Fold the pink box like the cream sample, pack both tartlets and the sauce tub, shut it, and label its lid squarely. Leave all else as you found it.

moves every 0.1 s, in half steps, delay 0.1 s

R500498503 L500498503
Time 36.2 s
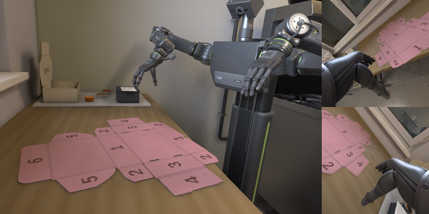C514 R486539499500600500416500445081t513490603i518589604m503590605r489590602l476588586e496480587 L570523405500600500584500555081t513510603i518411604m503410605r489410602l476412586e662500417

B501503498
B502510494
B504520488
B507530483
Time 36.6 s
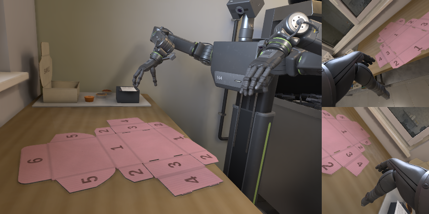C514 R486539499500600500416500446081t513490603i518589604m503590605r489590602l476588586e497480586 L568522404500600500585500553081t513510603i518411604m503410605r489410602l476412586e662500415

B509539478
R505500493 B511546473
B513552469
B514557467
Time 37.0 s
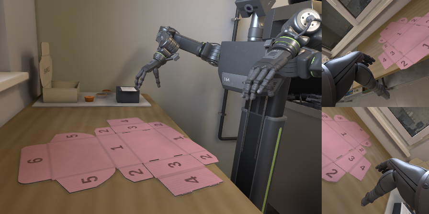C514 R490539490500600500412500453081t513490603i518589604m503590605r489590602l476588586e506480577 L565523389500600500588500547081t513510603i518411604m503410605r489410602l476412586e659500396

B514560465
B515561464
B515561464
B515559466
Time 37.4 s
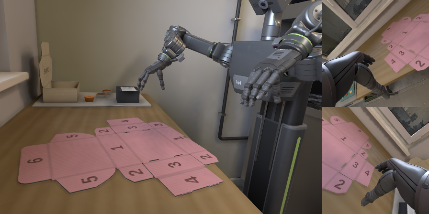C514 R494539477500600500407500463081t513490603i518589604m503590605r489590602l476588586e519480563 L558523369500600500593500537081t513510603i518411604m503410605r489410602l476412586e652500367

B514555468
B512550471
B510543474
B508536479
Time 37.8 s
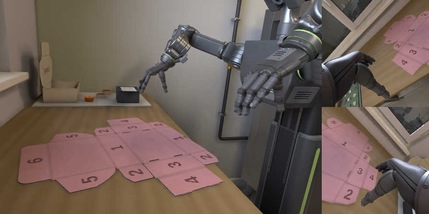C514 R496539465500600500404500472081t513490603i518589604m503590605r489590602l476588586e530480548 L549523351500600500596500528081t513510603i518411604m503410605r489410602l476412586e642500340

B506527484
B504517490
B502507496
hold
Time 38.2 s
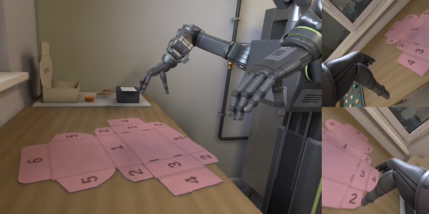C514 R497539460500600500403500476081t513490603i518589604m503590605r489590602l476588586e535480541 L545523344500600500597500524081t513510603i518411604m503410605r489410602l476412586e636500326

hold
hold
hold
hold
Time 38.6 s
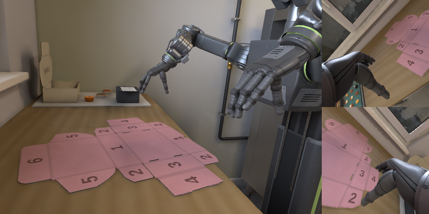C514 R497539461500600500403500476081t513490603i518589604m503590605r489590602l476588586e535480540 L545523345500600500597500524081t513510603i518411604m503410605r489410602l476412586e636500326

hold
hold
hold
R499498502
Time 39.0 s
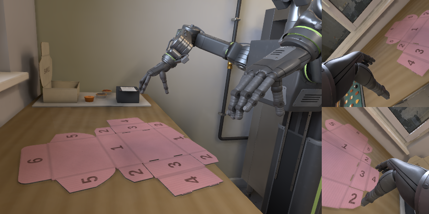C514 R497539461500600500403500476081t513490603i518589604m503590605r489590602l476588586e535480540 L545523345500600500597500524081t513510603i518411604m503410605r489410602l476412586e636500326

R491498497502496501500
R474494489506488500500e488520492
R451492484508478501500e480534483
R428492481513468500500e474550477
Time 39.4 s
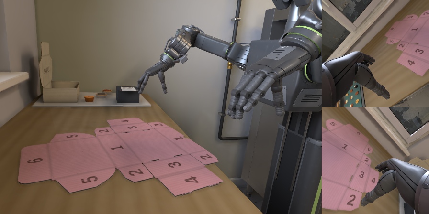C514 R494538460500600502404501472081t513490603i518589604m503590605r489590602l476588586e534481539 L545523344500600500597500524081t513510603i518411604m503410605r489410602l476412586e636500326

R410496481513460498500e470568471
R396504489513456498500e469582467
R387518503510452495500e470594463
R388536520508452494500e477598467
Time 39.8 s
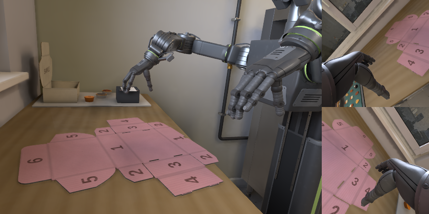C514 R479538457501600510412505452081t513490603i518589604m503590605r489590602l476588586e529490535 L545523344500600500597500524081t513510603i518411604m503410605r489410602l476412586e636500326

R397554538504454493500e485602470
R412570549503460492500e494600475
R429576555500466494500e500586481
R450572551498474493500e503570484
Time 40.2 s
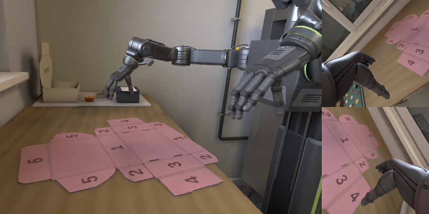C514 R463546462503599513427511432081t513490603i518589604m503590605r489590602l476588586e526506530 L545523344500600500597500524081t513510603i518411604m503410605r489410602l476412586e636500326

R468556540497482495500e504548489
R486532525e503530492
Re501514496
R500504506
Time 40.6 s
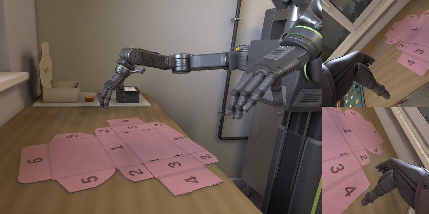C514 R458555468505599512435512425081t513490603i518589604m503590605r489590602l476588586e527515528 L545523345500600500597500524081t513510603i518411604m503410605r489410602l476412586e636500326

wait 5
R503498503
hold
hold
R504498501
hold
hold
L480526515499502497500
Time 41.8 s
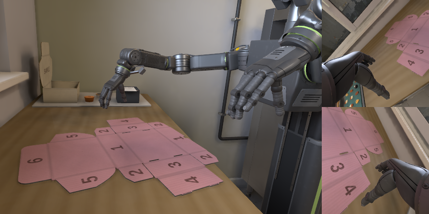C514 R458555468504599513435512425081t513490603i518589604m503590605r489590602l476588586e527515528 L545523345500600500597500524081t513510603i518411604m503410605r489410602l476412586e636500326

L457554528497504495500
L439578539499506491500
L431584544499506491500
L432588547499506491500e410546504
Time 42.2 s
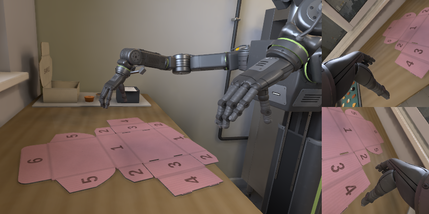C514 R458555468504599513435512425081t513490603i518589604m503590605r489590602l476588586e527515528 L540529348503600499597497523081t513510603i518411604m503410605r489410602l476412586e629504325

L432586547498506493500e415534508
L434586546496506492500e414522512
L432586545496508492500e413520515
L431586544496508492500
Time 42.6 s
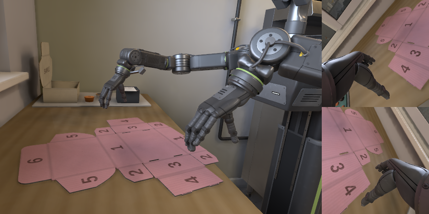C514 R458555468504599513435512425081t513490603i518589604m503590605r489590602l476588586e527515528 L528544355508600499598492519081t513510603i518411604m503410605r489410602l476412586e615511326

L433582543498506493500
L454560531
L477532520499502497500
hold
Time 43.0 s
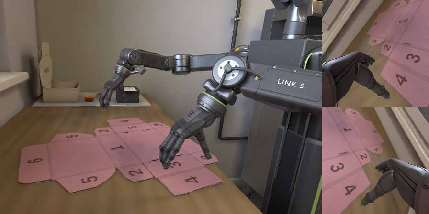C514 R458555468504599513435512425081t513490603i518589604m503590605r489590602l476588586e527516528 L517557361513599497598488516081t513510603i518411604m503410605r489410602l476412586e602515330

hold
L502500501
hold
R496520499 L497516497
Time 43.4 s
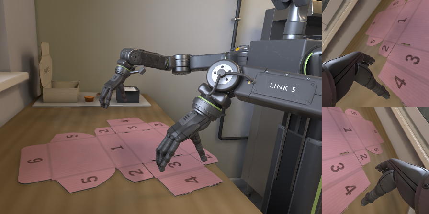C514 R458555468504599513435512425081t513490603i518589604m503590605r489590602l476588586e527515529 L517559362513599497598487516081t513510603i518411604m503410605r489410602l476412586e600516330

R489558494 L488544492499500502500
R487580494 L486562491
R489578494501500503500 L488558492
R495562496 L495546496
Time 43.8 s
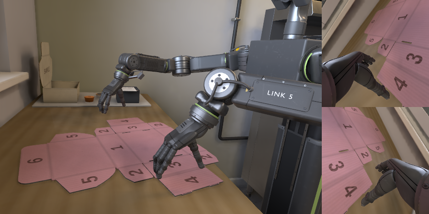C514 R456562467505599512435512425081t513490603i518589604m503590605r489590602l476588586e527518526 L515564361513599497598488516081t513510603i518411604m503410605r489410602l476412586e600518331

R500546500 L501536498
R504534501 L504528501
hold
hold
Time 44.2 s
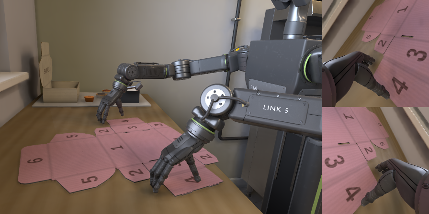C514 R455571467503599513435512425081t513490603i518589604m503590605r489590602l476588586e527522525 L514571360512599497598488516081t513510603i518411604m503410605r489410602l476412586e600521331

L502506501
hold
hold
R503502503501500498500 L504502501
R509500505 L508500503
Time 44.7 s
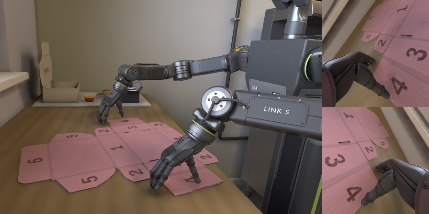C514 R455572467503599512435511425081t513490603i518589604m503590605r489590602l476588586e527523525 L514572360511599496598489516081t513510603i518411604m503411605r489410602l476412586e600521332

R525500513501504498500 L511500504501504498500
R546500520501508498500e514496547 L516500508501508498500
R561500525501512498500m501497501 L520500509501512498500
R569500527501512498500 L520500509501512498500m501503502
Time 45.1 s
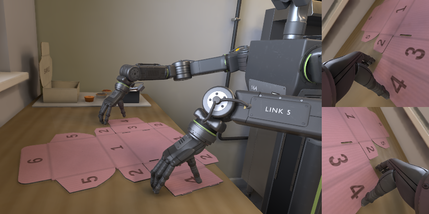C514 R458572468503599512434511426081t513490603i518589604m503592605r489590602l476588586e529523528 L515572361511599496598489514081t513510603i518411604m503408605r489410602l476412586e601521331

R568500529501512498500 L521500507501512498500
R568500529501512498500m500497501 L519500506501512498500m501504501
R569500527501512498500 L519502506501512498500m501505501
R569500527501512498500 L521502507501514498500m501505501
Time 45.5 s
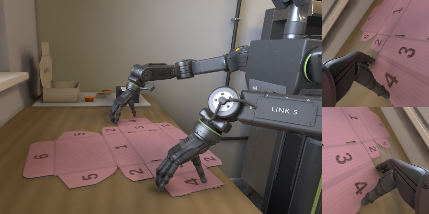C514 R469571472504599512429511431081t513490603i518590604m503590605r489590602l476588586e533523539 L518571362511599495599489507081t513510603i518411604m503408605r489410602l476412586e603520330

R569500527501512498500 L521502507501514498500m501505501
R569500527501512498500 L521502507501514498500
R567500526501512498500 L521502507501512498500
R563500525501512498500 L519502506501512498500
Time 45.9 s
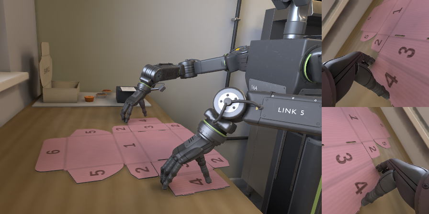C514 R480571477505599512424511436081t513490603i518590604m503589606r489590602l476588586e539522548 L521571363511599495599489500081t513510603i518411604m503410605r489410602l476412586e606519329

R546500520 L515502505
Rm501499500
Ri500498501
hold
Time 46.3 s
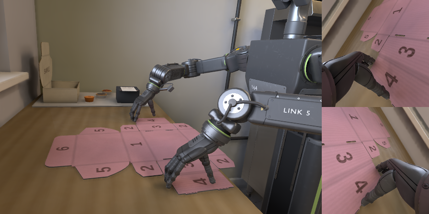C514 R488571480505599512421511440081t513490603i518590604m503589606r489590602l476588586e543522553 L523571363510599494599489495081t513510603i518410604m503410605r489410602l476412586e608519329

Lm501504500
hold
B496500500
B484500500
Rm500499500 Lm501502501 B472500500
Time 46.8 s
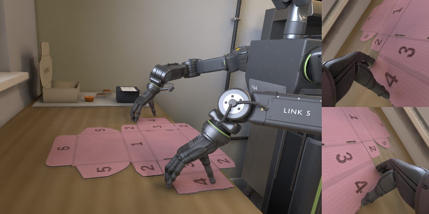C514 R488571480506599512421512440081t513490603i518590604m504589605r489590602l476588586e544522554 L523572364510599494599489495081t513510603i518410604m504411605r489410602l476412586e608519329

B468500500
R509500503 Lm501505502 B476500500
Lm500501501
Ri500501500m500501500 Lm499499500
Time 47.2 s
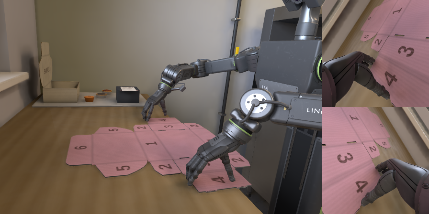C514 R502571483505599511421511440081t513490603i518588604m504589605r489590602l476588586e555522557 L537571367510599494599490495081t513510603i518410604m504413606r489410602l476412586e620519332

Lm499498499
Lm499497499
Rm498508500 Lm499494500
R503504503501502498500m498509500 Lm499493500
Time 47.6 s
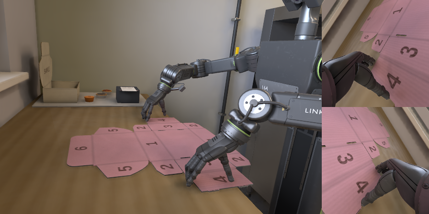C514 R499571483505599511421511440081t513490603i518588605m505583605r489590602l476588586e555522556 L535571367511599494599489495081t513511603i518411604m504415605r489410602l476412586e619519332

Rm498509500
Rm498509500 Lm499495499
R500506500m499509499
Rm499508499
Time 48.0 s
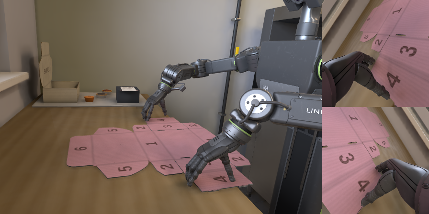C514 R500571483505599511420511441081t513489603i518588605m503588606r489590602l476588586e555522556 L535571367511599494599489495081t513511603i518411604m503410605r489410602l476412586e619519332

Rm499508499
Lm500498500
Lm500499500
R500500500500500500500 L500500500500500500500
R504500501500502500500m500506499 L498500499500502500500
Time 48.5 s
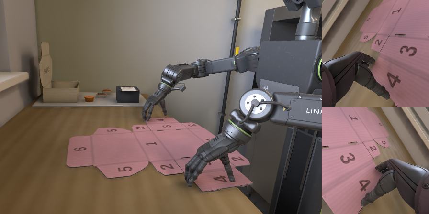C514 R500571483505599511420511441081t513489603i518588605m503590605r489590602l476588586e555522556 L535571367511599494599489495081t513511603i518411604m503409605r489410602l476412586e619519332

R511500504 L497500501m500500501
R517500506500504500500m501501499 L497500501500504500500
R519498506500506500500m501499500 L497500501500506500500
R515498505m501497500 Lm501498500
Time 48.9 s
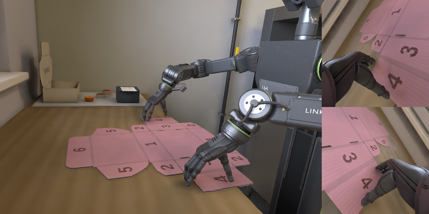C514 R501571483505599511419510442081t513490603i518588605m502596604r489590602l476588586e556522557 L534571367510599494599489494081t513510603i518411604m503410605r489410602l476412586e619519332

Rm500496501
Rm500496501
Rm500497501
hold
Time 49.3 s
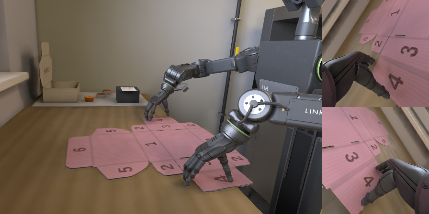C514 R503571484505599510418510443081t513490603i518588605m503592605r489590602l476588586e557522558 L534571367510599494599490492081t513510603i518411604m503410606r489410602l476412586e619519332

Rm500498500
R496496501501496498500 Lm501499499
R477486494501488496500
R458480488501482496500 Lm501500500
R439484480
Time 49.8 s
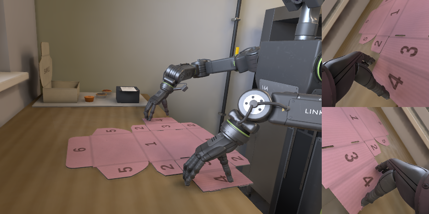C514 R502570484506599511420511442081t513489603i518588605m503589605r489590602l476588586e556521558 L534572367510599494599489492081t513510603i518411604m504409605r489410602l476412586e619519332

R437498479
R455514483 Lm500501500
R481522494
R508518503499502502500
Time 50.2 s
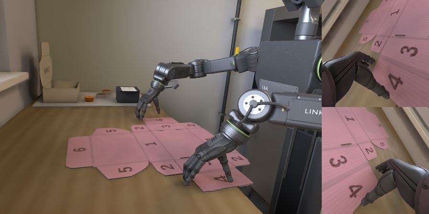C514 R492569481507599512423513437081t513490603i518588605m503589605r489590602l476588586e551522551 L534571367510599494599489491081t513510603i518411604m504409605r489410602l476412586e619519332

R524508510499504502500
R532502513 Lm500501501
R535502514500506500500 Lm500502501
R535502514
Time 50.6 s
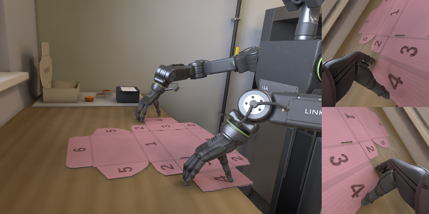C514 R494571481506599511423512438081t513490603i518588605m503590605r489590602l476588586e552523553 L534572367510599494599489491081t513510603i518411604m504409605r489410602l476412586e619519332

R532502513501506498500
hold
R513500504m501498501
Lm500503500
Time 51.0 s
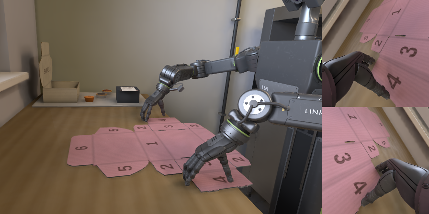C514 R499572483506599511421512440081t513490603i518588604m503591605r489590602l476588586e555523556 L534571367510599494599489491081t513510603i518411604m504409605r489410602l476412586e619519332

hold
Rm501497501
R502500501 L502498501t500499501i500502501m500504501r500502500l500501501
R498478493502496501500m501496501 L489478496503500499500t500493501i500507501m500508500r500507500l500505503
R492452485501490503500 L473452491504498499500t500488501i500512501m500513500r500512500l500509504
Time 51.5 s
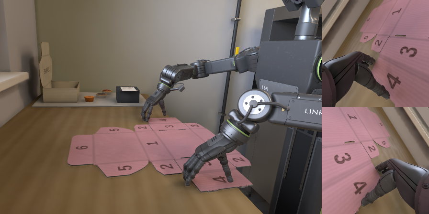C514 R499571483507599511420512441081t513489603i518588604m504591605r489590602l476588586e555522556 L534571367510599494599489491081t513510603i518412605m504413605r490411602l476413586e619519332

R508448471499480508500m500499500 L463446490514494502500t500488501i500513500m500512500r500512500l500509504
R530464459500468513500m499501500e494488498 L461458489525492506500i500511500m500512500r500512500l501508503
R554484452499460516500 L465478491534488507500t500496499i500512500m500512500r500512500l500509502
R566492448499454516500m499502500 L465488491539486509500t500496498i500512500m500512500r500512500l500513501
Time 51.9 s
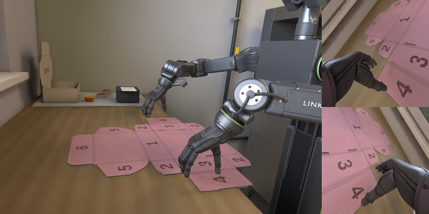C514 R501565478501599512428509431081t513489603i518588605m504588606r489590602l476588586e554521555 L528564365509600503599491493056t513496606i518428605m504429605r490427602l477424591e617518332

R572498448499454516500m500501499 L465494491540486507500t500492499i500512500m500512500r500512500l500513500
R572500448499452516500 L465496491542486507500t500489500i500512500m500512500r500512500l500511500
R569500449498454518500 L463496490539486509500t500488500i500506500m500505500r500511500l500511500
R569500449498452518500 L465496491539486509500t500489500i500506500m500505500r500505500l500505500
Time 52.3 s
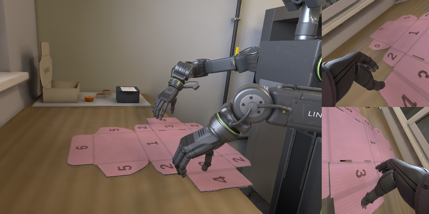C514 R511564470488599510448502415081t513489603i518588605m503589605r489590602l476588586e554521556 L522563364505596526600495500032t513487605i518443606m504444605r490442602l477440592e616519333

R571500450501452517500 L465496491539486509500t500489500i500504500m500504500r500503500l500504500
R572500448501452517500 L465496492542486507500t500496499i500505499m500503499
R571500450499454516500 L465498492542484507500t500499500i500501500m500501500
R569500449499454516500 L465498492542484507500t500497500r500501500
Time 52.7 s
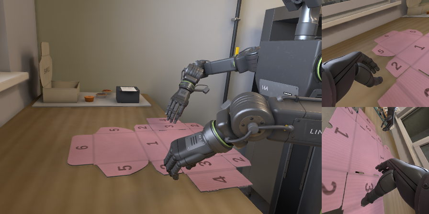C514 R522564461475597505472498404081t513489603i518588605m503590605r489590602l476588586e554523555 L516563364498588548600499507017t513477604i517449605m504448605r490447602l477445592e615522334

R569500449499454516500 L465500492539484509500t501489497i500505498m500502499
R569500449498452518500 L466500493539486509500t500499500i500500499m500501500
R569502451498452518500e485508476 L465498492539486509500t500499500i500501500
R571504452499454516500 L466500493540486507500t500493498i500503499m500502499
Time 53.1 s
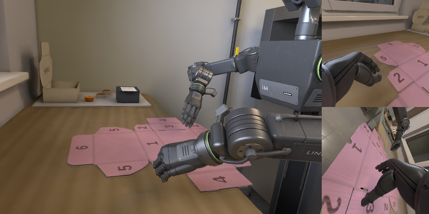C514 R533564452465594497498496400081t513489603i518588605m503590605r489590602l476588586e552525552 L509562363490575566599500515011t513472603i518450604m504448605r490447602l477445592e612527336

R571520452499462515500 L466500495540486507500t501484494i500508497m500504498
R574540449499472510500 L467502498540486507500t499502501i500497501m500499500
R557550460 L470502503537488508500t499508503e475532525
R538546475499492502500 L475504506533492509500
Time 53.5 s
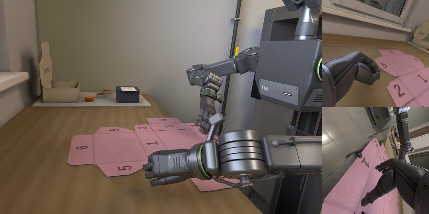C514 R544568444460591489519497402081t513489603i518588605m503590605r489590602l476588586e550529546 L503562362482557580598500522004t513467602i518451604m504450604r490447602l477445592e609532340

R518540489 L478504510531496508500
R507538498 L481506513529498508500
R502538501 L482506515527500507500
R501538503 L483508520527500507500
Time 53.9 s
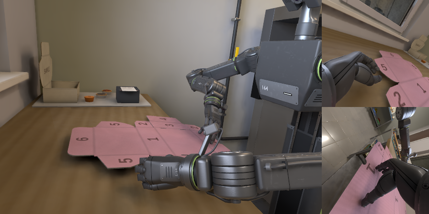C514 R547575442459591488521497402081t512489603i517588605m503590605r489590602l476588586e551534543 L499562364478542588597500524013t512473604i518448605m504448605r490447602l477445592e605537344

R501528503 L477506539525502506500
L469506563522504505500
Rm500499501 L462506584518506504500
L458506596516506503500
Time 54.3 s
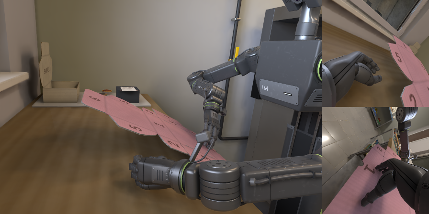C514 R547579442459591488521496402081t512489603i517588605m503591605r489590602l476588586e552537543 L495563371478528593597500523013t512473604i518448605m504448605r490447602l477445592e600542350

L458506600516508503500
L461506599516508503500e450512557
R498480499m501498501 L471502575511506504500
R492454497m501497501 L485500546
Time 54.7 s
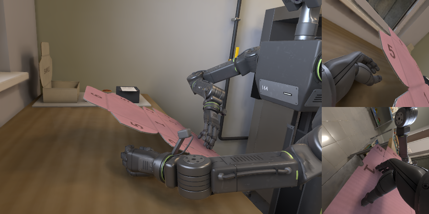C514 R547579442459591488521496402081t513489603i517588605m503591605r489590602l476588586e552537543 L488564386482519597598500518013t512473604i518448605m504448605r490447602l477445592e592545359

R487434496
R477430492
R456440487m499500499
R428452482m499501499 L502498501
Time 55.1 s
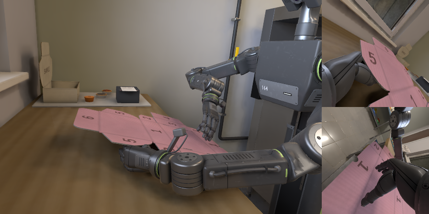C514 R544570441459591488521497402081t513489603i518588605m504588606r489590602l476588586e550533543 L487564390483518597598500517013t512473604i518448605m504448605r490447602l477445592e590546362

R404468477
R394482476m500501500 Lt501501500
R414498480e481480475
R445514488
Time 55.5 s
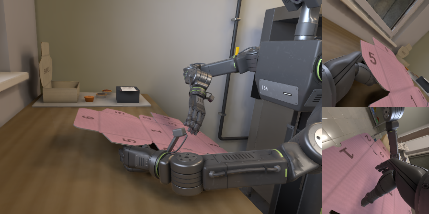C514 R529565437460591488521497402081t513489603i517588605m503589605r489590602l476588586e545527539 L486564390483518597598500518013t513474604i518448605m504448605r490447602l477445592e590546362

R474528496
R492536499
R500542500
R500542500
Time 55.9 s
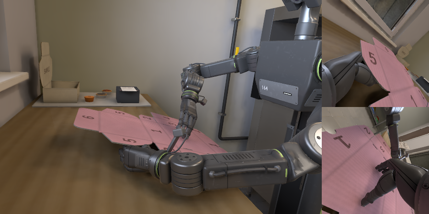C514 R524569436460591488521497402081t513489603i518588605m503590605r489590602l476588586e544527537 L487564390483518597598500518014t513474604i518448605m504448605r490447602l477445592e590546362

R502536501
hold
Rt504502501
Rt506502501i503502499
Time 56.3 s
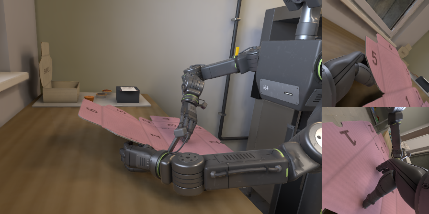C514 R524572436459590488521496402081t508488602i514588604m503590605r489590602l476588586e545529537 L487564390483517597598501517014t511474604i518448605m504448605r490447602l477445592e590546362

Rt507503501 Lt502499501
Rt508503502i504503499
Rt508504502 Lt503499500
Rt509505502i505504499
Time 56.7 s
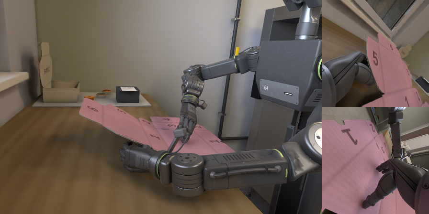C514 R524573436459590488521497402081t509487602i514588604m503590605r489590602l476588586e545529537 L487564390483517597598501518014t511474605i518448605m504448605r490447602l477445592e590546362

Rt510505502 L501496503t503495500i500502500m500501501r500502500l500502500
Ri506503499 L511484510503510499500t502494500i500505500m500504501r500505500l500506500
Rt511505502i506502499 L525468521506520500500t501494500i500506500m500505500r500505500
Rt511506503i507502500 L539456530506528500500t501494500i500506500m500506500r500506500l500506500
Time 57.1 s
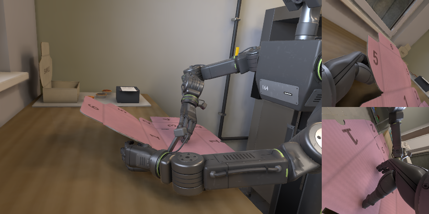C514 R524573436459590488521497402081t509488602i515590604m503590605r489590602l476588586e545529537 L488563391485516598599500515007t511470605i518451606m504450606r490451602l476449592e590546362

Rt512507502i507501500 L550454533504532499500t502495500i500506500m500506500r500506500l501506500
Rt512507503i507500501 L561460533498532499500t502496500i500505500m500505500
Rt512507503i507499501 L568466531494532500500t503493498i500505498m500502499
Ri506498501 L567478526488532504500t503487495i499509497m500504498
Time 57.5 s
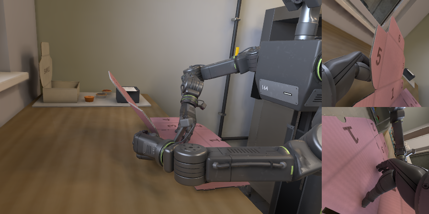C514 R524573436459590488521497402081t511489603i518592603m503590605r489590602l476588586e545529537 L496557395502515599600500498000t511464605i518456606m504456606r489457602l477456592e592545359

L562488523485534508500t502495499i500504499m500502499
Rt512507502i504497501 L554498522481536513500
Ri503497501 L551504519479536518500t502498500e497486489
Ri503496501 L549508518478534522500t502499499i499503499
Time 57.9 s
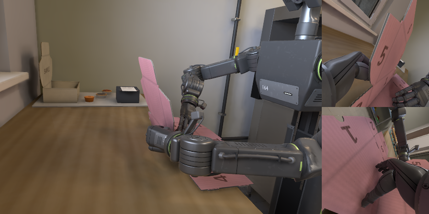C514 R524573436459590488521497402081t512488603i520592603m503590605r489590602l476588586e545529537 L506555399519524595598504479000t511462604i518457606m504455606r490457602l477456592e595544355

Rt512508502i502496502 L547510518479532525500t502499500
Ri502495502 L543514516479530527500t501500499i500502499
Rt513508502i501494502 L541518516477528530500t501499499i500503499m500503499
Rt513509503i501494502 L539520515477526532500i500502499
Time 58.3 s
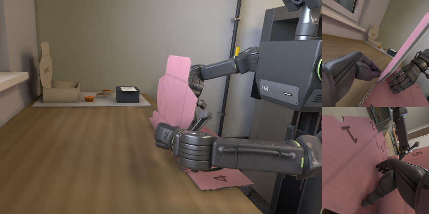C514 R524573436459590488521497402081t512488603i520592603m503590605r489590602l476588586e545529537 L514557401531538587591514461000t511462604i518457606m504456606r490457602l477456592e595542354

Ri501493502 L535520514479524533500t501498499i500502499
L516516495484514522500t501497499
Rt514509503i501492503 L488508473489500507500
Ri500492503 L470506452496488494500t501498500
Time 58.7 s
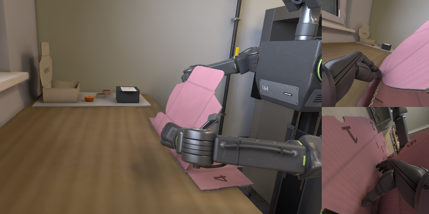C514 R524573436459590488522497402081t511489603i519592603m503590605r489590602l476588586e545529537 L519561402533553579583523450000t511463603i519458605m503456606r490457602l477456592e596543353

Rt514509503i500491503 L463504441497480489500t501498499
Ri500491503 L468508437494474487500t501498499i500499500
Rt515510503i500490503 L477510436487470487500t501499499
L490514436484466486500t501497499i500499500
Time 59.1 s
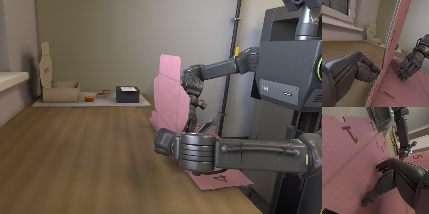C514 R524573436459590488522497403081t512489603i518591603m503590605r489590602l476588586e545529537 L513562393527553580589517458000t510464604i518459605m503457606r490457602l477456592e594540353

Ri500490503 L500518437480464485500t503486495i499506497m500504497r500504500l499502500
Ri500489503 L506520437478464484500t504476488i498512494m501507496r500501500l499500500e545478458
L511518442478464484500t505473486i498513494m501508496e548474457
R499514504503502491500 L519504462470468488500t506476487l500499500
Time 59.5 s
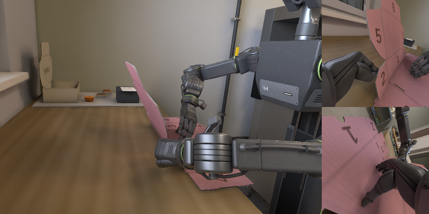C514 R524573436459590488522497403081t512489603i518591604m503590605r489590602l476588586e545529537 L512565382517560578597505475000t510460603i517462604m504456606r489459602l476457592e600538347

R497514503504502482500t515511502i500488503 L531488489463474492500t507472483i499513493m500511494r500499500
R497514503506502475500 L539472515458480494500t507475486i499512493m500510494
R497514503508504471500i501487503 L542466533455482496500t507476487i499512494
R497514503508502469500t515512502i501487503 L540466545453484495500t507473484i498514492m502511494r500504500l500504500
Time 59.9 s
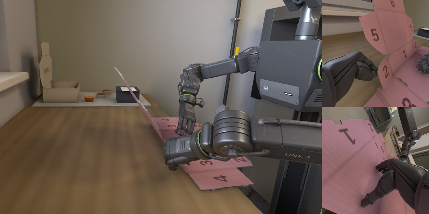C514 R524573436467594490522497403081t512488603i517589604m503590605r489590602l476588586e544528536 L517564380509575566599496490000t510457602i517462604m503455606r490458602l476456592e609531339

R497514503508502469500t515513502i501486503 L535470554453484495500m501512494
R499514504509502467500t514513503 L526476561453486495500t505481490i498510495m499510495r500499500l501500500
R499514504509502467500 L518484567454486499500t505478487i498512494m497513494l501497500
R499516504510502470500 L510494573454488506500t503497499i499501500m497507497
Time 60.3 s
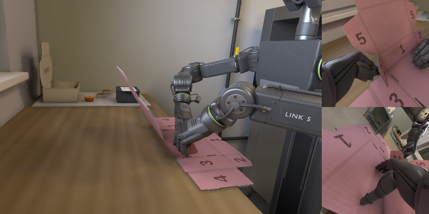C514 R523573436483598495522498402081t515490603i518587604m503590605r489590602l476588586e542526532 L522560387507589545600492500000t511456602i519462604m505453607r489460602l477458592e611524336

R499516504510502470500t510511502i501488503 L501504574454490512500t503499500i499500500
R501516503508502477500 L488512574456490517500t503500500i499500500m499506497
Rt507508502i500490502 L476520572455490521500t502502500i500499500m500504498
R505518504504500493500t506507501m501498501 L463528566458486524500
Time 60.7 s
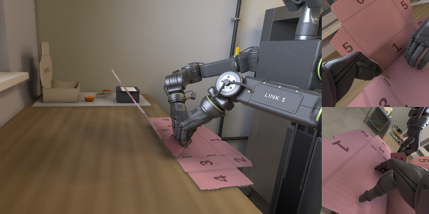C514 R523573436498600498521499402081t520493604i518583606m503591604r489590602l476588586e541526529 L522561398499598521600499507000t510459603i518461605m503455607r489458603l477456592e603524339

Rt503506501i500492501 L454534556460484525500t502499499i501499500
Rt501506501i500493501 L461528542470488520500t502501500i501497501m500503499
Rt501505501i500493501 L475516523483492513500t502500500
Rt501504501 Li501497501e485502514
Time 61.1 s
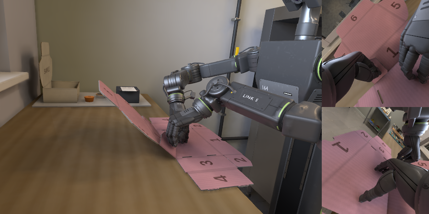C514 R523573436500600498521498402081t519493604i518582606m503591604r489590602l476588586e541526528 L515566406487599500598513513000t509461602i518462604m502456606r489458603l477456592e592530348

Rt500504501m502497502
Rt499503501i500493501 Lt501500500
Rt498503501 Li501497501
Rt496502500
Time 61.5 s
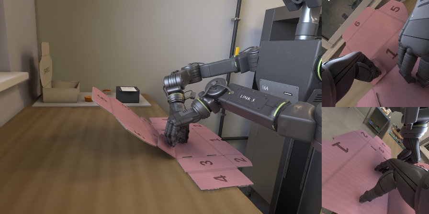C514 R523572436500600498521498402081t518492604i518581606m502590605r489590602l476588586e541526528 L514566407484599498598516514000t509461602i518462604m502456606r489458603l477456592e590530350

Rt495502500i499494501m503497502
Rt495501500 Li501497501
Rt494501500
hold
Rt494501499 Li501497501
Rt494501499m504497501
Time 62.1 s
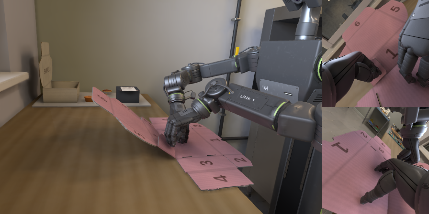C514 R524572436500600497520497402081t515491604i517580606m502590605r489590602l476588586e541526529 L514566406485599498598516514000t510461602i519462604m502456607r489458603l477456592e590530350

Rt494501499
Rt495502500i500495501m504496502 L502484501t500503501i502495502m500499500r500498500l499498500e495484496
Rt495503500 L511444499t500519504i503482505m499486503r499486503l497487502e490446486
Rt497504501 L522410497500504500500t498538503i504461503m499465502r499466503l497468499e492426479
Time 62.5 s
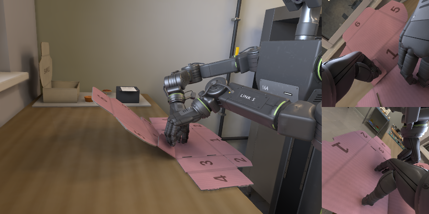C514 R524572436500600497520497402081t512491603i517580606m504590605r489590602l476588586e541526529 L514565407485599498598516514000t509461603i520460605m502455607r489457603l476455592e590529350

Rm502496501 L536402493498510499500t501545499i500456499m500461499r499458499l500465496e509428467
R503518503t498504501m501495501 L551418492499520497500t502534496i497463494m502473497r501469497l502475494
L565448488499532496500m502485496
L576472487499542496500t502507498i498493497m501493498r501494498l501492496
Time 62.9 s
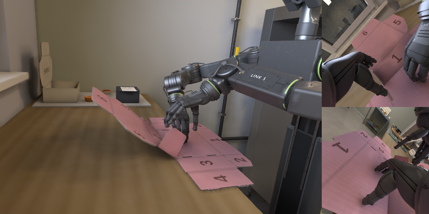C514 R524572436500600497521497402081t511491603i517580606m505590605r489590602l476588586e541526529 L520551406485599499599515508081t510508604i520414605m502415607r489414603l475418589e591519345

Rt499503501i501496501m500495502 L581486485499548496500t501502500i499498499l501495497
Rt499503500 L585492484500550494500
Rt500503500i501495501m499495501 L585496484500552494500
Ri501497500 L587496485500552494500t501499500i499497499
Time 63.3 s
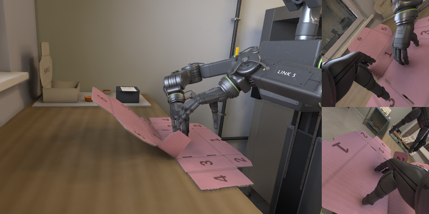C514 R524572436500600497521497402081t511491603i517580606m505590605r489590602l476588586e541526529 L533548403487599502598513482081t512512603i518414605m503410606r489410602l477414587e603515337

Rt500503501 L587496485499552496500
Rm498494502 L585498486500550494500
Rt501503501i501495501m498494501 L583504490504550495500i500499500
L582512495508548494500
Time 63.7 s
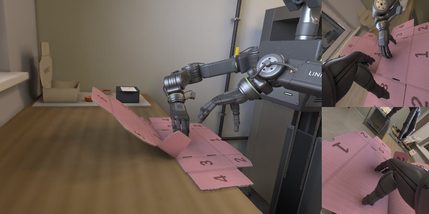C514 R524572435500600497521497402081t511491603i517580606m505590605r489590602l476588586e541526528 L547548401491599504589510455081t512511603i517411604m503410606r489410602l477414587e618511331

L577522502516546495500
Rm498495502 L575528508523544493500
Rt502503501m498495502 L571534513530542493500
L571538515532540494500
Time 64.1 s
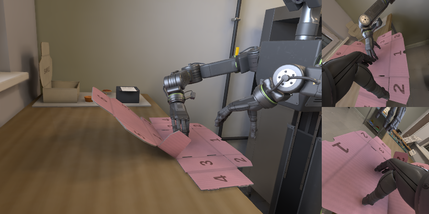C514 R524572435500600497521497402081t512491603i517580606m504589605r489590602l476588586e541526528 L560552401496599515575512435081t513511603i518411604m503410606r489410602l477414587e631509329

Ri502495501m498496501 L568540516532538494500
Rt502502500 L568542516532538494500
Rt503502500i502496501m497496501 L566542518532540494500
L563546519533538496500
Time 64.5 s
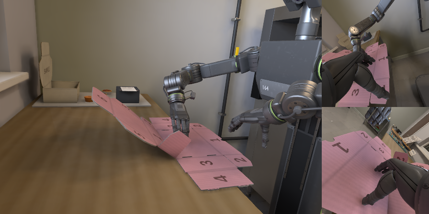C514 R524572435500600497521497402080t512491603i517580606m504589605r489590602l476588586e541527528 L572558405505595531559522423081t513511603i518411604m503410606r489410602l477413586e639509328

Rt503503501i502496501 L558554523531534502500
Ri502497501m498497502 L549568531530526512500
Ri502498501 L537590542528516524500
Ri502499500 L525608552525506533500
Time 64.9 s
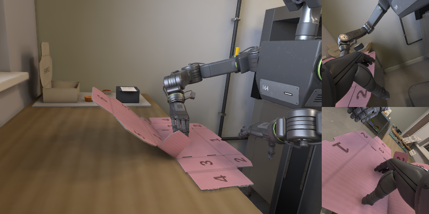C514 R523572436500600497521497402080t512492603i518580607m503589605r489590602l476588586e541526528 L581567409510588546544538418081t513511603i518411604m503410606r489410602l477413586e641512329

Rt503502501i501500500 L517620556525500540500
Ri501501499 L511622556524496544500
Ri500502499m499498501 L503618556522494543500e512626546
Rt503501500i500502499 L487602553520488540500e531632561
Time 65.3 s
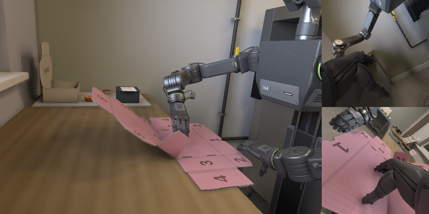C514 R524572436500600497521497402080t513492603i519581606m503589605r489590602l476588586e541526528 L583586419492580559533558425081t513511603i518411604m503410606r489410602l477413586e639525331

Ri500501500 L459574541514476534500e539622566
Ri500499501 L437542530508466526500e542600564
Ri499499501m500498502 L429510519504464518500e537576554
Rt504502501i499501500m500498502 L436482508500470513500e526546536
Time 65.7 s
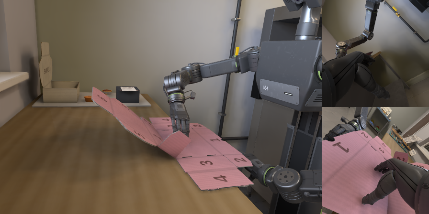C514 R524572436500600498521498402080t513492603i518582606m502589605r489590602l476588586e541526528 L576597425471572563530569435081t513511603i518411604m503410606r489410602l477413586e643545341

Ri499502499 L454454498497482503500e511506506
Ri500503499 L470432488493494496500e490470478
Rt504501500i500505498m500499501 L477422480489504490500e472442457
Ri500507498 L475418473483510488500e454424447
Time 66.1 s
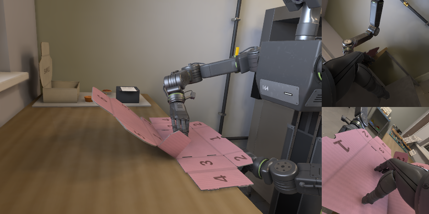C514 R523572436500600498521498402080t513493604i518581607m502589605r489590602l476588586e541526528 L568590425464573559535569436081t513511603i518411604m503410606r489410602l477413586e646548344

Ri500508497 L471420465479512487500e442412445
Ri500508497m502499502 L468424462475510487500
Ri500506497 L468432464465506491500
Ri500504499m503498502 L465442467456500494500l499498499
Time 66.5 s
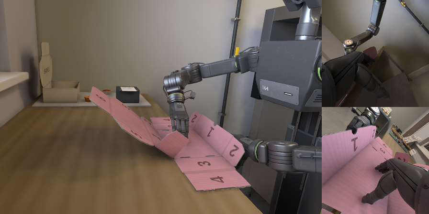C514 R523572435500600498521498402081t513494603i518586605m501590605r489590602l476588586e541526528 L564578420473581552535559427081t513511603i518411604m503410606r489410602l477413586e638536336

Ri500503499 L460448468450498498500
Ri500501500m504497502 L451456469449498500500
Rm504497501 L440462470449500502500l496497498
Rm505497501 L439470474454502504500l495496498
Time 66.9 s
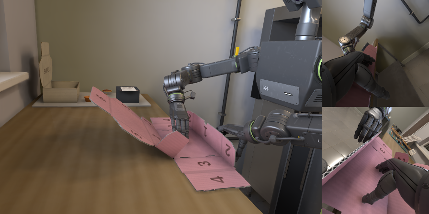C514 R523572436499600498521498402081t513494603i518589604m501591605r489590602l476588586e541526528 L558571415474592529535537414081t513511603i518411604m503410606r490410602l480414586e629523331

Rm505496501 L456482481470500503500l494497498
Ll494497498
Rm506496502 Ll497499499
Ll501500500
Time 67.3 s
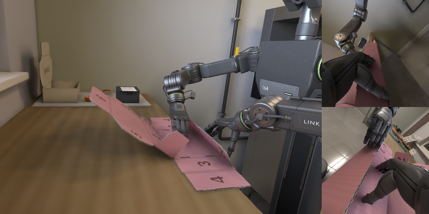C514 R523572435499600498520498402081t514494603i518588605m502591605r489590602l476588586e541526528 L552568411473595515534524409081t513511603i518411604m503410606r492410602l475412586e622522332

hold
Lr496500501
Rm503495502
Lr496501501
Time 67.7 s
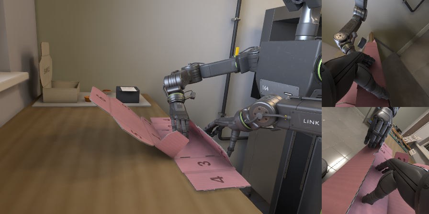C514 R523572435500600498521498402081t513493603i518588605m505591605r489590602l476588586e541526528 L551568411473595514534523409081t513511603i518411604m503410606r492410602l476412586e622522332

Rm502494502 L496502499r495501500
hold
Rm501494502 Lr494501500
Rt504500500m501493502
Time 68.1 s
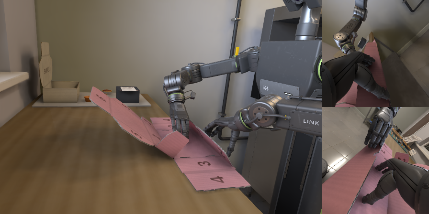C514 R523572435500600498521498402081t513493603i518588605m506591605r489590602l476588586e541526528 L551568411473595514534523409081t513511603i518411604m503410606r491410602l476412586e622522332

Rm500493502 Lr495501501
L520506490499498497500
L557514475498496493500
Rm499492501 L590522458499494489500r497503501
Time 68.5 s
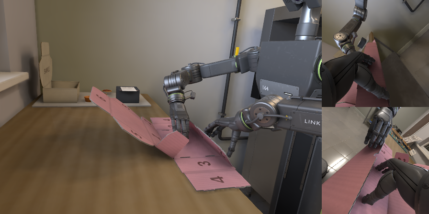C514 R523572435500600498521498402081t513493603i518588605m505591605r489590602l476588586e541526528 L553568411473595514534523409081t513511603i518411604m503410606r488408602l476412586e622522332

Rm499492502 L606524447500494487500
Rm499492502 L599522438494502492500r499504501
Rm499492502 L581518432485516499500r501501500
L560514427479528506500r502499500
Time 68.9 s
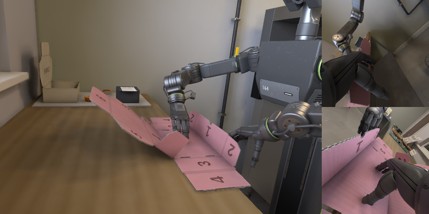C514 R524573435500600498521498402081t513493603i518588605m505591605r489590602l476588586e541526528 L568571402477596512536520409081t513511603i518411604m503410606r486411603l476412586e637515329

Rm499492502 L545510422475534511500
L526508422473534512500r502499499
Rm498491503 L503508427473530512500
L478506438473526510500
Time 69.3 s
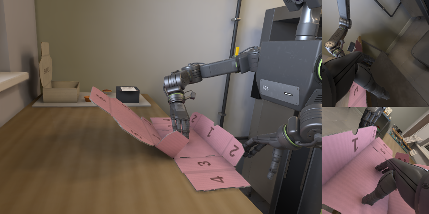C514 R524573435500600498522498402081t513492603i518588605m504590605r489590602l476588586e541526528 L575573389472596504519509402081t513511603i518411604m503410606r489410602l476412586e647507329

L456504448473520510500
L441496462479514508500
L430486477
L426478494
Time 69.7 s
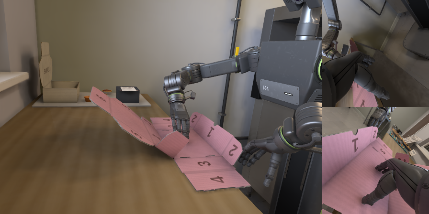C514 R524572435500600498522498402081t513492603i518588605m504590605r489590602l476588586e541527528 L568574381467594495508497400081t513511603i518411604m503410606r489410602l476412586e645508329

L426476513497500495500
Rm498490502 L430478534501500492500e418530505
Rt505501500 L437482551506504487500
L444484560511504485500
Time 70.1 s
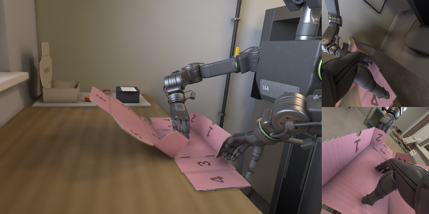C514 R524572435500600498522498402081t513492603i518588605m504590605r489590602l476588586e541527528 L556570383470595494506496400081t513511603i518411604m503410606r489410602l477412586e635513329

L447480565515500480500
L457478568516492478500
Rt503501500 L467478573514484475500m500499499
L488488574510476476500
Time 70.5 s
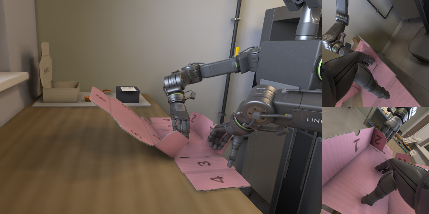C514 R524572435500600498522498402081t514492603i518588605m504590605r489590602l476588586e541527528 L549567393481598502507503400081t513511603i518413605m503411606r489410602l476412586e621518331

L509500575508472477500
L522506562504474480500i500496499
L518506540i501497499
Rt502501501 Li501498499
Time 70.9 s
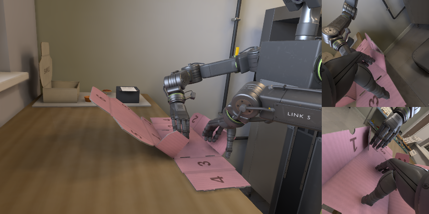C514 R524573435500600498522498402081t514492602i518588605m504590605r489590602l476588586e541526528 L550567404492600504522505403081t513511603i517411604m503410605r489410602l476412586e614520334

hold
Rm498489503
Rt502501500 Li501497499
Li501496499
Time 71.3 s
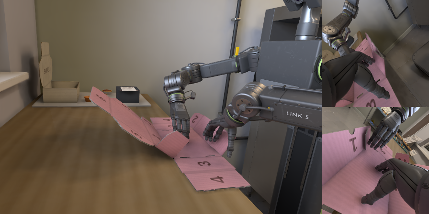C514 R524572435500600498522498402081t514492603i518588605m503590605r489590602l476588586e541526528 L551567405494600504524505403081t513511603i517412605m503410605r489410602l476412586e613521334

hold
Rm498489502
Rt501501500
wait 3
Li500501500
hold
L496480499
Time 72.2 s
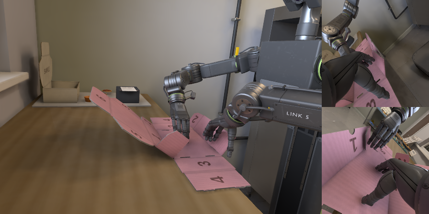C514 R524572435500600497522497402081t514492603i518588605m503590605r489590602l476588586e541527528 L551567405494600504524505403081t513511603i518410604m503410605r489410602l476412586e613521334

Rm498488502 L490440492
L490410486504500499500i501501500
L496408480511500497500e512466489
Rt501501500 L509430472523502495500e532474485
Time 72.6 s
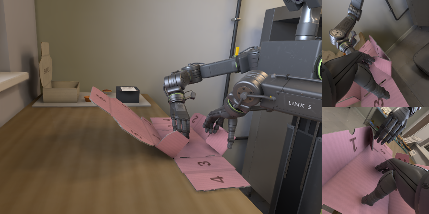C514 R524572435500600497522497402081t514492602i518588605m503590605r489590602l476588586e541527528 L549558404494600505524506403081t513511603i518411604m503410605r489410602l476412586e613518333

L523458463534502492500i500499500
L533480458543504491500i499500501
L540492456546504490500
Rt500501500 L540498454547504490500
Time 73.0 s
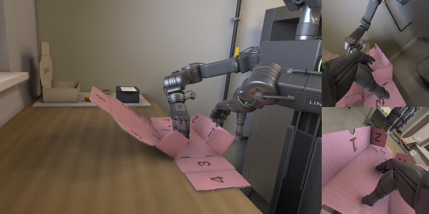C514 R524573435500600497522497402081t513492602i518588605m503590605r489590602l476588586e541527528 L553551398498597524523523406081t513511603i518410604m503410605r489410602l476412586e620515331

Rm499488502 L542500457548504489500
L540504456548504488500
L537508458548504488500
L539522452541502490500
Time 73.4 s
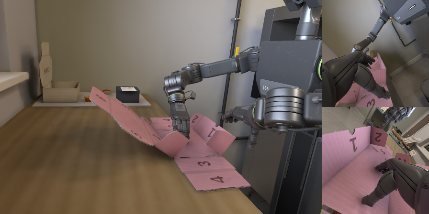C514 R524573435500600497522497402081t513492602i518588605m503590605r489590602l476588586e541527528 L561551392504587549523546414081t513511603i518411604m503410605r489410602l476412586e630516329

Rt500502501 L545544441527500494500
L550566430513496498500
L552584425502494501500
L550594426497492501500
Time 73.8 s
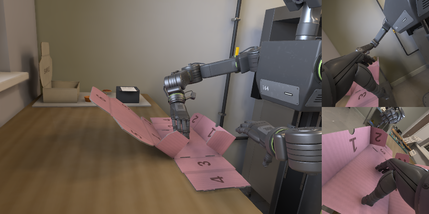C514 R524573435500600497522497402081t513492602i518588605m503590605r489590602l476588586e541527528 L568558382506579562525559423081t513511603i518411604m503410605r489410602l476412586e637516329

L545600435497492503500
L535590451499488504500
Rm499488503 L523570470502484507500
L513550487506478508500
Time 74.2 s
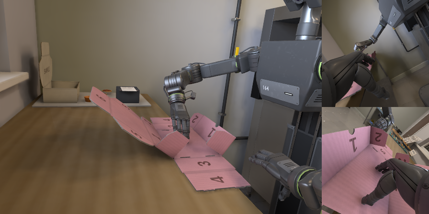C514 R524573435500600498522498402081t513492603i518588605m503590605r489590602l476588586e541527528 L575573372501579562528559424081t513511603i518411604m503410605r489410602l476412586e641516329

L507538498510476509500e529524508
L505538504511472510500e541548516
L506542506513468511500e555564525
L506546508515464513500e563572533
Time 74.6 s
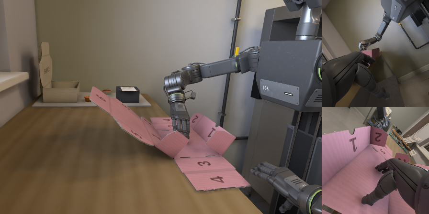C514 R524572435500600497522497402081t513492603i518588605m503590605r489590602l476588586e541527528 L575580371488575565534565432081t513511603i518411604m503410605r489410602l476412586e645520331

L507550511516460514500e568578542
L505554510516458514500e569584552
L504554512516456514500e568588562
L491550508515458513500e551590568
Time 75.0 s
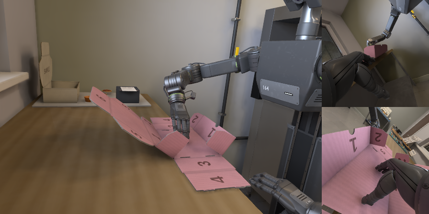C514 R524572435500600497522497402081t513492603i518588605m503590605r489590602l476588586e541527528 L575587373468567568542574447081t513511603i518411604m503410605r489410602l476412586e655533337

Rt499501500m499488502 L470542503513464511500e527588566
L451522496508474507500e503576554
L437494494505484504500e487558540
L444460496501490503500e495536528
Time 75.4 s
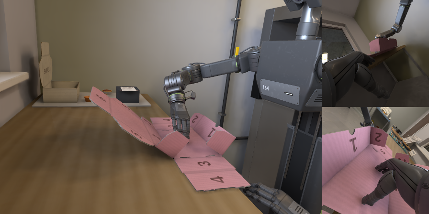C514 R524572435500600497521497402081t513492603i518588605m503590605r489590602l476588586e541527528 L570593373452560565546580461081t513511603i518411604m503410605r489410602l476412586e661547347

Rm500488502 L462424500e512518521
L469416504497498501500e511514516
L458428505497500503500e492524518
L449436515497504503500e472530516
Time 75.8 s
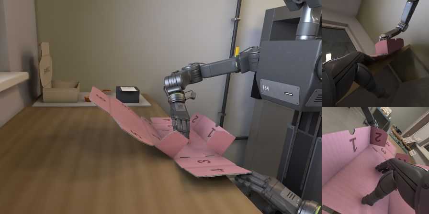C514 R524572435500600497521497402081t513492603i518588605m503590605r489590602l476588586e541527528 L563583373450559563546580462081t513511603i518411604m504411605r489410602l476412586e661551351

L449430527499510502500e463520505
L456420544500514500500e464502488
L460414558501516498500e462488475
Rt499502500 L459418573497518495500i500498499e454478466
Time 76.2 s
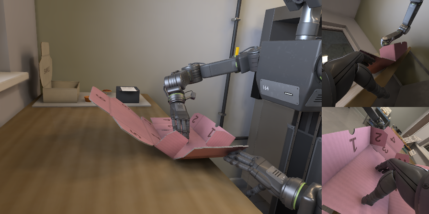C514 R524572435500600497521497402081t513492603i518588605m503589605r489590602l476588586e541526528 L556571377453559565544580459081t513511603i517413605m503411605r489410602l476412586e656554352

Rm500489502 L457426585491520489500
L458442596482522484500
L460460601475522481500i501496499
L474466561470520484500i501496499
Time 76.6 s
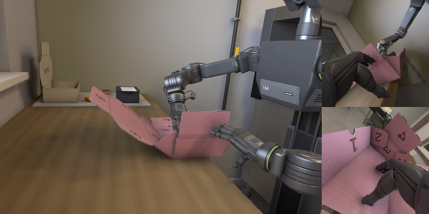C514 R524572435500600497521497402081t513492602i518588605m503590605r489590602l476588586e541527528 L549560391465566566543574449081t513511603i517412604m503410605r489410602l476412586e647550345

L492458497465516484500
L508448444465514486500
L515438416465514486500e487410451
R500510506 L512430420463512486500e482412458
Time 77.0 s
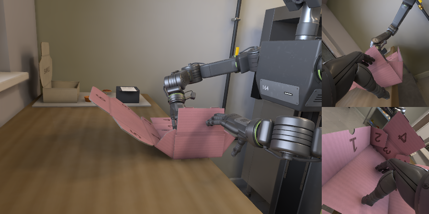C514 R524573435500600497521498402081t513492602i518588605m503590605r489590602l476588586e541526528 L548554390477580555544559432081t513511603i518410604m503410605r489410602l476412586e638541338

R500498506 L507424433458512486500e476414465
R498492533506500502500m501488502 L501420452454510487500
R492492575505498504500t499499501 L498416468453510489500i499500500
R490494615503494505500t500497501m501493502e530480588 L491422497456510492500i500501500e435456491
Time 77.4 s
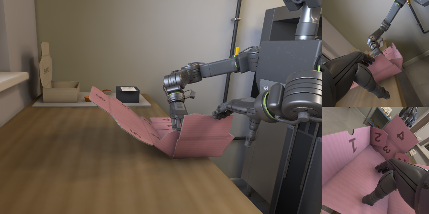C514 R523572437500600499521499402079t513493603i518588605m503583606r489590602l476588586e541526529 L549542378487592536542538418081t513511603i518409604m503410605r489410602l476412586e635527332

R489496635500492506500t500497501m500499501e540478602 L480438527463508492500e425462498
R487496641500492506500t500498500m500502500 L465462562468504494500e410466506
R485498640500492506500m500507499 L450484593476502496500e398472515
R485496640501490511500m500509498 L443498616480500498500e389472524
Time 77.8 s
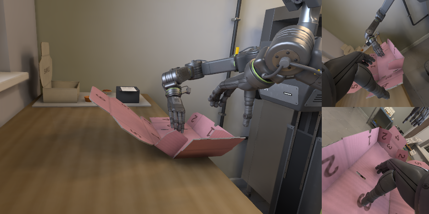C514 R521571458496600499525500403081t512490603i518588605m504581607r489590602l476588586e547523544 L546534383493598517540518410081t513511603i518411604m503410605r489410602l476412586e624520331

R487494641499486515500 L439504627482500496500e384470533
R491492642499480521500 L441514626484500499500e385468542
R495492644500474525500 L448526620484500499500e394478547
R498494615501476523500 L455546603487500500500
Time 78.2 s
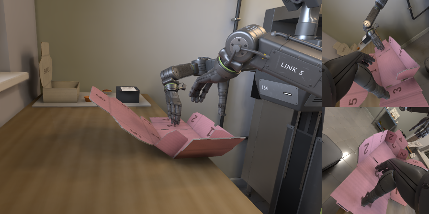C514 R518570481487599497533501406081t512490603i518588605m504589606r489590602l476588586e557519560 L536535402495600506540508409081t513511603i518410604m503410605r489410602l476412586e605516336

R500494570 L467568582491500501500
R501496530 L478592560495500503500
L488612542498500506500
R502498501502500501500 L494624532
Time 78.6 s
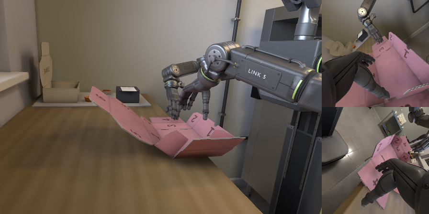C514 R517570493479598496541505409081t512490603i518588605m504589606r489590602l476588586e565515568 L530546414496600500541502409081t513511603i518410604m503410605r489410602l476412586e593517343

L497630528500500506500
L499614523499500504500
L501590515
L502566507
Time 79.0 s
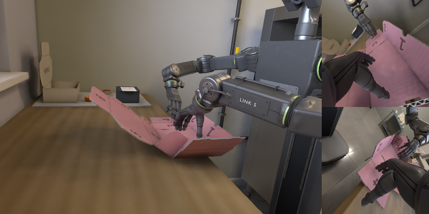C514 R517570493479598496541505409081t512490603i518588605m504589606r489590602l476588586e565515568 L529566419493600500541502409081t513511603i518410604m503410605r489410602l476412586e593526346

L504552501
R503500499 L503536499
L503522499
L503516499t500499501m500500501
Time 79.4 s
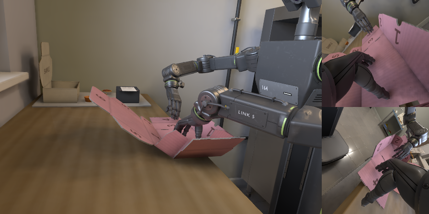C514 R518569493479598496541505409081t512490603i518588605m504589606r489590602l476588586e565515568 L529573419493600500541503409081t512511603i518410604m503410605r489410602l476412586e594530347

hold
hold
Lt501498500
hold
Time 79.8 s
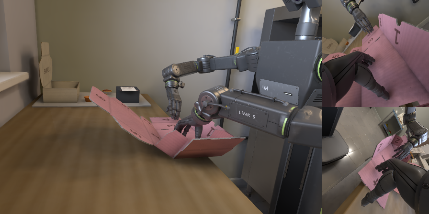C514 R518570493479598496541505409081t512490603i518588605m504589606r489590602l476588586e565515567 L529573420492600500541503409081t512512603i518410604m503411604r489410602l476412586e594531347

Lt502498501m501499502
R499500497 Lt502497501
R497500495
Lt502497501
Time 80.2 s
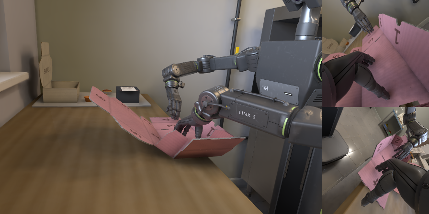C514 R518570493479598496541505409081t512490603i518588605m504589606r489590602l476588586e565516567 L529573419492600500541503409081t512511603i518410604m503411605r489410602l476412586e594531347

Lt502496501
hold
Lt502495501
Lt502494501m500499500
hold
Lt502494501
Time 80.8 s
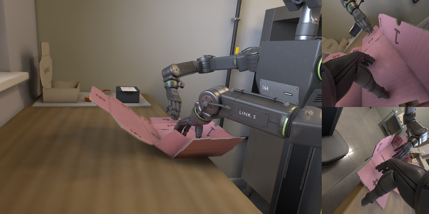C514 R517570492479598496541505409081t512490603i518588605m504589606r489590602l476588586e564516567 L529573419492600500541503409081t513511603i518410604m504410605r489410602l476412586e594531347

Lt502495501m500500501
hold
Lt502496500
Lm500501501
Lt502495501
R509500503
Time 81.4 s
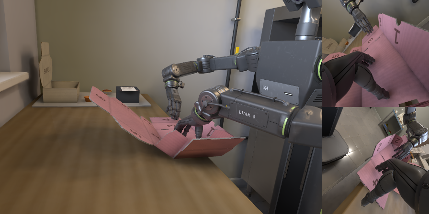C514 R517570492479598496541505409081t512490603i518588605m504589606r489590602l476588586e564516567 L529573419492600499540503409081t513511602i518410604m504409605r489410602l476412586e594531347

R545504517499500504500
R585506530497498509500
R615508540494498511500
R626510540494498511500 Lm500501502
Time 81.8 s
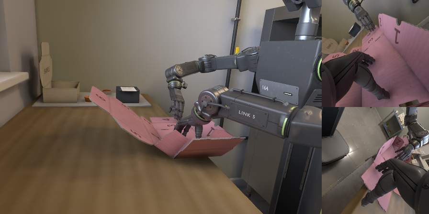C514 R523570495477597496541506409081t512490603i518588605m504589606r489590602l476588586e569514571 L529573419492600500540503409081t513511602i518410604m504410605r489410602l476412586e594531347

R622512528494500511500
R605512507494500511500
R568512474495498509500
R525514449496498507500 Lm500502501
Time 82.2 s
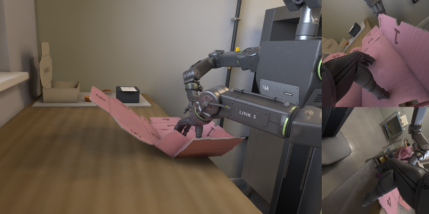C514 R542572499470595493540506409081t512490603i518588605m504589606r489590602l476588586e584506579 L529573419492600500540503409081t512511602i518410604m503410606r489410602l476412586e594531347

R480510447
R447506457
R431492467
R430482464 Lt503495502
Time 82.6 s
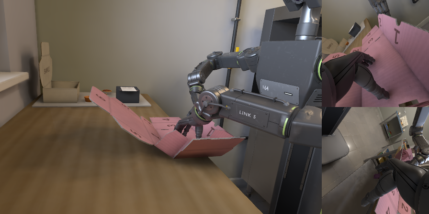C514 R542574492467594491541506409081t512490603i518588605m504589606r489590602l476588586e580510577 L529573419492600500540503409081t512511602i518410604m503410605r489410602l476412586e594531347

R437476454501500498500e440526463
R447478443503500492500e431524454 Lm500502501
R462482431500498487500 Lt503495501
R475484424497496482500
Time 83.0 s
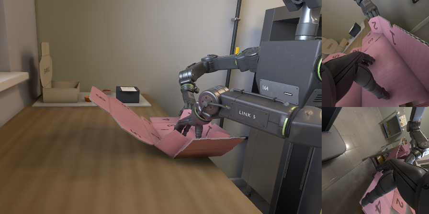C514 R532571486469595491541505409081t512490603i518588605m504589606r489590602l477588586e570515572 L529573419492600500540503409081t512512603i518410604m503411605r489410602l476412586e594531347

R482480420495498477500
R488476420496504475500l498501500 Lm500502501
R500478422499512472500
R516484425502522473500m499503499l499500500
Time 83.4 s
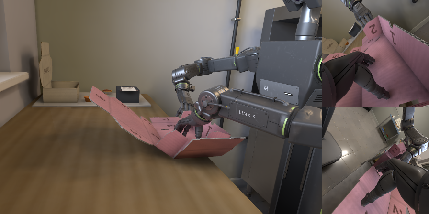C514 R528568473480597489542499409081t512490603i518588605m504587606r490590602l476588586e560519562 L529573419492600500540503409081t513511602i518410604m504410605r489410602l476412586e594531347

R536496436504528474500i500503499l500501500 Lm500502501
R548504451505528478500m499501500
R540508469502520486500i501504498
R522496484
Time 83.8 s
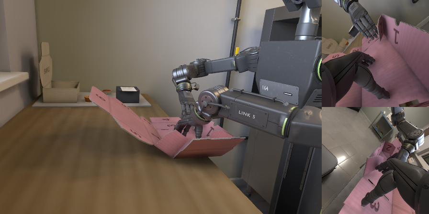C514 R533566462493600493529495405081t512490603i517588605m503590605r490590602l476588586e554521555 L529573419492600499540503409081t513511602i518410604m504410605r489410602l476412586e594531347

R499454496i501503499
R482414503501504498500 Lm500503501
R472402510501508496500e489456501
R463414517504516495500
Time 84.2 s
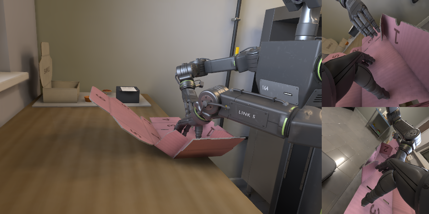C514 R535561461496600494525495403081t512490603i518590604m503590605r490590602l476588585e553520555 L529573419492600499540503409081t513511602i518410604m504410605r489410602l476412586e594531347

R458442524505528491500i500499500
R458466530508538488500
R456484536509544486500
R453492539511546487500
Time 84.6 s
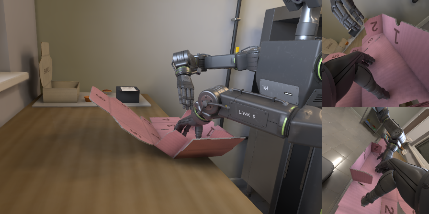C514 R529550464500600497511497401081t512490603i518589604m503590605r490590602l476588585e552514556 L529573419492600499540502409081t513511602i518410604m503410605r489410602l476412586e594530347

R453496539511546487500
R453496539511546487500 Lm500504502
R453498539509548486500
R453496541509548486500
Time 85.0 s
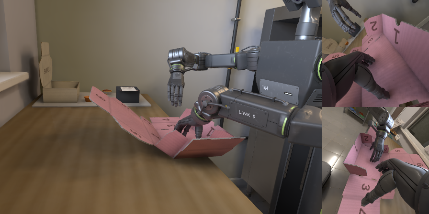C514 R521549471508600501486503401081t512490603i518589604m503590605r490590602l476588585e554512558 L529573419492600499540503409081t513511602i518410604m503410605r489410602l476412586e594530347

R453496539509548484500 Lt502495501
R453498539511546485500
R453502535511546487500
R452508530511546487500
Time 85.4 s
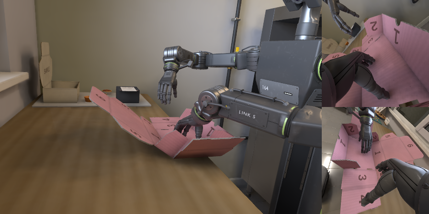C514 R514548477517598503460510409081t512490603i518589604m503590605r490590602l476588585e555511559 L529573419492600500540503409081t513511602i518410604m503410605r489410602l476412586e594531347

R444516522509546484500
R439526513508546484500e477500473
R432538503508548484500e471502465
R430548496506548483500
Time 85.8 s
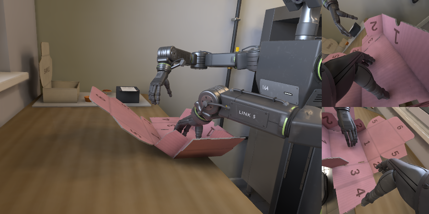C514 R506550481527596503439519423081t512490603i518589604m503590605r490590602l476588585e553511557 L529573419492600500540503409081t513511602i518410604m503410605r489410602l476412586e594531347

R429554491506546483500
R431556486506544483500
R442552477505540485500
R459546465504532489500 Lm500505502
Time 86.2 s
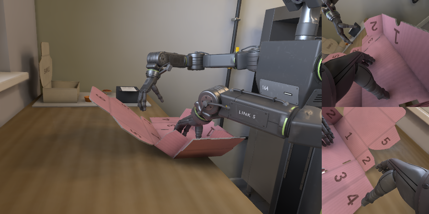C514 R494558480537593498424529441081t512490603i518589604m503590605r490590602l476588585e547512549 L529573419492600500540503409081t513511602i518410604m503410605r489410602l476412586e594531347

R484536446504522493500
R508522437
R534504448500504500500
R553486467499500504500
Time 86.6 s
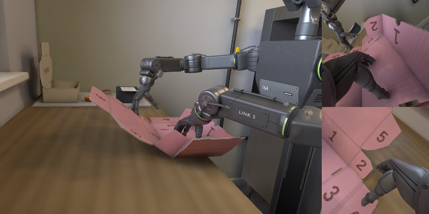C514 R490564473542591494418535454081t512490603i518589604m503590605r490590602l476588585e543515541 L529573419492600500540503409081t513511602i518410604m504410605r489410602l476412586e594531347

R567474488496500505500
R575466497496500505500i500499501
R582470495493498508500e526482549
R582476487494498513500i501497502e525486544 Lm499505501
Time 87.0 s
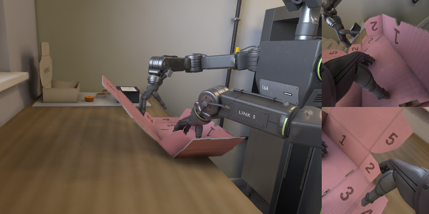C514 R500561469539592492417532454081t512490603i517592603m503590605r490590602l476588585e545514545 L529573419492600500540503409081t513511602i518410604m504410605r489410602l476412586e594531347

R579486471491498520500i502497501
R571498456492498525500i502497501
R557512441496498532500
R546520431501500536500 Lm500505502
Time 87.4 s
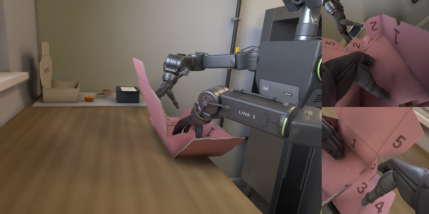C514 R512558466529595489414521453081t512490603i518586605m503590605r490590602l476588585e549513551 L529573419492600500540503408081t512511602i518410604m503410605r489410602l476412586e594531347

R530528422509506537500i501503499
R517532417514514534500i501504499
R500538418517522531500i501505498e451516393 Lt503495501
R491536425516526528500i501505498e452494389
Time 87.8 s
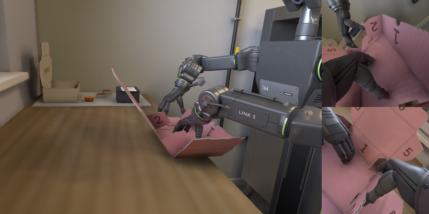C514 R517563454510599492411505456081t512490603i518586605m503590605r490590602l476588585e544517543 L529573419492600500540503408081t512511602i518410604m503410605r489410602l476412586e594531347

R488526448510520520500t501500500
Ri501505498
hold
Ri500505498
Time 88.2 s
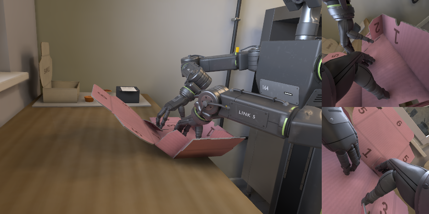C514 R515567445497600499406497466081t512490603i518587605m503590605r490590602l476588585e539516530 L529573419492600500540503408081t513511602i518410604m503410605r489410602l476412586e594530347

Ri500505498
Ri500505498
hold
Lm500506501
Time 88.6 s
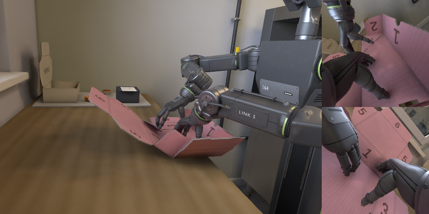C514 R515567444496600499406496467081t513489603i518590604m503590605r490590602l476588585e538516529 L529573419492600500540503408081t513511602i518410604m503410605r489410602l476412586e594530347

R499502504
Ri500502499
Lm500506502
Ri500501500
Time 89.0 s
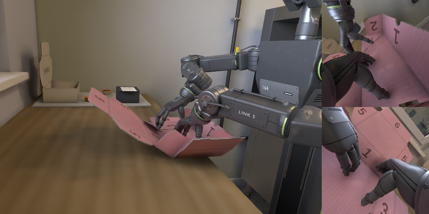C514 R515567445496600499406496467081t513490603i518591604m503590605r490590602l476588585e538516529 L529573419492600499540503408081t513511602i518410604m503410605r489410602l476412586e594530347

Lm500507502
hold
Ri499500500
Ri499499500 Lm500507502
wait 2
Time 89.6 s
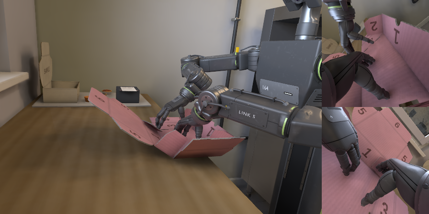C514 R515568445496600499406496467081t513489603i517590604m503590605r490590602l476588585e538516529 L529573419492600499540503408081t513511602i518410604m503410605r489410602l476412586e594530347

Ri500499501
hold
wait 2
Ri501499500
hold
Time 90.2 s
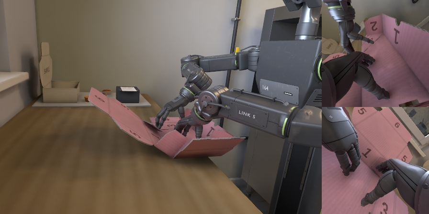C514 R515568445496600499406496467081t513489603i517589604m503590605r490590602l476588585e538516529 L529573419492600500540503408081t513511602i518410604m503410605r489410602l476412586e594531347

R500498500501500498500
R507472504492498491500e501478515 Lm500508502
R518438508482494479500e507458542
R525408514473490472500
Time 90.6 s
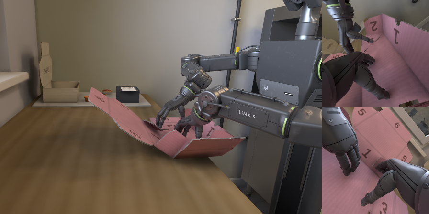C514 R516565445499600497406498466081t513489603i518588604m503590605r490590602l476588585e538516530 L529573419492600500540503408081t513511602i518410604m503410605r489410602l476412586e594531347

R527398521469488467500
R510412546468486468500i500501500
R490434575467486472500
R469456601465488478500 Lt502495501
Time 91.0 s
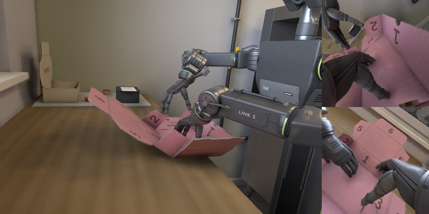C514 R520552448514598483408507461081t513489603i518589604m503590605r490590602l476588585e542509541 L529573419492600500540503408081t513511602i518410604m503410605r489410602l476412586e594531347

R456472620466488482500
R445492621466490482500
R434508609466490482500
R422534584462492481500
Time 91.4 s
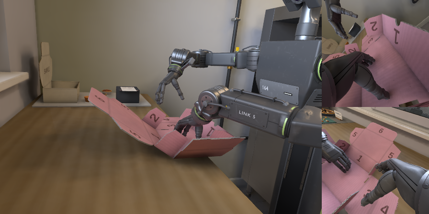C514 R513547467529589465413510452081t513489603i518589604m503590605r490590602l476588585e554508559 L529573419492600500540503409081t512511602i518410604m503410605r489410602l476412586e594531347

R412556557460494480500
R407576532457494477500 Lt503495501
R406584515457496477500
R420580480465498484500e456566429
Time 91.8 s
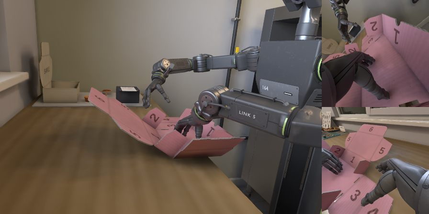C514 R499555476542575448416509446081t513489603i518589604m503590605r490590602l476588585e557515561 L529573419492600500540503409081t513511602i518410604m503410605r489410602l476412586e594531347

R438568439477500492500
R462550412487500500500
R482534401
R499518407497498501500
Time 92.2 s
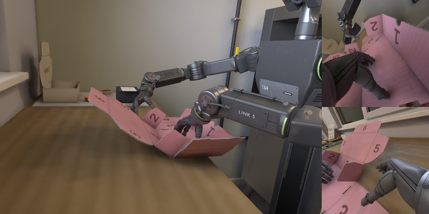C514 R489565467545565439417506444081t513489603i518589604m503590605r490590602l476588585e550524549 L529573419492600500540503409081t513511602i518410604m503411605r489410602l476412586e594530347

R511508417499496502500
R526502441497496508500
R543500466495494515500
R557498487492492523500e524504537 Lm502506502
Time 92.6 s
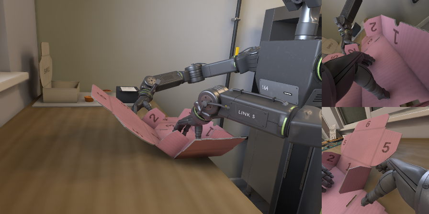C514 R491567456545565439418503443081t513489603i517589604m503590605r490590602l476588585e547527542 L528573419492600500541503409081t514511602i518410604m501412605r489410602l476412586e594530347

R566496503491490528500
R566500511487490532500 Lm503505502
R559506511482492534500 Lm504506502
R545518504477492537500i501498501 Lm504505502
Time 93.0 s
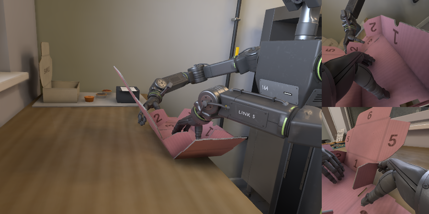C514 R500567456537568437421487440081t513489603i517591603m503590605r490590602l476588585e552528549 L528573419492600500541503409081t514511602i518410604m501411606r489410602l476412586e594530347

R528526499475492538500i501497501 L504514499m504505502
R514526496480494529500i501496502 L504482499m505505502
Ri501495502 L504436499m505505501
Rt495501500 L504392501t500498501
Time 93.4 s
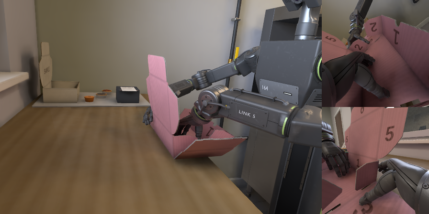C514 R504569456527566430428465440081t519489603i517590604m503590605r490590602l476588585e559536553 L529572419493600500541503409081t515508603i518410604m505414607r489410602l476412586e594530347

Rt491501500i501496501 L502364501t498502501m499497499
R508510494497500503500t489501500 L506362496m497495498
R506510494t488500500 L510368489t498503500
Rt486500500 L521392473512502502500
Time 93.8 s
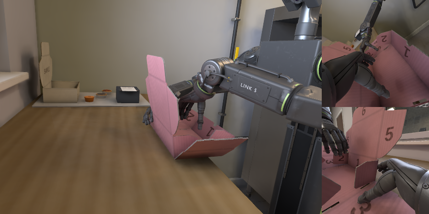C514 R504569456527566429428464440081t521490603i517588604m503590605r490590602l476588585e560538553 L529551419493600499541502409081t513509604i518410604m504412606r489410602l476412586e591523346

Rt485500499 L531418458527504507500m499499500
Rt483500499i501499500 L542446442541506509500
Rt482500498 L550464432547506511500
Rt480500498i501497501 L552474425549506510500
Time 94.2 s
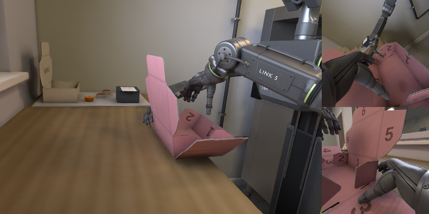C514 R504569456527565429428464440081t521490603i517587604m503590605r490590602l476588585e560538553 L534538413489598514538517409081t513511603i518410604m503411605r489410602l476412586e598519341

Rt480500498i501495502 L553478423549506510500
Rt481500498i501494502 L555480423549508510500
Rt480500498 L555480423549508510500
Rt477501497i502496501 L555480423547506509500e602492479
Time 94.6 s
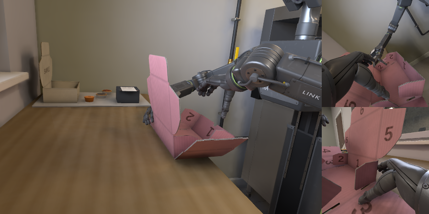C514 R504569456527565429428465441081t519489603i517585605m503590605r490590602l476588585e560538553 L542533402485590541533544416081t513511603i518410604m503411605r489410602l476412586e617522333

Rt476501497i502496501 L553480423549506510500e592486484
Rt476502497i502496501 L553480423549506510500e583492492
Rt475502496i501495501 L550480424549506510500e572504499
Rt476501496 L552486427549506512500e561520506
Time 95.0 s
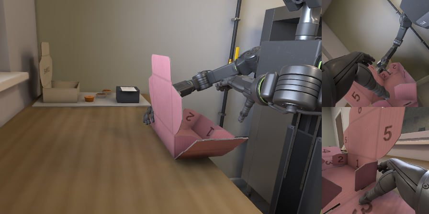C514 R504569456527565429428465441081t518489603i518584605m503590605r490590602l476588585e560538553 L551529390482575564526566430081t513511603i518410604m503411605r489410602l476412586e633520330

Rt475502496i501495502 L550494432549506510500e552548515
Rt477501497i501494502 L547506442544498502500e553566524
Rt478501497i501496501 L540518454539490490500e558570530
Rt476501496 L537532466532480479500e565562532
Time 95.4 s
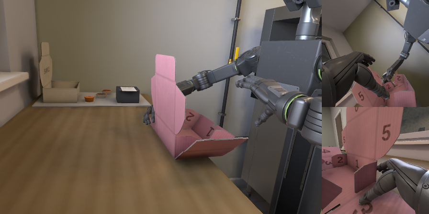C514 R504569456526565429427465441081t518489603i518582606m503590605r490590602l476588585e560538553 L559527380480555581522583449081t513511603i518410604m503411605r489410602l476412586e642526332

Ri500499500 L534540473528476471500e569562540
Rt475502496 L532548479528472467500e573566547
Ri500500499 L531550483528472467500e570570557
L530552485528472467500e567570564
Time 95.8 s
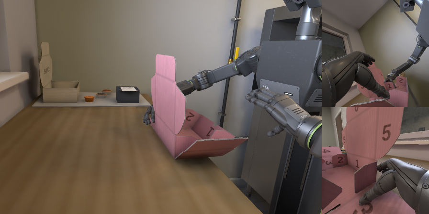C514 R504569456527565429427465441081t517489603i518582606m503590605r490590602l476588585e560538553 L564533376476544587541586468081t513511603i518410604m503411605r489410602l476412586e653536338

Rt477502496i501500500 L530552487525472468500e563568571
Rt477501496i501498501 L528552486526472466500e559564576
Rt478501497i501497502 L528550486526472466500e556558580
Rt476501496i501496501 L525550489528472467500e551554582
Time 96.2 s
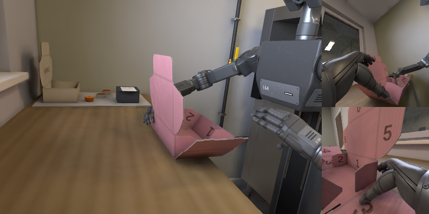C514 R504569456527565429427465441081t517489603i517583606m503590605r490590602l476588585e560537553 L569541373470535588559580489081t513511603i518410604m503411605r489410602l476412586e663548349

Rt479501497i501497501 L521550492527472469500e544550582
Rt477501497i501498500 L509558503526478466500e534538568
L495568515526484466500e522524547
L473582537525490464500e503518524
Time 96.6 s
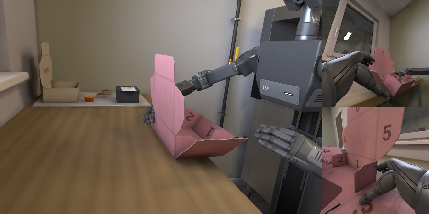C514 R504569456527565429428465441081t518489603i518583606m503590605r490590602l476588585e560538553 L572548372463529588572569508081t513511603i518410604m503411605r489410602l476412586e671556362

Rt479500497 L455590553525496464500e484518510
Rt478500496 L456572549520500473500
Rt477500496 L471544530510500482500
Rt475501496 L487518515
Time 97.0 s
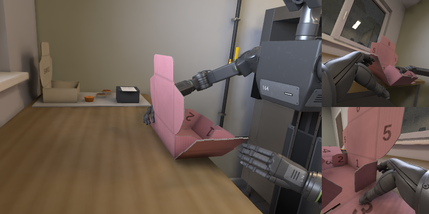C514 R504569456527565429428465440081t518489603i518583606m503590605r490590602l476588585e560538553 L566562379465522591584551519081t513511603i518410604m503411605r489410602l476412586e670559365

Rt476501496
Ri500498501
Ri500497501 L499500502500500500500
Rt478500496
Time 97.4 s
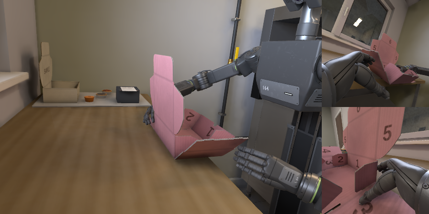C514 R504569456527565429428465441081t517489603i517584606m503590605r490590602l476588585e560538553 L565564380465523591585549520081t513511603i518410604m503411605r489410602l476412586e669559365

hold
Rt479500497
Rt479500497
Rt480500497
Rt478500496
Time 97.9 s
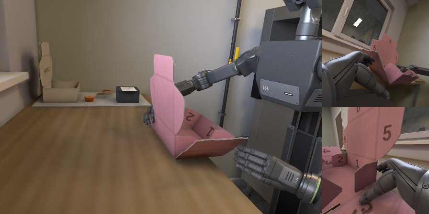C514 R504569456527565429428465441081t518489603i517583606m503590605r490590602l476588585e560538553 L565564380465522591585549520081t513511603i518410604m503411605r489410602l476412586e669560365

Ri501498500
hold
Rt480500497 L499498504501500503500
R503514499499498504500t481499497 L495492515507494511500
R503516499499498502500t482499497i501498501 L491484528515488520500
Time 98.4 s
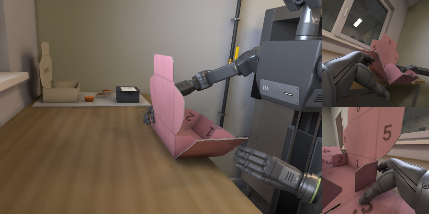C514 R504569456527565429428465440081t518489603i517582606m503590605r490590602l476588585e560538553 L565564381465522591584550520081t513511603i518410604m503411605r489410602l476412586e669560365

R503516497498498499500i501497501 L488478542520484523500
R503516497498498499500t482499497 L487472553520480523500
Rt482498497i500496501 L486468561519480519500
R503514497t483498497i500496501 L487466565516478516500
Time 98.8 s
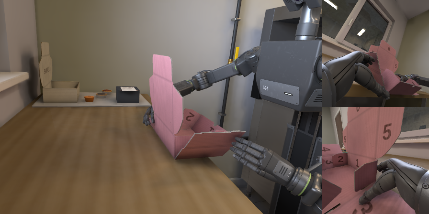C514 R504569456529565430427467440081t518489603i518583606m503590605r490590602l476588585e559537552 L563560387455508589575557533081t513511603i518410604m503411605r489410602l476412586e669566376

Rt484498498i500496501 L486468569512480515500e507520576
R503512497499500504500 L485472571508482513500e499518573
Rt485498498 L479480569501486515500i500501501e486520567
R505512497t482498497i500497500 L471488562496490518500e470526560
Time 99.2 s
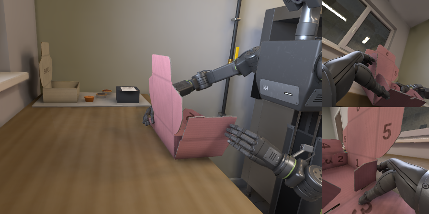C514 R504570456529565430427467440081t519489603i518582606m503590605r490590602l476588585e559537552 L560554398445498584566560545081t513511603i518410604m503411605r489410602l476412586e669570389

R505512497497500508500 L454494544496496518500e449528534
R507510498497500509500t481499497 L439498526498504514500e431528505
R505510497496498511500t482498497i500496501 L433498512494508506500
R505510497494498511500t483498497 L437498505489512501500
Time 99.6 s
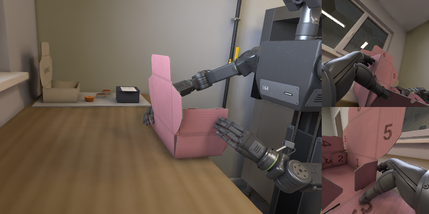C514 R504569456527565430427466440081t519489603i517581606m503590605r490590602l476588585e559537552 L552553405444494583560567545081t513511603i518411604m503411605r489410602l476412586e663574396

R505510497494498511500t481498497i500495502 L454498506480512491500
Rt481498497 L470496509470514484500i499500500
Rt482498497i501498500 L481496513463514479500t499498501
Ri502498500 L486496516459514478500
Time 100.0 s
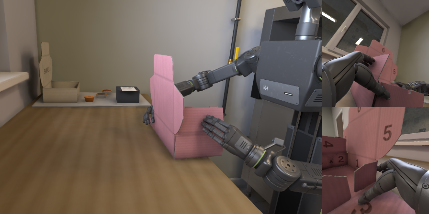C514 R504569456526565429428463441081t520488603i516581606m503590605r490590602l476588585e560538553 L545553406450507587566568532081t514512603i517411604m503410605r489410602l476412586e654575386

Ri502500500 L488498517458512475500t498497501
Ri503502499 L490498518458512475500i501500500
Rt483499498i503503499 L489500520458510474500t498496502
Ri503504499 L489502520459508472500r500500501
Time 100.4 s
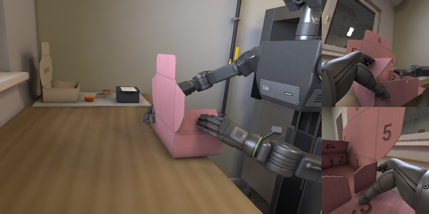C514 R504569456525565428428463441081t519488603i516582606m503590605r490590602l476588585e560538553 L544554409459533585576564512081t513512603i518411604m503409605r489409602l476412586e651566364

Rt484499498i503505498 L490504518461506472500t499495502r500501501
Ri503506498 L494504513461504472500
Rt486498498i503506498 L496506507463506471500r500503501e442406434
Rt484498498i503507498 L494506506464506469500t501495502e452456474
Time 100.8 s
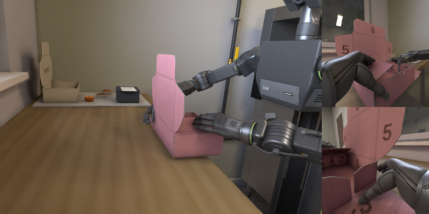C514 R504569456526565429428463441081t520488603i518585606m503590605r490590602l476588585e560538553 L543555411469557576585552496081t511511603i518411604m503410605r490408602l476412586e641545341

L494506506465508467500r500504501
Rt487498498i501505498 L494506504463508467500t501497501
Rt484498498i500503499 L499506504463514471500r499504501
Ri499502499 L503504503463520479500t500499500
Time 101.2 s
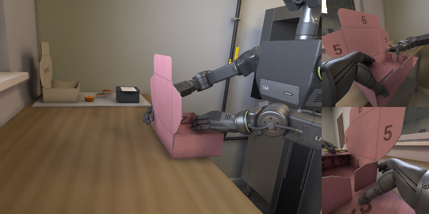C514 R504569456526565429429463440081t520489603i520591604m503590605r490590602l476588585e560538553 L542556411483575564592535484081t513508604i518411604m503411605r490409602l476412586e633539337

Rt486498498i499501499 L510502501464526488500
Rt483498498i499499500 L515498501465530497500t499500500r500504502
Ri499498501 L517496499466534501500t499501500
Rt484498498 L517496499465536503500t499501500
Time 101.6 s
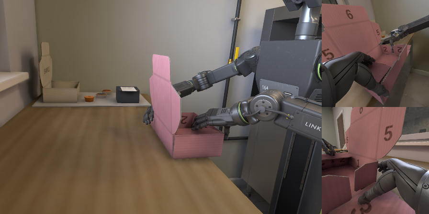C514 R504569456526565429429463440081t520489603i519591603m503590605r490590602l476588585e560538553 L544557411496587549591524465081t513508604i518411604m503411605r489409602l476412586e626537337

Rt483498498 L513498498465534505500t499501500
Rt483498498 L507502498464530507500t500502500
Rt482498498i500498501 L496508494463524511500
Rt481499498 L484514492461518517500
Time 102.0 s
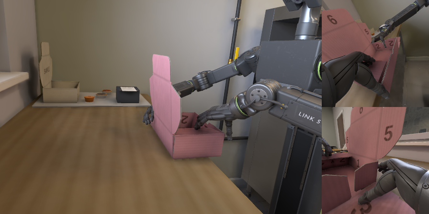C514 R504569456526565429429463440081t520489603i518590604m503590605r490590602l476588585e560538553 L546557410500594533583519447081t512510603i518411604m503411605r489410603l476412586e622534337

R504514495499500502500t480499498 L477516488466522514500r500503500
R504516495499500497500i500499500 L473514485472530508500
R502516494500500494500t480499497 L472510482478538501500
R501518496501500492500t479499497 L474510483482540498500r498500500e458486507
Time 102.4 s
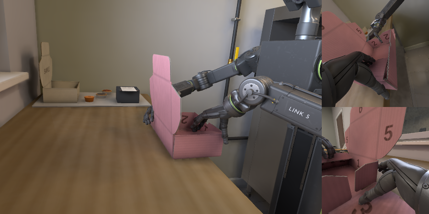C514 R504569456527565429428465440081t518489603i518589604m503590605r490590602l476588585e560538552 L542559408496599513572512431081t513511603i518411604m503410605r491413603l476412586e616534338

R499518496501500492500 L475510481482540496500
R501518496503500492500t479499497 L475510479482540498500r498499500
L478512478484542497500
L482516477484542497500r499499500e463486511
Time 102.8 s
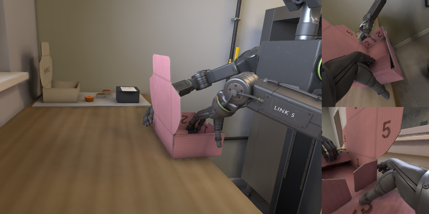C514 R504570456532565431426471439081t517489603i518589604m503590605r490590602l476588585e558537552 L538561404499600504554504416081t513511603i518411604m503410605r489411602l476412586e609532340

R503514497t479499496 L484522478489540494500m500501500e466480508
Rt478499496 L487528483496534492500e468480506
Rt477499496 L490536492508524488500e475496511
L492540504520512484500
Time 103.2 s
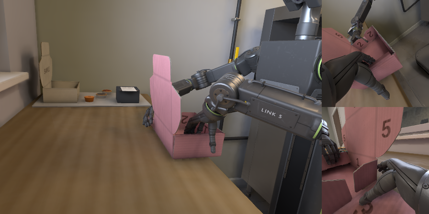C514 R504570456532565431425473439081t517489603i518589604m503590605r490590602l476588585e558536552 L536564401502600499536498407081t513511603i518411604m504410605r489410602l476412586e604530341

Rt478500496 L495532509520504485500
Rt479500496 Li499500500
Rt478500496 Lm499502501
Rt477500496
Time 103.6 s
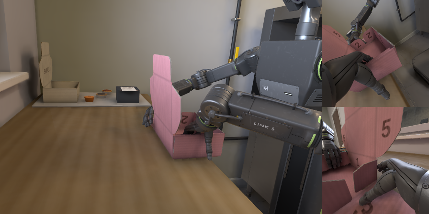C514 R504570456532565431425473439081t517489603i518589604m503590605r490590602l476588585e558536552 L535569402509599508531505405081t513511603i518411604m504410605r489410602l476412586e602532343

Rt479500496 L499502502500500500500r501500500
hold
Rt480500497 Li501500500
Rt479500497 Lt499508497m500499500r500506501l500508504
Rt480500497 Lt500500501i501508502r499514503l498510505
Lt501494502i501514504r500499500l497513505
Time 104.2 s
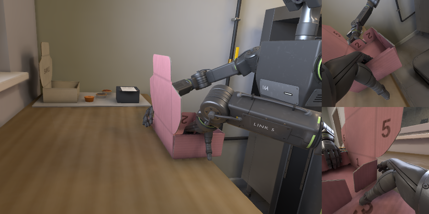C514 R504570456532565431425473439081t517489603i518589604m503590605r490590602l476588585e558536552 L535569402509599509531506405081t513512602i518411604m503410605r490411602l476414587e602532343

Rt479500497 Lt503482504i502515503m500509500l497513504
Lt504468503i499497499m500515501r501497499l498513503
Rt478500497 Lt504468501i499494498m500514501r500507501l499513502
Lt503474499i499504500m499514499r499514502l499513501
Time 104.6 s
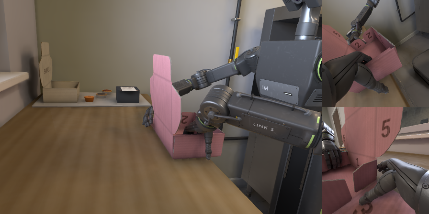C514 R504570456532565431425473439081t517489603i518589604m503590605r490590602l476588585e558536552 L535569402510599509531505405063t515496606i519423608m503418606r490411603l473428592e602532343

Li501515501m500514498r497515502l500513501
Li502515502m500514498r498515501l501513500
Rt478500496 Lt500492498i501515500m501513497r499514499l502513499
Rt477501496 Lt499491498i500514499m501513496r501514499l503512499
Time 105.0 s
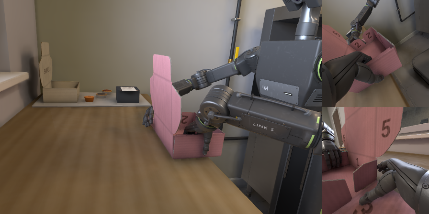C514 R504570456532565431425473439081t517489603i518589604m503590605r490590602l476588585e558536552 L535569402510599509531505405028t518474606i519431608m503436604r487428605l471440594e602532343

Rt476501496 Lt498491497i499514498m501513495r501514497
Lt497490497i499514497m500512495r502513497
Lt496489496i498514496m500512494r502513496
Lt496485495i498514496m500512494r502513495
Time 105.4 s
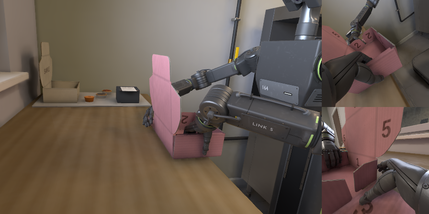C514 R504570456532565431425473439081t517489603i518589604m503590605r490590602l476588585e558536552 L535569403510599508530505405017t517475606i519445607m503445602r488444603l472446594e601532343

Lt495495499i499510497m501510496r501509497l502503499
Lt494491498i499511495m501511493r502512494l506506498
Rt477501496 Lt494488498i499513495m501511493r502512494l508509497
Lt496484496i499513494m501511492r501512494l507509496
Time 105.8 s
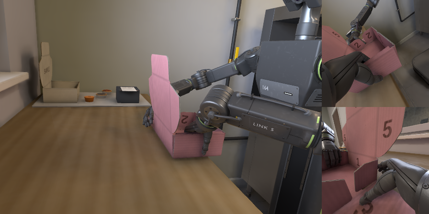C514 R504570456532565431425473439081t517489603i518589604m503590605r490590602l476588585e558536552 L535569402510599509531505405008t514474605i518454604m503453599r490453600l474451593e602532343

Rt478501496 Lt497481494i499512493m501510492r501511493l506510496
Lt498477491i498512493l505510495
Rt479501497 Lt497475491l503509496
Rt476501496 Lt497473489
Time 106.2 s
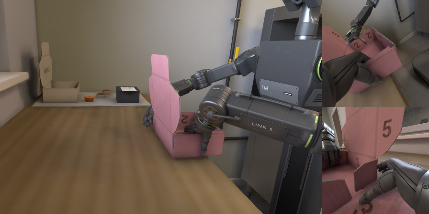C514 R504570456532565431425473440081t518489603i518589604m503590605r490590602l476588585e558536552 L535569403510599508530505405005t512475606i520458603m504457596r492457598l480457591e601532343

Rt477501496
Rt478500497
hold
Rt482499497
Rt480499497
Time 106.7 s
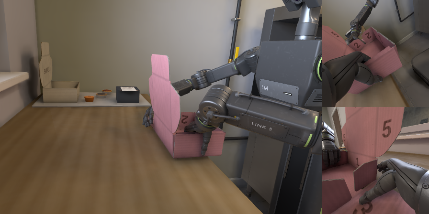C514 R504570456532565431425473439081t518490604i518589604m503590605r490590602l476588585e558536552 L535569403510599508530505405005t512475606i521459602m505457596r492457597l480458591e601532344

Rt479499497
hold
Rt478500496 L500498494503498499500t501490498i498503499m499487510r498492504l497494501
L500500494507498492500t501483495i497497501m499488509r497491505e494492500
Rt477500496 L497502495512500483500t502477492i497501499m499492506r498494503e485484501
Rt477500496 L496506499514500477500t501478492i497506497l500501500e477482505
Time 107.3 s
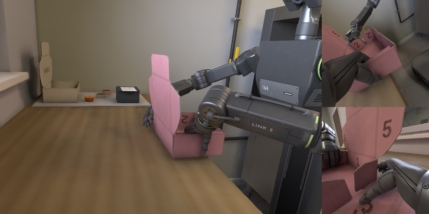C514 R504570455532565431425473439081t517489603i518589604m503590605r490590602l476588585e558536552 L536569402513599510531506405009t513472605i519454604m504447604r490450601l478452592e601532343

Rt479500497 L495508503515502475500t501481493i498510496l501503499e472484510
Rt480500497 L495506503512502477500e475488511
Rt481500497 L495510503509500480500t502481493
L496512501509500480500e477494511
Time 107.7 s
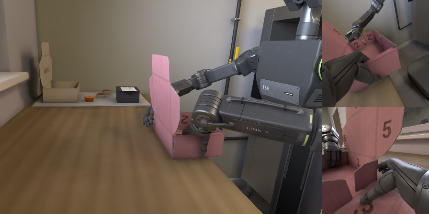C514 R504570456532565431425472439081t516490604i518589604m503590605r490590602l476588585e558536552 L536570402523596516530509405008t511472605i517455604m503448604r490450601l477453591e598529344

L494516500507500479500e477496513
R499516497497500503500t481499496 L494518500508500477500t502479493e477496513
R499516497t481498496 L494520500508498475500t504476491i500505498l500499501e479498514
hold
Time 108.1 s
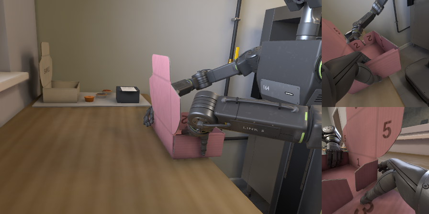C514 R505570456532565431425472439081t516491604i518589604m503590605r490590602l476588585e558536552 L536569402528595517529509405009t511474606i517456604m503448604r490450601l478454591e595527345

hold
Rt482497496 L496522499l500499500
Rt482496496
Rt483496496
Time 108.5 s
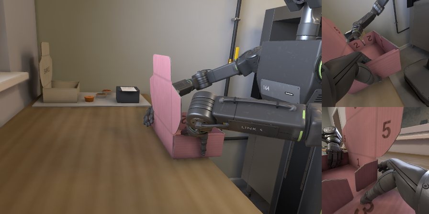C514 R505570456532565431425472440081t516491604i518589604m503590605r490590602l476588585e558536552 L535569402529594517529509405010t511474606i517456604m503448604r490450601l477452592e594526345

Rt485497497i500499501m501499500 Lt503477492
Rt494503500i500490501m501493500r500494500l501496503 L496518499505496485500t501489497i500502499
Rt496510501i500485501m500488500r500488500l501491505 L496516499505496491500t500501500i500499500
Rt496514500m500489499r500488500 L498512499503496497500m500499500r500499500l500499500
Rt494510501i500499500m500499500r500494500l500495502 L501508498501496503500t500501499i500498500m500498500r500498500l500498500
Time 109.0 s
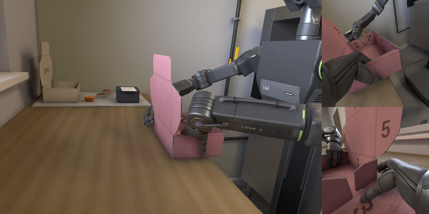C514 R504570456532565431426472439077t519492604i518581605m504583605r490584602l477584588e558537552 L535570403529594517529508405011t511476606i517456604m503448604r490450601l477452592e594526345

R495500503t493515502i500494501m500501500r500498500 L503504497498496506500t499500499i500497500m500497500r500497500l500497500
R490484518t493525502i499487502m500498501 L505500497497496508500t499501499i500496500m500496500r500496500l500496500
R480466548t494534499i499482501m500493500e507478523 L506494500496496511500t500508499i500489501m500490501r500490501l500491500
R476448580t497527497i500483499m500490499r500499500l500499501e513466536 L506486500498496514500t501513499i500483502m500485502r500487501l500486500
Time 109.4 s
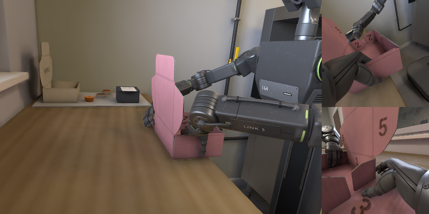C514 R503570457532565431426472439057t518508606i518575606m503580605r490577602l477579590e559537552 L535570402523596516530508405017t511478605i517453604m503445604r490447601l476449592e596526343

R484440598498498506500t500523490i500486497m500486498r500497500l500497501e525464546 L508460503495496515500t501515499i501480502m500483502r500483501l499483501
R501442599496498511500t498483499i501504499m500493500r500489500l500491502e534468551 L508430503492496516500t501515500i501480501m500482501r500486501l500481499
R513458576495496515500t498472502i500514501m500502501r500496500l500496501 L506426502493498515500t500515500i500481500m500481500r500485500l500483497
Rt498471504i500516501m500508501r500501500 L504448501t500515499i500482498m500485499r500481500l501487495
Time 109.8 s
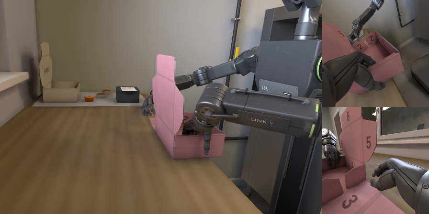C514 R500562470530565430427469440015t514534601i517558605m504566604r490573602l477574591e562531559 L535565402515598513531508405053t512494604i518431606m503425606r490429603l475429593e600523341

R507490517t499485501i500509500 Lt500512498i500487498l501492496
L501492498499500502500l501494497
Ll500494497
Li500499500l499495497
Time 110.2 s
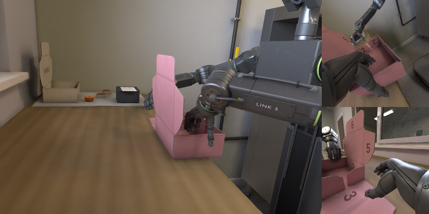C514 R501559476528565429429464439055t512506605i518573605m503574605r490574602l477574592e565530563 L535558402511599511531507405081t512509603i518412604m503411605r490411603l477417589e600520339

hold
hold
hold
hold
R523488512497498516500 L503468503496498505500
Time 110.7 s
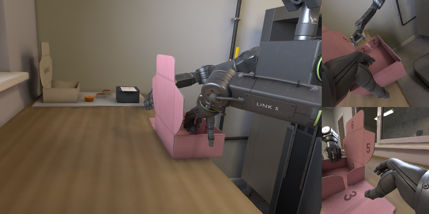C514 R501559476528565429429464439056t512505605i518573605m503574605r490574602l477574592e565530563 L535558402511599511531507405081t512511603i518411604m503410605r490410603l477415587e600520339

R547478524492496529500 L503440511492496510500
R565472532489494541500 L496432530488492517500
R574472537487492546500e574508543 L487446553487488519500
R575476535488490549500e579518536 L474470573487486519500
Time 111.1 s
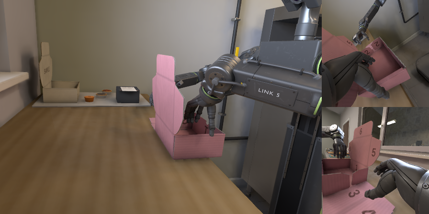C514 R508556479519566427437451439056t512505605i518573605m503574605r490574602l477574592e571529568 L534550405504600507534505406081t512511603i518411604m503410605r490410603l477415587e600517339

R575482535488490549500e585526530 L468494584489484520500
R582496540489492545500e595532525 L469522574491486516500
R591514543491496541500e611546516 L479548558494490513500
R601540546494498538500e632570502 L489574534496494507500
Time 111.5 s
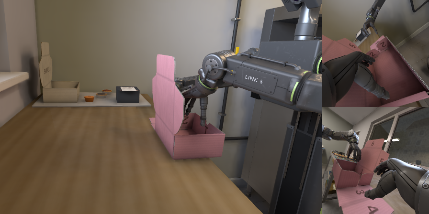C514 R520554485505564424455433441056t512505605i518573605m503574605r490574602l477574592e585532573 L529550417495600500541502409081t512511603i518411604m503410605r490410603l477414587e593515343

R608562548495500534500e652590479 L497592516
R610578551498502531500e661592460 L501594504
R606588550499504529500e650574453 L502584501
R584600540499500523500e611558450 L503566499
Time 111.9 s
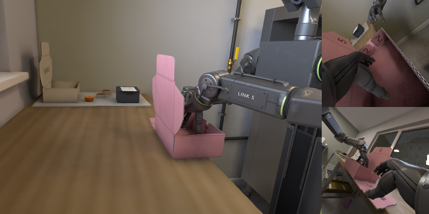C514 R536563493492562422470424443056t512505605i518573605m503574605r490574602l477574592e607544572 L528564420493600499543502410081t512511603i518411604m503410605r490410603l477414587e591521346

R558612528497498516500e562552451 L503552499
R527626515497492509500e513554449 L503544499
R505630504496490505500e478556451 L502538501
R496596499 L502526501
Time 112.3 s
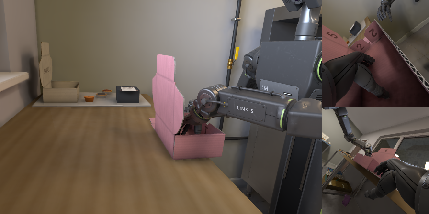C514 R544581497488559421478420444056t512505605i518573605m503574605r490574602l477574592e621554564 L528573420493600499542502410081t512511603i518411604m503410605r490410603l476414587e592525347

R497554497 L503522499498500499500
Lt501499501
Lm501499501
Lt502498501m501499502
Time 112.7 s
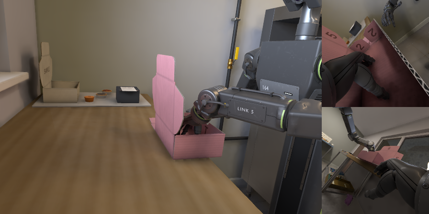C514 R544591497489558420480420444056t512505605i518573605m503574605r490574602l477574592e618559559 L528573420491600499543503410081t512512603i518411604m503411604r490410603l476413587e592526347

Lm501498502
hold
Lt502497501
Lm501498502
Lt503497501
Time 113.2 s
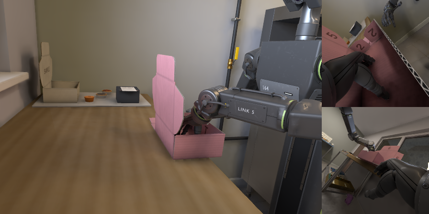C514 R544591497489559420480420444056t512505605i518573605m503574605r490574602l477574592e618559559 L528573420491600499543503410081t512511603i518411604m503411605r490410603l476413586e592526347

hold
hold
R464502488500502500500 Lm501498501
R434500478502506501500
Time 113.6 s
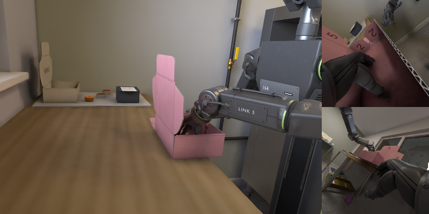C514 R544591497489559420480420444056t512505605i518573605m503574605r490574602l477574592e618559559 L528573420491600500543503410081t512511603i518411604m503411606r490410603l476413586e592526347

R420488474 Lt503496501
R430468477503506499500 Lt504496501
R456440481e472488514
R475418486500504500500e487476527 Lt503495501
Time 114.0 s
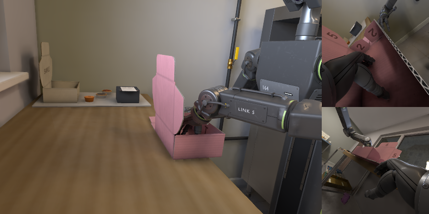C514 R532588493487560421478420444056t512505605i518573605m504574605r490574602l477574592e610562557 L528573420491600499543503410081t512511603i518411604m504411606r490410603l476413586e592526347

R473420480499502502500e478478522 Lm500497500
R463434471501498504500
R465436459499494504500
R473426447497488501500 Lt504496501
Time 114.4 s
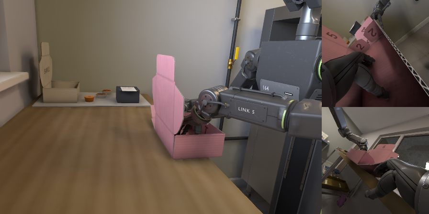C514 R528576490486560421479420443055t512505605i518573605m504573605r490574602l477574592e606558560 L528573420491600499542503410081t512510603i518411604m503410605r490410603l476413586e592526347

R485420438498486499500
R490422434499484497500
R492432430501484498500e437484498 Lm501499501
R492444428503484497500
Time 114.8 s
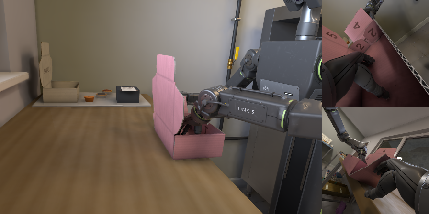C514 R525564480493559420483420442055t512505605i518572605m504573605r490574602l477574592e597557560 L528573420491600499542503409081t512510603i518411604m503410605r490410603l476413586e592526347

R488452427508484496500i500503500 Lt504496500
R484458427508482496500 Lm500499501
R483470425509478497500
R483484425511476499500i500504500
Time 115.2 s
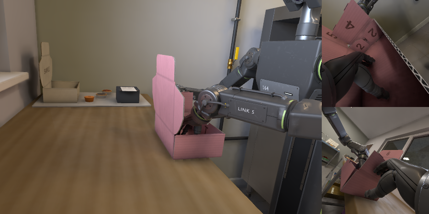C514 R524556468502562422487422438055t512505605i517572606m504574605r490574602l477574592e585555558 L528573420491600499542503409081t512511602i518411604m504410605r490410603l476413586e592526347

R483500431515474499500
R487508439522474499500 Lt506496501
R490512453530476499500 Lt505496501
R494512466537478502500i500502499
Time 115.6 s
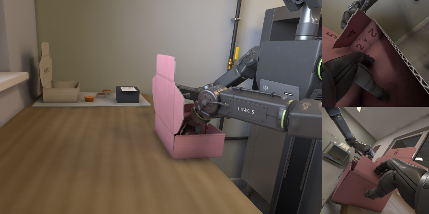C514 R522555457514569429497428430056t512505605i518575606m504573605r490574602l477574592e573554550 L528573420491600499542503409081t513511602i518411604m504410605r490410603l476413586e592526347

R495512477542480501500i500499500 Lm500499502
R496512482544482502500i500498500
R495512484546482502500
R496512486546482502500e444456473
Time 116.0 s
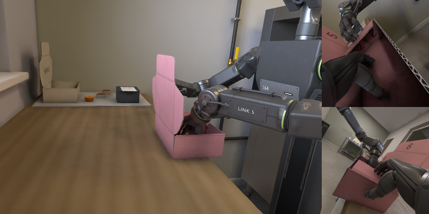C514 R521558454520583448506446416056t512505605i518574605m504574605r490574602l477574592e562548545 L528573420491600499542503409081t513511602i518411604m504410606r490410603l476413586e592526347

R496516486547482505500e443448475 Lm499500501
R497518489546484507500e445444475
R497522491546484509500e449442475
R497526497544486508500e455442477
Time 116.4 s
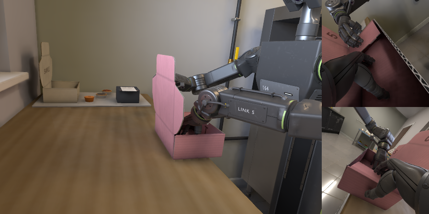C514 R521561452522594473516469406056t512505605i518574605m504575605r490574602l477574592e553541541 L528573420491600499542503409081t513511602i518411604m504410606r490410603l476413586e592526347

R493540508540492513500e466446489
R489552520534496518500m499498501e480458502 Lm499500500
R489544520523500514500
R493526515512500508500
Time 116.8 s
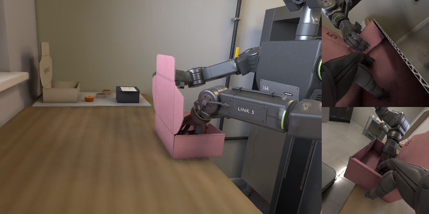C514 R520567454515599494522491403056t512505605i518574605m503575606r490574602l477574592e547532539 L528573420491600499542503409081t513511602i518411604m503410605r490410603l476413586e592526347

Rm500498500
Lm499501501
Rm500498499
hold
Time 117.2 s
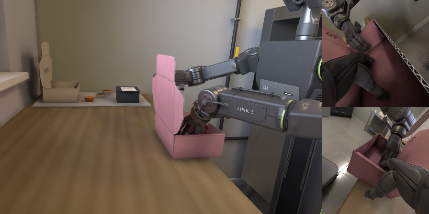C514 R519569455513599498522495403056t512505605i518574605m503574606r490574602l477574592e547531539 L528573420492600499542502409081t513511602i518411604m503410605r490410603l476413586e592526347

Lm499501502
Rm500498500
Rr499499500
hold
Rm500497500
Rt500499500m501500500r501500500l500501500
Rt502512500i500488500l498493501 Lt504496501m500502502
Rt503522500i502494502l498487502
Rt502522500i502486499m500490500r500488500l499487502
Rt502515500i503486499m498493503r497491502l500487500
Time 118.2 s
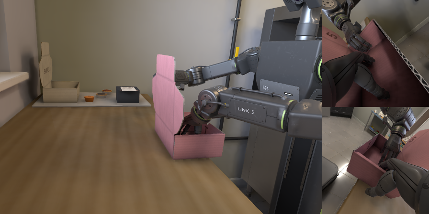C514 R519569455513599498522495403044t514515605i518570606m504574605r490574602l475567593e547531539 L528573420491600499542503409081t513511602i518411604m503410605r490410603l476413586e592526347

Ri502486498m499487497r498486498l500487500
Rt500505499i501486497m500487496r499487497l501487499 Lm499502501
Rt500509497i499487497m501487496r501487497l501487499
Rt499509497m501487495r501487496l501487498
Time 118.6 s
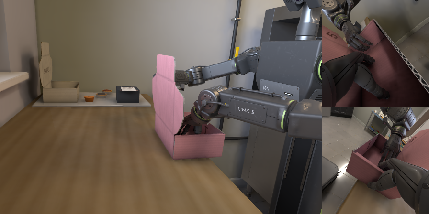C514 R519569455513599498522495403022t515525606i522560606m503561604r488561602l474558594e547531539 L528573420491600499542503409081t513511602i518411604m504409605r490410603l476413586e592526347

Rt499512497m501488495r502487496l502488498
Rt499517495m500488494r502488495 Lm499504501
Rt499521494i499493498m500488494r502488495
Rt499524492i499493497m500489493r502488494l502492498
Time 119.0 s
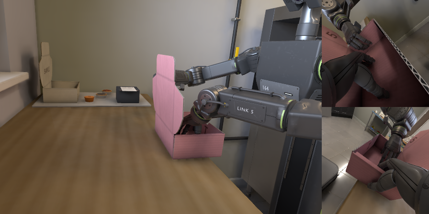C514 R519569455513599498523495403015t515525606i521553604m504553601r488553600l474551593e547531539 L528573420492600499542502409081t513510602i518411604m504409605r490410603l476413586e591526347

Lm499504502
Rt496504499i499495498m501489493r502489494l502494498 Lm499504502
Rt495504499i499495498m501490493r501489493l503494498 Lm499504502
Rt495506498i499494497l504493498
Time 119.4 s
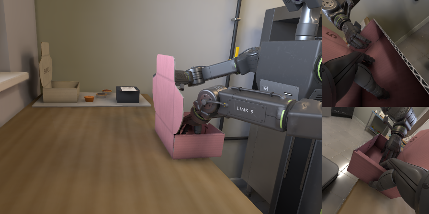C514 R519569456513599498523495403006t514529605i520547602m503547598r490547597l474547592e547531539 L528573420492600499542502409081t513511602i518411604m503410605r490410603l476413586e592526347

Rt496510496i499493497l504493498 Lm499505502
Rt497515494i498493497l504494497
Rt500510497i499500500m502505505r501507505l502499499
R496500505500502494500t502515496i497509504m501511508r501510506l502509500e496492499 Lm499506502
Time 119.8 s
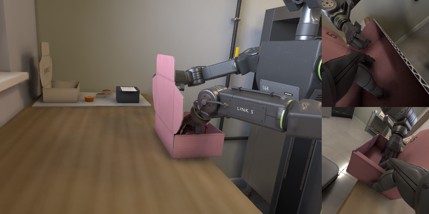C514 R520570455514599498523495403005t512526605i520543601m502544596r489544596l475543592e547531539 L528573420492600499542502409081t513510602i518411604m503409605r490410603l476413586e592526347

R497502503499500483500t502521494i497505503m501508507r501507505e490486492
R500506500500500475500t502521493i498498500m501503503l502504500e486484485 Lm499506502
R501506496501500471500t502519493i499495499l501501500e483484480
R502508494501498473500i500495498r500499500
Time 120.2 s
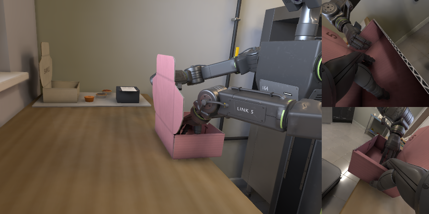C514 R519570456522597498522493403007t512532604i518549604m504552604r490552602l477551592e546529538 L528573420491600499542503409081t512511602i518411604m503410605r490410603l476413586e592526347

R502510494503498478500t503518493m500499500e486490479
R500514494503500478500t504519493e488492479
R497518495505500478500t505520492i500497499r500499500e489492477
R497520495505500478500t504520492e489496475
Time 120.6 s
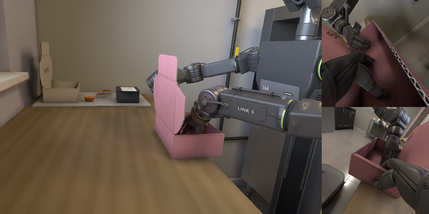C514 R520569456531595499523491403007t510530605i518548603m504551604r490551601l477552592e544527536 L528573420491600499542503409081t511511602i518411604m502410605r490410603l476413586e592526347

R497522495506500477500e490498473 Lm501506502
Rt504521492r500499500
R499524497504502480500
R499524497 Lm502506502
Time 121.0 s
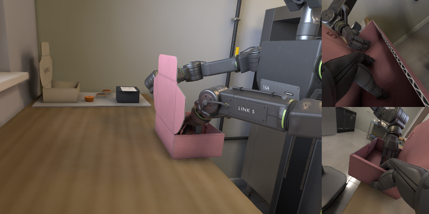C514 R520569456534594500524492403008t510529605i518547603m504551604r490550601l477551592e542525534 L528573420491600499542503409081t511511602i518411604m502410605r490410603l476413586e592526347

Rr500499500
Lm502507502
Lm503507502
Rr500499500
hold
hold
Lm503508502
hold
hold
hold
hold
hold
Lm503509502
hold
hold
hold
Lm504509502
hold
Lm504510502
hold
hold
Lm503510502
hold
hold
hold
Lm503511502
hold
hold
hold
hold
hold
hold
hold
Lm503512502
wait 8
Lm503513502
hold
hold
hold
hold
hold
hold
hold
R501518498501504492500 L501520498
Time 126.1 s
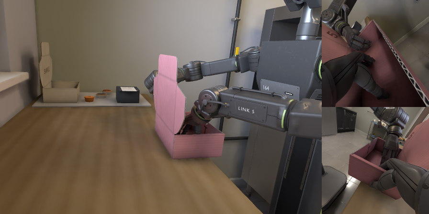C514 R520569456534594501524492403008t511529605i518547603m504551604r490548601l476551592e542524534 L528573420491600499543503410081t512511602i518411604m503410605r490410603l476413586e592526347

R502514501499506502500 L501516498
R502510501497506509500 L501514498
R502504501496506513500 L499512497m502513502
R485502499 L482510496
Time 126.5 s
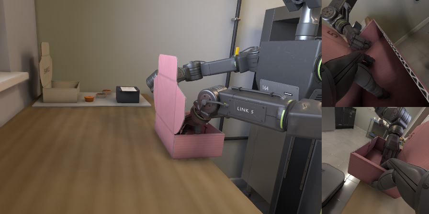C514 R519570456528596499523493403007t512530605i518548603m504551604r490548602l476551592e543524536 L527573420491600499543503410081t513511602i518411604m505410605r490410603l476413586e592526347

R465502497497504503500 L463510496
R445502494t500518493r500498499 L447512493t501496500
R437502494i499494497r501495498l500499499 L437512492499500497500t499497500
R434502497e483494456 L435512493m498506501
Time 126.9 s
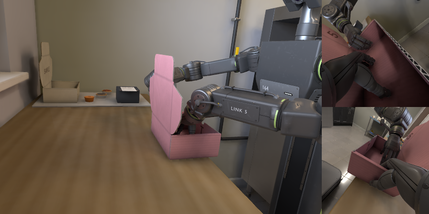C514 R514570456525597498523492403006t513532605i518550604m504552604r489551602l477552592e542524535 L522572420492600500542503409081t517509602i518411604m507416606r490410603l476413586e589526349

R437502498498504499500i499494498e480484458 L436512496t498498500m498505501
R452502499l501499500e485488468 L453512497t497498500m498503501
Rt500516493 Lm498502501
Rt499516493i500494498 L491512497m498501502
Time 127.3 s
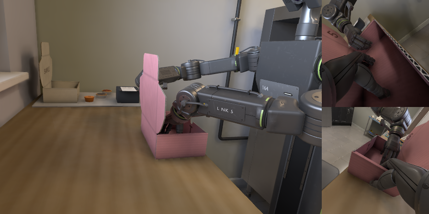C514 R505570455525597498522492403006t513532605i517550604m504552604r490551602l477552591e540522528 L513572419492600500542503409081t516509602i518411604m506416606r490410603l476413586e584526354

Lt498498501m497500502
Lm497499501
Rt499516494 Lt498498501m497498501
Lm496497500
Lt498499500m496497500 B501499500
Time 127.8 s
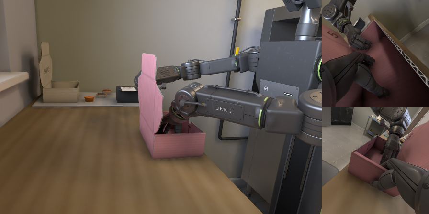C514 R504570455525597498522492403006t512532604i517550604m504552604r490551602l477552592e539522528 L512572419492600500542503409081t515508603i518411604m505415606r490410603l476413586e583526355

Rl501499500 Lm496496500 B503492500
Lm498497500 B508480500
Lm499497500 B513468500
Rt499515494m500499499 B518458500
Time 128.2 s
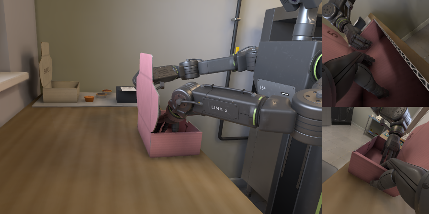C514 R501570459525597498522492403005t512533604i517550604m504552604r490551602l477552592e537522531 L509572423492600499542503409081t513508603i518411604m501412606r490410603l476413586e580526358

Ri500493498 Lm500497500 B521450499
Lm501497500 B523445499
Rt498515494r500494498 B523443500
Ri499493497 Lm502497499 B523444500
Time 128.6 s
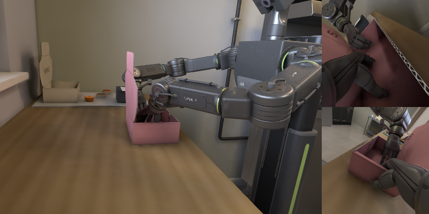C514 R486570479525597497521492403005t512533604i518550604m504552604r490551602l477552592e523522549 L493572443492600499542502409081t512508603i518411604m501411606r490410603l476413586e566526377

B521448499
Rr501494497 Lm502497499 B519455499
Lm502498500 B515464500
Lt501499500 B511474500
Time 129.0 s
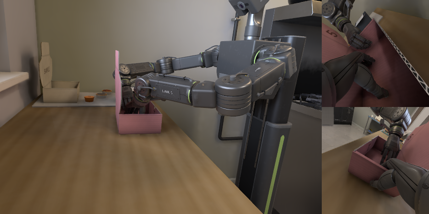C514 R471570499525597497521491403005t512533604i517550604m504552604r490551602l477552592e508522569 L479573463493600498542501409081t512508603i518411604m502409605r490410603l476413586e552526397

Rr500495498 B506486500
Lm502499501
Lm502500501
Rt498515494
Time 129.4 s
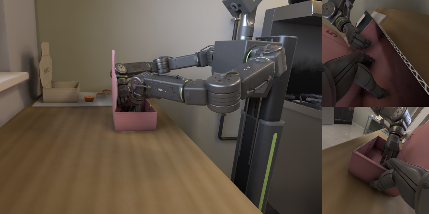C514 R468570504525597497521492403006t512533604i517550604m504552604r489550602l477552592e504522576 L476572468493600498542502409081t512507602i518411604m503407605r490410603l476413586e547526403

Rt498515494 Lt502500500m501502500
Lm501503500
Lm501504501
Lt503500500
Lm501505501
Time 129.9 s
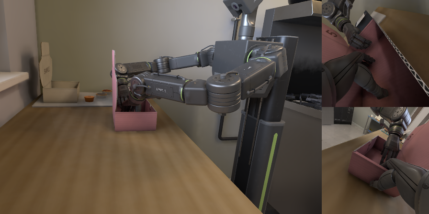C514 R468570503525597497521492403006t511532605i517550604m504551604r489550602l477552592e504522576 L476573467493600498542501409081t512507602i518411604m504407605r490410603l476413586e547526403

Lm501506501
Lm500506501
Lm500506501
Lt503500501m500506502
Rr501495498 Lm500507502
R501500498500500500500i500493498 L501500498500500500500t504500501
Lt504500500
Rt497515494 Lm500507501
Lm499507501
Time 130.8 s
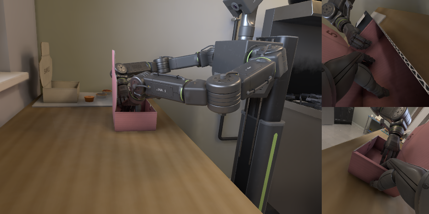C514 R468570503525597497521492403006t512532605i517550604m504551604r490550602l477552592e504522576 L476572467492600498542502409081t515507603i518411604m504410605r490410603l476413586e547526403

hold
Rl500499500
hold
Rt498514494 Lt500499500m500504501
Rt498513495 Lt499499500
R502498501499500502500t499506498i500497499r500498499 Lm500503501
R504494501499500504500t500499500i500501500m500501500r500501500l500501500
R504490501498502508500 Lt499500500
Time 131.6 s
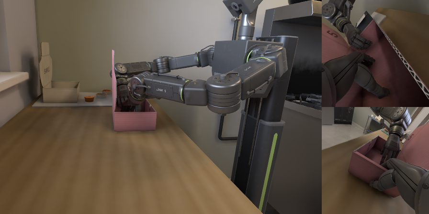C514 R468570503525597497521492403006t511532605i517550604m504552604r490551602l476552592e504522576 L476572467492600499542502409081t515507602i518411604m503412606r490410603l476413586e547526403

R504488501498502508500t500499500i500502500m500502500r500502500l500502500 Lm500503500
R504470501499504510500t500498500i500502500m500503500r500502500l500503500 Lt499500500m500502500
R504448501501504511500t500496500i500504500m500504500r500504500l500505500
R506428502501506511500t500487500i500511501m500511501r500509500l500509500
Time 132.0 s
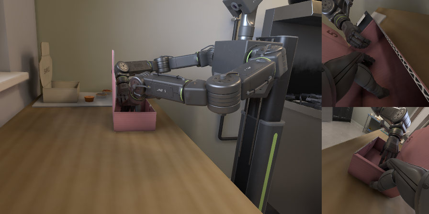C514 R468567503520598496520492402011t511530605i517553604m504554604r490553602l476555592e504521579 L476572467492600499542502409081t514507602i518411604m503412605r490410603l476413586e547526403

R507418504501508511500t501483500i500516501m500515502r500510500l501512500
R506420508502508513500t501480500i500519501m500517502r500513500l500516500 L504480499t499499500m500501500
R504424514502510513500t501481499i500518500m500518500r500516500l500516498e506458532 L504454499
R499436529503516511500t501481500i500518500m500519500r500518501l500515496 L513424498499502502500t499502501m500499500
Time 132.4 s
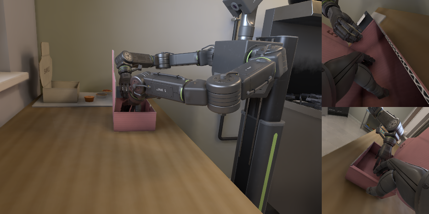C514 R468554504513599496517494402049t512510605i518572606m504572606r490567602l476572592e505516583 L476571467493600498542502409081t514507602i518411604m503413605r490410603l476413586e547526403

R496450549503526509500t500482498m500515499r500518500l501512495 L527408496496504505500t499503501m500498500
R489468572505536510500t500488498l500510495 L551400492495506509500t499503501m500498500
R484480587505542510500i500503499m500503500r500508499 L571396488491510514500t500502500
R479490596508546509500 L585398478490512518500
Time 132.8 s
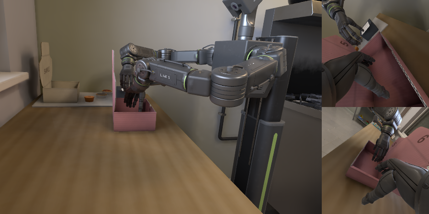C514 R467547513506600497502497400081t512491603i518587605m504589605r490587603l476586587e508510592 L480557466489599497540501408081t513510603i518411604m503411605r490410603l476413586e548520399

R476494599508546509500 L592402465489514522500e564448439
R464496598506542508500i500501500 L589412441490514524500
R447496596504538506500e528486537 L583422420491514527500
R426496591503534503500 L580430404491514528500
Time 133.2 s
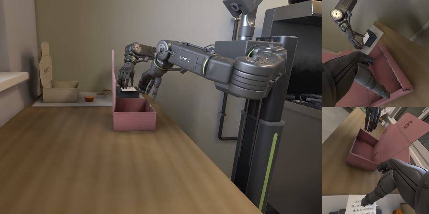C514 R461546529501600499477499403081t512489603i518589604m504589605r490590602l476587586e516508603 L494541460476597492533501406081t513511603i518411604m503411605r490410603l476413586e558512389

R411496586501530503500 L577434395491514528500
R400498585502528501500 L576436390490514530500
R397498584502526501500 L574436390490516530500
R395498583502526501500 L560450414492512525500
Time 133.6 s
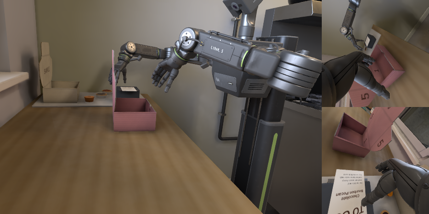C514 R447545543501600500461500408081t512489603i518589604m504589605r490590602l476587586e517507605 L505530443459591490526501403081t513511603i518411604m503411605r490410603l476413586e579507379

R395498583501526503500 L536470449
R395502581501526503500
R399508578501526503500 L504496493
R419522562501520503500
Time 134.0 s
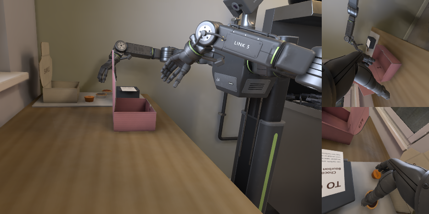C514 R429545557501600500448500415081t512489603i518589604m504589605r490590602l476587586e511507598 L511525434451586489521500402081t513511603i518411604m503411605r490410603l476413586e594505376

R448540542
R474556523501506503500
R490570511
R497560503
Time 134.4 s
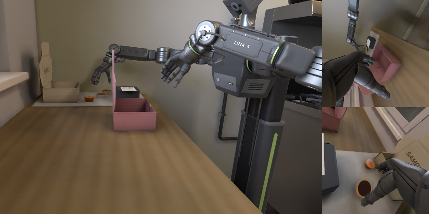C514 R420552563500600500442500419081t512489603i518589604m504589605r490590602l476587586e506508588 L511525434451587489521500402081t513511603i518411604m503411605r490410603l476413586e595504376

R500538500
R503516499500500500500
hold
hold
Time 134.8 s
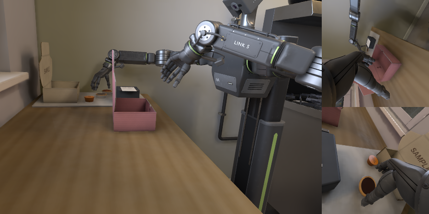C514 R420558564500600500442500419081t512489603i518589604m504589605r490590602l476587586e505512586 L511525434451587489521500402081t513511603i518411604m503411605r490410603l476413586e595504376

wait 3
R504498499
R508498501 L504498499
hold
hold
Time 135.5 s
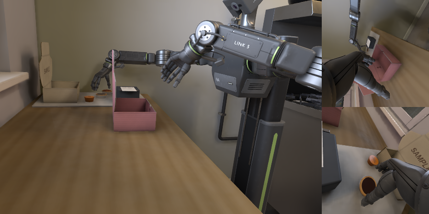C514 R420559564500600500442500419081t512489603i518589604m504589605r490590602l476587586e505512586 L511525434451587489521500402081t513511603i518411604m503411605r490410603l476413586e595504376

L502498501
hold
R503498499
Rt500506502i500498501m500498500r500498500l500498501
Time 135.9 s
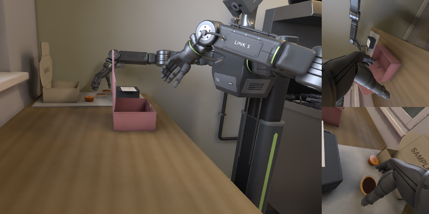C514 R420559564500600500442500419081t512489603i518589604m504589605r490590602l476587586e506512587 L511525434451587489521500402081t513511603i518411604m503411605r490410603l476413586e595504376

R499510504500502500500i500495501m500495500r500495500l500497502
R496526507r500495500
R496538507500504500500t500503501i500499501m500501500
R496542505t500508501i500497501m500499500
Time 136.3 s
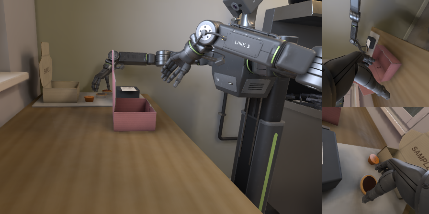C514 R420561564500600500441500419077t513495605i518584605m504585605r490585602l476584588e505513585 L511525434451587489521500402081t513511603i518411604m503411605r490410603l476413586e595504376

R499542504t500499500i500499500m500499500
R501540503t500504501i500496501m500497500
R504530501t500510501i500493501m500496500
Rt500513502i500493501m500496500
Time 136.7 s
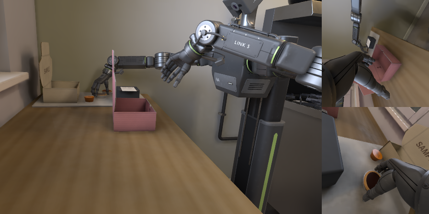C514 R419568565500600500440500420072t512499606i518582606m504584605r490584602l476584588e504515581 L511525434451587489521500402081t513511603i518411604m503411605r490410603l476413586e595504376

Rt500508501
Rt500489498i500506499m500502500
Rt500487497i500507499
Rt500487496i500506498
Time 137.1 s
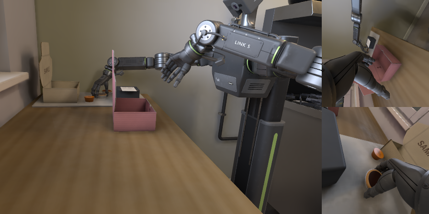C514 R419569565500600500440500420069t512500606i518581606m504582605r490584602l476584588e504516580 L511525434451587489521500402081t513511603i518411604m503411605r490410603l476413586e595504376

Rt500500499i500498500m500495500r500495500l500496502
Rt500505500i500496500m500495500
Rt500508501i500495500m500495500r500495500l501496502
Rt500506500i500496500m500495500r500495500l501496502
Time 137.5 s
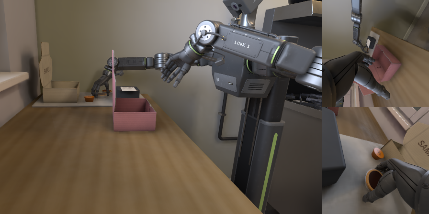C514 R419569565500600500440500420070t513497604i518581606m504579605r490580602l476581590e504516580 L511525434451587489521500402081t513511603i518411604m503411605r490410603l476413586e595504376

Rt500505500i500496500m500495500r500495500l500496502
Rt500505500i500495500m500495500r500495500l500496501
Rt500505500m500495500r500495500l500496501
Rt500505500i500496500m500495500r500495500l500495500
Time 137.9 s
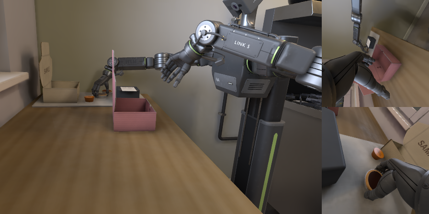C514 R419569565500600500440500420058t513503604i518575605m504574606r490574602l477574592e504516580 L511525434451587489521500402081t513511603i518411604m503411605r490410603l476413586e595504376

Rt500499500i500495500m500501500r500495500l500498499
Rt500503500i500499500m500499499l499500499
Rt500509500i500498500m500498499
Rt500511500
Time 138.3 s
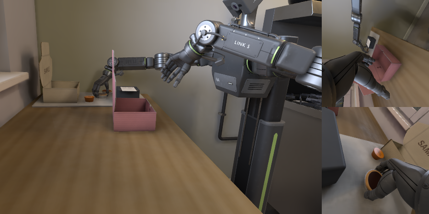C514 R419570565500600500440500420057t513503604i518573605m504573605r490569602l477570592e504516580 L511525434451587489521500402081t513511603i518411604m503411605r490410603l476413586e595504376

Ri500497500m500497500l500499500
Rt500508500i500496500m500496500
hold
hold
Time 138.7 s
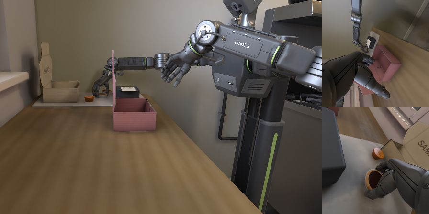C514 R419570565500600500440500420055t513506604i518573605m503573605r490570602l477569592e504516580 L511525434451587489521500402081t513511603i518411604m503411605r490410603l476413586e595504376

R504464499
R504430499e501466521
R504404499e504452527
R507396498
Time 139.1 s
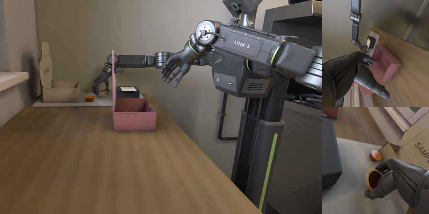C514 R419563565500600500440500420055t513506604i518573605m503573605r490569602l477569592e504515582 L511525434451587489521500402081t513511603i518411604m503411605r490410603l476413586e595504376

R516404489500498500500
R532418475500494500500
R558442452500488500500
R581464432500484500500
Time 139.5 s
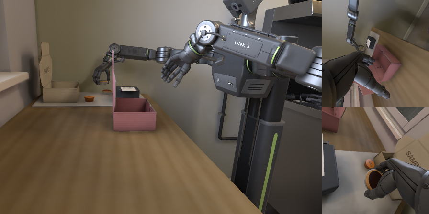C514 R421549563500600501441501419055t513506604i518573605m503573605r490569602l477569592e506507588 L511525434451587489521500402081t513511603i518411604m503411605r490410603l476413586e595505376

R601482417498480499500
R610492410498478499500
R611496406498478499500e532498544
R612496404498478499500e522494530
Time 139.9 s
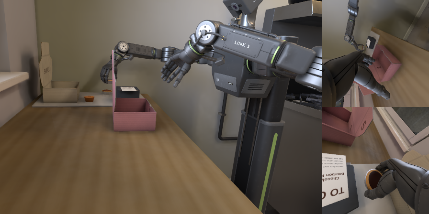C514 R436545550499600501450500413055t513506604i518573605m503573605r490569602l477569592e513507600 L511525434451587489521500402081t513511603i518411604m503411605r490410603l476413586e595505376

R612498404499478497500
R612496402499478497500t499508500
R605498400499476497500
R592498393498474499500
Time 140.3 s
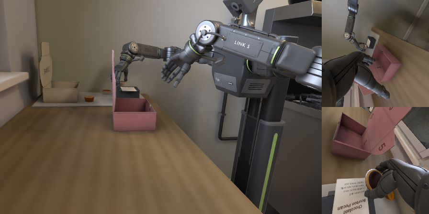C514 R454545534499600501461501408055t513506604i518573605m503573605r490570602l477569592e517506605 L511525434451587489521500402081t513511603i518411604m503411605r490410603l476413586e595504376

R570500382498472499500
R551500371498470499500e452502434
R537502363498468499500e444500414
R529502360498468499500
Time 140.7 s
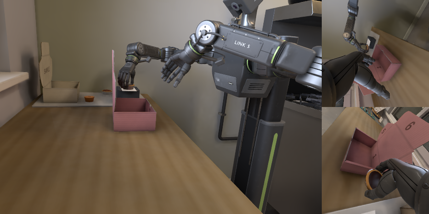C514 R465545515500600501476500403055t513506604i518573605m503573605r490570602l477569592e513507600 L511525434451587489521500402081t513511603i518411604m503411605r490410603l476413586e595504376

R526506363500468500500
R525514372500468500500
R519540399500476500500
R510570430498484499500
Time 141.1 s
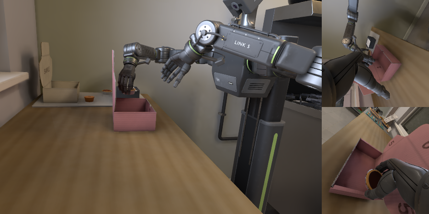C514 R468547493500600501494501400055t513506604i518573605m503573605r490570602l477569592e504508583 L511525434451587489521500402081t513511603i518411604m503411605r490410603l476413586e595504376

R502594461e493546458
R499604483e499544477
R499590496e502540486
R500568500499500502500
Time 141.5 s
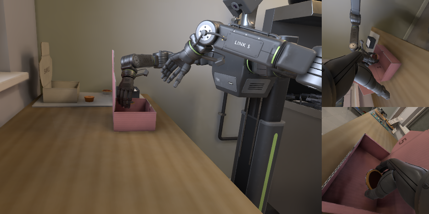C514 R469562486501600500499500400055t513506604i518573605m503573605r490570602l477569592e502514574 L511525434451587489521500402081t513511603i518411604m503411605r490410603l476413586e595504376

R501550503
R501542503
R501528503
hold
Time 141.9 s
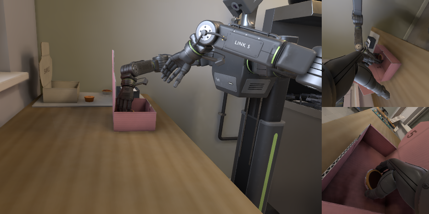C514 R469571486500600500499500400055t513506604i518573605m503573605r490570602l477569592e502519574 L511525434451587489521500402081t513511603i518411604m503411605r490410603l476413586e595504376

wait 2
Rt500505500i499498500m500497500
Rt500502500i500499500m500499500
Rt500499500i500501500m500501500r500501500l500501500
Rt500499500i500502500m500502500r500502500l500502500
Rt500498500i500502500m500502500r500503500l500502500
Rt500497500i500503500m500503500r500503500
Rt500494500i500505500m500506500r500507500l500507499
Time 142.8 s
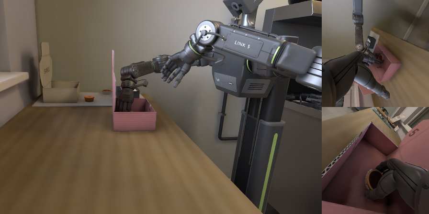C514 R469572486500600500499500400058t513504604i518575605m503575605r489571602l477571592e503520573 L511525434451587489521500402081t513511603i518411604m503411605r490410603l476413586e595504376

Rt500493500i500506500m500506500r500510500l500510497
Rt500495500
Rt500498500m500502500l500505498
R502494501l500502499
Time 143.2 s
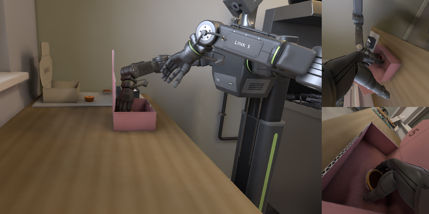C514 R469572486500600500499500400071t513497604i518581605m503581605r489581602l476580590e503520573 L511525434451587489521500402081t513511603i518411604m503411605r490410603l476413586e595504376

R502476501
R504452501
R505424504
R508402507l501499501
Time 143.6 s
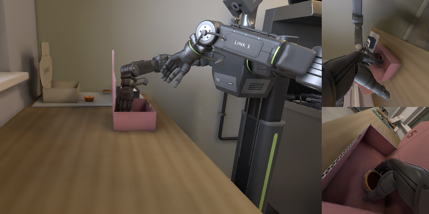C514 R469569485500600500499500400072t512497604i518581605m503581605r489582602l476582589e502519574 L511525434451587489521500402081t513511603i518411604m503411605r490410603l476413586e595504376

R509392518500504500500e498446520
R508396534500508500500l501500500
R500424570500520500500l500501500
R492452601500532500500
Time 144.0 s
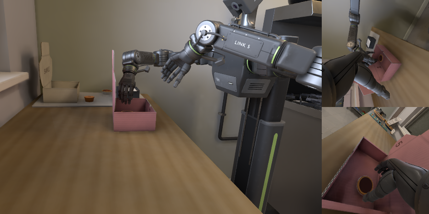C514 R470553488500600500497500400072t513497604i518581605m503581605r489582602l477581589e502511577 L511525434451587489521500402081t513511603i518411604m503411605r490410603l476413586e595504376

R485476628501540498500
R484486640501544498500
R482492644500546500500e562486605
R478494642500546500500e566488595
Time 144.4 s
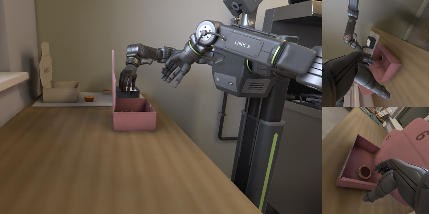C514 R467547506500600500477500403072t513497604i518581605m503581605r489582602l477581589e508508593 L511525434451587489521500402081t513511603i518411604m503411605r490410603l476413586e595504376

R464494627500546500500e553488570
R444494608501546498500e538492546
R414496577500544500500e504494506
R386496551502544501500
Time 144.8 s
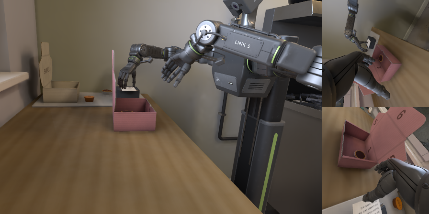C514 R462546527500600500453500412072t513497604i518581605m503581605r489582602l477581589e518506606 L511525434451587489521500402081t513511603i518411604m503411605r490410603l476413586e595504376

R370496531502542501500
R362494522502544501500
R359494519501544503500
R359494519501544503500
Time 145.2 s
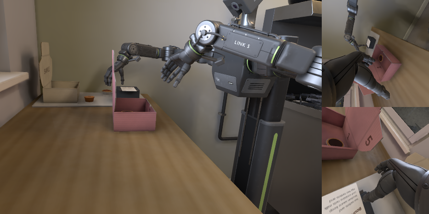C514 R445546534501600500435500424072t513497604i518581605m503581605r489582602l477581589e513505600 L511525434451587489521500402081t513511603i518411604m503411605r490410603l476413586e595504376

R359496519501544503500
R366502517501542503500
R395520512501532503500
R430542507501522503500
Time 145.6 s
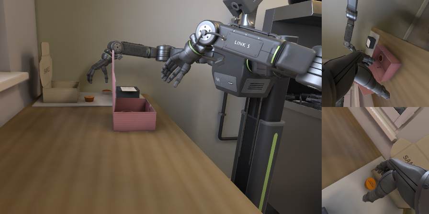C514 R419545538501600500417501444072t513497604i518581605m503581605r489582602l477581589e504505584 L511525434451587489521500402081t513511603i518411604m503411605r490410603l476413586e595504376

R463564503
R485574501
R496558501
hold
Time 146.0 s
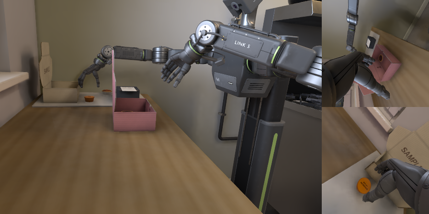C514 R410553539501600500412501453072t513497604i518581605m503581605r489582602l477581589e500509572 L511525434451587489521500402081t513511603i518411604m503411605r490410603l476413586e595504376

hold
hold
hold
R506514500499500502500t500503500i500497500m500497500r500497500l500499501e499502502
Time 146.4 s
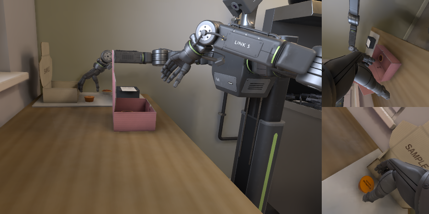C514 R409558538500600500412501453072t513497604i518581605m503581605r489582602l477581589e500511571 L511525434451587489521500402081t513511603i518411604m503411605r490410603l476413586e595504376

R510530501t500506501m500499500
R509542503t500502500m500498500r500498500
R508544502
R506544500t500499500
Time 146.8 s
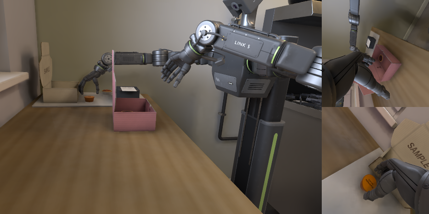C514 R410561539500600500412500453066t513501605i518579605m503580605r490579602l477580590e501512572 L511525434451587489521500402081t513511603i518411604m503411605r490410603l476413586e595504376

R504542499
R504528501
hold
R504504501
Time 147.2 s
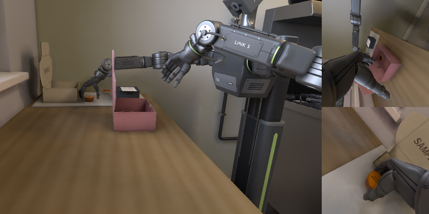C514 R410568538500600500412500453067t513500605i518579605m503579605r490579602l477580590e501515571 L511525434451587489521500402081t513511603i518411604m503411605r490410603l476413586e595504376

hold
hold
Rt500501500i500496500m500497500r500497500l500492502
Rt500503500i500494500m500495500r500495500l500490502
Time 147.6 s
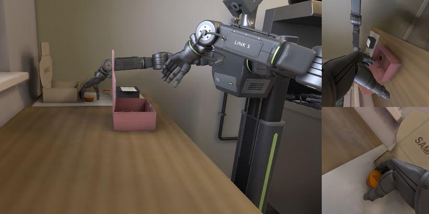C514 R410569538500600500412500453066t513500605i518578605m503579605r490579602l477580590e501516571 L511525434451587489521500402081t513511603i518411604m503411605r490410603l476413586e595504376

Ri500494500m500495500r500495500l500491501
Rt500503500i500494500m500495500r500495500l500494500
Rt500503500i500494500m500495500r500495500l500495500
Rt500503500i500495500m500495500r500495500l500495500
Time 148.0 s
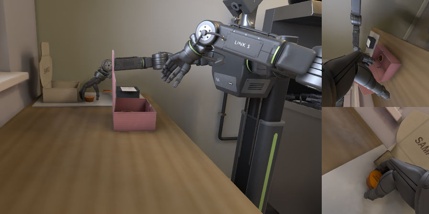C514 R410569538500600500412500453056t513503605i518571605m503573605r490573602l477568592e501516571 L511525434451587489521500402081t513511603i518411604m503411605r490410603l476413586e595504376

Rt500503500i500495500m500495500r500495500l500495500
Rt500503500i500495500m500495500r500495500l500495500
Rt500503500i500495500m500495500r500495500l500495500
Rt500503500i500495500m500495500r500495500l500495500
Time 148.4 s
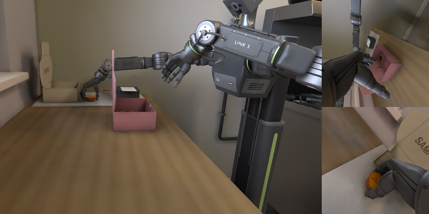C514 R410569538500600500412500453046t513507605i518564605m503566605r490567602l477561592e501516571 L511525434451587489521500402081t513511603i518411604m503411605r490410603l476413586e595504376

Rt500499500i500495500m500495500r500495500l500495500
Rt500502500i500499500m500499500r500494500l500501500
Rt500509499i500499499m500500499
hold
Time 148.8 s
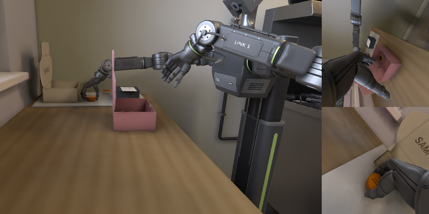C514 R410569538500600500412500453044t513506605i518561605m503564606r490560602l477558592e501516571 L511525434451587489521500402081t513511603i518411604m503411605r490410603l476413586e595504376

Rt500509499i500496499m500497499l500499500
Ri500494500m500495500r500498499
hold
hold
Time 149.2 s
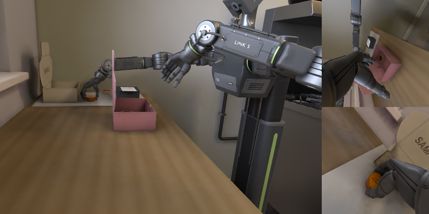C514 R410569538500600500412500453041t513509604i518561605m503564606r489559602l477558592e501516571 L511525434451587489521500402081t513511603i518411604m503411605r490410603l476413586e595504376

Rt499508500i499496499m500497499
hold
hold
R504464501
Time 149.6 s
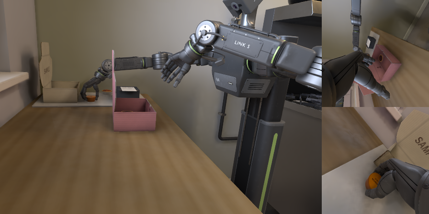C514 R410569538500600500412500453041t513508604i517561605m503563605r489559602l477558592e501516571 L511525434451587489521500402081t513511603i518411604m503411605r490410603l476413586e595504376

R504430501
R504404501
R508398501
R521406499500496500500
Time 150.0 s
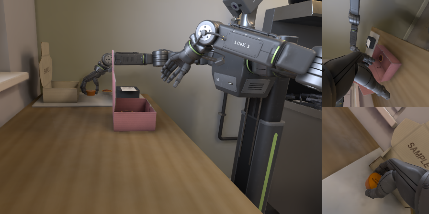C514 R410559538500600500412500453041t512508604i517561605m503563605r489559602l477558592e501512573 L511525434451587489521500402081t513511603i518411604m503411605r490410603l476413586e595504376

R539418496500492500500e512462548
R571442490500484500500e526472576
R603466488500474500500e540484597
R628484483501468498500e547496600
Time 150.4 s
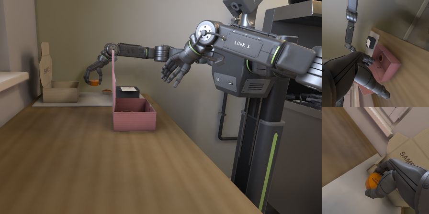C514 R417546537499600500415499448041t512508604i517561605m503563605r489559602l477558592e503506581 L511525434451587489521500402081t513511603i518411604m503411605r490410603l476413586e595504376

R640494483499464497500e549498594
R643496480499464497500
R645500480499464497500
R646500479499464497500
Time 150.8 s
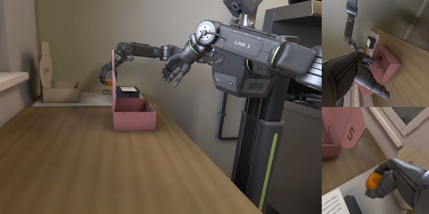C514 R438545534498600500426499433041t512508604i517561605m503563605r489559602l477558592e511505597 L511525434451587489521500402081t513511603i518411604m503411605r490410603l476413586e595504376

R645500480499464497500
R644498478501462498500
R640498477501462498500
R625498459501462498500
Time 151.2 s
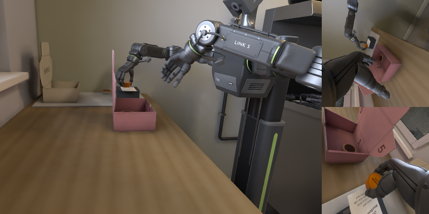C514 R461545531498600500441499420041t512508604i517561605m503563605r489559602l477558592e520505608 L511525434451587489521500402081t513511603i518411604m503411605r490410603l476413586e595504376

R606500440499460497500e497494497
R578502410499458497500e467498466
R553502385499456497500
R537502369501454498500
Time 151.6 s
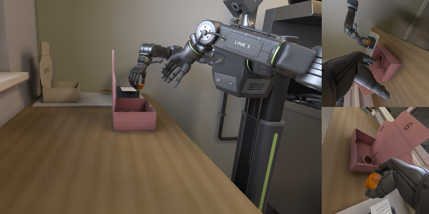C514 R477545521499600500460499408041t512508604i517561605m503563605r489559602l477558592e521505610 L511525434451587489521500402081t513511603i518411604m503411605r490410603l476413586e595504376

R530502363501454498500
R529502362500454500500
R529502362498456499500e436506380
R527506366498456499500
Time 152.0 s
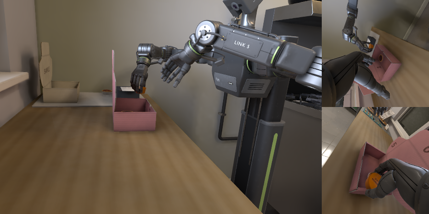C514 R482546498500600501485501401041t512508604i517561605m503563605r489559602l477558592e509506594 L511525434451587489521500402081t513511603i518411604m503411605r490410603l476413586e595504376

R524516375497458501500
R517544404497468501500
R509574435499480502500
R502594467
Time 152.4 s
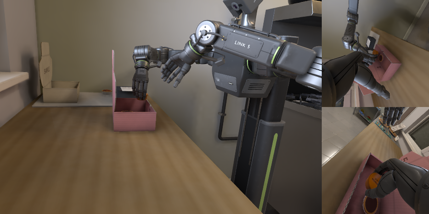C514 R485550479500600500506500400041t512508604i517561605m503563605r489559602l477558592e501508575 L511525434451587489521500402081t513511603i518411604m503411605r490410603l476413586e595504376

R498596487e501546477
R499582497e504536493
R499562502
R501550503
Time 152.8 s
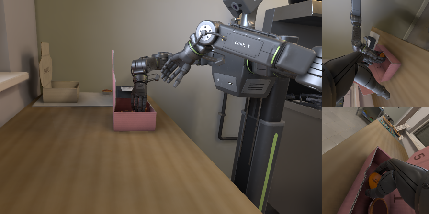C514 R484565476500600501509501400041t512508604i517561605m503563605r489559602l477558592e501516570 L511525434451587489521500402081t513511603i518411604m503411605r490410603l476413586e595504376

R501540503
R501528503
hold
hold
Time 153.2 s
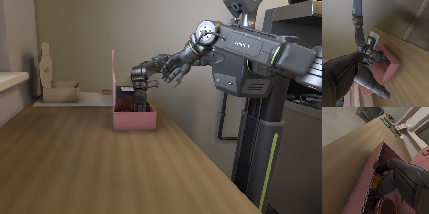C514 R484571476499600500509500400041t512508604i517561605m503563605r489559602l477558592e501519570 L511525434451587489521500402081t513511603i518411604m503411605r490410603l476413586e595504376

hold
Rt500506500i500498500m500498500r500500501
Rt500502500i500499500m500499500r500500501
Rt500499500i500501500m500501500r500501500l500501500
Rt500499500i500501500m500501500r500501499l500502500
Rt500498500i500502500m500502500r500502499l500503500
Rt500498500i500503500m500503500r500503500l500503500
Rt500495500i500507500m500507500r500508500l500507500
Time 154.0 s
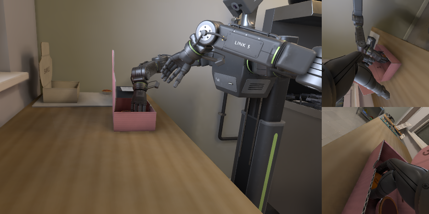C514 R484571476499600500509500400045t512506604i517562605m503565605r489561602l477560592e502519570 L511525434451587489521500402081t513511603i518411604m503411605r490410603l476413586e595504376

Rt500491500i500514500m500512500r500517500l500514500
Rt500487499i500516500m500516499r500519500l500518498
Rt500491500i500514500m500513500l501514497
Rt500497500r500508500l500509497
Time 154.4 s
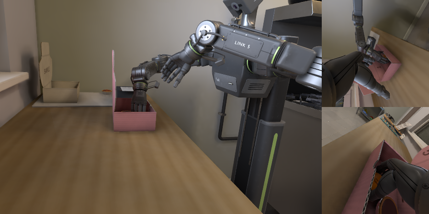C514 R484571476499600500509500400067t512497604i517576606m503577605r489577602l476575592e502519570 L511525434451587489521500402081t513511603i518411604m503411605r490410603l476413586e595504376

Ri500504500l500505498
R501496503i500501500
R501476503
R502452501
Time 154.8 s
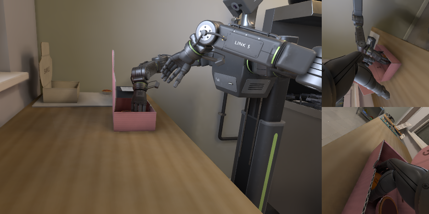C514 R484571476499600500509500400078t512494604i518585605m503584606r489584602l477584588e502519570 L511525434451587489521500402081t513511603i518411604m503411605r490410603l476413586e595504376

R506422502
R507404504
R508394515498502499500e496446518
R502398532500508500500
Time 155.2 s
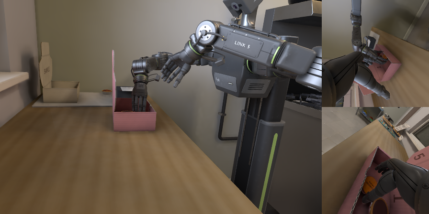C514 R485561476499600500509500400078t512494604i518584605m503584606r489585602l477584588e501515571 L511525434451587489521500402081t513511603i518411604m503411605r490410603l476413586e595504376

R488422563500522500500
R472452592500536500500
R458476615500544500500
R452490627499548497500
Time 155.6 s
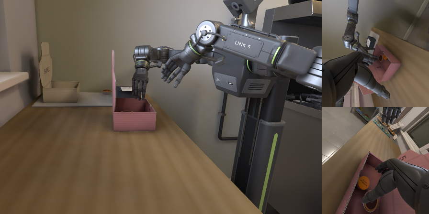C514 R483548484499600500499500400078t512494604i518584605m503584606r489585602l477584588e502507579 L511525434451587490521500402081t513511603i518411604m503411605r490410603l476413586e595504376

R449494631500550500500
R448496632500550500500e554490593
R448496632500550500500e556490586
R449498630500550500500e557490578
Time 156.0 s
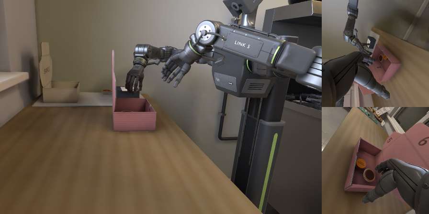C514 R475546505499600500471499404078t512494604i518584605m503584606r489585602l477584588e510506596 L511525434451587489521500402081t513511603i518411604m503411605r490410603l476413586e595504376

R447498630500550500500e555490569
R443498629500550500500
R437498627502546501500
R430498624502544501500
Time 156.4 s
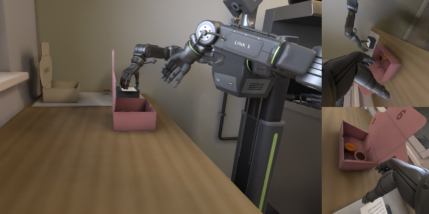C514 R466546526499600499446499416078t512494604i518584605m503584606r489585602l477584588e519505608 L511525434451587489521500402081t513511603i518411604m503411605r490410603l476413586e595504376

R425498620502542501500
R421498619500540500500
R419498619500540500500
R419496619500538500500
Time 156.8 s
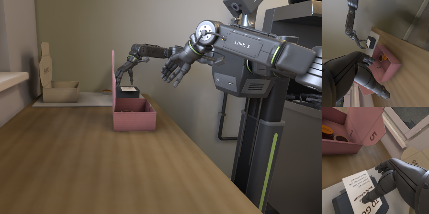C514 R453546546500600500427499431078t512494604i518584605m503584606r489585602l477584588e525505613 L511525434451587489521500402081t513511603i518411604m503411605r490410603l476413586e595505376

R419496619502538501500
R419498619502538501500e488492492
R417498618502540501500
R418496616501540503500
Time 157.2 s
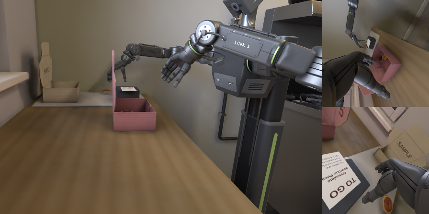C514 R440546565500600499414500449078t512494604i518584605m503584606r489585602l477584588e525505613 L511525434451587489521500402081t513511603i518411604m503411605r490410603l476413586e595505376

R418498614501540503500
R425504608501538503500
R440522586502530501500
R460542558502520501500
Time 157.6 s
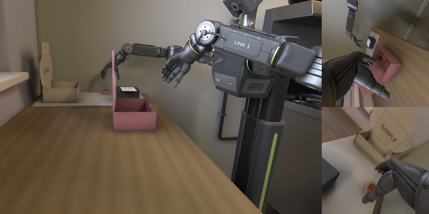C514 R426546584500600499405500469078t512494604i518584605m503584606r489585602l477584588e521504609 L511525434451587489521500402081t513511603i518411604m503411605r490410603l476413586e595505376

R477564530
R489572513
R499558504
R502532501
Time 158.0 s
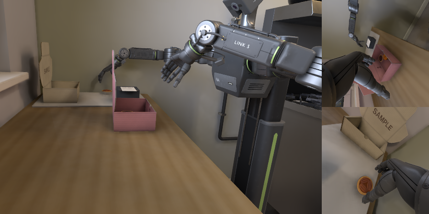C514 R421554591500600500403500477078t512494604i518584605m503584606r489585602l477584588e517508605 L511525434451587489521500402081t513511603i518411604m503411605r490410603l476413586e595505376

hold
hold
hold
hold
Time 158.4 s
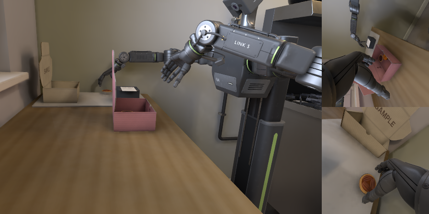C514 R421559592500600500403500477078t512494604i518584605m503584606r489585602l477584588e517509605 L511525434451587489521500402081t513511603i518411604m503411605r490410603l476413586e595505376

hold
hold
R501498498
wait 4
R502512501
R499528502
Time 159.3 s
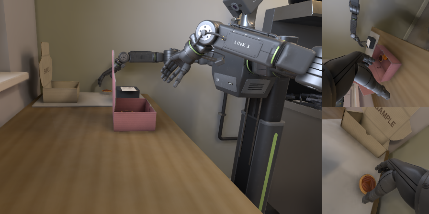C514 R420559591500600500403500477078t512494604i518584605m503584606r489585602l477584588e517510605 L511525434451587489521500402081t513511603i518411604m503411605r490410603l476413586e595505376

R499538502
R499542502
R502542501
R502538501
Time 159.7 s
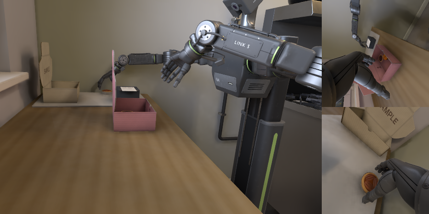C514 R420564592500600500403500477078t512494604i518584605m503584606r489585602l477584588e516512604 L511525434451587489521500402081t513511603i518411604m503411605r490410603l476413586e595505376

R503526499
hold
hold
hold
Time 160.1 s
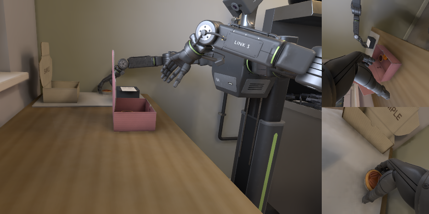C514 R420569592500600500403500477078t512494604i518584605m503584606r489585602l477584588e516514603 L511525434451587489521500402081t513511603i518411604m503411605r490410603l476413586e595505376

hold
Rt500506500i500495500m500496500r500495500l500496502
hold
Rm500496500r500495500l500496502
Rt500504500i500496500m500496500r500495500l500496502
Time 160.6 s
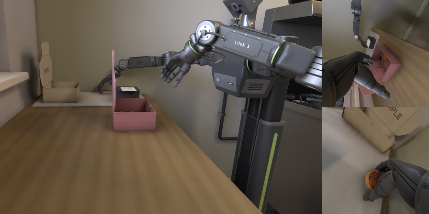C514 R420569592500600500403500477069t513499605i517580606m503581606r489580602l477580590e516514603 L511525434451587489521500402081t513511603i518411604m503411605r490410603l476413586e595505376

Rt500505500i500496500m500496500r500495500l500496502
Rt500505500i500496500m500496500r500495500l500496501
Rt500505500i500496500m500495500r500495500l500495501
Rt500505500i500496500m500495500r500495500l500496500
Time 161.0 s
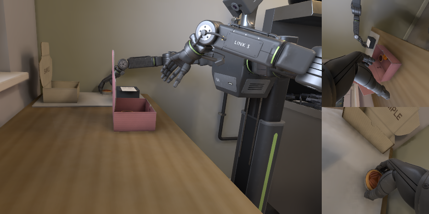C514 R420569592500600500403500477059t513504604i517575606m503576606r489574602l477574592e516514603 L511525434451587489521500402081t513511603i518411604m503411605r490410603l476413586e595505376

Rt500499500i500501500m500495500r500495500l500499499
Rt500502500i501500500m500500499r500498500l499501499
Rt500508500i500497500m500500499l499502498
Rt500510500
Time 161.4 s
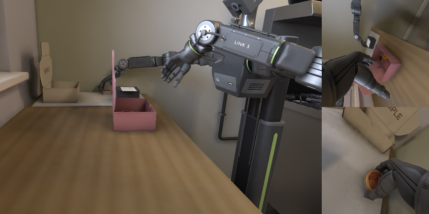C514 R420569592500600500403500477057t513504604i518574606m503574605r489570602l478568593e516514603 L511525434451587489521500402081t513511603i518411604m503411605r490410603l476413586e595505376

Ri500496500m500497500r500499500
Ri500496500m500496500l500501499
hold
Rr501498500
hold
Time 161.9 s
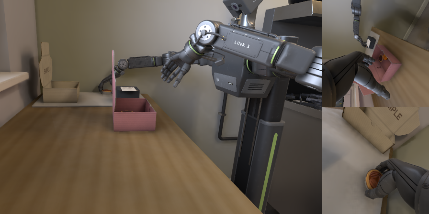C514 R420569592500600500403500477054t513507604i518573605m503574605r489570602l477570591e516514603 L511525434451587489521500402081t513511603i518411604m503411605r490410603l476413586e595505376

hold
R502464501
R502430501e502466507
R504404499
R506396496500498500500
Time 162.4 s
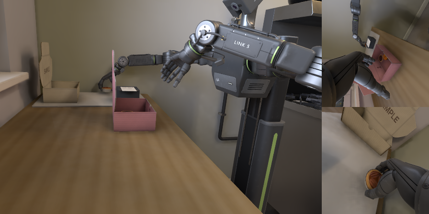C514 R420563592500600500403500477054t513507604i518573605m503574605r490570602l477570591e516512603 L511525434451587489521500402081t513511603i518411604m503411605r490410603l476413586e595504376

R513404487500496500500
R523418470500490500500
R542444442500482500500
R559466416500474500500
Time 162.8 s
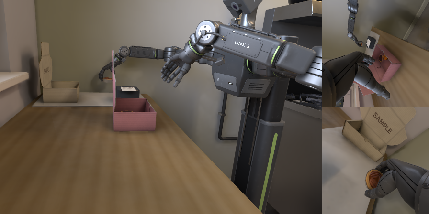C514 R422549589500600500403500474054t513507604i518573605m503574605r490570602l477570591e518506606 L511525434451587489521500402081t513511603i518411604m503411605r490410603l476413586e595504376

R572482395500468500500
R578490385500464500500e522492524
R581494381498464499500
R582496379499464497500
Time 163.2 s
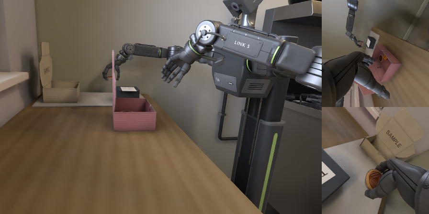C514 R432545573499600501409499458054t513507604i518573605m503574605r490570602l477570591e522505611 L511525434451587489521500402081t513511603i518411604m503411605r490410603l476413586e595504376

R584498380499464497500
R584496380499462497500
R584496380498462499500
R582496379498462499500
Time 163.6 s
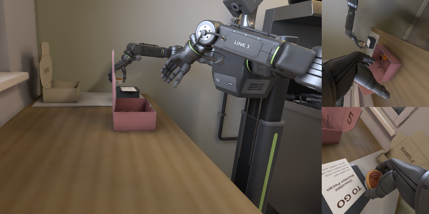C514 R445545553499600501419500441054t513507604i518573605m503574605r490570602l477570591e524504612 L511525434451587489521500402081t513511603i518411604m503411605r490410603l476413586e595505376

R582498379498462499500
R580498377499462497500e473498474
R575498375499462497500e464496463
R565498372500462500500
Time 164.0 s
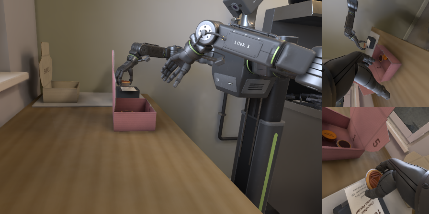C514 R458545534499600500433500425054t513507604i518573605m503574605r490570602l477570591e521505610 L511525434451587489521500402081t513511603i518411604m503411605r490410603l476413586e595505376

R551500369500460500500
R540500366500458500500
R535500362498456499500
R531500361498456499500e440502400
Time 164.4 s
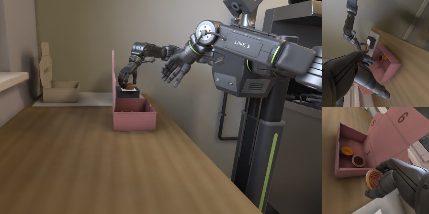C514 R466545513500600501452500412054t513507604i518573605m503574605r490570602l477570591e513505600 L511525434451587489521500402081t513511603i518411604m503411605r490410603l476413586e595504376

R531500361498456499500 Le498498499
R529500362500456500500
R529500362499456502500
R529502362499456502500
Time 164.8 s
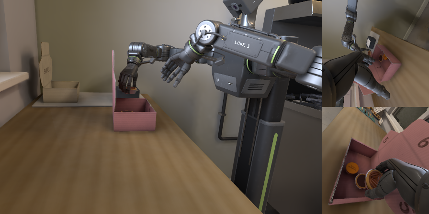C514 R470545490500600501475501403054t513507604i518573605m503574605r490570602l477570591e504505583 L511525434451587489521500402081t513511603i518411604m503411605r490410603l476413586e595504376

R529504366497456501500t498507500m501497500r499498500
R527514374498458499500
R520540401498468499500
R512570432
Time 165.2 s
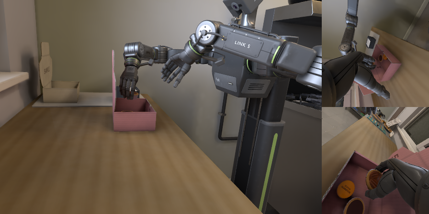C514 R474547468500600501500501400054t512507604i518573605m504574605r489570602l477570591e499507563 L511525434451587489521500402081t513511603i518411604m503411605r490410603l476413586e595504376

R503594465499490502500e506548458
R498604487t501507500e508552475
R497590497e508546484
R500568500e507534492
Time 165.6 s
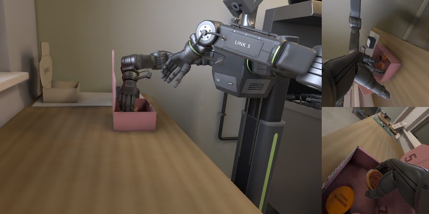C514 R475561461500600501506501400055t512507604i518573605m504574605r489570602l477570591e499514553 L511525434451587489521500402081t513511603i518411604m503411605r490410603l476413586e595504376

R499550502
R501540503
R501528504
hold
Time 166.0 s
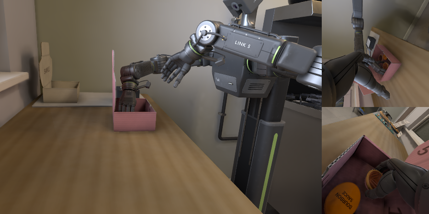C514 R475570461500600501506501400055t512507605i518573605m504574605r489570602l477570591e500519552 L511525434451587489521500402081t513511603i518411604m503411605r490410603l476413586e595504376

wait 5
R501500504
hold
hold
hold
Rt500504500i500498500m500498500 Lt500495501i500505501m500505500r500505499l500505502
Rt500499500i500500501m500499500r500501500 Lt500489501i500511501m500511500r500511499l500509504
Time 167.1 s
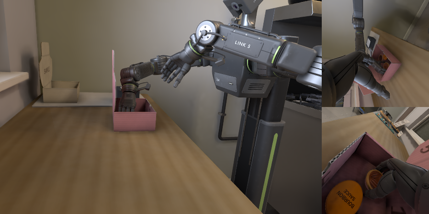C514 R474571461500600500506500400054t512507604i518573605m504574605r489570602l477570591e500520552 L511525434451587489521500402081t513511603i518411604m503411605r490410603l476413586e595504376

Ri500501500m500501500l500501500 Lt499492501i500512501m500512500r500511500l500505502
Rt500498500i500502500m500502500r500502500l500502500 Lt499494500i500505500m500505500r499505500l500503501
R503498503t500498500i500502500m500503500r500503500l500503500 Lt500497500r499504500
Rt500497500i500503500m500503500r500503500 Lt500491501i500503500m500501500
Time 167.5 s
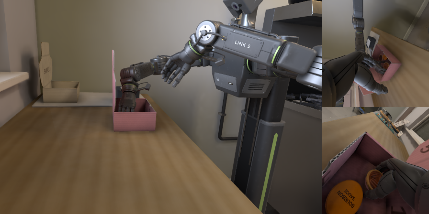C514 R474572461500600500506500400057t512505604i518575605m504575605r489571602l477571591e500520552 L511525434451587489521500402066t512501605i518423606m503422605r490421602l477424591e595504376

Rt500491500i500508500m500508500r500511500l500508498 Lt500498500i500502500m500502500r500502500
Rt500490500i500508500m500508500r501513500l500510497 Lt500494500i500503500
Lt501486499i500507500m500504499
Rm500502500l500504498 Lt500502500i500499500m500501500
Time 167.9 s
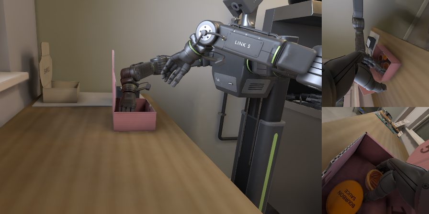C514 R474572461500600500506500400074t512497605i518583606m504583605r489581603l477580590e500520552 L511525434451587489521500402059t513495605i518425605m503423605r489424602l478426592e595504376

R501486503i499500500r500501500l500502499 Li500498500
R501464503
R503436503 Li500499500
R507412504
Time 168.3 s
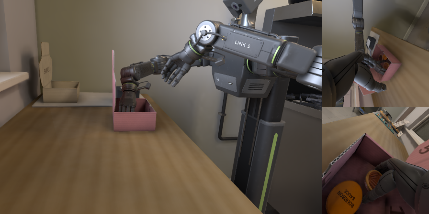C514 R474570461500600500506500400078t512494604i518585606m504585605r489585602l476585588e500519552 L511525434451587489521500402059t513496605i518425606m503424605r489424602l477425592e595504376

R511396510e491444514
R513386519499498504500
R514392534496492511500
R514410555493484523500
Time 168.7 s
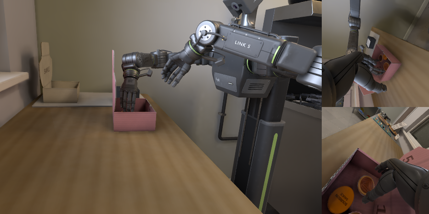C514 R475554462499600500506500400078t512494604i517585606m504585605r489585602l477585588e499511555 L511525434451587489521500402060t512497605i518425606m503424605r489424602l477425592e595504376

R510426571490478530500
R508440585490474537500
R508444591489472539500
R507448593489470541500
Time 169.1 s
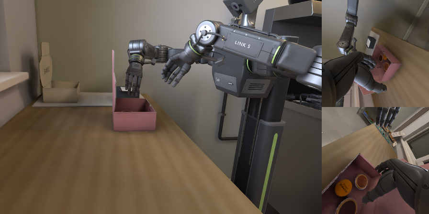C514 R477541472484599495517497401078t512494604i517585606m504585605r489585602l477585588e499506567 L511525434451587490521500402060t512497605i518425606m503424605r489424602l477425592e595504376

R507450593489470541500e531490599
R507450595489470539500e537490599
R507450595489470539500
R507450595489470541500
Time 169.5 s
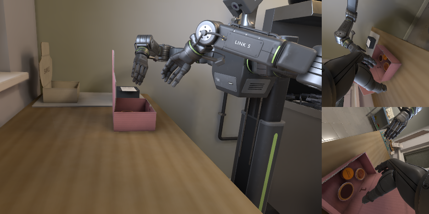C514 R477532486464592484533497406078t512494604i517585606m504585605r489585602l477585588e504504584 L511525434451587490521500402060t512497605i518425606m503424605r489424602l477425592e595504376

R505460580491476533500
R504474552495484522500
hold
hold
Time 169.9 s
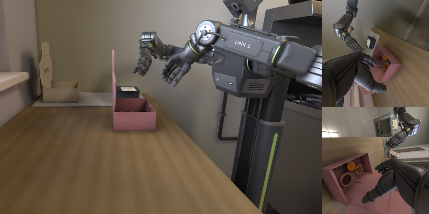C514 R477525499450583473546499411078t512494604i517585606m504585605r489585602l477585588e511504598 L511525434451587489521500402060t512497605i518425606m503424605r489424602l477425592e595504376

hold
hold
hold
hold
hold
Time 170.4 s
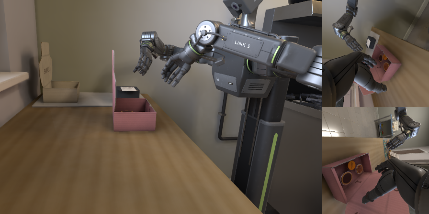C514 R477525500449582473548500412078t512494604i517585606m504585605r489585602l477585588e512504599 L511525434451587489521500402060t512497605i518425606m503424605r489424602l477425592e595504376

L503498503
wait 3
R489488507496490505500t500503500i500498500m500498500r500498500l500499501 L475492511500514506500
R477478513493480508500t500505500i500496500m500495500r500493500l500497502 L448484519502528513500
R465470518490472511500i500496500r500496500l500496502 L426478526503540518500
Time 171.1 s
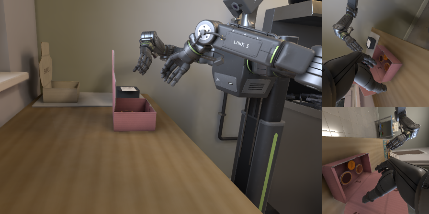C514 R476524500449581471550500413075t512496605i517583606m504584605r489584602l477584588e512504599 L509524435449586491518501402060t512497605i518425606m503424605r489424602l477425592e594504376

R460468519487468513500t500504500i500497500m500495500r500496500l500496502 L417476528502544520500
R459470516487468513500t500504500i500497500m500495500r500496500 L417474529502544520500
R458472513487468513500t500504500i500497500l500497501 L417474529501544521500
R453478508491472510500t500501500i500499500m499500500 L417474528503544522500
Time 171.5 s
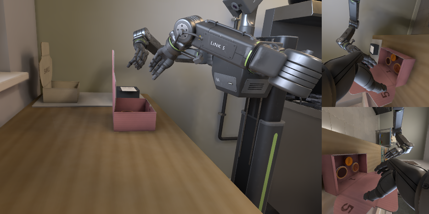C514 R470519502450575457564498423064t512501605i517578606m504577605r489578602l477579590e512506598 L495520440441580506493502400060t512497605i518425606m503424605r489424602l477425592e580507379

R449484502494478506500t500507500i500498500m500498500 L416478525504544520500
R445490495497482503500t500501500i500499500m500499500e475496456 L417482517503538516500
R441496489499486502500t500504500 L417488509502532513500
R439498486499486502500t500498500i500499500 L418494500501526509500e421492550
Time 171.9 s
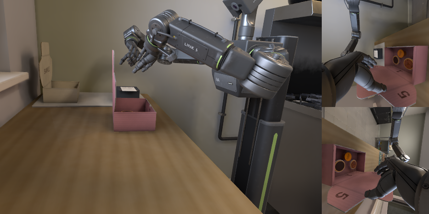C514 R461517502454572448574498433059t512505605i517576606m503576605r489577602l476578591e508507593 L481517444436574522470503405060t512497605i518425606m503424605r489424602l477425592e565510385

R440502484499488502500 L418500494501520504500e424476551
R448510485500488500500 L420504488499518502500e428460552
R456518488500490500500e480488447 L427510486499516502500e433458552
R469534492 L445530488e453476539
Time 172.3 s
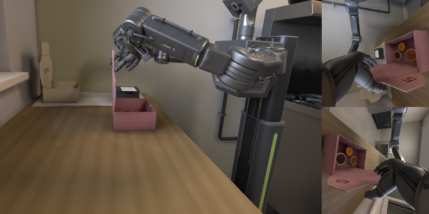C514 R451518500459572444579498438059t512504605i517576606m503576605r489577602l476578591e504506583 L467517443438572531458503409060t512497605i518425606m503424605r489424602l477425592e552507393

R483544494501500503500 L466548493499502502500e476496522
R501538496501514503500 L491544501497486501500
R514522496501530503500 L506528506497470501500
R522508497502542501500 L517512512497458501500
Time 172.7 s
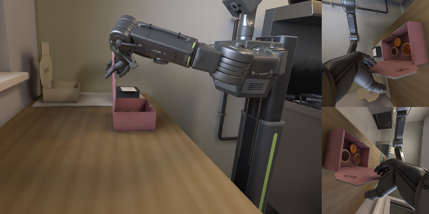C514 R448524498457572446577498437060t512503605i517576606m503576605r489577602l476578591e503507580 L461524442438572530458502409060t512497605i518425606m503424605r489424602l477425592e548505397

R525502495502546501500 L520502515498454499500
R525500494500548500500 L520500515500452500500
R523502493500548500500 L518500516500452500500
R522502490500548500500 L517502518500452500500r500502500l499499500
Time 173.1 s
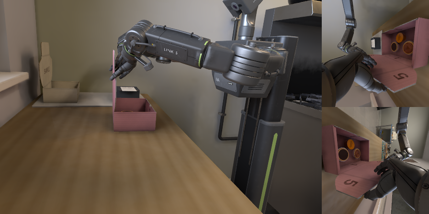C514 R451525498444573460558500419060t512503605i517576606m503576605r489577602l476578591e506507588 L464525443432573512483500401061t512498605i518425606m503424605r489424602l478425592e555504391

R523502489500548500500 L517502520500452500500t501495500i500502500m500502500r500505500l499503500
R524502485500548500500i500501500r500498500l500498501 L517504525500452500500t502489500i500505500m500503500
R527504482500548500500t503507501i500498500m500498500r499494500l500495501 L516504528500452500500t503485500i500506500m500504499r500504500
R528506478499546502500t504512501i500496500m500497500 L515506532500454500500t503490501i500503500m500502500
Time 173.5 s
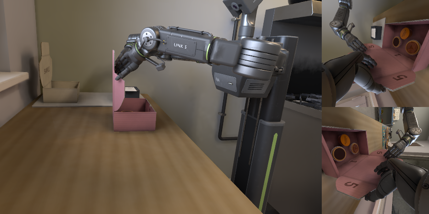C514 R454525497435573477535501406062t509501604i517576606m503576605r490575602l477577591e508503592 L466525446432573493510500401056t509496604i518428606m503427605r490427602l477427592e559501388

R530510474499542502500t504515500i500494500 L515510537499458502500t503493500i500501500m500502500r500504500l500502500
R538520468497530503500t504513500i500497500 L520520549501470504500t503497500i500499500m500500501
R545528464496518505500t503507500i501500500 L526528555500484506500t503499500i500498500r500502500
R537524470t503501501i500503500m500501500 L522524543t503503500i500496500m500498500r500495500l499496500
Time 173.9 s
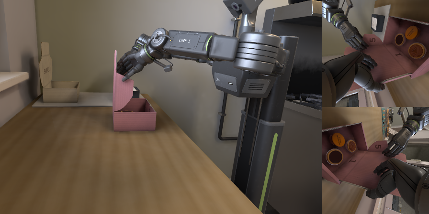C514 R459527493431571490514500401051t510509604i517571606m503573605r489571602l477572592e507501591 L469527451434572478531500405052t509493604i518430606m503428606r490431602l477430592e559497389

R525518481t503494500i500505500m500503500r500505500l501504500 L515514526t504503501i500495500m500496500r500492500l499493499
Rt504495500l500505499 Lt505501501
Rl501503500 Lr500497500
Rt504500500l500501500
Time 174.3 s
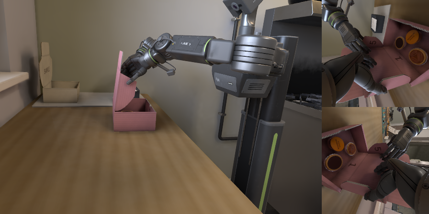C514 R463530490429570491512500401063t511500604i517576606m503575605r489575602l477576591e506503589 L471530456433571477532500405064t512501604i518425606m503425606r490424602l477423591e557499389

Rt503502500l499502499 Lt503495500l500498500
Rl499501500 L502498501
Rt502504501 Lt503494500
R502498501 L502498501l500501500
Rt502505501 Lt502494501
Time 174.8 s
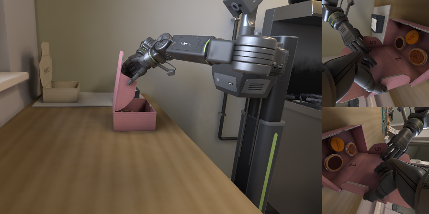C514 R463530490430570491512500401063t513500604i517576606m503576605r489576602l478577591e506503589 L471530456433571477532500405063t513499604i518424606m503424606r490424602l477421590e557499389

Rl499501500 Ll500502501
Rt501505500 Lt501493501l500502501
Rt501505500 Lt501493500l500501501
Rt501505500l498501500 Ll500499500
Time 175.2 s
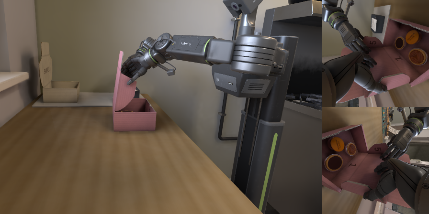C514 R463530490430571491512500401062t513501604i517576606m503576605r489576602l477577591e506503589 L471530456433571477532500405061t513498605i518424606m503424606r490424602l477424591e558499389

Rt501505501
L502500501500498500500
Rt501506501
R503500499500500500500t501506500 L502500501t501495500
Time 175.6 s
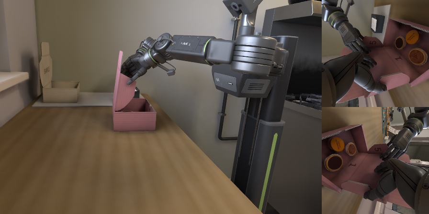C514 R463530490430571491512500401061t513502605i517576606m503576605r489576602l476578591e506503589 L471530455433571477532500405060t513497604i518424606m503424606r490424602l477422591e558499389

hold
hold
hold
Rt501504500 L503500499m500501500r500502500
Rl500499500 L504500495t500498501i500504500m500505500r500505500l500504501
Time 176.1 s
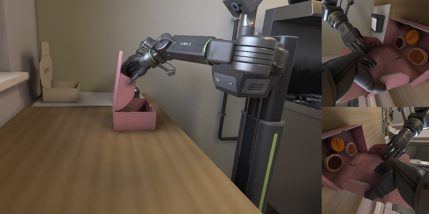C514 R463530490430571491512500401060t513503605i517576606m503576605r489576602l476578591e506503589 L471530455433571477533500406060t513496604i518424606m503424606r490424602l477422591e557499389

L504502493t500499501r500505500
L504502493t500499500i500504500m500505500r500505500l500506501
R502498501 L504502493t501501500i500504500m500505500r500505500l500505500
Rt501504500 L504500493i500504500m500505500r500505500l500504500
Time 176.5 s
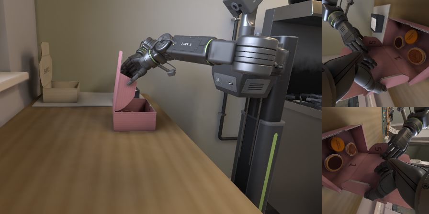C514 R463530490430571491512500401060t513503604i517576606m503576605r489576602l476577591e506503589 L471530454433571477533500406056t512498605i518429606m503430606r490430602l477428592e558499389

Rl500502499 L504500493500502500500t501501500i500504500m500506500r500505500l500504500
L504500493i500504500m500506500r500505500l500504500
Rl501500500 L504500493i500505500m500506500r500505500l500504500
Rl500500501 Li500505500m500506500r500505500l500504500
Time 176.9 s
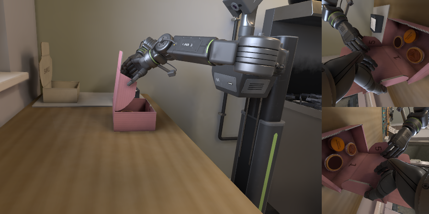C514 R463530490430571491512500401059t513504604i517576606m503576605r489576602l476579590e506503589 L472530453433571477532500405052t512500604i518434606m503437606r490436602l477434592e559499388

L506500496500502500500i500506499m500506499r500505500l500504500
Rl500499501 L506500494i500506499m500506499r500505500l500504500
L504500493i500505500m500506500r500505500l500504500
L504500493r500505500l500504500
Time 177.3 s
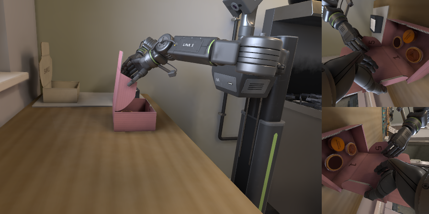C514 R463530490430571491512500401059t513504604i517576606m503576605r489576602l477578591e506503589 L472530452433571478531500405045t512500604i517441605m503445605r490443602l477439592e560499388

Rt500503501 L504500493i500504500m500505500r500505500l500505500
L504500493500502500500i500505500m500505500r500505500l500505500
Rt500503501 L506500494i500505500m500505500r500505500l500505500
L504500493i500504500m500505500r500505500l500505500
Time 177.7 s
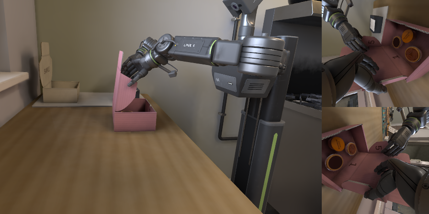C514 R463530490430571491512500401060t512504605i517576606m503576605r489576602l477578591e506503589 L472531451433571478530500405039t512500604i517446605m503451605r490449602l477444592e561499387

Rt501502500 L504500495i500505500m500506500r500505500l499505500
L504500495i500505500m500505500r500505500l499505500
Li500505500r500505500l500505500
Li500505500l500506500
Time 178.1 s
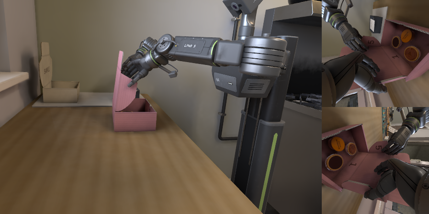C514 R463530490430571491512500401060t512503605i517576606m503576605r489576602l477578591e506503589 L473531450433571479530500405033t512500604i517452605m503457606r490455602l477451592e562499386

Li500505500
Lt501494500i500502499m500502499r500504500l500507500
Lt501482500i500506497m500504498r500504500l500505500
Lt502471497i499510494m501507496
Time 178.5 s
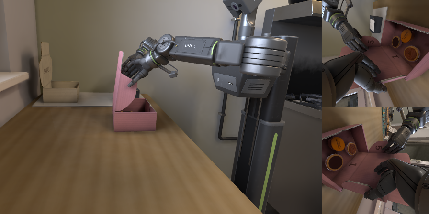C514 R463530490430571491512500401060t512503605i517576606m503576605r489576602l477578591e506503589 L473531450433571479530500405026t512497604i517457605m503459605r490459603l476458592e562499386

Rt501502499 Lt502467494i499513493m501508496
Li499509495m501505497
Lt502476490i498513495m500506498
Lm500506498
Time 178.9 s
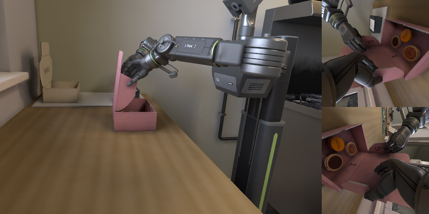C514 R463530490430571491512500401061t513502604i517576606m503576605r489576602l477578591e506503589 L473531450433571479530500405000t514476603i517465601m505465602r490461602l477460592e562499386

Lt502476490i498513493
Lt503473489i498513492
Lt503472488
Rt501502501
hold
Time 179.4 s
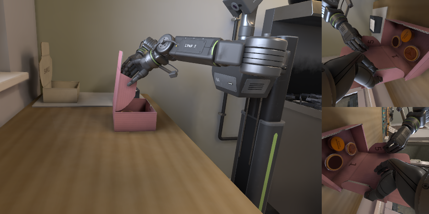C514 R463530490430571491512500401060t513503604i517576606m503576605r489576602l477578591e506503589 L473531450433571479530500405000t513477603i517467602m504466603r490461602l477460592e562499386

hold
hold
R518510502500494506500t501504501 L518510504498504508500
R536520506498490514500t501504500 L534520507496506513500
R548528507496486518500 L546530509494508519500
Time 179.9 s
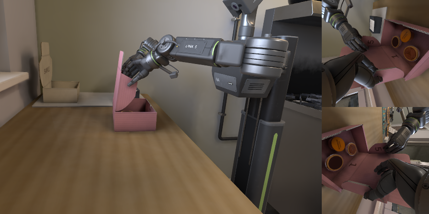C514 R464530490429569490514500401061t513502605i517576606m503576605r489576602l477578591e506503589 L474531450431569479529500404000t513477603i517467602m504466603r490461602l477460592e563500386

R552534509496484520500 L547534511496508520500
R549538510495484522500 L545538511496512520500
R547540509495484522500 L541542509496514520500
R545542511495484522500t501505501 L539546509495516522500i498513491
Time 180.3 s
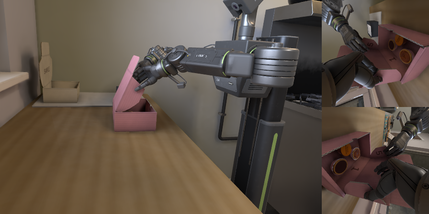C514 R471536492422560482522500402061t513502604i517576606m503576605r489576602l477578591e509508594 L481536451423561481524500403000t513477603i517467602m504467602r490461602l477460592e568504383

R542544512496484520500 L537548508495516522500
R537544510496484520500t501506501 L532548506495514522500
R531544508493486521500t501506500 L527546507498514520500
R527542507493486521500 L523544506498514520500t505473489i498514491l496499500
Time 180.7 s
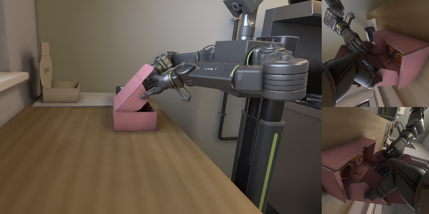C514 R478542493418550474530500405061t512502605i517576606m503576605r489576602l477578591e514515599 L486543453415550486516500401000t512477603i517466602m504467602r490461602l479461592e575511381

R525540508494488519500 L519542506498512518500
R517528506496492513500 L513532504498508512500i498515491l494498501
L508520502500506506500
Lt506473489i497516490l491498501
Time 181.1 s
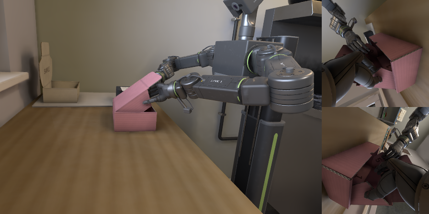C514 R481548494415541467536500407060t513503604i517576606m503576605r489576602l477578591e518521603 L489548453409541490510499401000t512477603i517466602m504467603r490461602l480460592e579517380

hold
L501504503501500498500
Lt507472488l490499501
hold
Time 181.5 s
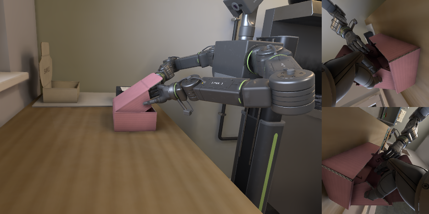C514 R481548494415541467537500407060t513503604i517576606m503576605r489576602l477578591e518522603 L489549453409540491509499400000t512477603i517467602m504467603r490461602l480459592e580518380

hold
R521496513505500485500t501498501i500506500m500506500r500506500l500505498 Lt508472488l489500500
R540492526512500470500t501491501i500509500m500511500r500512500l500509496
R548490539518502459500t501487499i500512499m500513500r500513500l500508496 Ll487500500
R544492546521504456500t500488497l499506497
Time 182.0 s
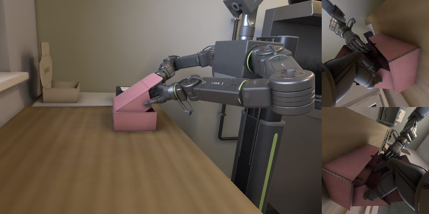C514 R484548495418547468537500407070t513499605i517582606m503581606r489582603l477582589e519519604 L489549453409539491509499400000t512477603i517467602m504467603r490461602l479458592e580518380

R529494552524508458500t499494498
R517494556528512461500t499499500 Lt509472488l486501499
R508496559531514462500
R502498559533514463500
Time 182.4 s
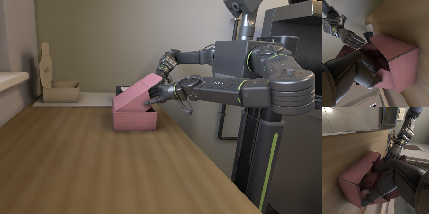C514 R489548503430568478534504406081t513489603i517587605m503590606r489590602l476588586e520510608 L489549453409540491509499400000t512477603i517467602m504466603r490461602l479456593e580518380

R500494559533514463500 Lt510473488i497516489l484501500
R500488557531516462500e498460499 Le497502501
R505474556523518461500
R509458556512520462500
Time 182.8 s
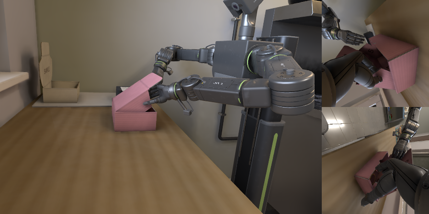C514 R490548513445583497528515405081t513489603i517587605m503590605r489590602l476588586e520504609 L489549453409539491509499400000t513476603i517466602m504466603r490461602l479455593e580518380

R511436550500524462500 Lt510473489i497517489l483501499
R512418542492526461500
R506410527485528461500
R496410511483530463500 Li497517488l482501498
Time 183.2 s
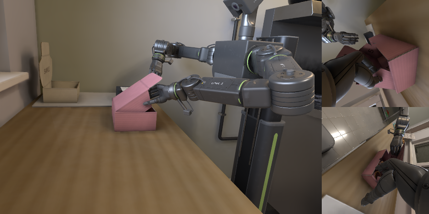C514 R492539522464593505519513403081t513489603i517587605m503590605r489590602l476588586e524499612 L489549453409540491509499400000t513476603i517466602m504466603r490461602l479455593e580519380

R486412498483530463500
R481414487483530463500 Ll481501499
R477416482483530463500
R477422474485532463500e477470474
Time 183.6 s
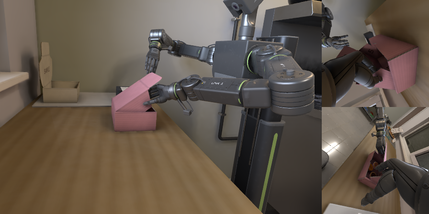C514 R491525523485599500504501400081t513489603i517587605m503590605r489590602l476588586e524496612 L489549453408539491509499400000t513476603i517466602m504466603r490461602l479454593e580519380

R482440458490532465500e467468460 Lt510474489i497518487l480502498
R489458437497534465500
R495482414504534468500
R501502395511536468500
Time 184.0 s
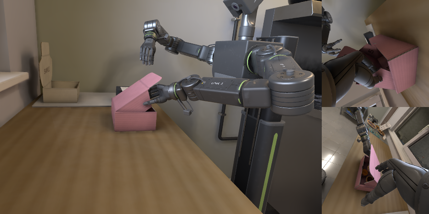C514 R488515516505600495485496401081t513489603i517587605m503590605r489590602l476588586e519491606 L489549454408539491509499400000t513476603i517466602m504466603r490461602l479454593e580519380

R505514384514536469500
R506520378516536470500e444468389 Lt511475489i497519487m501506496l478502498
R508522379516536470500e450470383
R508524379514536469500e458472379
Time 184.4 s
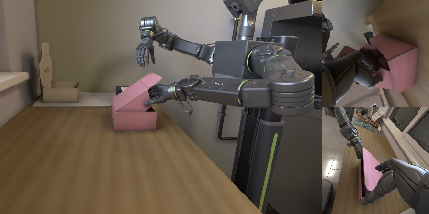C514 R489515499523597499466507406081t513489603i517587605m503590605r489590602l476588586e509486590 L489549454408539491509499400000t514476603i517466602m504466603r490461602l479453593e580519380

R508524379514536469500
R507524382514536471500
R511526396514530477500 Lt509475490l477502497
R515532416511524485500
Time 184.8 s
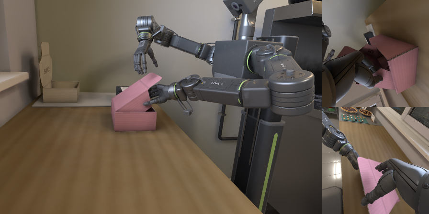C514 R490519479541591502451523416081t513489603i517587605m503590605r489590602l476588586e503482571 L489549453408539491509499400000t515476603i517466602m504466603r490461602l478453593e580519380

R523538449507514498500
R526542477503506509500
R523532495501500511500
hold
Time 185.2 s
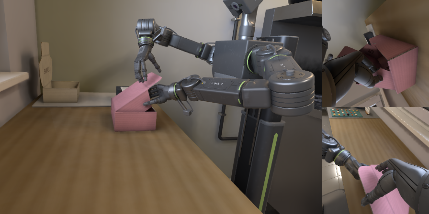C514 R494525468545589502444530423081t513489603i517587605m503590605r489590602l476588586e501482560 L489549453408539492509499400000t515475603i517466603m504465603r490461602l478451593e580519380

Lt509476490i497520486m501507495l477504498
hold
R501500503
hold
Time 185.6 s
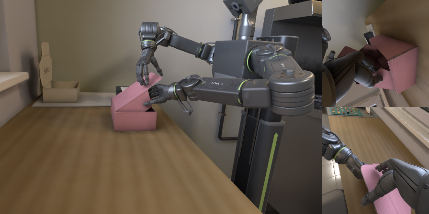C514 R495527468542591502444528422081t513489603i517587605m503590605r489590602l476588586e501482560 L489549454408539492509499400000t515476603i517466603m504466603r490461602l478451594e580519380

Lt504487497i498511494m500503498l490504500
L501502498t499500500i500501500m500501500l500500499
L501502496t500501500i500499500m500499500r500499500l500498500
L502502494i500498501m499498500r500498500l501497500
L516500495501498490500t501501499i500498501m500497500r500496500l500497500
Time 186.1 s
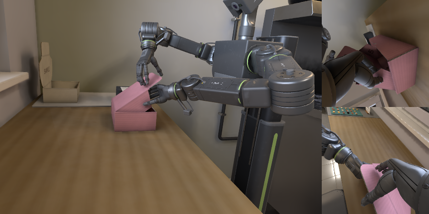C514 R495527468542591502444528422081t513489603i517587605m503590605r489590602l476588586e501482560 L489549453409540491509500400001t514478604i517465603m504465603r490461602l478450594e580518380

L541496497499498477500t501502499i500497501m500497500r500496500l500497499
L561492495501498465500t500507500i500485501m500486501r500487500l500493498
L566488490504494457500t499511501i501475500m499477503r500482501l499489499e521434486
Re503494499 L559484480510490457500t499514501i500470499m499476502r500478500l499485499
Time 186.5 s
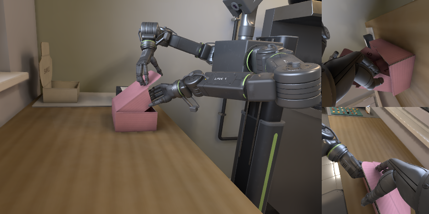C514 R495527468542591502444528422081t513489603i517588605m503590605r489590602l476588586e501482560 L495549452415552491510499401014t514482603i517456605m504455604r490452602l478444592e582514379

L548480469516484457500t499515501i500480500m500479501r500485500l500485499
L538478462520480458500t499509500i500489500r500490500
Ri501502499 L533476458522478459500t499502500i500496501r500493500l500495500
L527476456524478459500t500498500l500499500
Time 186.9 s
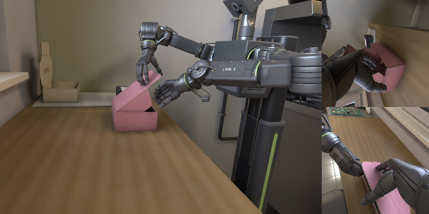C514 R495527468542591502444528422081t513489603i517588605m503590605r489590602l476588586e502481560 L503547447430571489519504402054t513497604i518431605m504431606r490433603l477428591e588505377

L523476457524478459500t500496500
Ri500503499 L511480459526478460500t500496500
Ri500504499 L494484462526480460500
L461490464528482461500
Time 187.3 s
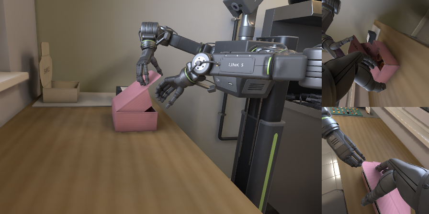C514 R495527468542591502444528422081t513489603i518588604m503590605r489590602l476588586e502481560 L507544439449586492533511406051t513493604i518429605m504430606r490429602l477427592e594503376

Ri500501500 L424498469530486459500
Ri500499500 L390504475532486460500
Rm500499500 L372510479533488463500e376506531
L365510487528490465500e364506544
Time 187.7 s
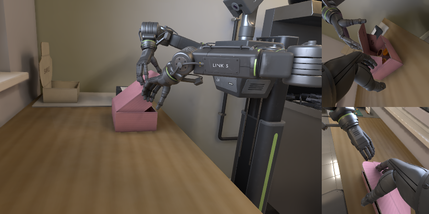C514 R495527468542591502444528422081t513489603i518589604m503590605r489590602l476588586e502481560 L495544434471596504544517412050t513492604i518429605m504430606r490429602l477427591e585502378

L365506500518496470500
L365502519502506473500
L365496540485518480500
Ri500503499 L374496562477526486500
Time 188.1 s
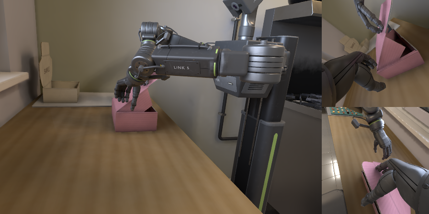C514 R495527468542591502444528422081t513489603i518587605m503589605r489590602l476588586e502481560 L473545434489598513548517414050t513492604i518429605m504430606r490429602l477427591e562503386

L391504576478532495500
Ri500503499 L414520588488536504500
Ri500501500 L440538594500538513500e416528622
L464560589507538517500
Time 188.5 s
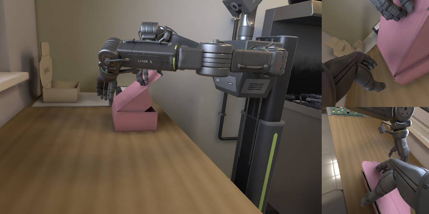C514 R495527468542591502444528422081t513489603i518590604m503590605r489590602l476588586e502481560 L456547445493600506531508405050t513492604i518429605m504430606r490429602l477427591e539503407

Ri500499500 L483582578508532513500
L500580559505522510500
L515558539503512505500
L522528522
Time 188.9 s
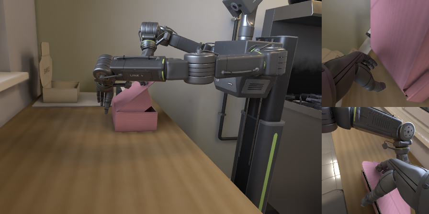C514 R495527468542591502444528422081t513489603i518589604m503590605r489590602l476588586e502481561 L452559457488599512514513402050t513492604i518429605m504430606r490429602l477427591e531511421

hold
L511502504
hold
hold
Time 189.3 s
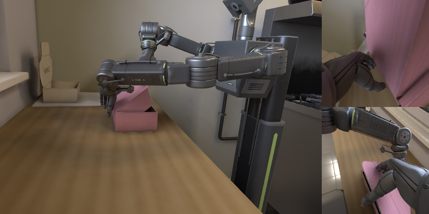C514 R495527468542591502444528422081t513489603i518589604m503590605r489590602l476588586e502481561 L454561459488598512513514402050t513492604i517429605m504430606r490429602l477427591e532513419

hold
hold
hold
L504498499i501500500
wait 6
Li500501500
Rm500501500
hold
hold
R499512502498498506500
R497522501494498513500m500499500
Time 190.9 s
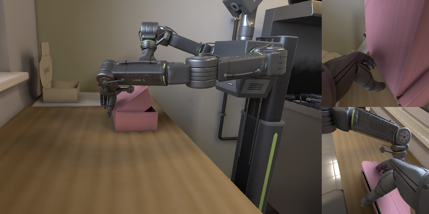C514 R495527468542591502444528422081t513489603i518589604m503590605r489590602l476588586e502481561 L454561459488599512513514402050t513492604i518429605m504430606r490429602l477427591e533513419

R497530503485502520500m500499500
R501534504479508525500
R502534507472514529500
R504536508469514530500t496505501
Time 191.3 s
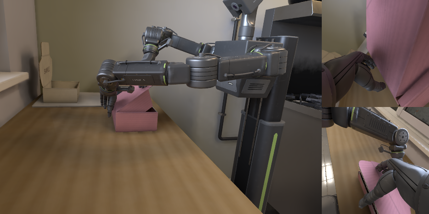C514 R494531468531595494439515422081t517485602i518589604m503590605r489590602l476588586e502482564 L454561459488598512513514402050t513492604i517430605m504430606r490429602l477427591e533513419

R503534509467516531500t493508502 L504500501
R505532510465514531500t491510503 Li502500500
R503530509465514531500t489509503
R499530508463514530500t488509503
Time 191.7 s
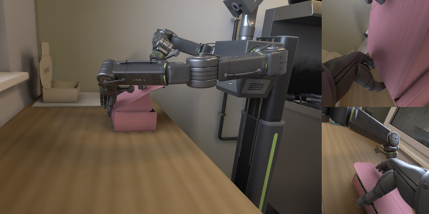C514 R495536469513596475432490427081t521484601i518589604m503590605r489590602l476588586e502484571 L454561459488599512514514402050t513492604i515431605m504430606r490429602l477427591e532513419

R493530508463516530500t487513504 Li504499500
R485530508463516530500t486517505 Li505499500
R475530505466514527500t485521506
R468532502471512524500t484523506 Li506498501
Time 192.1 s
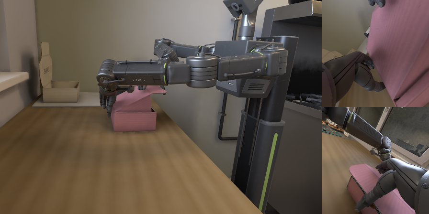C514 R494540470494590457429466438081t519482600i518589604m503590605r489590602l476588586e502496577 L454561459488599512515514402050t513492604i515431605m504430606r490429602l477427591e532513419

R465528499480508517500t486518503
R463526498t489515502e503534505 Li505499500
R469520498i499495502 Li505499500
Rm499495501 Li505499500
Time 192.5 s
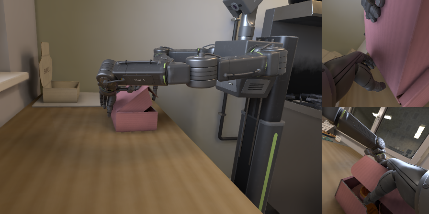C514 R488544469484584448430453446081t508494604i518593602m504593604r489591602l476588586e503508580 L454561459488599512514514402050t513492604i517430605m504430606r490429602l477427591e532513419

R489508501t497509501i499493502m499495501
Rt498508501i499493502m499495501l501500500
Rt499507501i499493502m500495501
Rt500507501i499493502m500495501
Rt501506501i499492502m499495501 Li504500500
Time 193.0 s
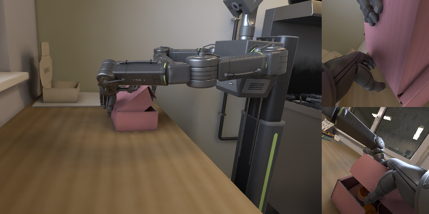C514 R487544469482584448431452446081t508495604i518591603m504591605r489590602l477588586e502508579 L454561459488599512514514402051t513492604i518429606m504430606r490429602l477427591e532513419

Rt501505501i499490503m499494501
Rt501505501i498488503
Rt501505501i498486504m499495501
Rt501504501i498485504
Rt500503501
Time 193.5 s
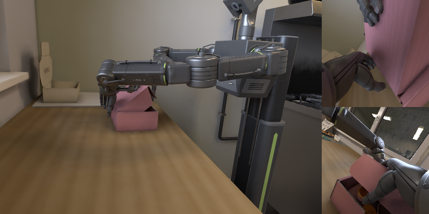C514 R487544469482584448431452446081t511493604i518590604m504590605r489590602l477588586e503508579 L454561459488599512514514402050t513492604i518429605m504430606r490429602l477427591e532513419

Rt500503500m499496501
Rt500503500
R496510501502498494500i497487503
R489514501507492492500
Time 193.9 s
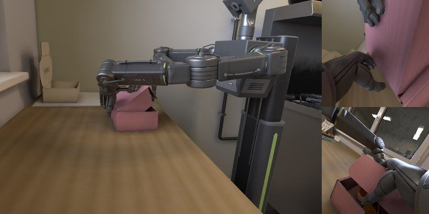C514 R487544469483583447431452446081t513492603i519588605m503588605r489590602l477588586e503508580 L454561459488599512514514402050t513492604i518429605m504430606r490429602l477427591e532513419

R484520499511486487500t498502500m500498501 Li503500500
R479524499513482485500
R478524497514478483500t495503500m500499500
R482522496516478482500 Li503499500
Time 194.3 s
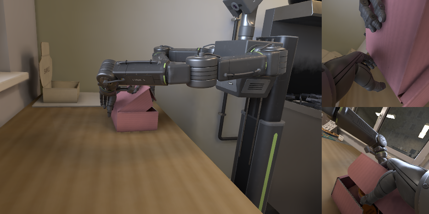C514 R485546469489586450432457441081t516491603i517587605m503588606r489590602l477588586e502506580 L454561459488599512514514402050t513492604i518430605m504430606r490429602l477427591e532513419

R487520494518478483500t494504500m500499500
R494514492520482485500t493504500i500488502
R501512492523486489500m501500500
R505510491527490494500m501502500 Li502499500
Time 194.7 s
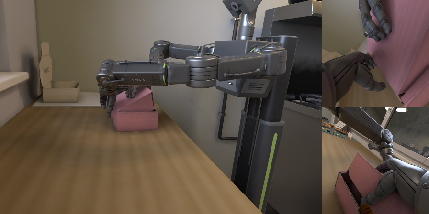C514 R483549469501590456437467430081t514491602i516584606m503588606r489590602l477588586e502498577 L454561459488599512514514402050t513492604i519430605m504430606r490429602l477427591e533513419

R505514491530492497500
R507518492532494500500i501488503m500501500e502428437 Li502498500
R509524492533496502500t495502500
R513526494535500503500i502488503
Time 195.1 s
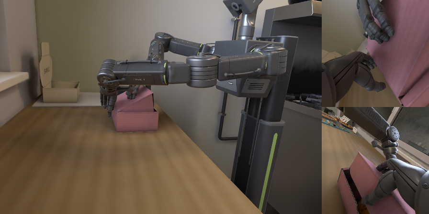C514 R484549469503594466439474425081t514492603i515587604m503590605r489590602l477588586e502488571 L454561459488599512514514402050t513492604i518431605m504430606r490429602l477427591e532513419

R515526494535502501500i503488503 Li502496499
R515526494536502499500t494503501
R518522497537504497500i503490502 Li501496500
R517522499535504497500t494505501i503491502
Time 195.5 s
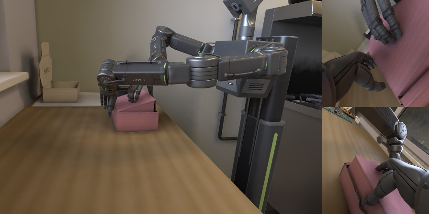C514 R486551469499598482438485423081t514490602i516584605m503590605r489590602l477588586e502481564 L454561459488599512514514402050t513492604i519430605m504430606r490429602l477427591e532513419

R516520501532504498500i504492502
R514516502524502497500
Rm500498500 Li500499500
Rt501500500i501495500m500498500
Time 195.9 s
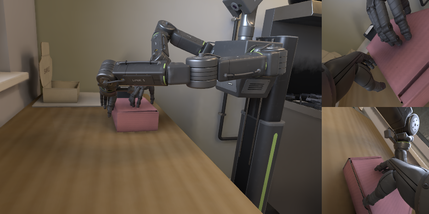C514 R487554469499600498436498423081t509493603i519581607m503591605r489590602l477588586e503476555 L454561459488599512513514402051t513492604i519428605m504430606r490429602l477427591e533513418

Rt504496500i500497500 Li499500500
Rt504496500i500498500m500497500 Li499501500
Rt503497500
Ri499497501m500497501 Li500502500
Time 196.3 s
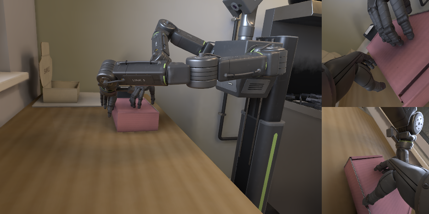C514 R488554469500600500436500423081t512490603i519581606m503591605r489590602l477588586e504475554 L455561459488599512513514402051t513492604i518428605m504430606r490429602l477427591e533513418

hold
Li500501500
Ri499498500m501497501
Ri499499500
Ri498500499
hold
Ri499501499
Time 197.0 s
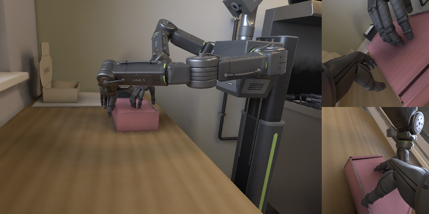C514 R488554469500600501436500423081t512489603i518580606m503590605r489590602l477588586e504475554 L455561459488599512513514402050t513492604i518429605m504430606r490429602l477427591e533513418

R503498503t500508502i500499501m500495501r500497500l500498501
R506468508497500501500t500513501i501494500m500490500r500491500l500494503e510476509
R508440515494500504500t500515501i501491499m500487500r500489500l500492504
R508434528486500512500t500511500m500488500r500489500
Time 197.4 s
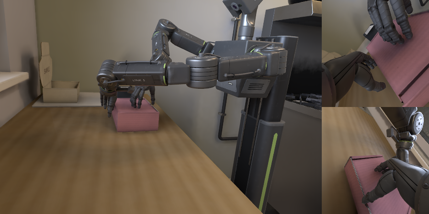C514 R488554469500600500436500423073t513496605i517578607m503586605r489586602l477585587e504474555 L454561459488599512513514402050t513492604i518429605m504430606r490429602l477427591e533513418

R506450538476500522500t500511500i500493499m500488500r500489500l500494503
R501468547470500528500t500513500i500489500m500488500r500489500l500491502
R500478551465500531500t500512500i500488500m500488500r500488500l500487502
R498480552465500531500t500509500i500495500m500489500r500488500l500486501
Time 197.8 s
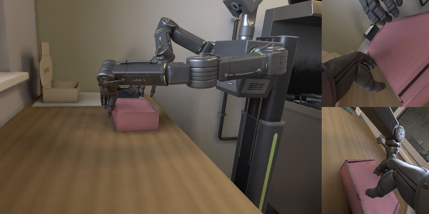C514 R489545473492599492437489423048t513509605i518568605m503572605r489573602l477578591e505472565 L455561459488598512513514402050t513492604i518429605m504430606r490429602l477427591e533513418

R500482552464500532500t500503500i500497500m500495500r500495500l500490500
R500482552464498532500t500499500i500499500m499500500r500495500l500496500e514578599
R499484554464498532500t500505499i500495500m500499500l500498500e522580600
R499484554464500532500t500501500i500499500m500498500e528582593
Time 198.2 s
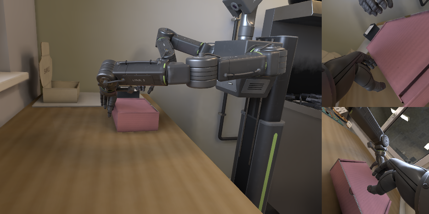C514 R487541482473592471442460429029t513519605i518559605m503561605r489561602l477562592e506484582 L454561459488599512513514402050t513492604i518429605m504430606r490429602l477427591e533513418

R499486554464500532500t500505499i500498500e535584592
R499488554462500532500t500499500i500502500
R498490558464500532500i500501500m500499500
R496492577465504531500
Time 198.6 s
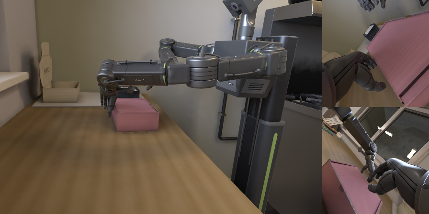C514 R486538490458577453452437439024t513522604i518557605m503559605r489559602l477561592e511497597 L454561459488599512513514402050t513492604i518429605m504430606r490429602l477427591e533513418

R492496596463510528500e584566591
R489500616464516526500e597550591
R487504628463518524500e601532584
R488510633467518523500
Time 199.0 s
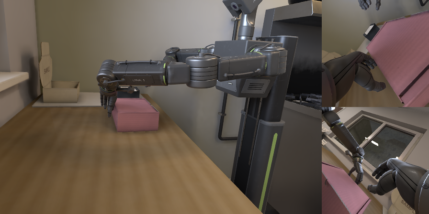C514 R484536504444558441461419457025t512520604i518558605m503559605r489559602l477561592e524508612 L454561459488599512513514402050t513492604i518429605m504430606r490429602l477427591e533513418

R486516632472520520500
R487526628485520514500
R487538624496522507500
R488550608503520503500
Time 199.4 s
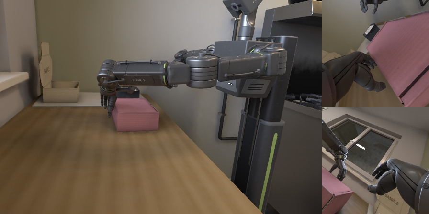C514 R482537523433543439467410473025t512520604i518558605m503558605r489559602l477561592e539510623 L454561459488599512513514402050t513492604i518429605m504430606r490429602l477427591e533513418

R491560585506516502500
R495570553506510500500
R499572529
R501552511
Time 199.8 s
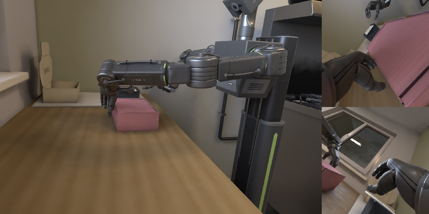C514 R479547541426542447466409476025t512520604i518558605m503558605r489559602l477561592e547510626 L455561459488599512513514402050t513492604i518429605m504430606r490429602l477427591e533513418

R503530503
hold
R503502499
hold
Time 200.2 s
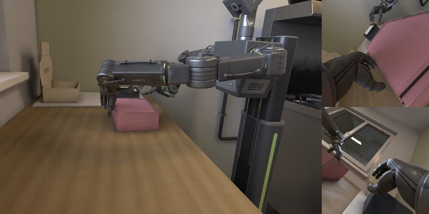C514 R479554542426542448466409476025t512520604i518558605m503558605r489559602l477561592e545512625 L454561459488599512513514402050t513492604i518429605m504430606r490429602l477427591e533513418

hold
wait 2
R501498496
R502498494
hold
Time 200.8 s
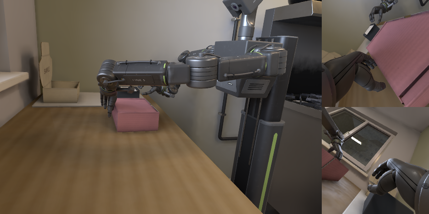C514 R479554542426542448465409475025t512520604i518558605m503558605r489559602l477561592e544512625 L454561459488599512513514402050t513492604i518429605m504430606r490429602l477427591e533513418

hold
hold
hold
R491498495
R477498493498502499500
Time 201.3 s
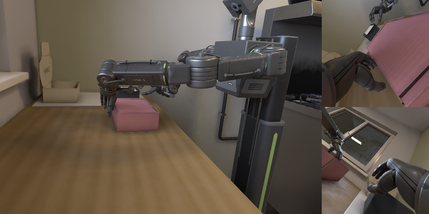C514 R479554542426542448465409475025t512520604i518558605m503558605r489559602l477561592e544512625 L454561459488599512513514402050t513492604i518429605m504430606r490429602l477427591e533513418

R470498490
R468498489
R470498490
R472496491
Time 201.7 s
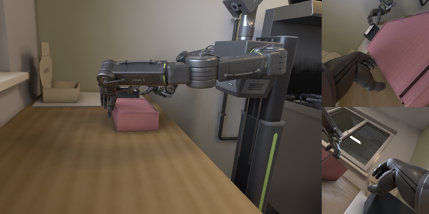C514 R474554540426542448465409477025t512520604i518558605m503558605r489559602l477561592e541513623 L454561459488599512513514402050t513492604i518429605m504430606r490429602l477427591e533513418

R481498494
hold
R499498497
hold
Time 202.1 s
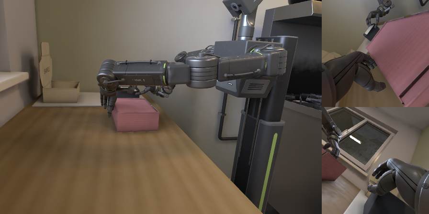C514 R470554539426542448465409477025t512520604i518558605m503558605r489559602l477561592e539514622 L454561459488599512513514402050t513492604i518429605m504430606r490429602l477427591e533513418

hold
Rt500504500i500495500m500495500r500494500l500496500 Lt500495500i500505500m500505499r500505500l500505500
Li500503500m500502499
Rt500504500i500495500m500495500r500494500l500495500 Lt500498500m500502500r500501500l500502500
Rt500504500i500495500m500495500r500494500l500494500 Lt500498500i500501500m500501500r500501500l500501500
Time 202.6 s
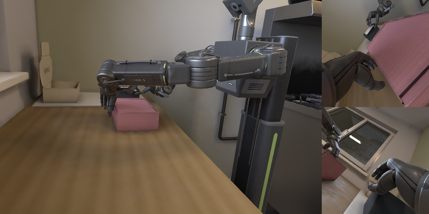C514 R470554539425542448465409477018t513524604i518554605m503554605r489554603l477558592e539514622 L454561459488599512513514402044t513488604i518432605m504432605r490433603l477432592e533513418

Ri500495500m500495500r500494500l500494500 Lt500493500i500504500m500503500
Rt500504500i500495500m500495500r500494500l500494500 Lt500498500i500501500m499500500
Rt500504500i500495500m500495500r500494499l500494500 Lt500494500i500504500m500502500
Rt500504500i500495500m500495500r500495499l500494500 Lt500503500i500499500m500501500
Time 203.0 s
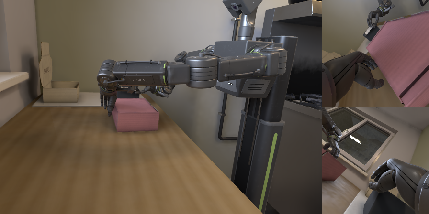C514 R470554539425542448465409477008t513528604i518548605m503548605r489547603l476550592e539514622 L454561459488599512513514402038t513485604i518435605m503434605r490433603l477432592e533513418

Rt500504500i500494500m500495500l501494499 Li500499500
Rt500504500m500496500
R503490499t500504500m500499499 L501476498m500499500
R503472499501498503500t500503499i500497499m500498499r500495500l500496500 L497438497
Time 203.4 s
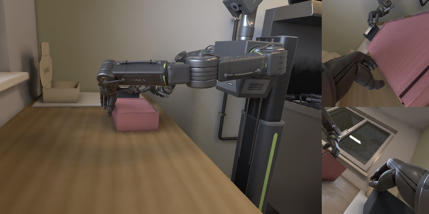C514 R471554539425542448465409477001t513531605i518544606m503544606r489543602l477544591e539514622 L455561459488599512513514402040t513487604i518434605m504435605r490433603l477432592e533513418

R503452499t501508497i499495498m500497498 L509414486498500499500e501452485
R503434499t501512495i499492497m500496498 L537418472495496496500e523446449
R505420497t502513495e526472517 L571436456490494492500
R507406492i500492497r501497499 L596456445489492490500
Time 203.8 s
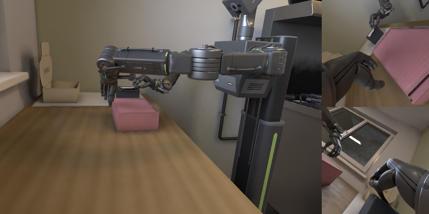C514 R470546540425542448466409476000t512533604i517543606m503542604r489539602l477540592e542511624 L456549457489599510514512402041t513487604i518434605m504434605r490433603l477432592e534507415

R509406478500500500500 L609466437487492487500
R512422458503500497500i499491497 L614472436486492485500
R517446430504498495500 L593478446489492488500
R524470401504498493500 L561488467
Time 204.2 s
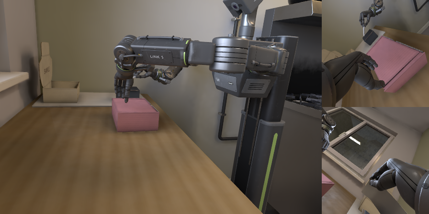C514 R471532535426543449465410475000t513533604i518542606m503541604r489538602l477540591e545508626 L473544447494600502519503402041t513487604i518434605m504434605r490433603l477432592e546500399

R529486379504498493500 L531494483497498495500
R530498369507498492500e384508424
R531500367507496492500
R532502365507496492500
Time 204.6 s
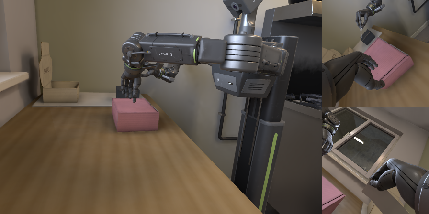C514 R475530516428547449461412473000t513533604i518542605m503541604r489538602l477540591e532509618 L479543444497600500521501402041t513487604i518434605m504434605r490433603l477432592e551498394

R534500366507496492500
R534500366507498492500e397506371
R534500366507498492500e408506363
R534500366507498492500 L502500501
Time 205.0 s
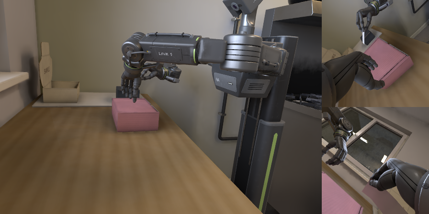C514 R480531495431553450458415469000t513533604i518542605m503541604r489538602l477540591e514511601 L479542444497600500521501402041t513487604i518434605m504434605r490433603l477432592e551498394

R533506374507498492500e443530366
R529516392506498494500e466556392
R521532423504498495500e491578425
R512550456501498496500e512592464
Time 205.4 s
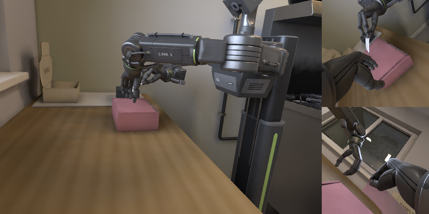C514 R485533475434557451455418465000t513533604i518542605m503541604r489538602l477540591e503515579 L479543443497600500521501402041t513487604i518434605m504434605r490433603l477432592e551498394

R507558477e523594487
R508556484e528588490
R508550484e527576488
R508546482e523562487
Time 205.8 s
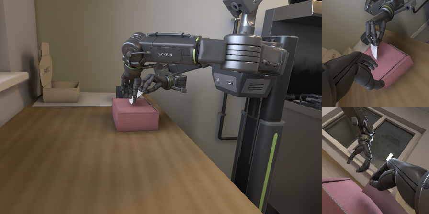C514 R486541470435559451454419464000t513533604i518542605m503541604r489538602l477540591e505529574 L479543444497600500521501402041t513487604i518434605m504434605r490433603l477432592e551498394

R507544485e518546489
R505542491
R504534495t500513496i499493498
hold
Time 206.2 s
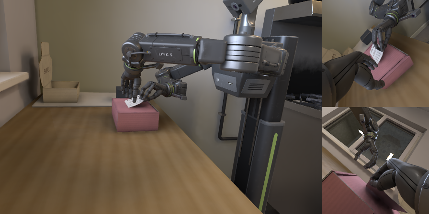C514 R487549467435558451454419464000t513533604i518542605m503541604r489538602l477540591e509538572 L479543443497600500521501402041t513487604i518434605m504434605r490433603l477432592e551498394

hold
hold
R501500503t500511495i500490496m501498499
hold
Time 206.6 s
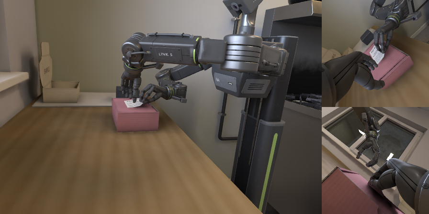C514 R487551467435558451454419464000t513534604i517543606m503541604r489538602l477540591e510540571 L479543443497600500521501402041t513487604i518434605m504434605r490433603l477432592e551498394

hold
Ri498492497m500498500
L501498503
R503500505
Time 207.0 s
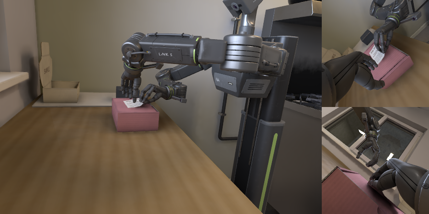C514 R487551467435558451454419464000t513533604i518543606m504541605r489538602l477540591e510540571 L479543443497600500521501402041t513487604i518434605m504434605r490433603l477432592e551498394

L499498502
hold
hold
R502498501
hold
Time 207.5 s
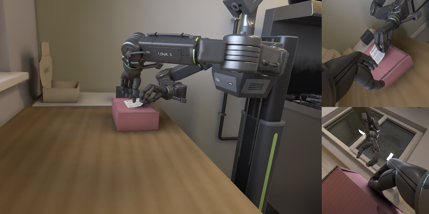C514 R487551467435558451454419464000t513533604i517542606m504541605r489538602l477540591e510540572 L478543444497600500521501402041t513487604i518434605m504434605r490433603l477432592e551498394

L501500509
L494504542
L486510580
L479514609498498499500e447496552
L476516625
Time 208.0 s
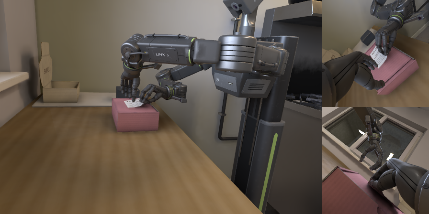C514 R487551467435558451454419464000t513533604i517542606m504541605r489538602l477540591e510540572 L477544451497600500521501402041t513487604i518434605m504434605r490433603l477432592e549499396

L477516629
L478516625
L481520609
L486524588e460508558
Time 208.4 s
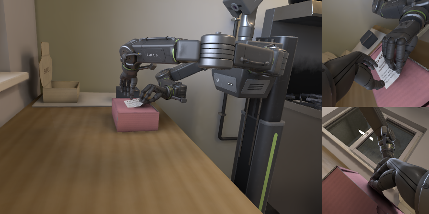C514 R487551467435558451454419464000t513533604i517542606m504541605r489538602l477540591e510540572 L473547471498600499522500402041t513487604i518434605m504434605r490433603l477432592e539498407

L493528554
L497532528
L501536509
L501534503
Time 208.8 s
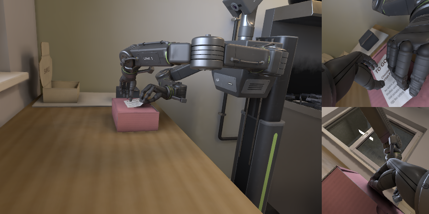C514 R487551468435558451454419464000t513533604i517542606m504541605r489538602l477540591e510540572 L471551480498600499522500402041t513487604i518434605m504434605r490433603l477432592e534500414

L502524501
Rt502512496m500498498 L502514501
Lt499499500
hold
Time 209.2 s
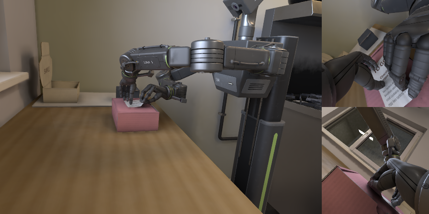C514 R487551468435558451454419464000t512532604i517542605m504540604r490537601l477540591e510540572 L471554480498600500522501402041t513488604i518435605m504434605r490433603l477432592e534502414

Lt499498500
hold
Rt501507498i500496499m500499500
Rt500500499i500501500m500499500 Lt499497500i500498501
Rt500499500m500501500r500501500l500501500
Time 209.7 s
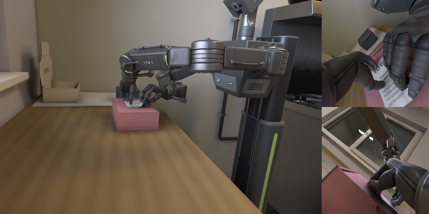C514 R487551468435558451454419464000t513532604i517542605m503540604r490536601l477540591e510540572 L471554480498600500522501402041t513488604i518435605m504434605r490433603l477432592e534502414

Rt500499500i500502501m500502500r500502500l500502500
Rt501500500i500506502m500504500r500503500l500503500
Rt501499499i500506501m500504500r500504500l500504500 Lt498497500i500498500
Rt501493500i500511500m500510501r499513502l499513501
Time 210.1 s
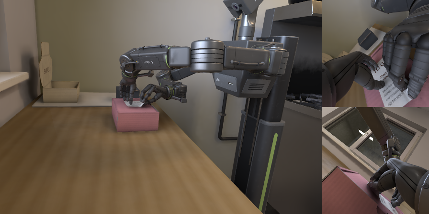C514 R487551467435558451454419464002t511529605i517544606m503542604r490538601l477542591e510540572 L471554480498600500522500402041t513488604i518435606m504434605r490433603l477432592e534502414

Rt502493499i500508499m500510501r500511501 Lm500501500
Rt502493499i501508499r500507500l500508500 Lt498497500
Ri501503499r500506500l501504499
Rt501498500m500501501
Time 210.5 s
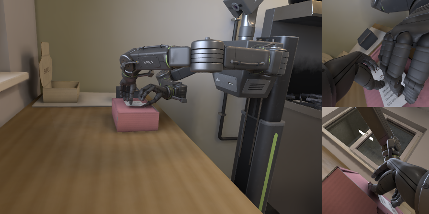C514 R487551467435558451454419464018t513522604i517553606m503552604r490549602l476554592e510540572 L471554480498600499522500402041t513488605i518435605m504434605r490433603l477432592e534502414

Rm500501501 Lt498496500
hold
Rt500501501
Rt500502501 Li500498501
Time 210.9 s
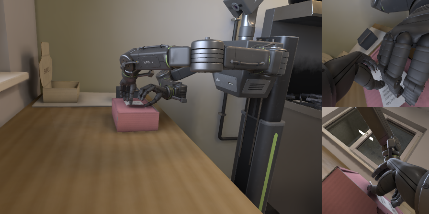C514 R487551467435558451454419464022t513519604i517554605m503554605r489554603l477556591e510540572 L471554480498600499522500402041t513487605i518435605m504434605r490433603l477432592e534502414

Rt500502501
Rt500503500 Li500498500
hold
hold
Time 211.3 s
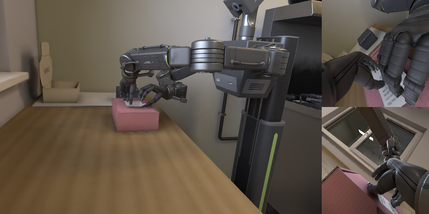C514 R487551467435558451454419464020t513521605i517554605m503554605r489554603l477556591e510540572 L471554480498600500522500402040t513487605i518434606m504435605r490433603l477432592e534502414

R498500499
Rt500501500
Rt499501500 Lm500499500
R499500502 Lt498497499
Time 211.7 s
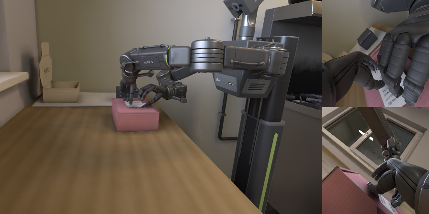C514 R487551467435558451454419464019t513523605i517554605m503554605r489554603l477556591e510540572 L471554480498600499522500402040t513487605i518434605m504435605r490433603l477432592e534502414

hold
hold
R511498510 Lt498497500
R523494520e513512519 Lm499499501
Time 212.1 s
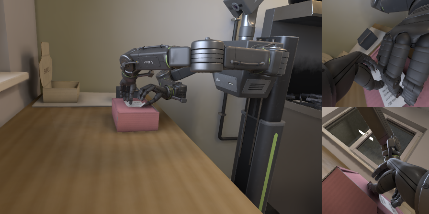C514 R487551467435558451454419464017t513524605i517554605m503554605r489554603l477556591e510540572 L471554480498600500522500402040t512486604i518434605m504435605r490433603l477432592e534502414

R529484539t500499500e522516537
R526476555501498498500
R510466583506492496500t502497500 Lm500499501
R491460604511486491500 L501506498t496500500
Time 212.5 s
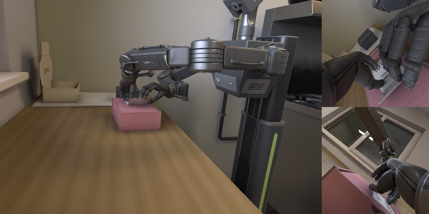C514 R490549472436559451454419464016t510525604i517554605m503554605r489554603l477556591e512541577 L471554480498600500522500402039t514485604i518433605m503435605r490433603l477432592e534502414

R471458621518478485500t502498499e532390652 L500492500i500501500
R458458629521472482500t500501499e549368657 L502476494t496503500m500499501
R451460631524468478500t499504499 L514474463t498503500i500502500
R449460629525468476500t499505499 L528480433t501503500
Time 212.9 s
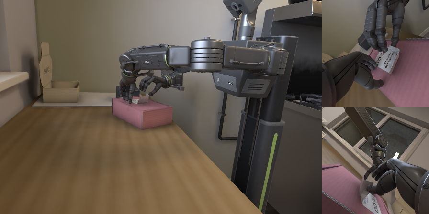C514 R486544490445567450453426452023t514518605i517554605m503554605r489554603l477556591e517527598 L471553480498600500522500402039t511484604i518433605m503433606r490433603l477432592e534501414

R456462616522470478500t499505499 L528502433t502502500m500501499
R461466601519474481500 L519518456500498500500
R466470586514478483500e537440533 L508530482e504510493
R473476563t499504500i500496499m500498499r500496500l500496500 L501524496
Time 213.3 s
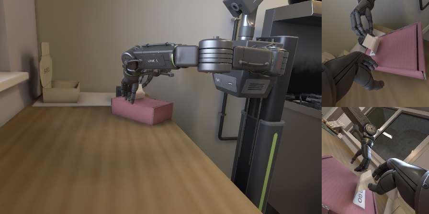C514 R479540509463580453455440434017t514525603i517555605m503554605r489554603l477556591e528508616 L474552471497600500522500402040t512487604i518434605m503434605r490433603l477432592e539502407

R484482535502492494500t500506499i500495499r500500499l500500501 L502512501
Rt501507499i500495499m500498499r500501500l500501500 L503488499
Rt500497501i500502500m500501500r500502500e497472495 L507468498
Ri500504501 L534468507
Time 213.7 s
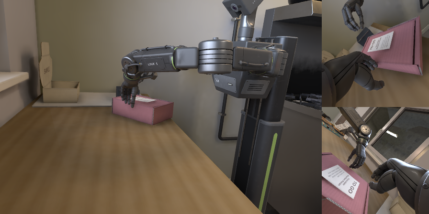C514 R475537517469583453456444430008t513530603i517550604m503552605r489553602l477555592e533503619 L474555471498600499522500403041t512487604i518434605m503434605r490433603l477432592e539502407

Rm500502501 L563482519
L563508519
L542530512
L520532504
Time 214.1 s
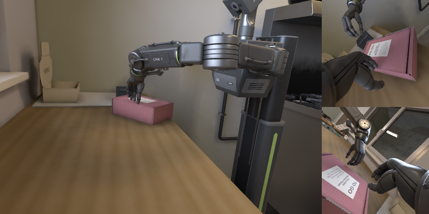C514 R475537517470583453456444430016t513525604i517554605m503554605r489554602l477556591e533500619 L481552473497600499523500403041t512487604i518434605m503434605r490433603l477432592e542499403

L506520500
L504498499
L501480503
L491476533
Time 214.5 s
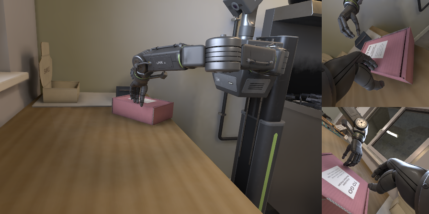C514 R475537517470583453456444429016t513525604i517554605m503554605r489554602l477556591e533500619 L483554474497600500523501403040t512487604i517435605m503435605r490433603l477432592e543500402

L480480567e459484554
L483506566
L490528543
L496530518
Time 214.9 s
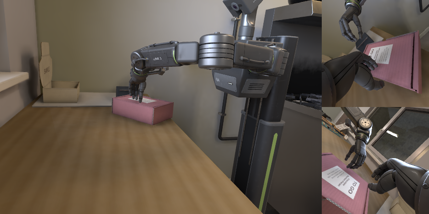C514 R475537517470583453456444430016t513525604i517554605m503554605r489554602l477556591e533500619 L481552481498600499522500403040t512487604i518434605m503434605r490433603l477432592e538498408

hold
hold
hold
Lt502499501
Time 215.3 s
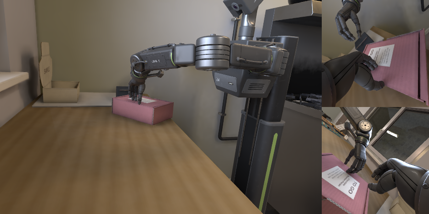C514 R476537517470583453456444429016t513525604i517554605m503554605r489554602l477556591e533500619 L480554483497600500523501403041t511488604i518435605m503435605r490433603l477432592e537500410

Lt502498501m500499501
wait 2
Li500498501m500498501
Lt502497500
R501498496 Lt503497500
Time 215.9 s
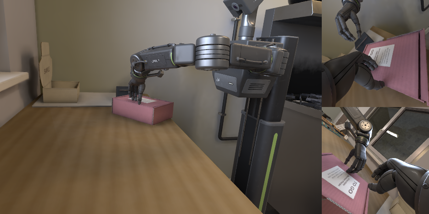C514 R475537517470583453456444429016t513525604i517554605m503554605r489554602l477556591e532500619 L480554484497600500523500403040t512488605i518435605m503435605r490433603l477432592e537500410

hold
hold
Li500497500
Lm500498501
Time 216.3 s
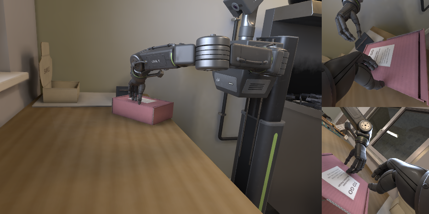C514 R476537517470583453456444429016t513525604i517554605m503554605r489554602l477556591e532500619 L480554483497600500522501403040t512488605i518435605m503435605r490433603l477432592e537500410

Li499497500
Lt503497499
R499500502501498498500t500495500i500505500m500505500r500506500l500505500 L503500499t503502500i499492500m500493501r500496500l500495500
R496496507506496496500t500489500i500511500m500511500r500511500l500510500 L503474497t504508500i499485499m500485500r500490500l500491499
R494494513510492495500t500484500i500516500m500515500r500516500l500515500 L509450486500498500500t504510500i500484499m500484500
R492490516511490493500t500483500i500517500m500517500l500516499e494422485 L519434462500490500500t500508499i500492499m500491499
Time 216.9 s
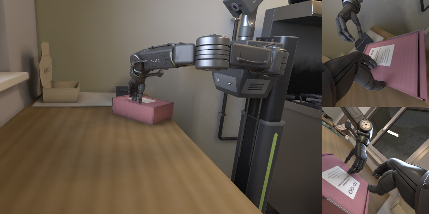C514 R475537517472584454456446428031t513518604i517561605m503561606r489562602l477563592e532499619 L480553483498600500522500403055t515492605i517424605m503425606r490427603l477426591e537500410

R487486521513492494500r500512500e495428484 L532436428502482501500t498503500i501501501m500501500e552462439
R482484523513494494500e499462491 L542446398504476501500t497501500i501505501m500504500e576470416
R482484522513494494500 L549456377506472502500m500504500e596482407
R487486521513490494500t500499500 L551464369508468501500i500502500e605488410
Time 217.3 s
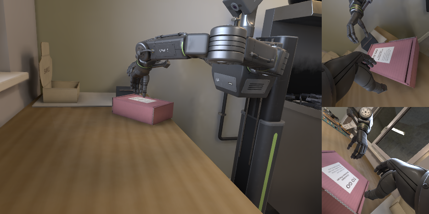C514 R472535521477588459458453423059t513504604i518575605m503575606r489576603l477577591e532489617 L484543472497600501532502405062t513497604i518423605m503423605r490424603l477424591e544494401

R489488520513490494500 L554466366506468500500
R489488520513490494500 L555464364506468500500
R492490516511490493500 L557464365506468500500
R494492511 L555464364506466500500
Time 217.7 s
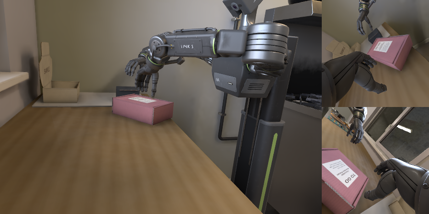C514 R470533525482592464461460417060t513503604i518575605m503576605r489576602l477577591e532491617 L492537450495600504548506413061t513497604i518424605m503424605r490424603l477424591e563493387

L549470383506472500500
L532482422504482499500e566504478
hold
hold
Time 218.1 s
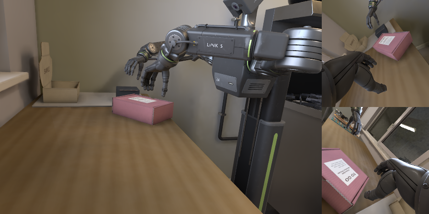C514 R470533525485593465462462416060t513503604i518575605m503576605r489576602l477577591e531491617 L499533433494600507560509421061t513497604i518424605m503424605r490424603l477424591e580495379

L503500499498498499500
hold
hold
R504498499
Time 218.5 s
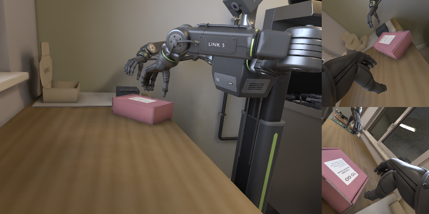C514 R469533526485593465462462416060t513503604i518575605m503576605r489576602l477577591e531491617 L499533433495600506561508421061t513497604i518424605m503424605r490424603l477424591e582494379

R502498501 L501500504t500498500i500502500m500502500r500501500l500504501
R494490513 L491506539498496499500t500495500i500507500m500505500r500507500l500509501
R485480527 L481514582499492497500t500495500i500510500m500505500r500510500l500508501
R477474539 L474522618497488497500t500495500i500504500m500505500r500504500
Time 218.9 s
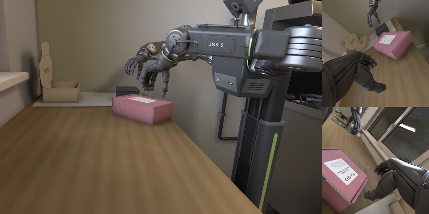C514 R469532526485593466462462416060t513503604i518575605m503576605r489576602l477577591e531491617 L499533435495600506562508422054t513494604i518429605m503428605r490428603l477430592e581494379

R470470545 L472524636496486499500t500495500i500504500m500505500r500504500e405468545
R470468547 L470526642496486499500t500495500m500505500e398466555
R471468543 L472526642496486499500t500497500m500501500e394464566
R481476532 L473526641496486499500t500489499i500507499m500503499e389468581
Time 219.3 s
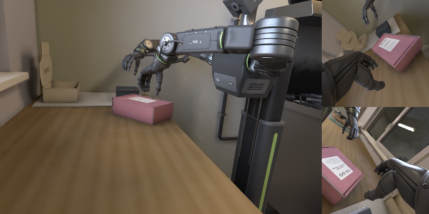C514 R464528533485593465462462416060t513503604i518575605m503576605r489576602l477577591e533492618 L494537457496600503568504427042t513489604i518434605m503433605r490433603l477432592e566490385

R490486518 L471526640496486499500t500499500i500501500m500501500e389472594
L470526642496484499500i500498500
L471528640496484499500
L475530620
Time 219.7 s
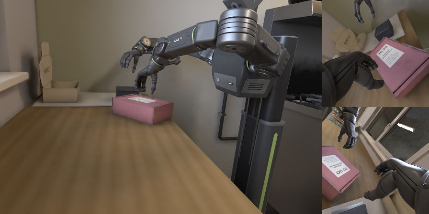C514 R462525537485593465462462416060t513503604i518575605m503576605r489576602l477577591e533492619 L488542479498600500574501433039t513486604i518435605m503434605r490434603l477432592e549485399

L482534593497490501500
L489538558
L496542530
L501544511e484524518
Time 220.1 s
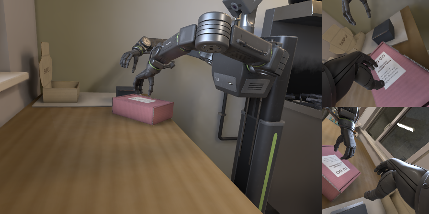C514 R462525537485593465462462416060t513503604i518575605m503576605r489576602l477577591e533492619 L485548494499600498577500436040t513487604i518434605m503434605r490434603l477432592e537486413

L501544503e491520508
L503534499
L503518499
L503490499
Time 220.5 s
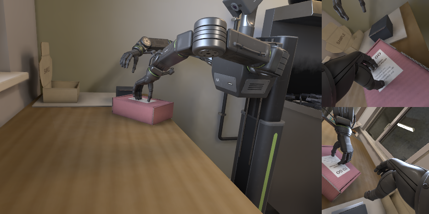C514 R462525537485593465462462416060t513503604i518575605m503576605r489576602l477577591e533492619 L485554495498600498577500437040t513487604i518434605m503435605r490434603l477432592e535489415

L506472502
L519468525
L538478550
L537506548
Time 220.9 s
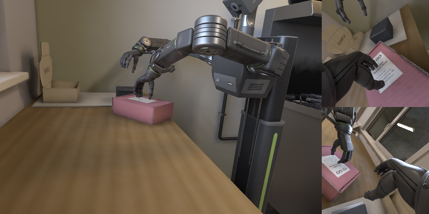C514 R462525537485593465462462416060t513503604i518575605m503576605r489576602l477577591e533493619 L486551497498600498577500437040t513487604i518434605m503434605r490434603l477432592e535487416

L527528532
L513530513
L506518502
L503492499
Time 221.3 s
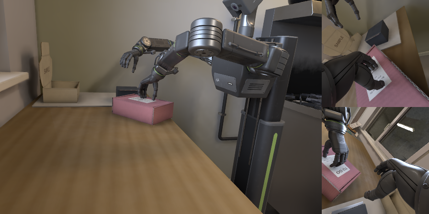C514 R462525537485593465462462416060t513503604i518575605m503576605r489576602l477577591e533493619 L490554502498600498577500437041t513487604i518434605m503434605r490434603l477432592e533489419

L500470500e503478505
L473468518
L446480537
L446506537
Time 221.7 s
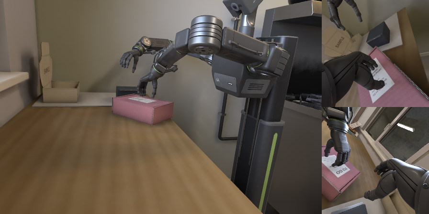C514 R462525537485593465462462416060t513503604i518575605m503576605r489576602l477577591e533493619 L488551504498600498577500437040t513487604i518434605m503434605r490434603l477432592e533487420

L465528524
L487530508
hold
hold
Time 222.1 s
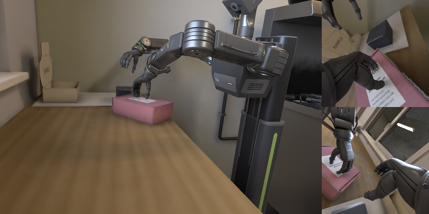C514 R462526537485593465462462416060t513503604i517575605m503576605r489576602l477577591e533493619 L482554508498600498577500437040t513487604i518434605m503434605r490434603l477432592e530490427

L504504499
hold
hold
hold
L503484499t500506500i500495500m500494500r500495500l500495500
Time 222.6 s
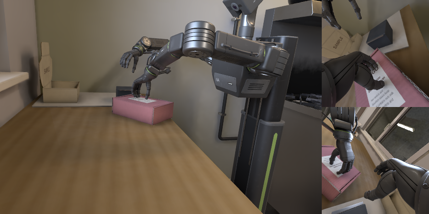C514 R462525537485593465462462416060t513503604i518575605m503576605r489576602l477577591e533492619 L482554508498600498577500437040t512487604i518434605m503435605r490434603l477432592e529490427

L503464497t500512500i500488500m500487500r500490500l501493500
L502446492i500490500m500489500e509468492
L504442480t500505500i500495500m500495500e513464485
L505444451l500497499
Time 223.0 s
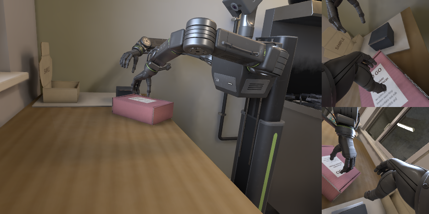C514 R462525537485593465462462416060t513503604i518575605m503576605r489576602l477577591e533492619 L482549507498600498577500437062t512497604i518424605m503423605r490425603l477425592e530488426

L507450420i500501500m500501500
L509454396
L509458383
L510460379e562490413
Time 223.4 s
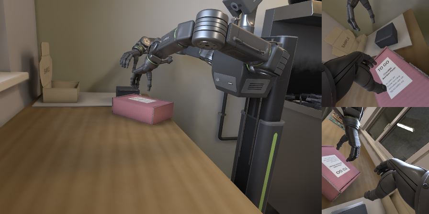C514 R462525537485593465462462416060t513503604i518575605m503576605r489576602l477577591e533492619 L482541495498600498577501437061t512497604i518424605m503424605r490424603l477423591e535483417

L510462379e565492418
L511462377e567496423
L511464384
L509472415
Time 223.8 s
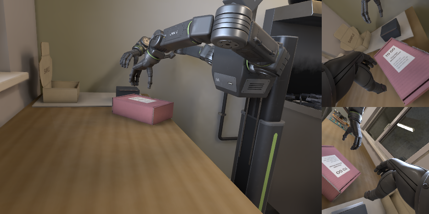C514 R462525537485593465462462416060t513503604i518575605m503576605r489576602l477577591e533492619 L484535475498600498577501437061t512497604i518424605m503424605r490424603l477422591e546482403

hold
hold
L502498494
hold
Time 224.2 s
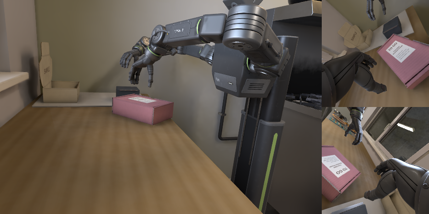C514 R462525537485593465462462416060t513503604i518575605m503576605r489576602l477577591e533492619 L484532467498600498577500437061t512497604i518424605m503424605r490424603l477422591e552483397

hold
hold
hold
hold
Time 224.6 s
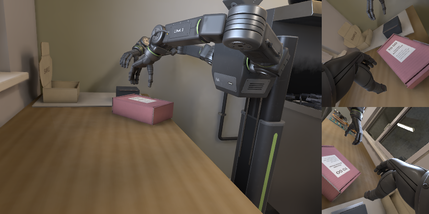C514 R462525537485593465462462416060t513503604i518575605m503576605r489576602l477577591e533492619 L484532467498600498577500437061t512497604i518424605m503424605r490424603l477422591e552483396

hold
hold
hold
hold
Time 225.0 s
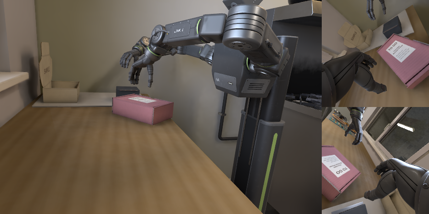C514 R462525537485593465462462416060t513503604i518575605m503576605r489576602l477577591e533492619 L484532467498600498577500437061t512497604i518424605m503424605r490424603l477422591e552483397

done
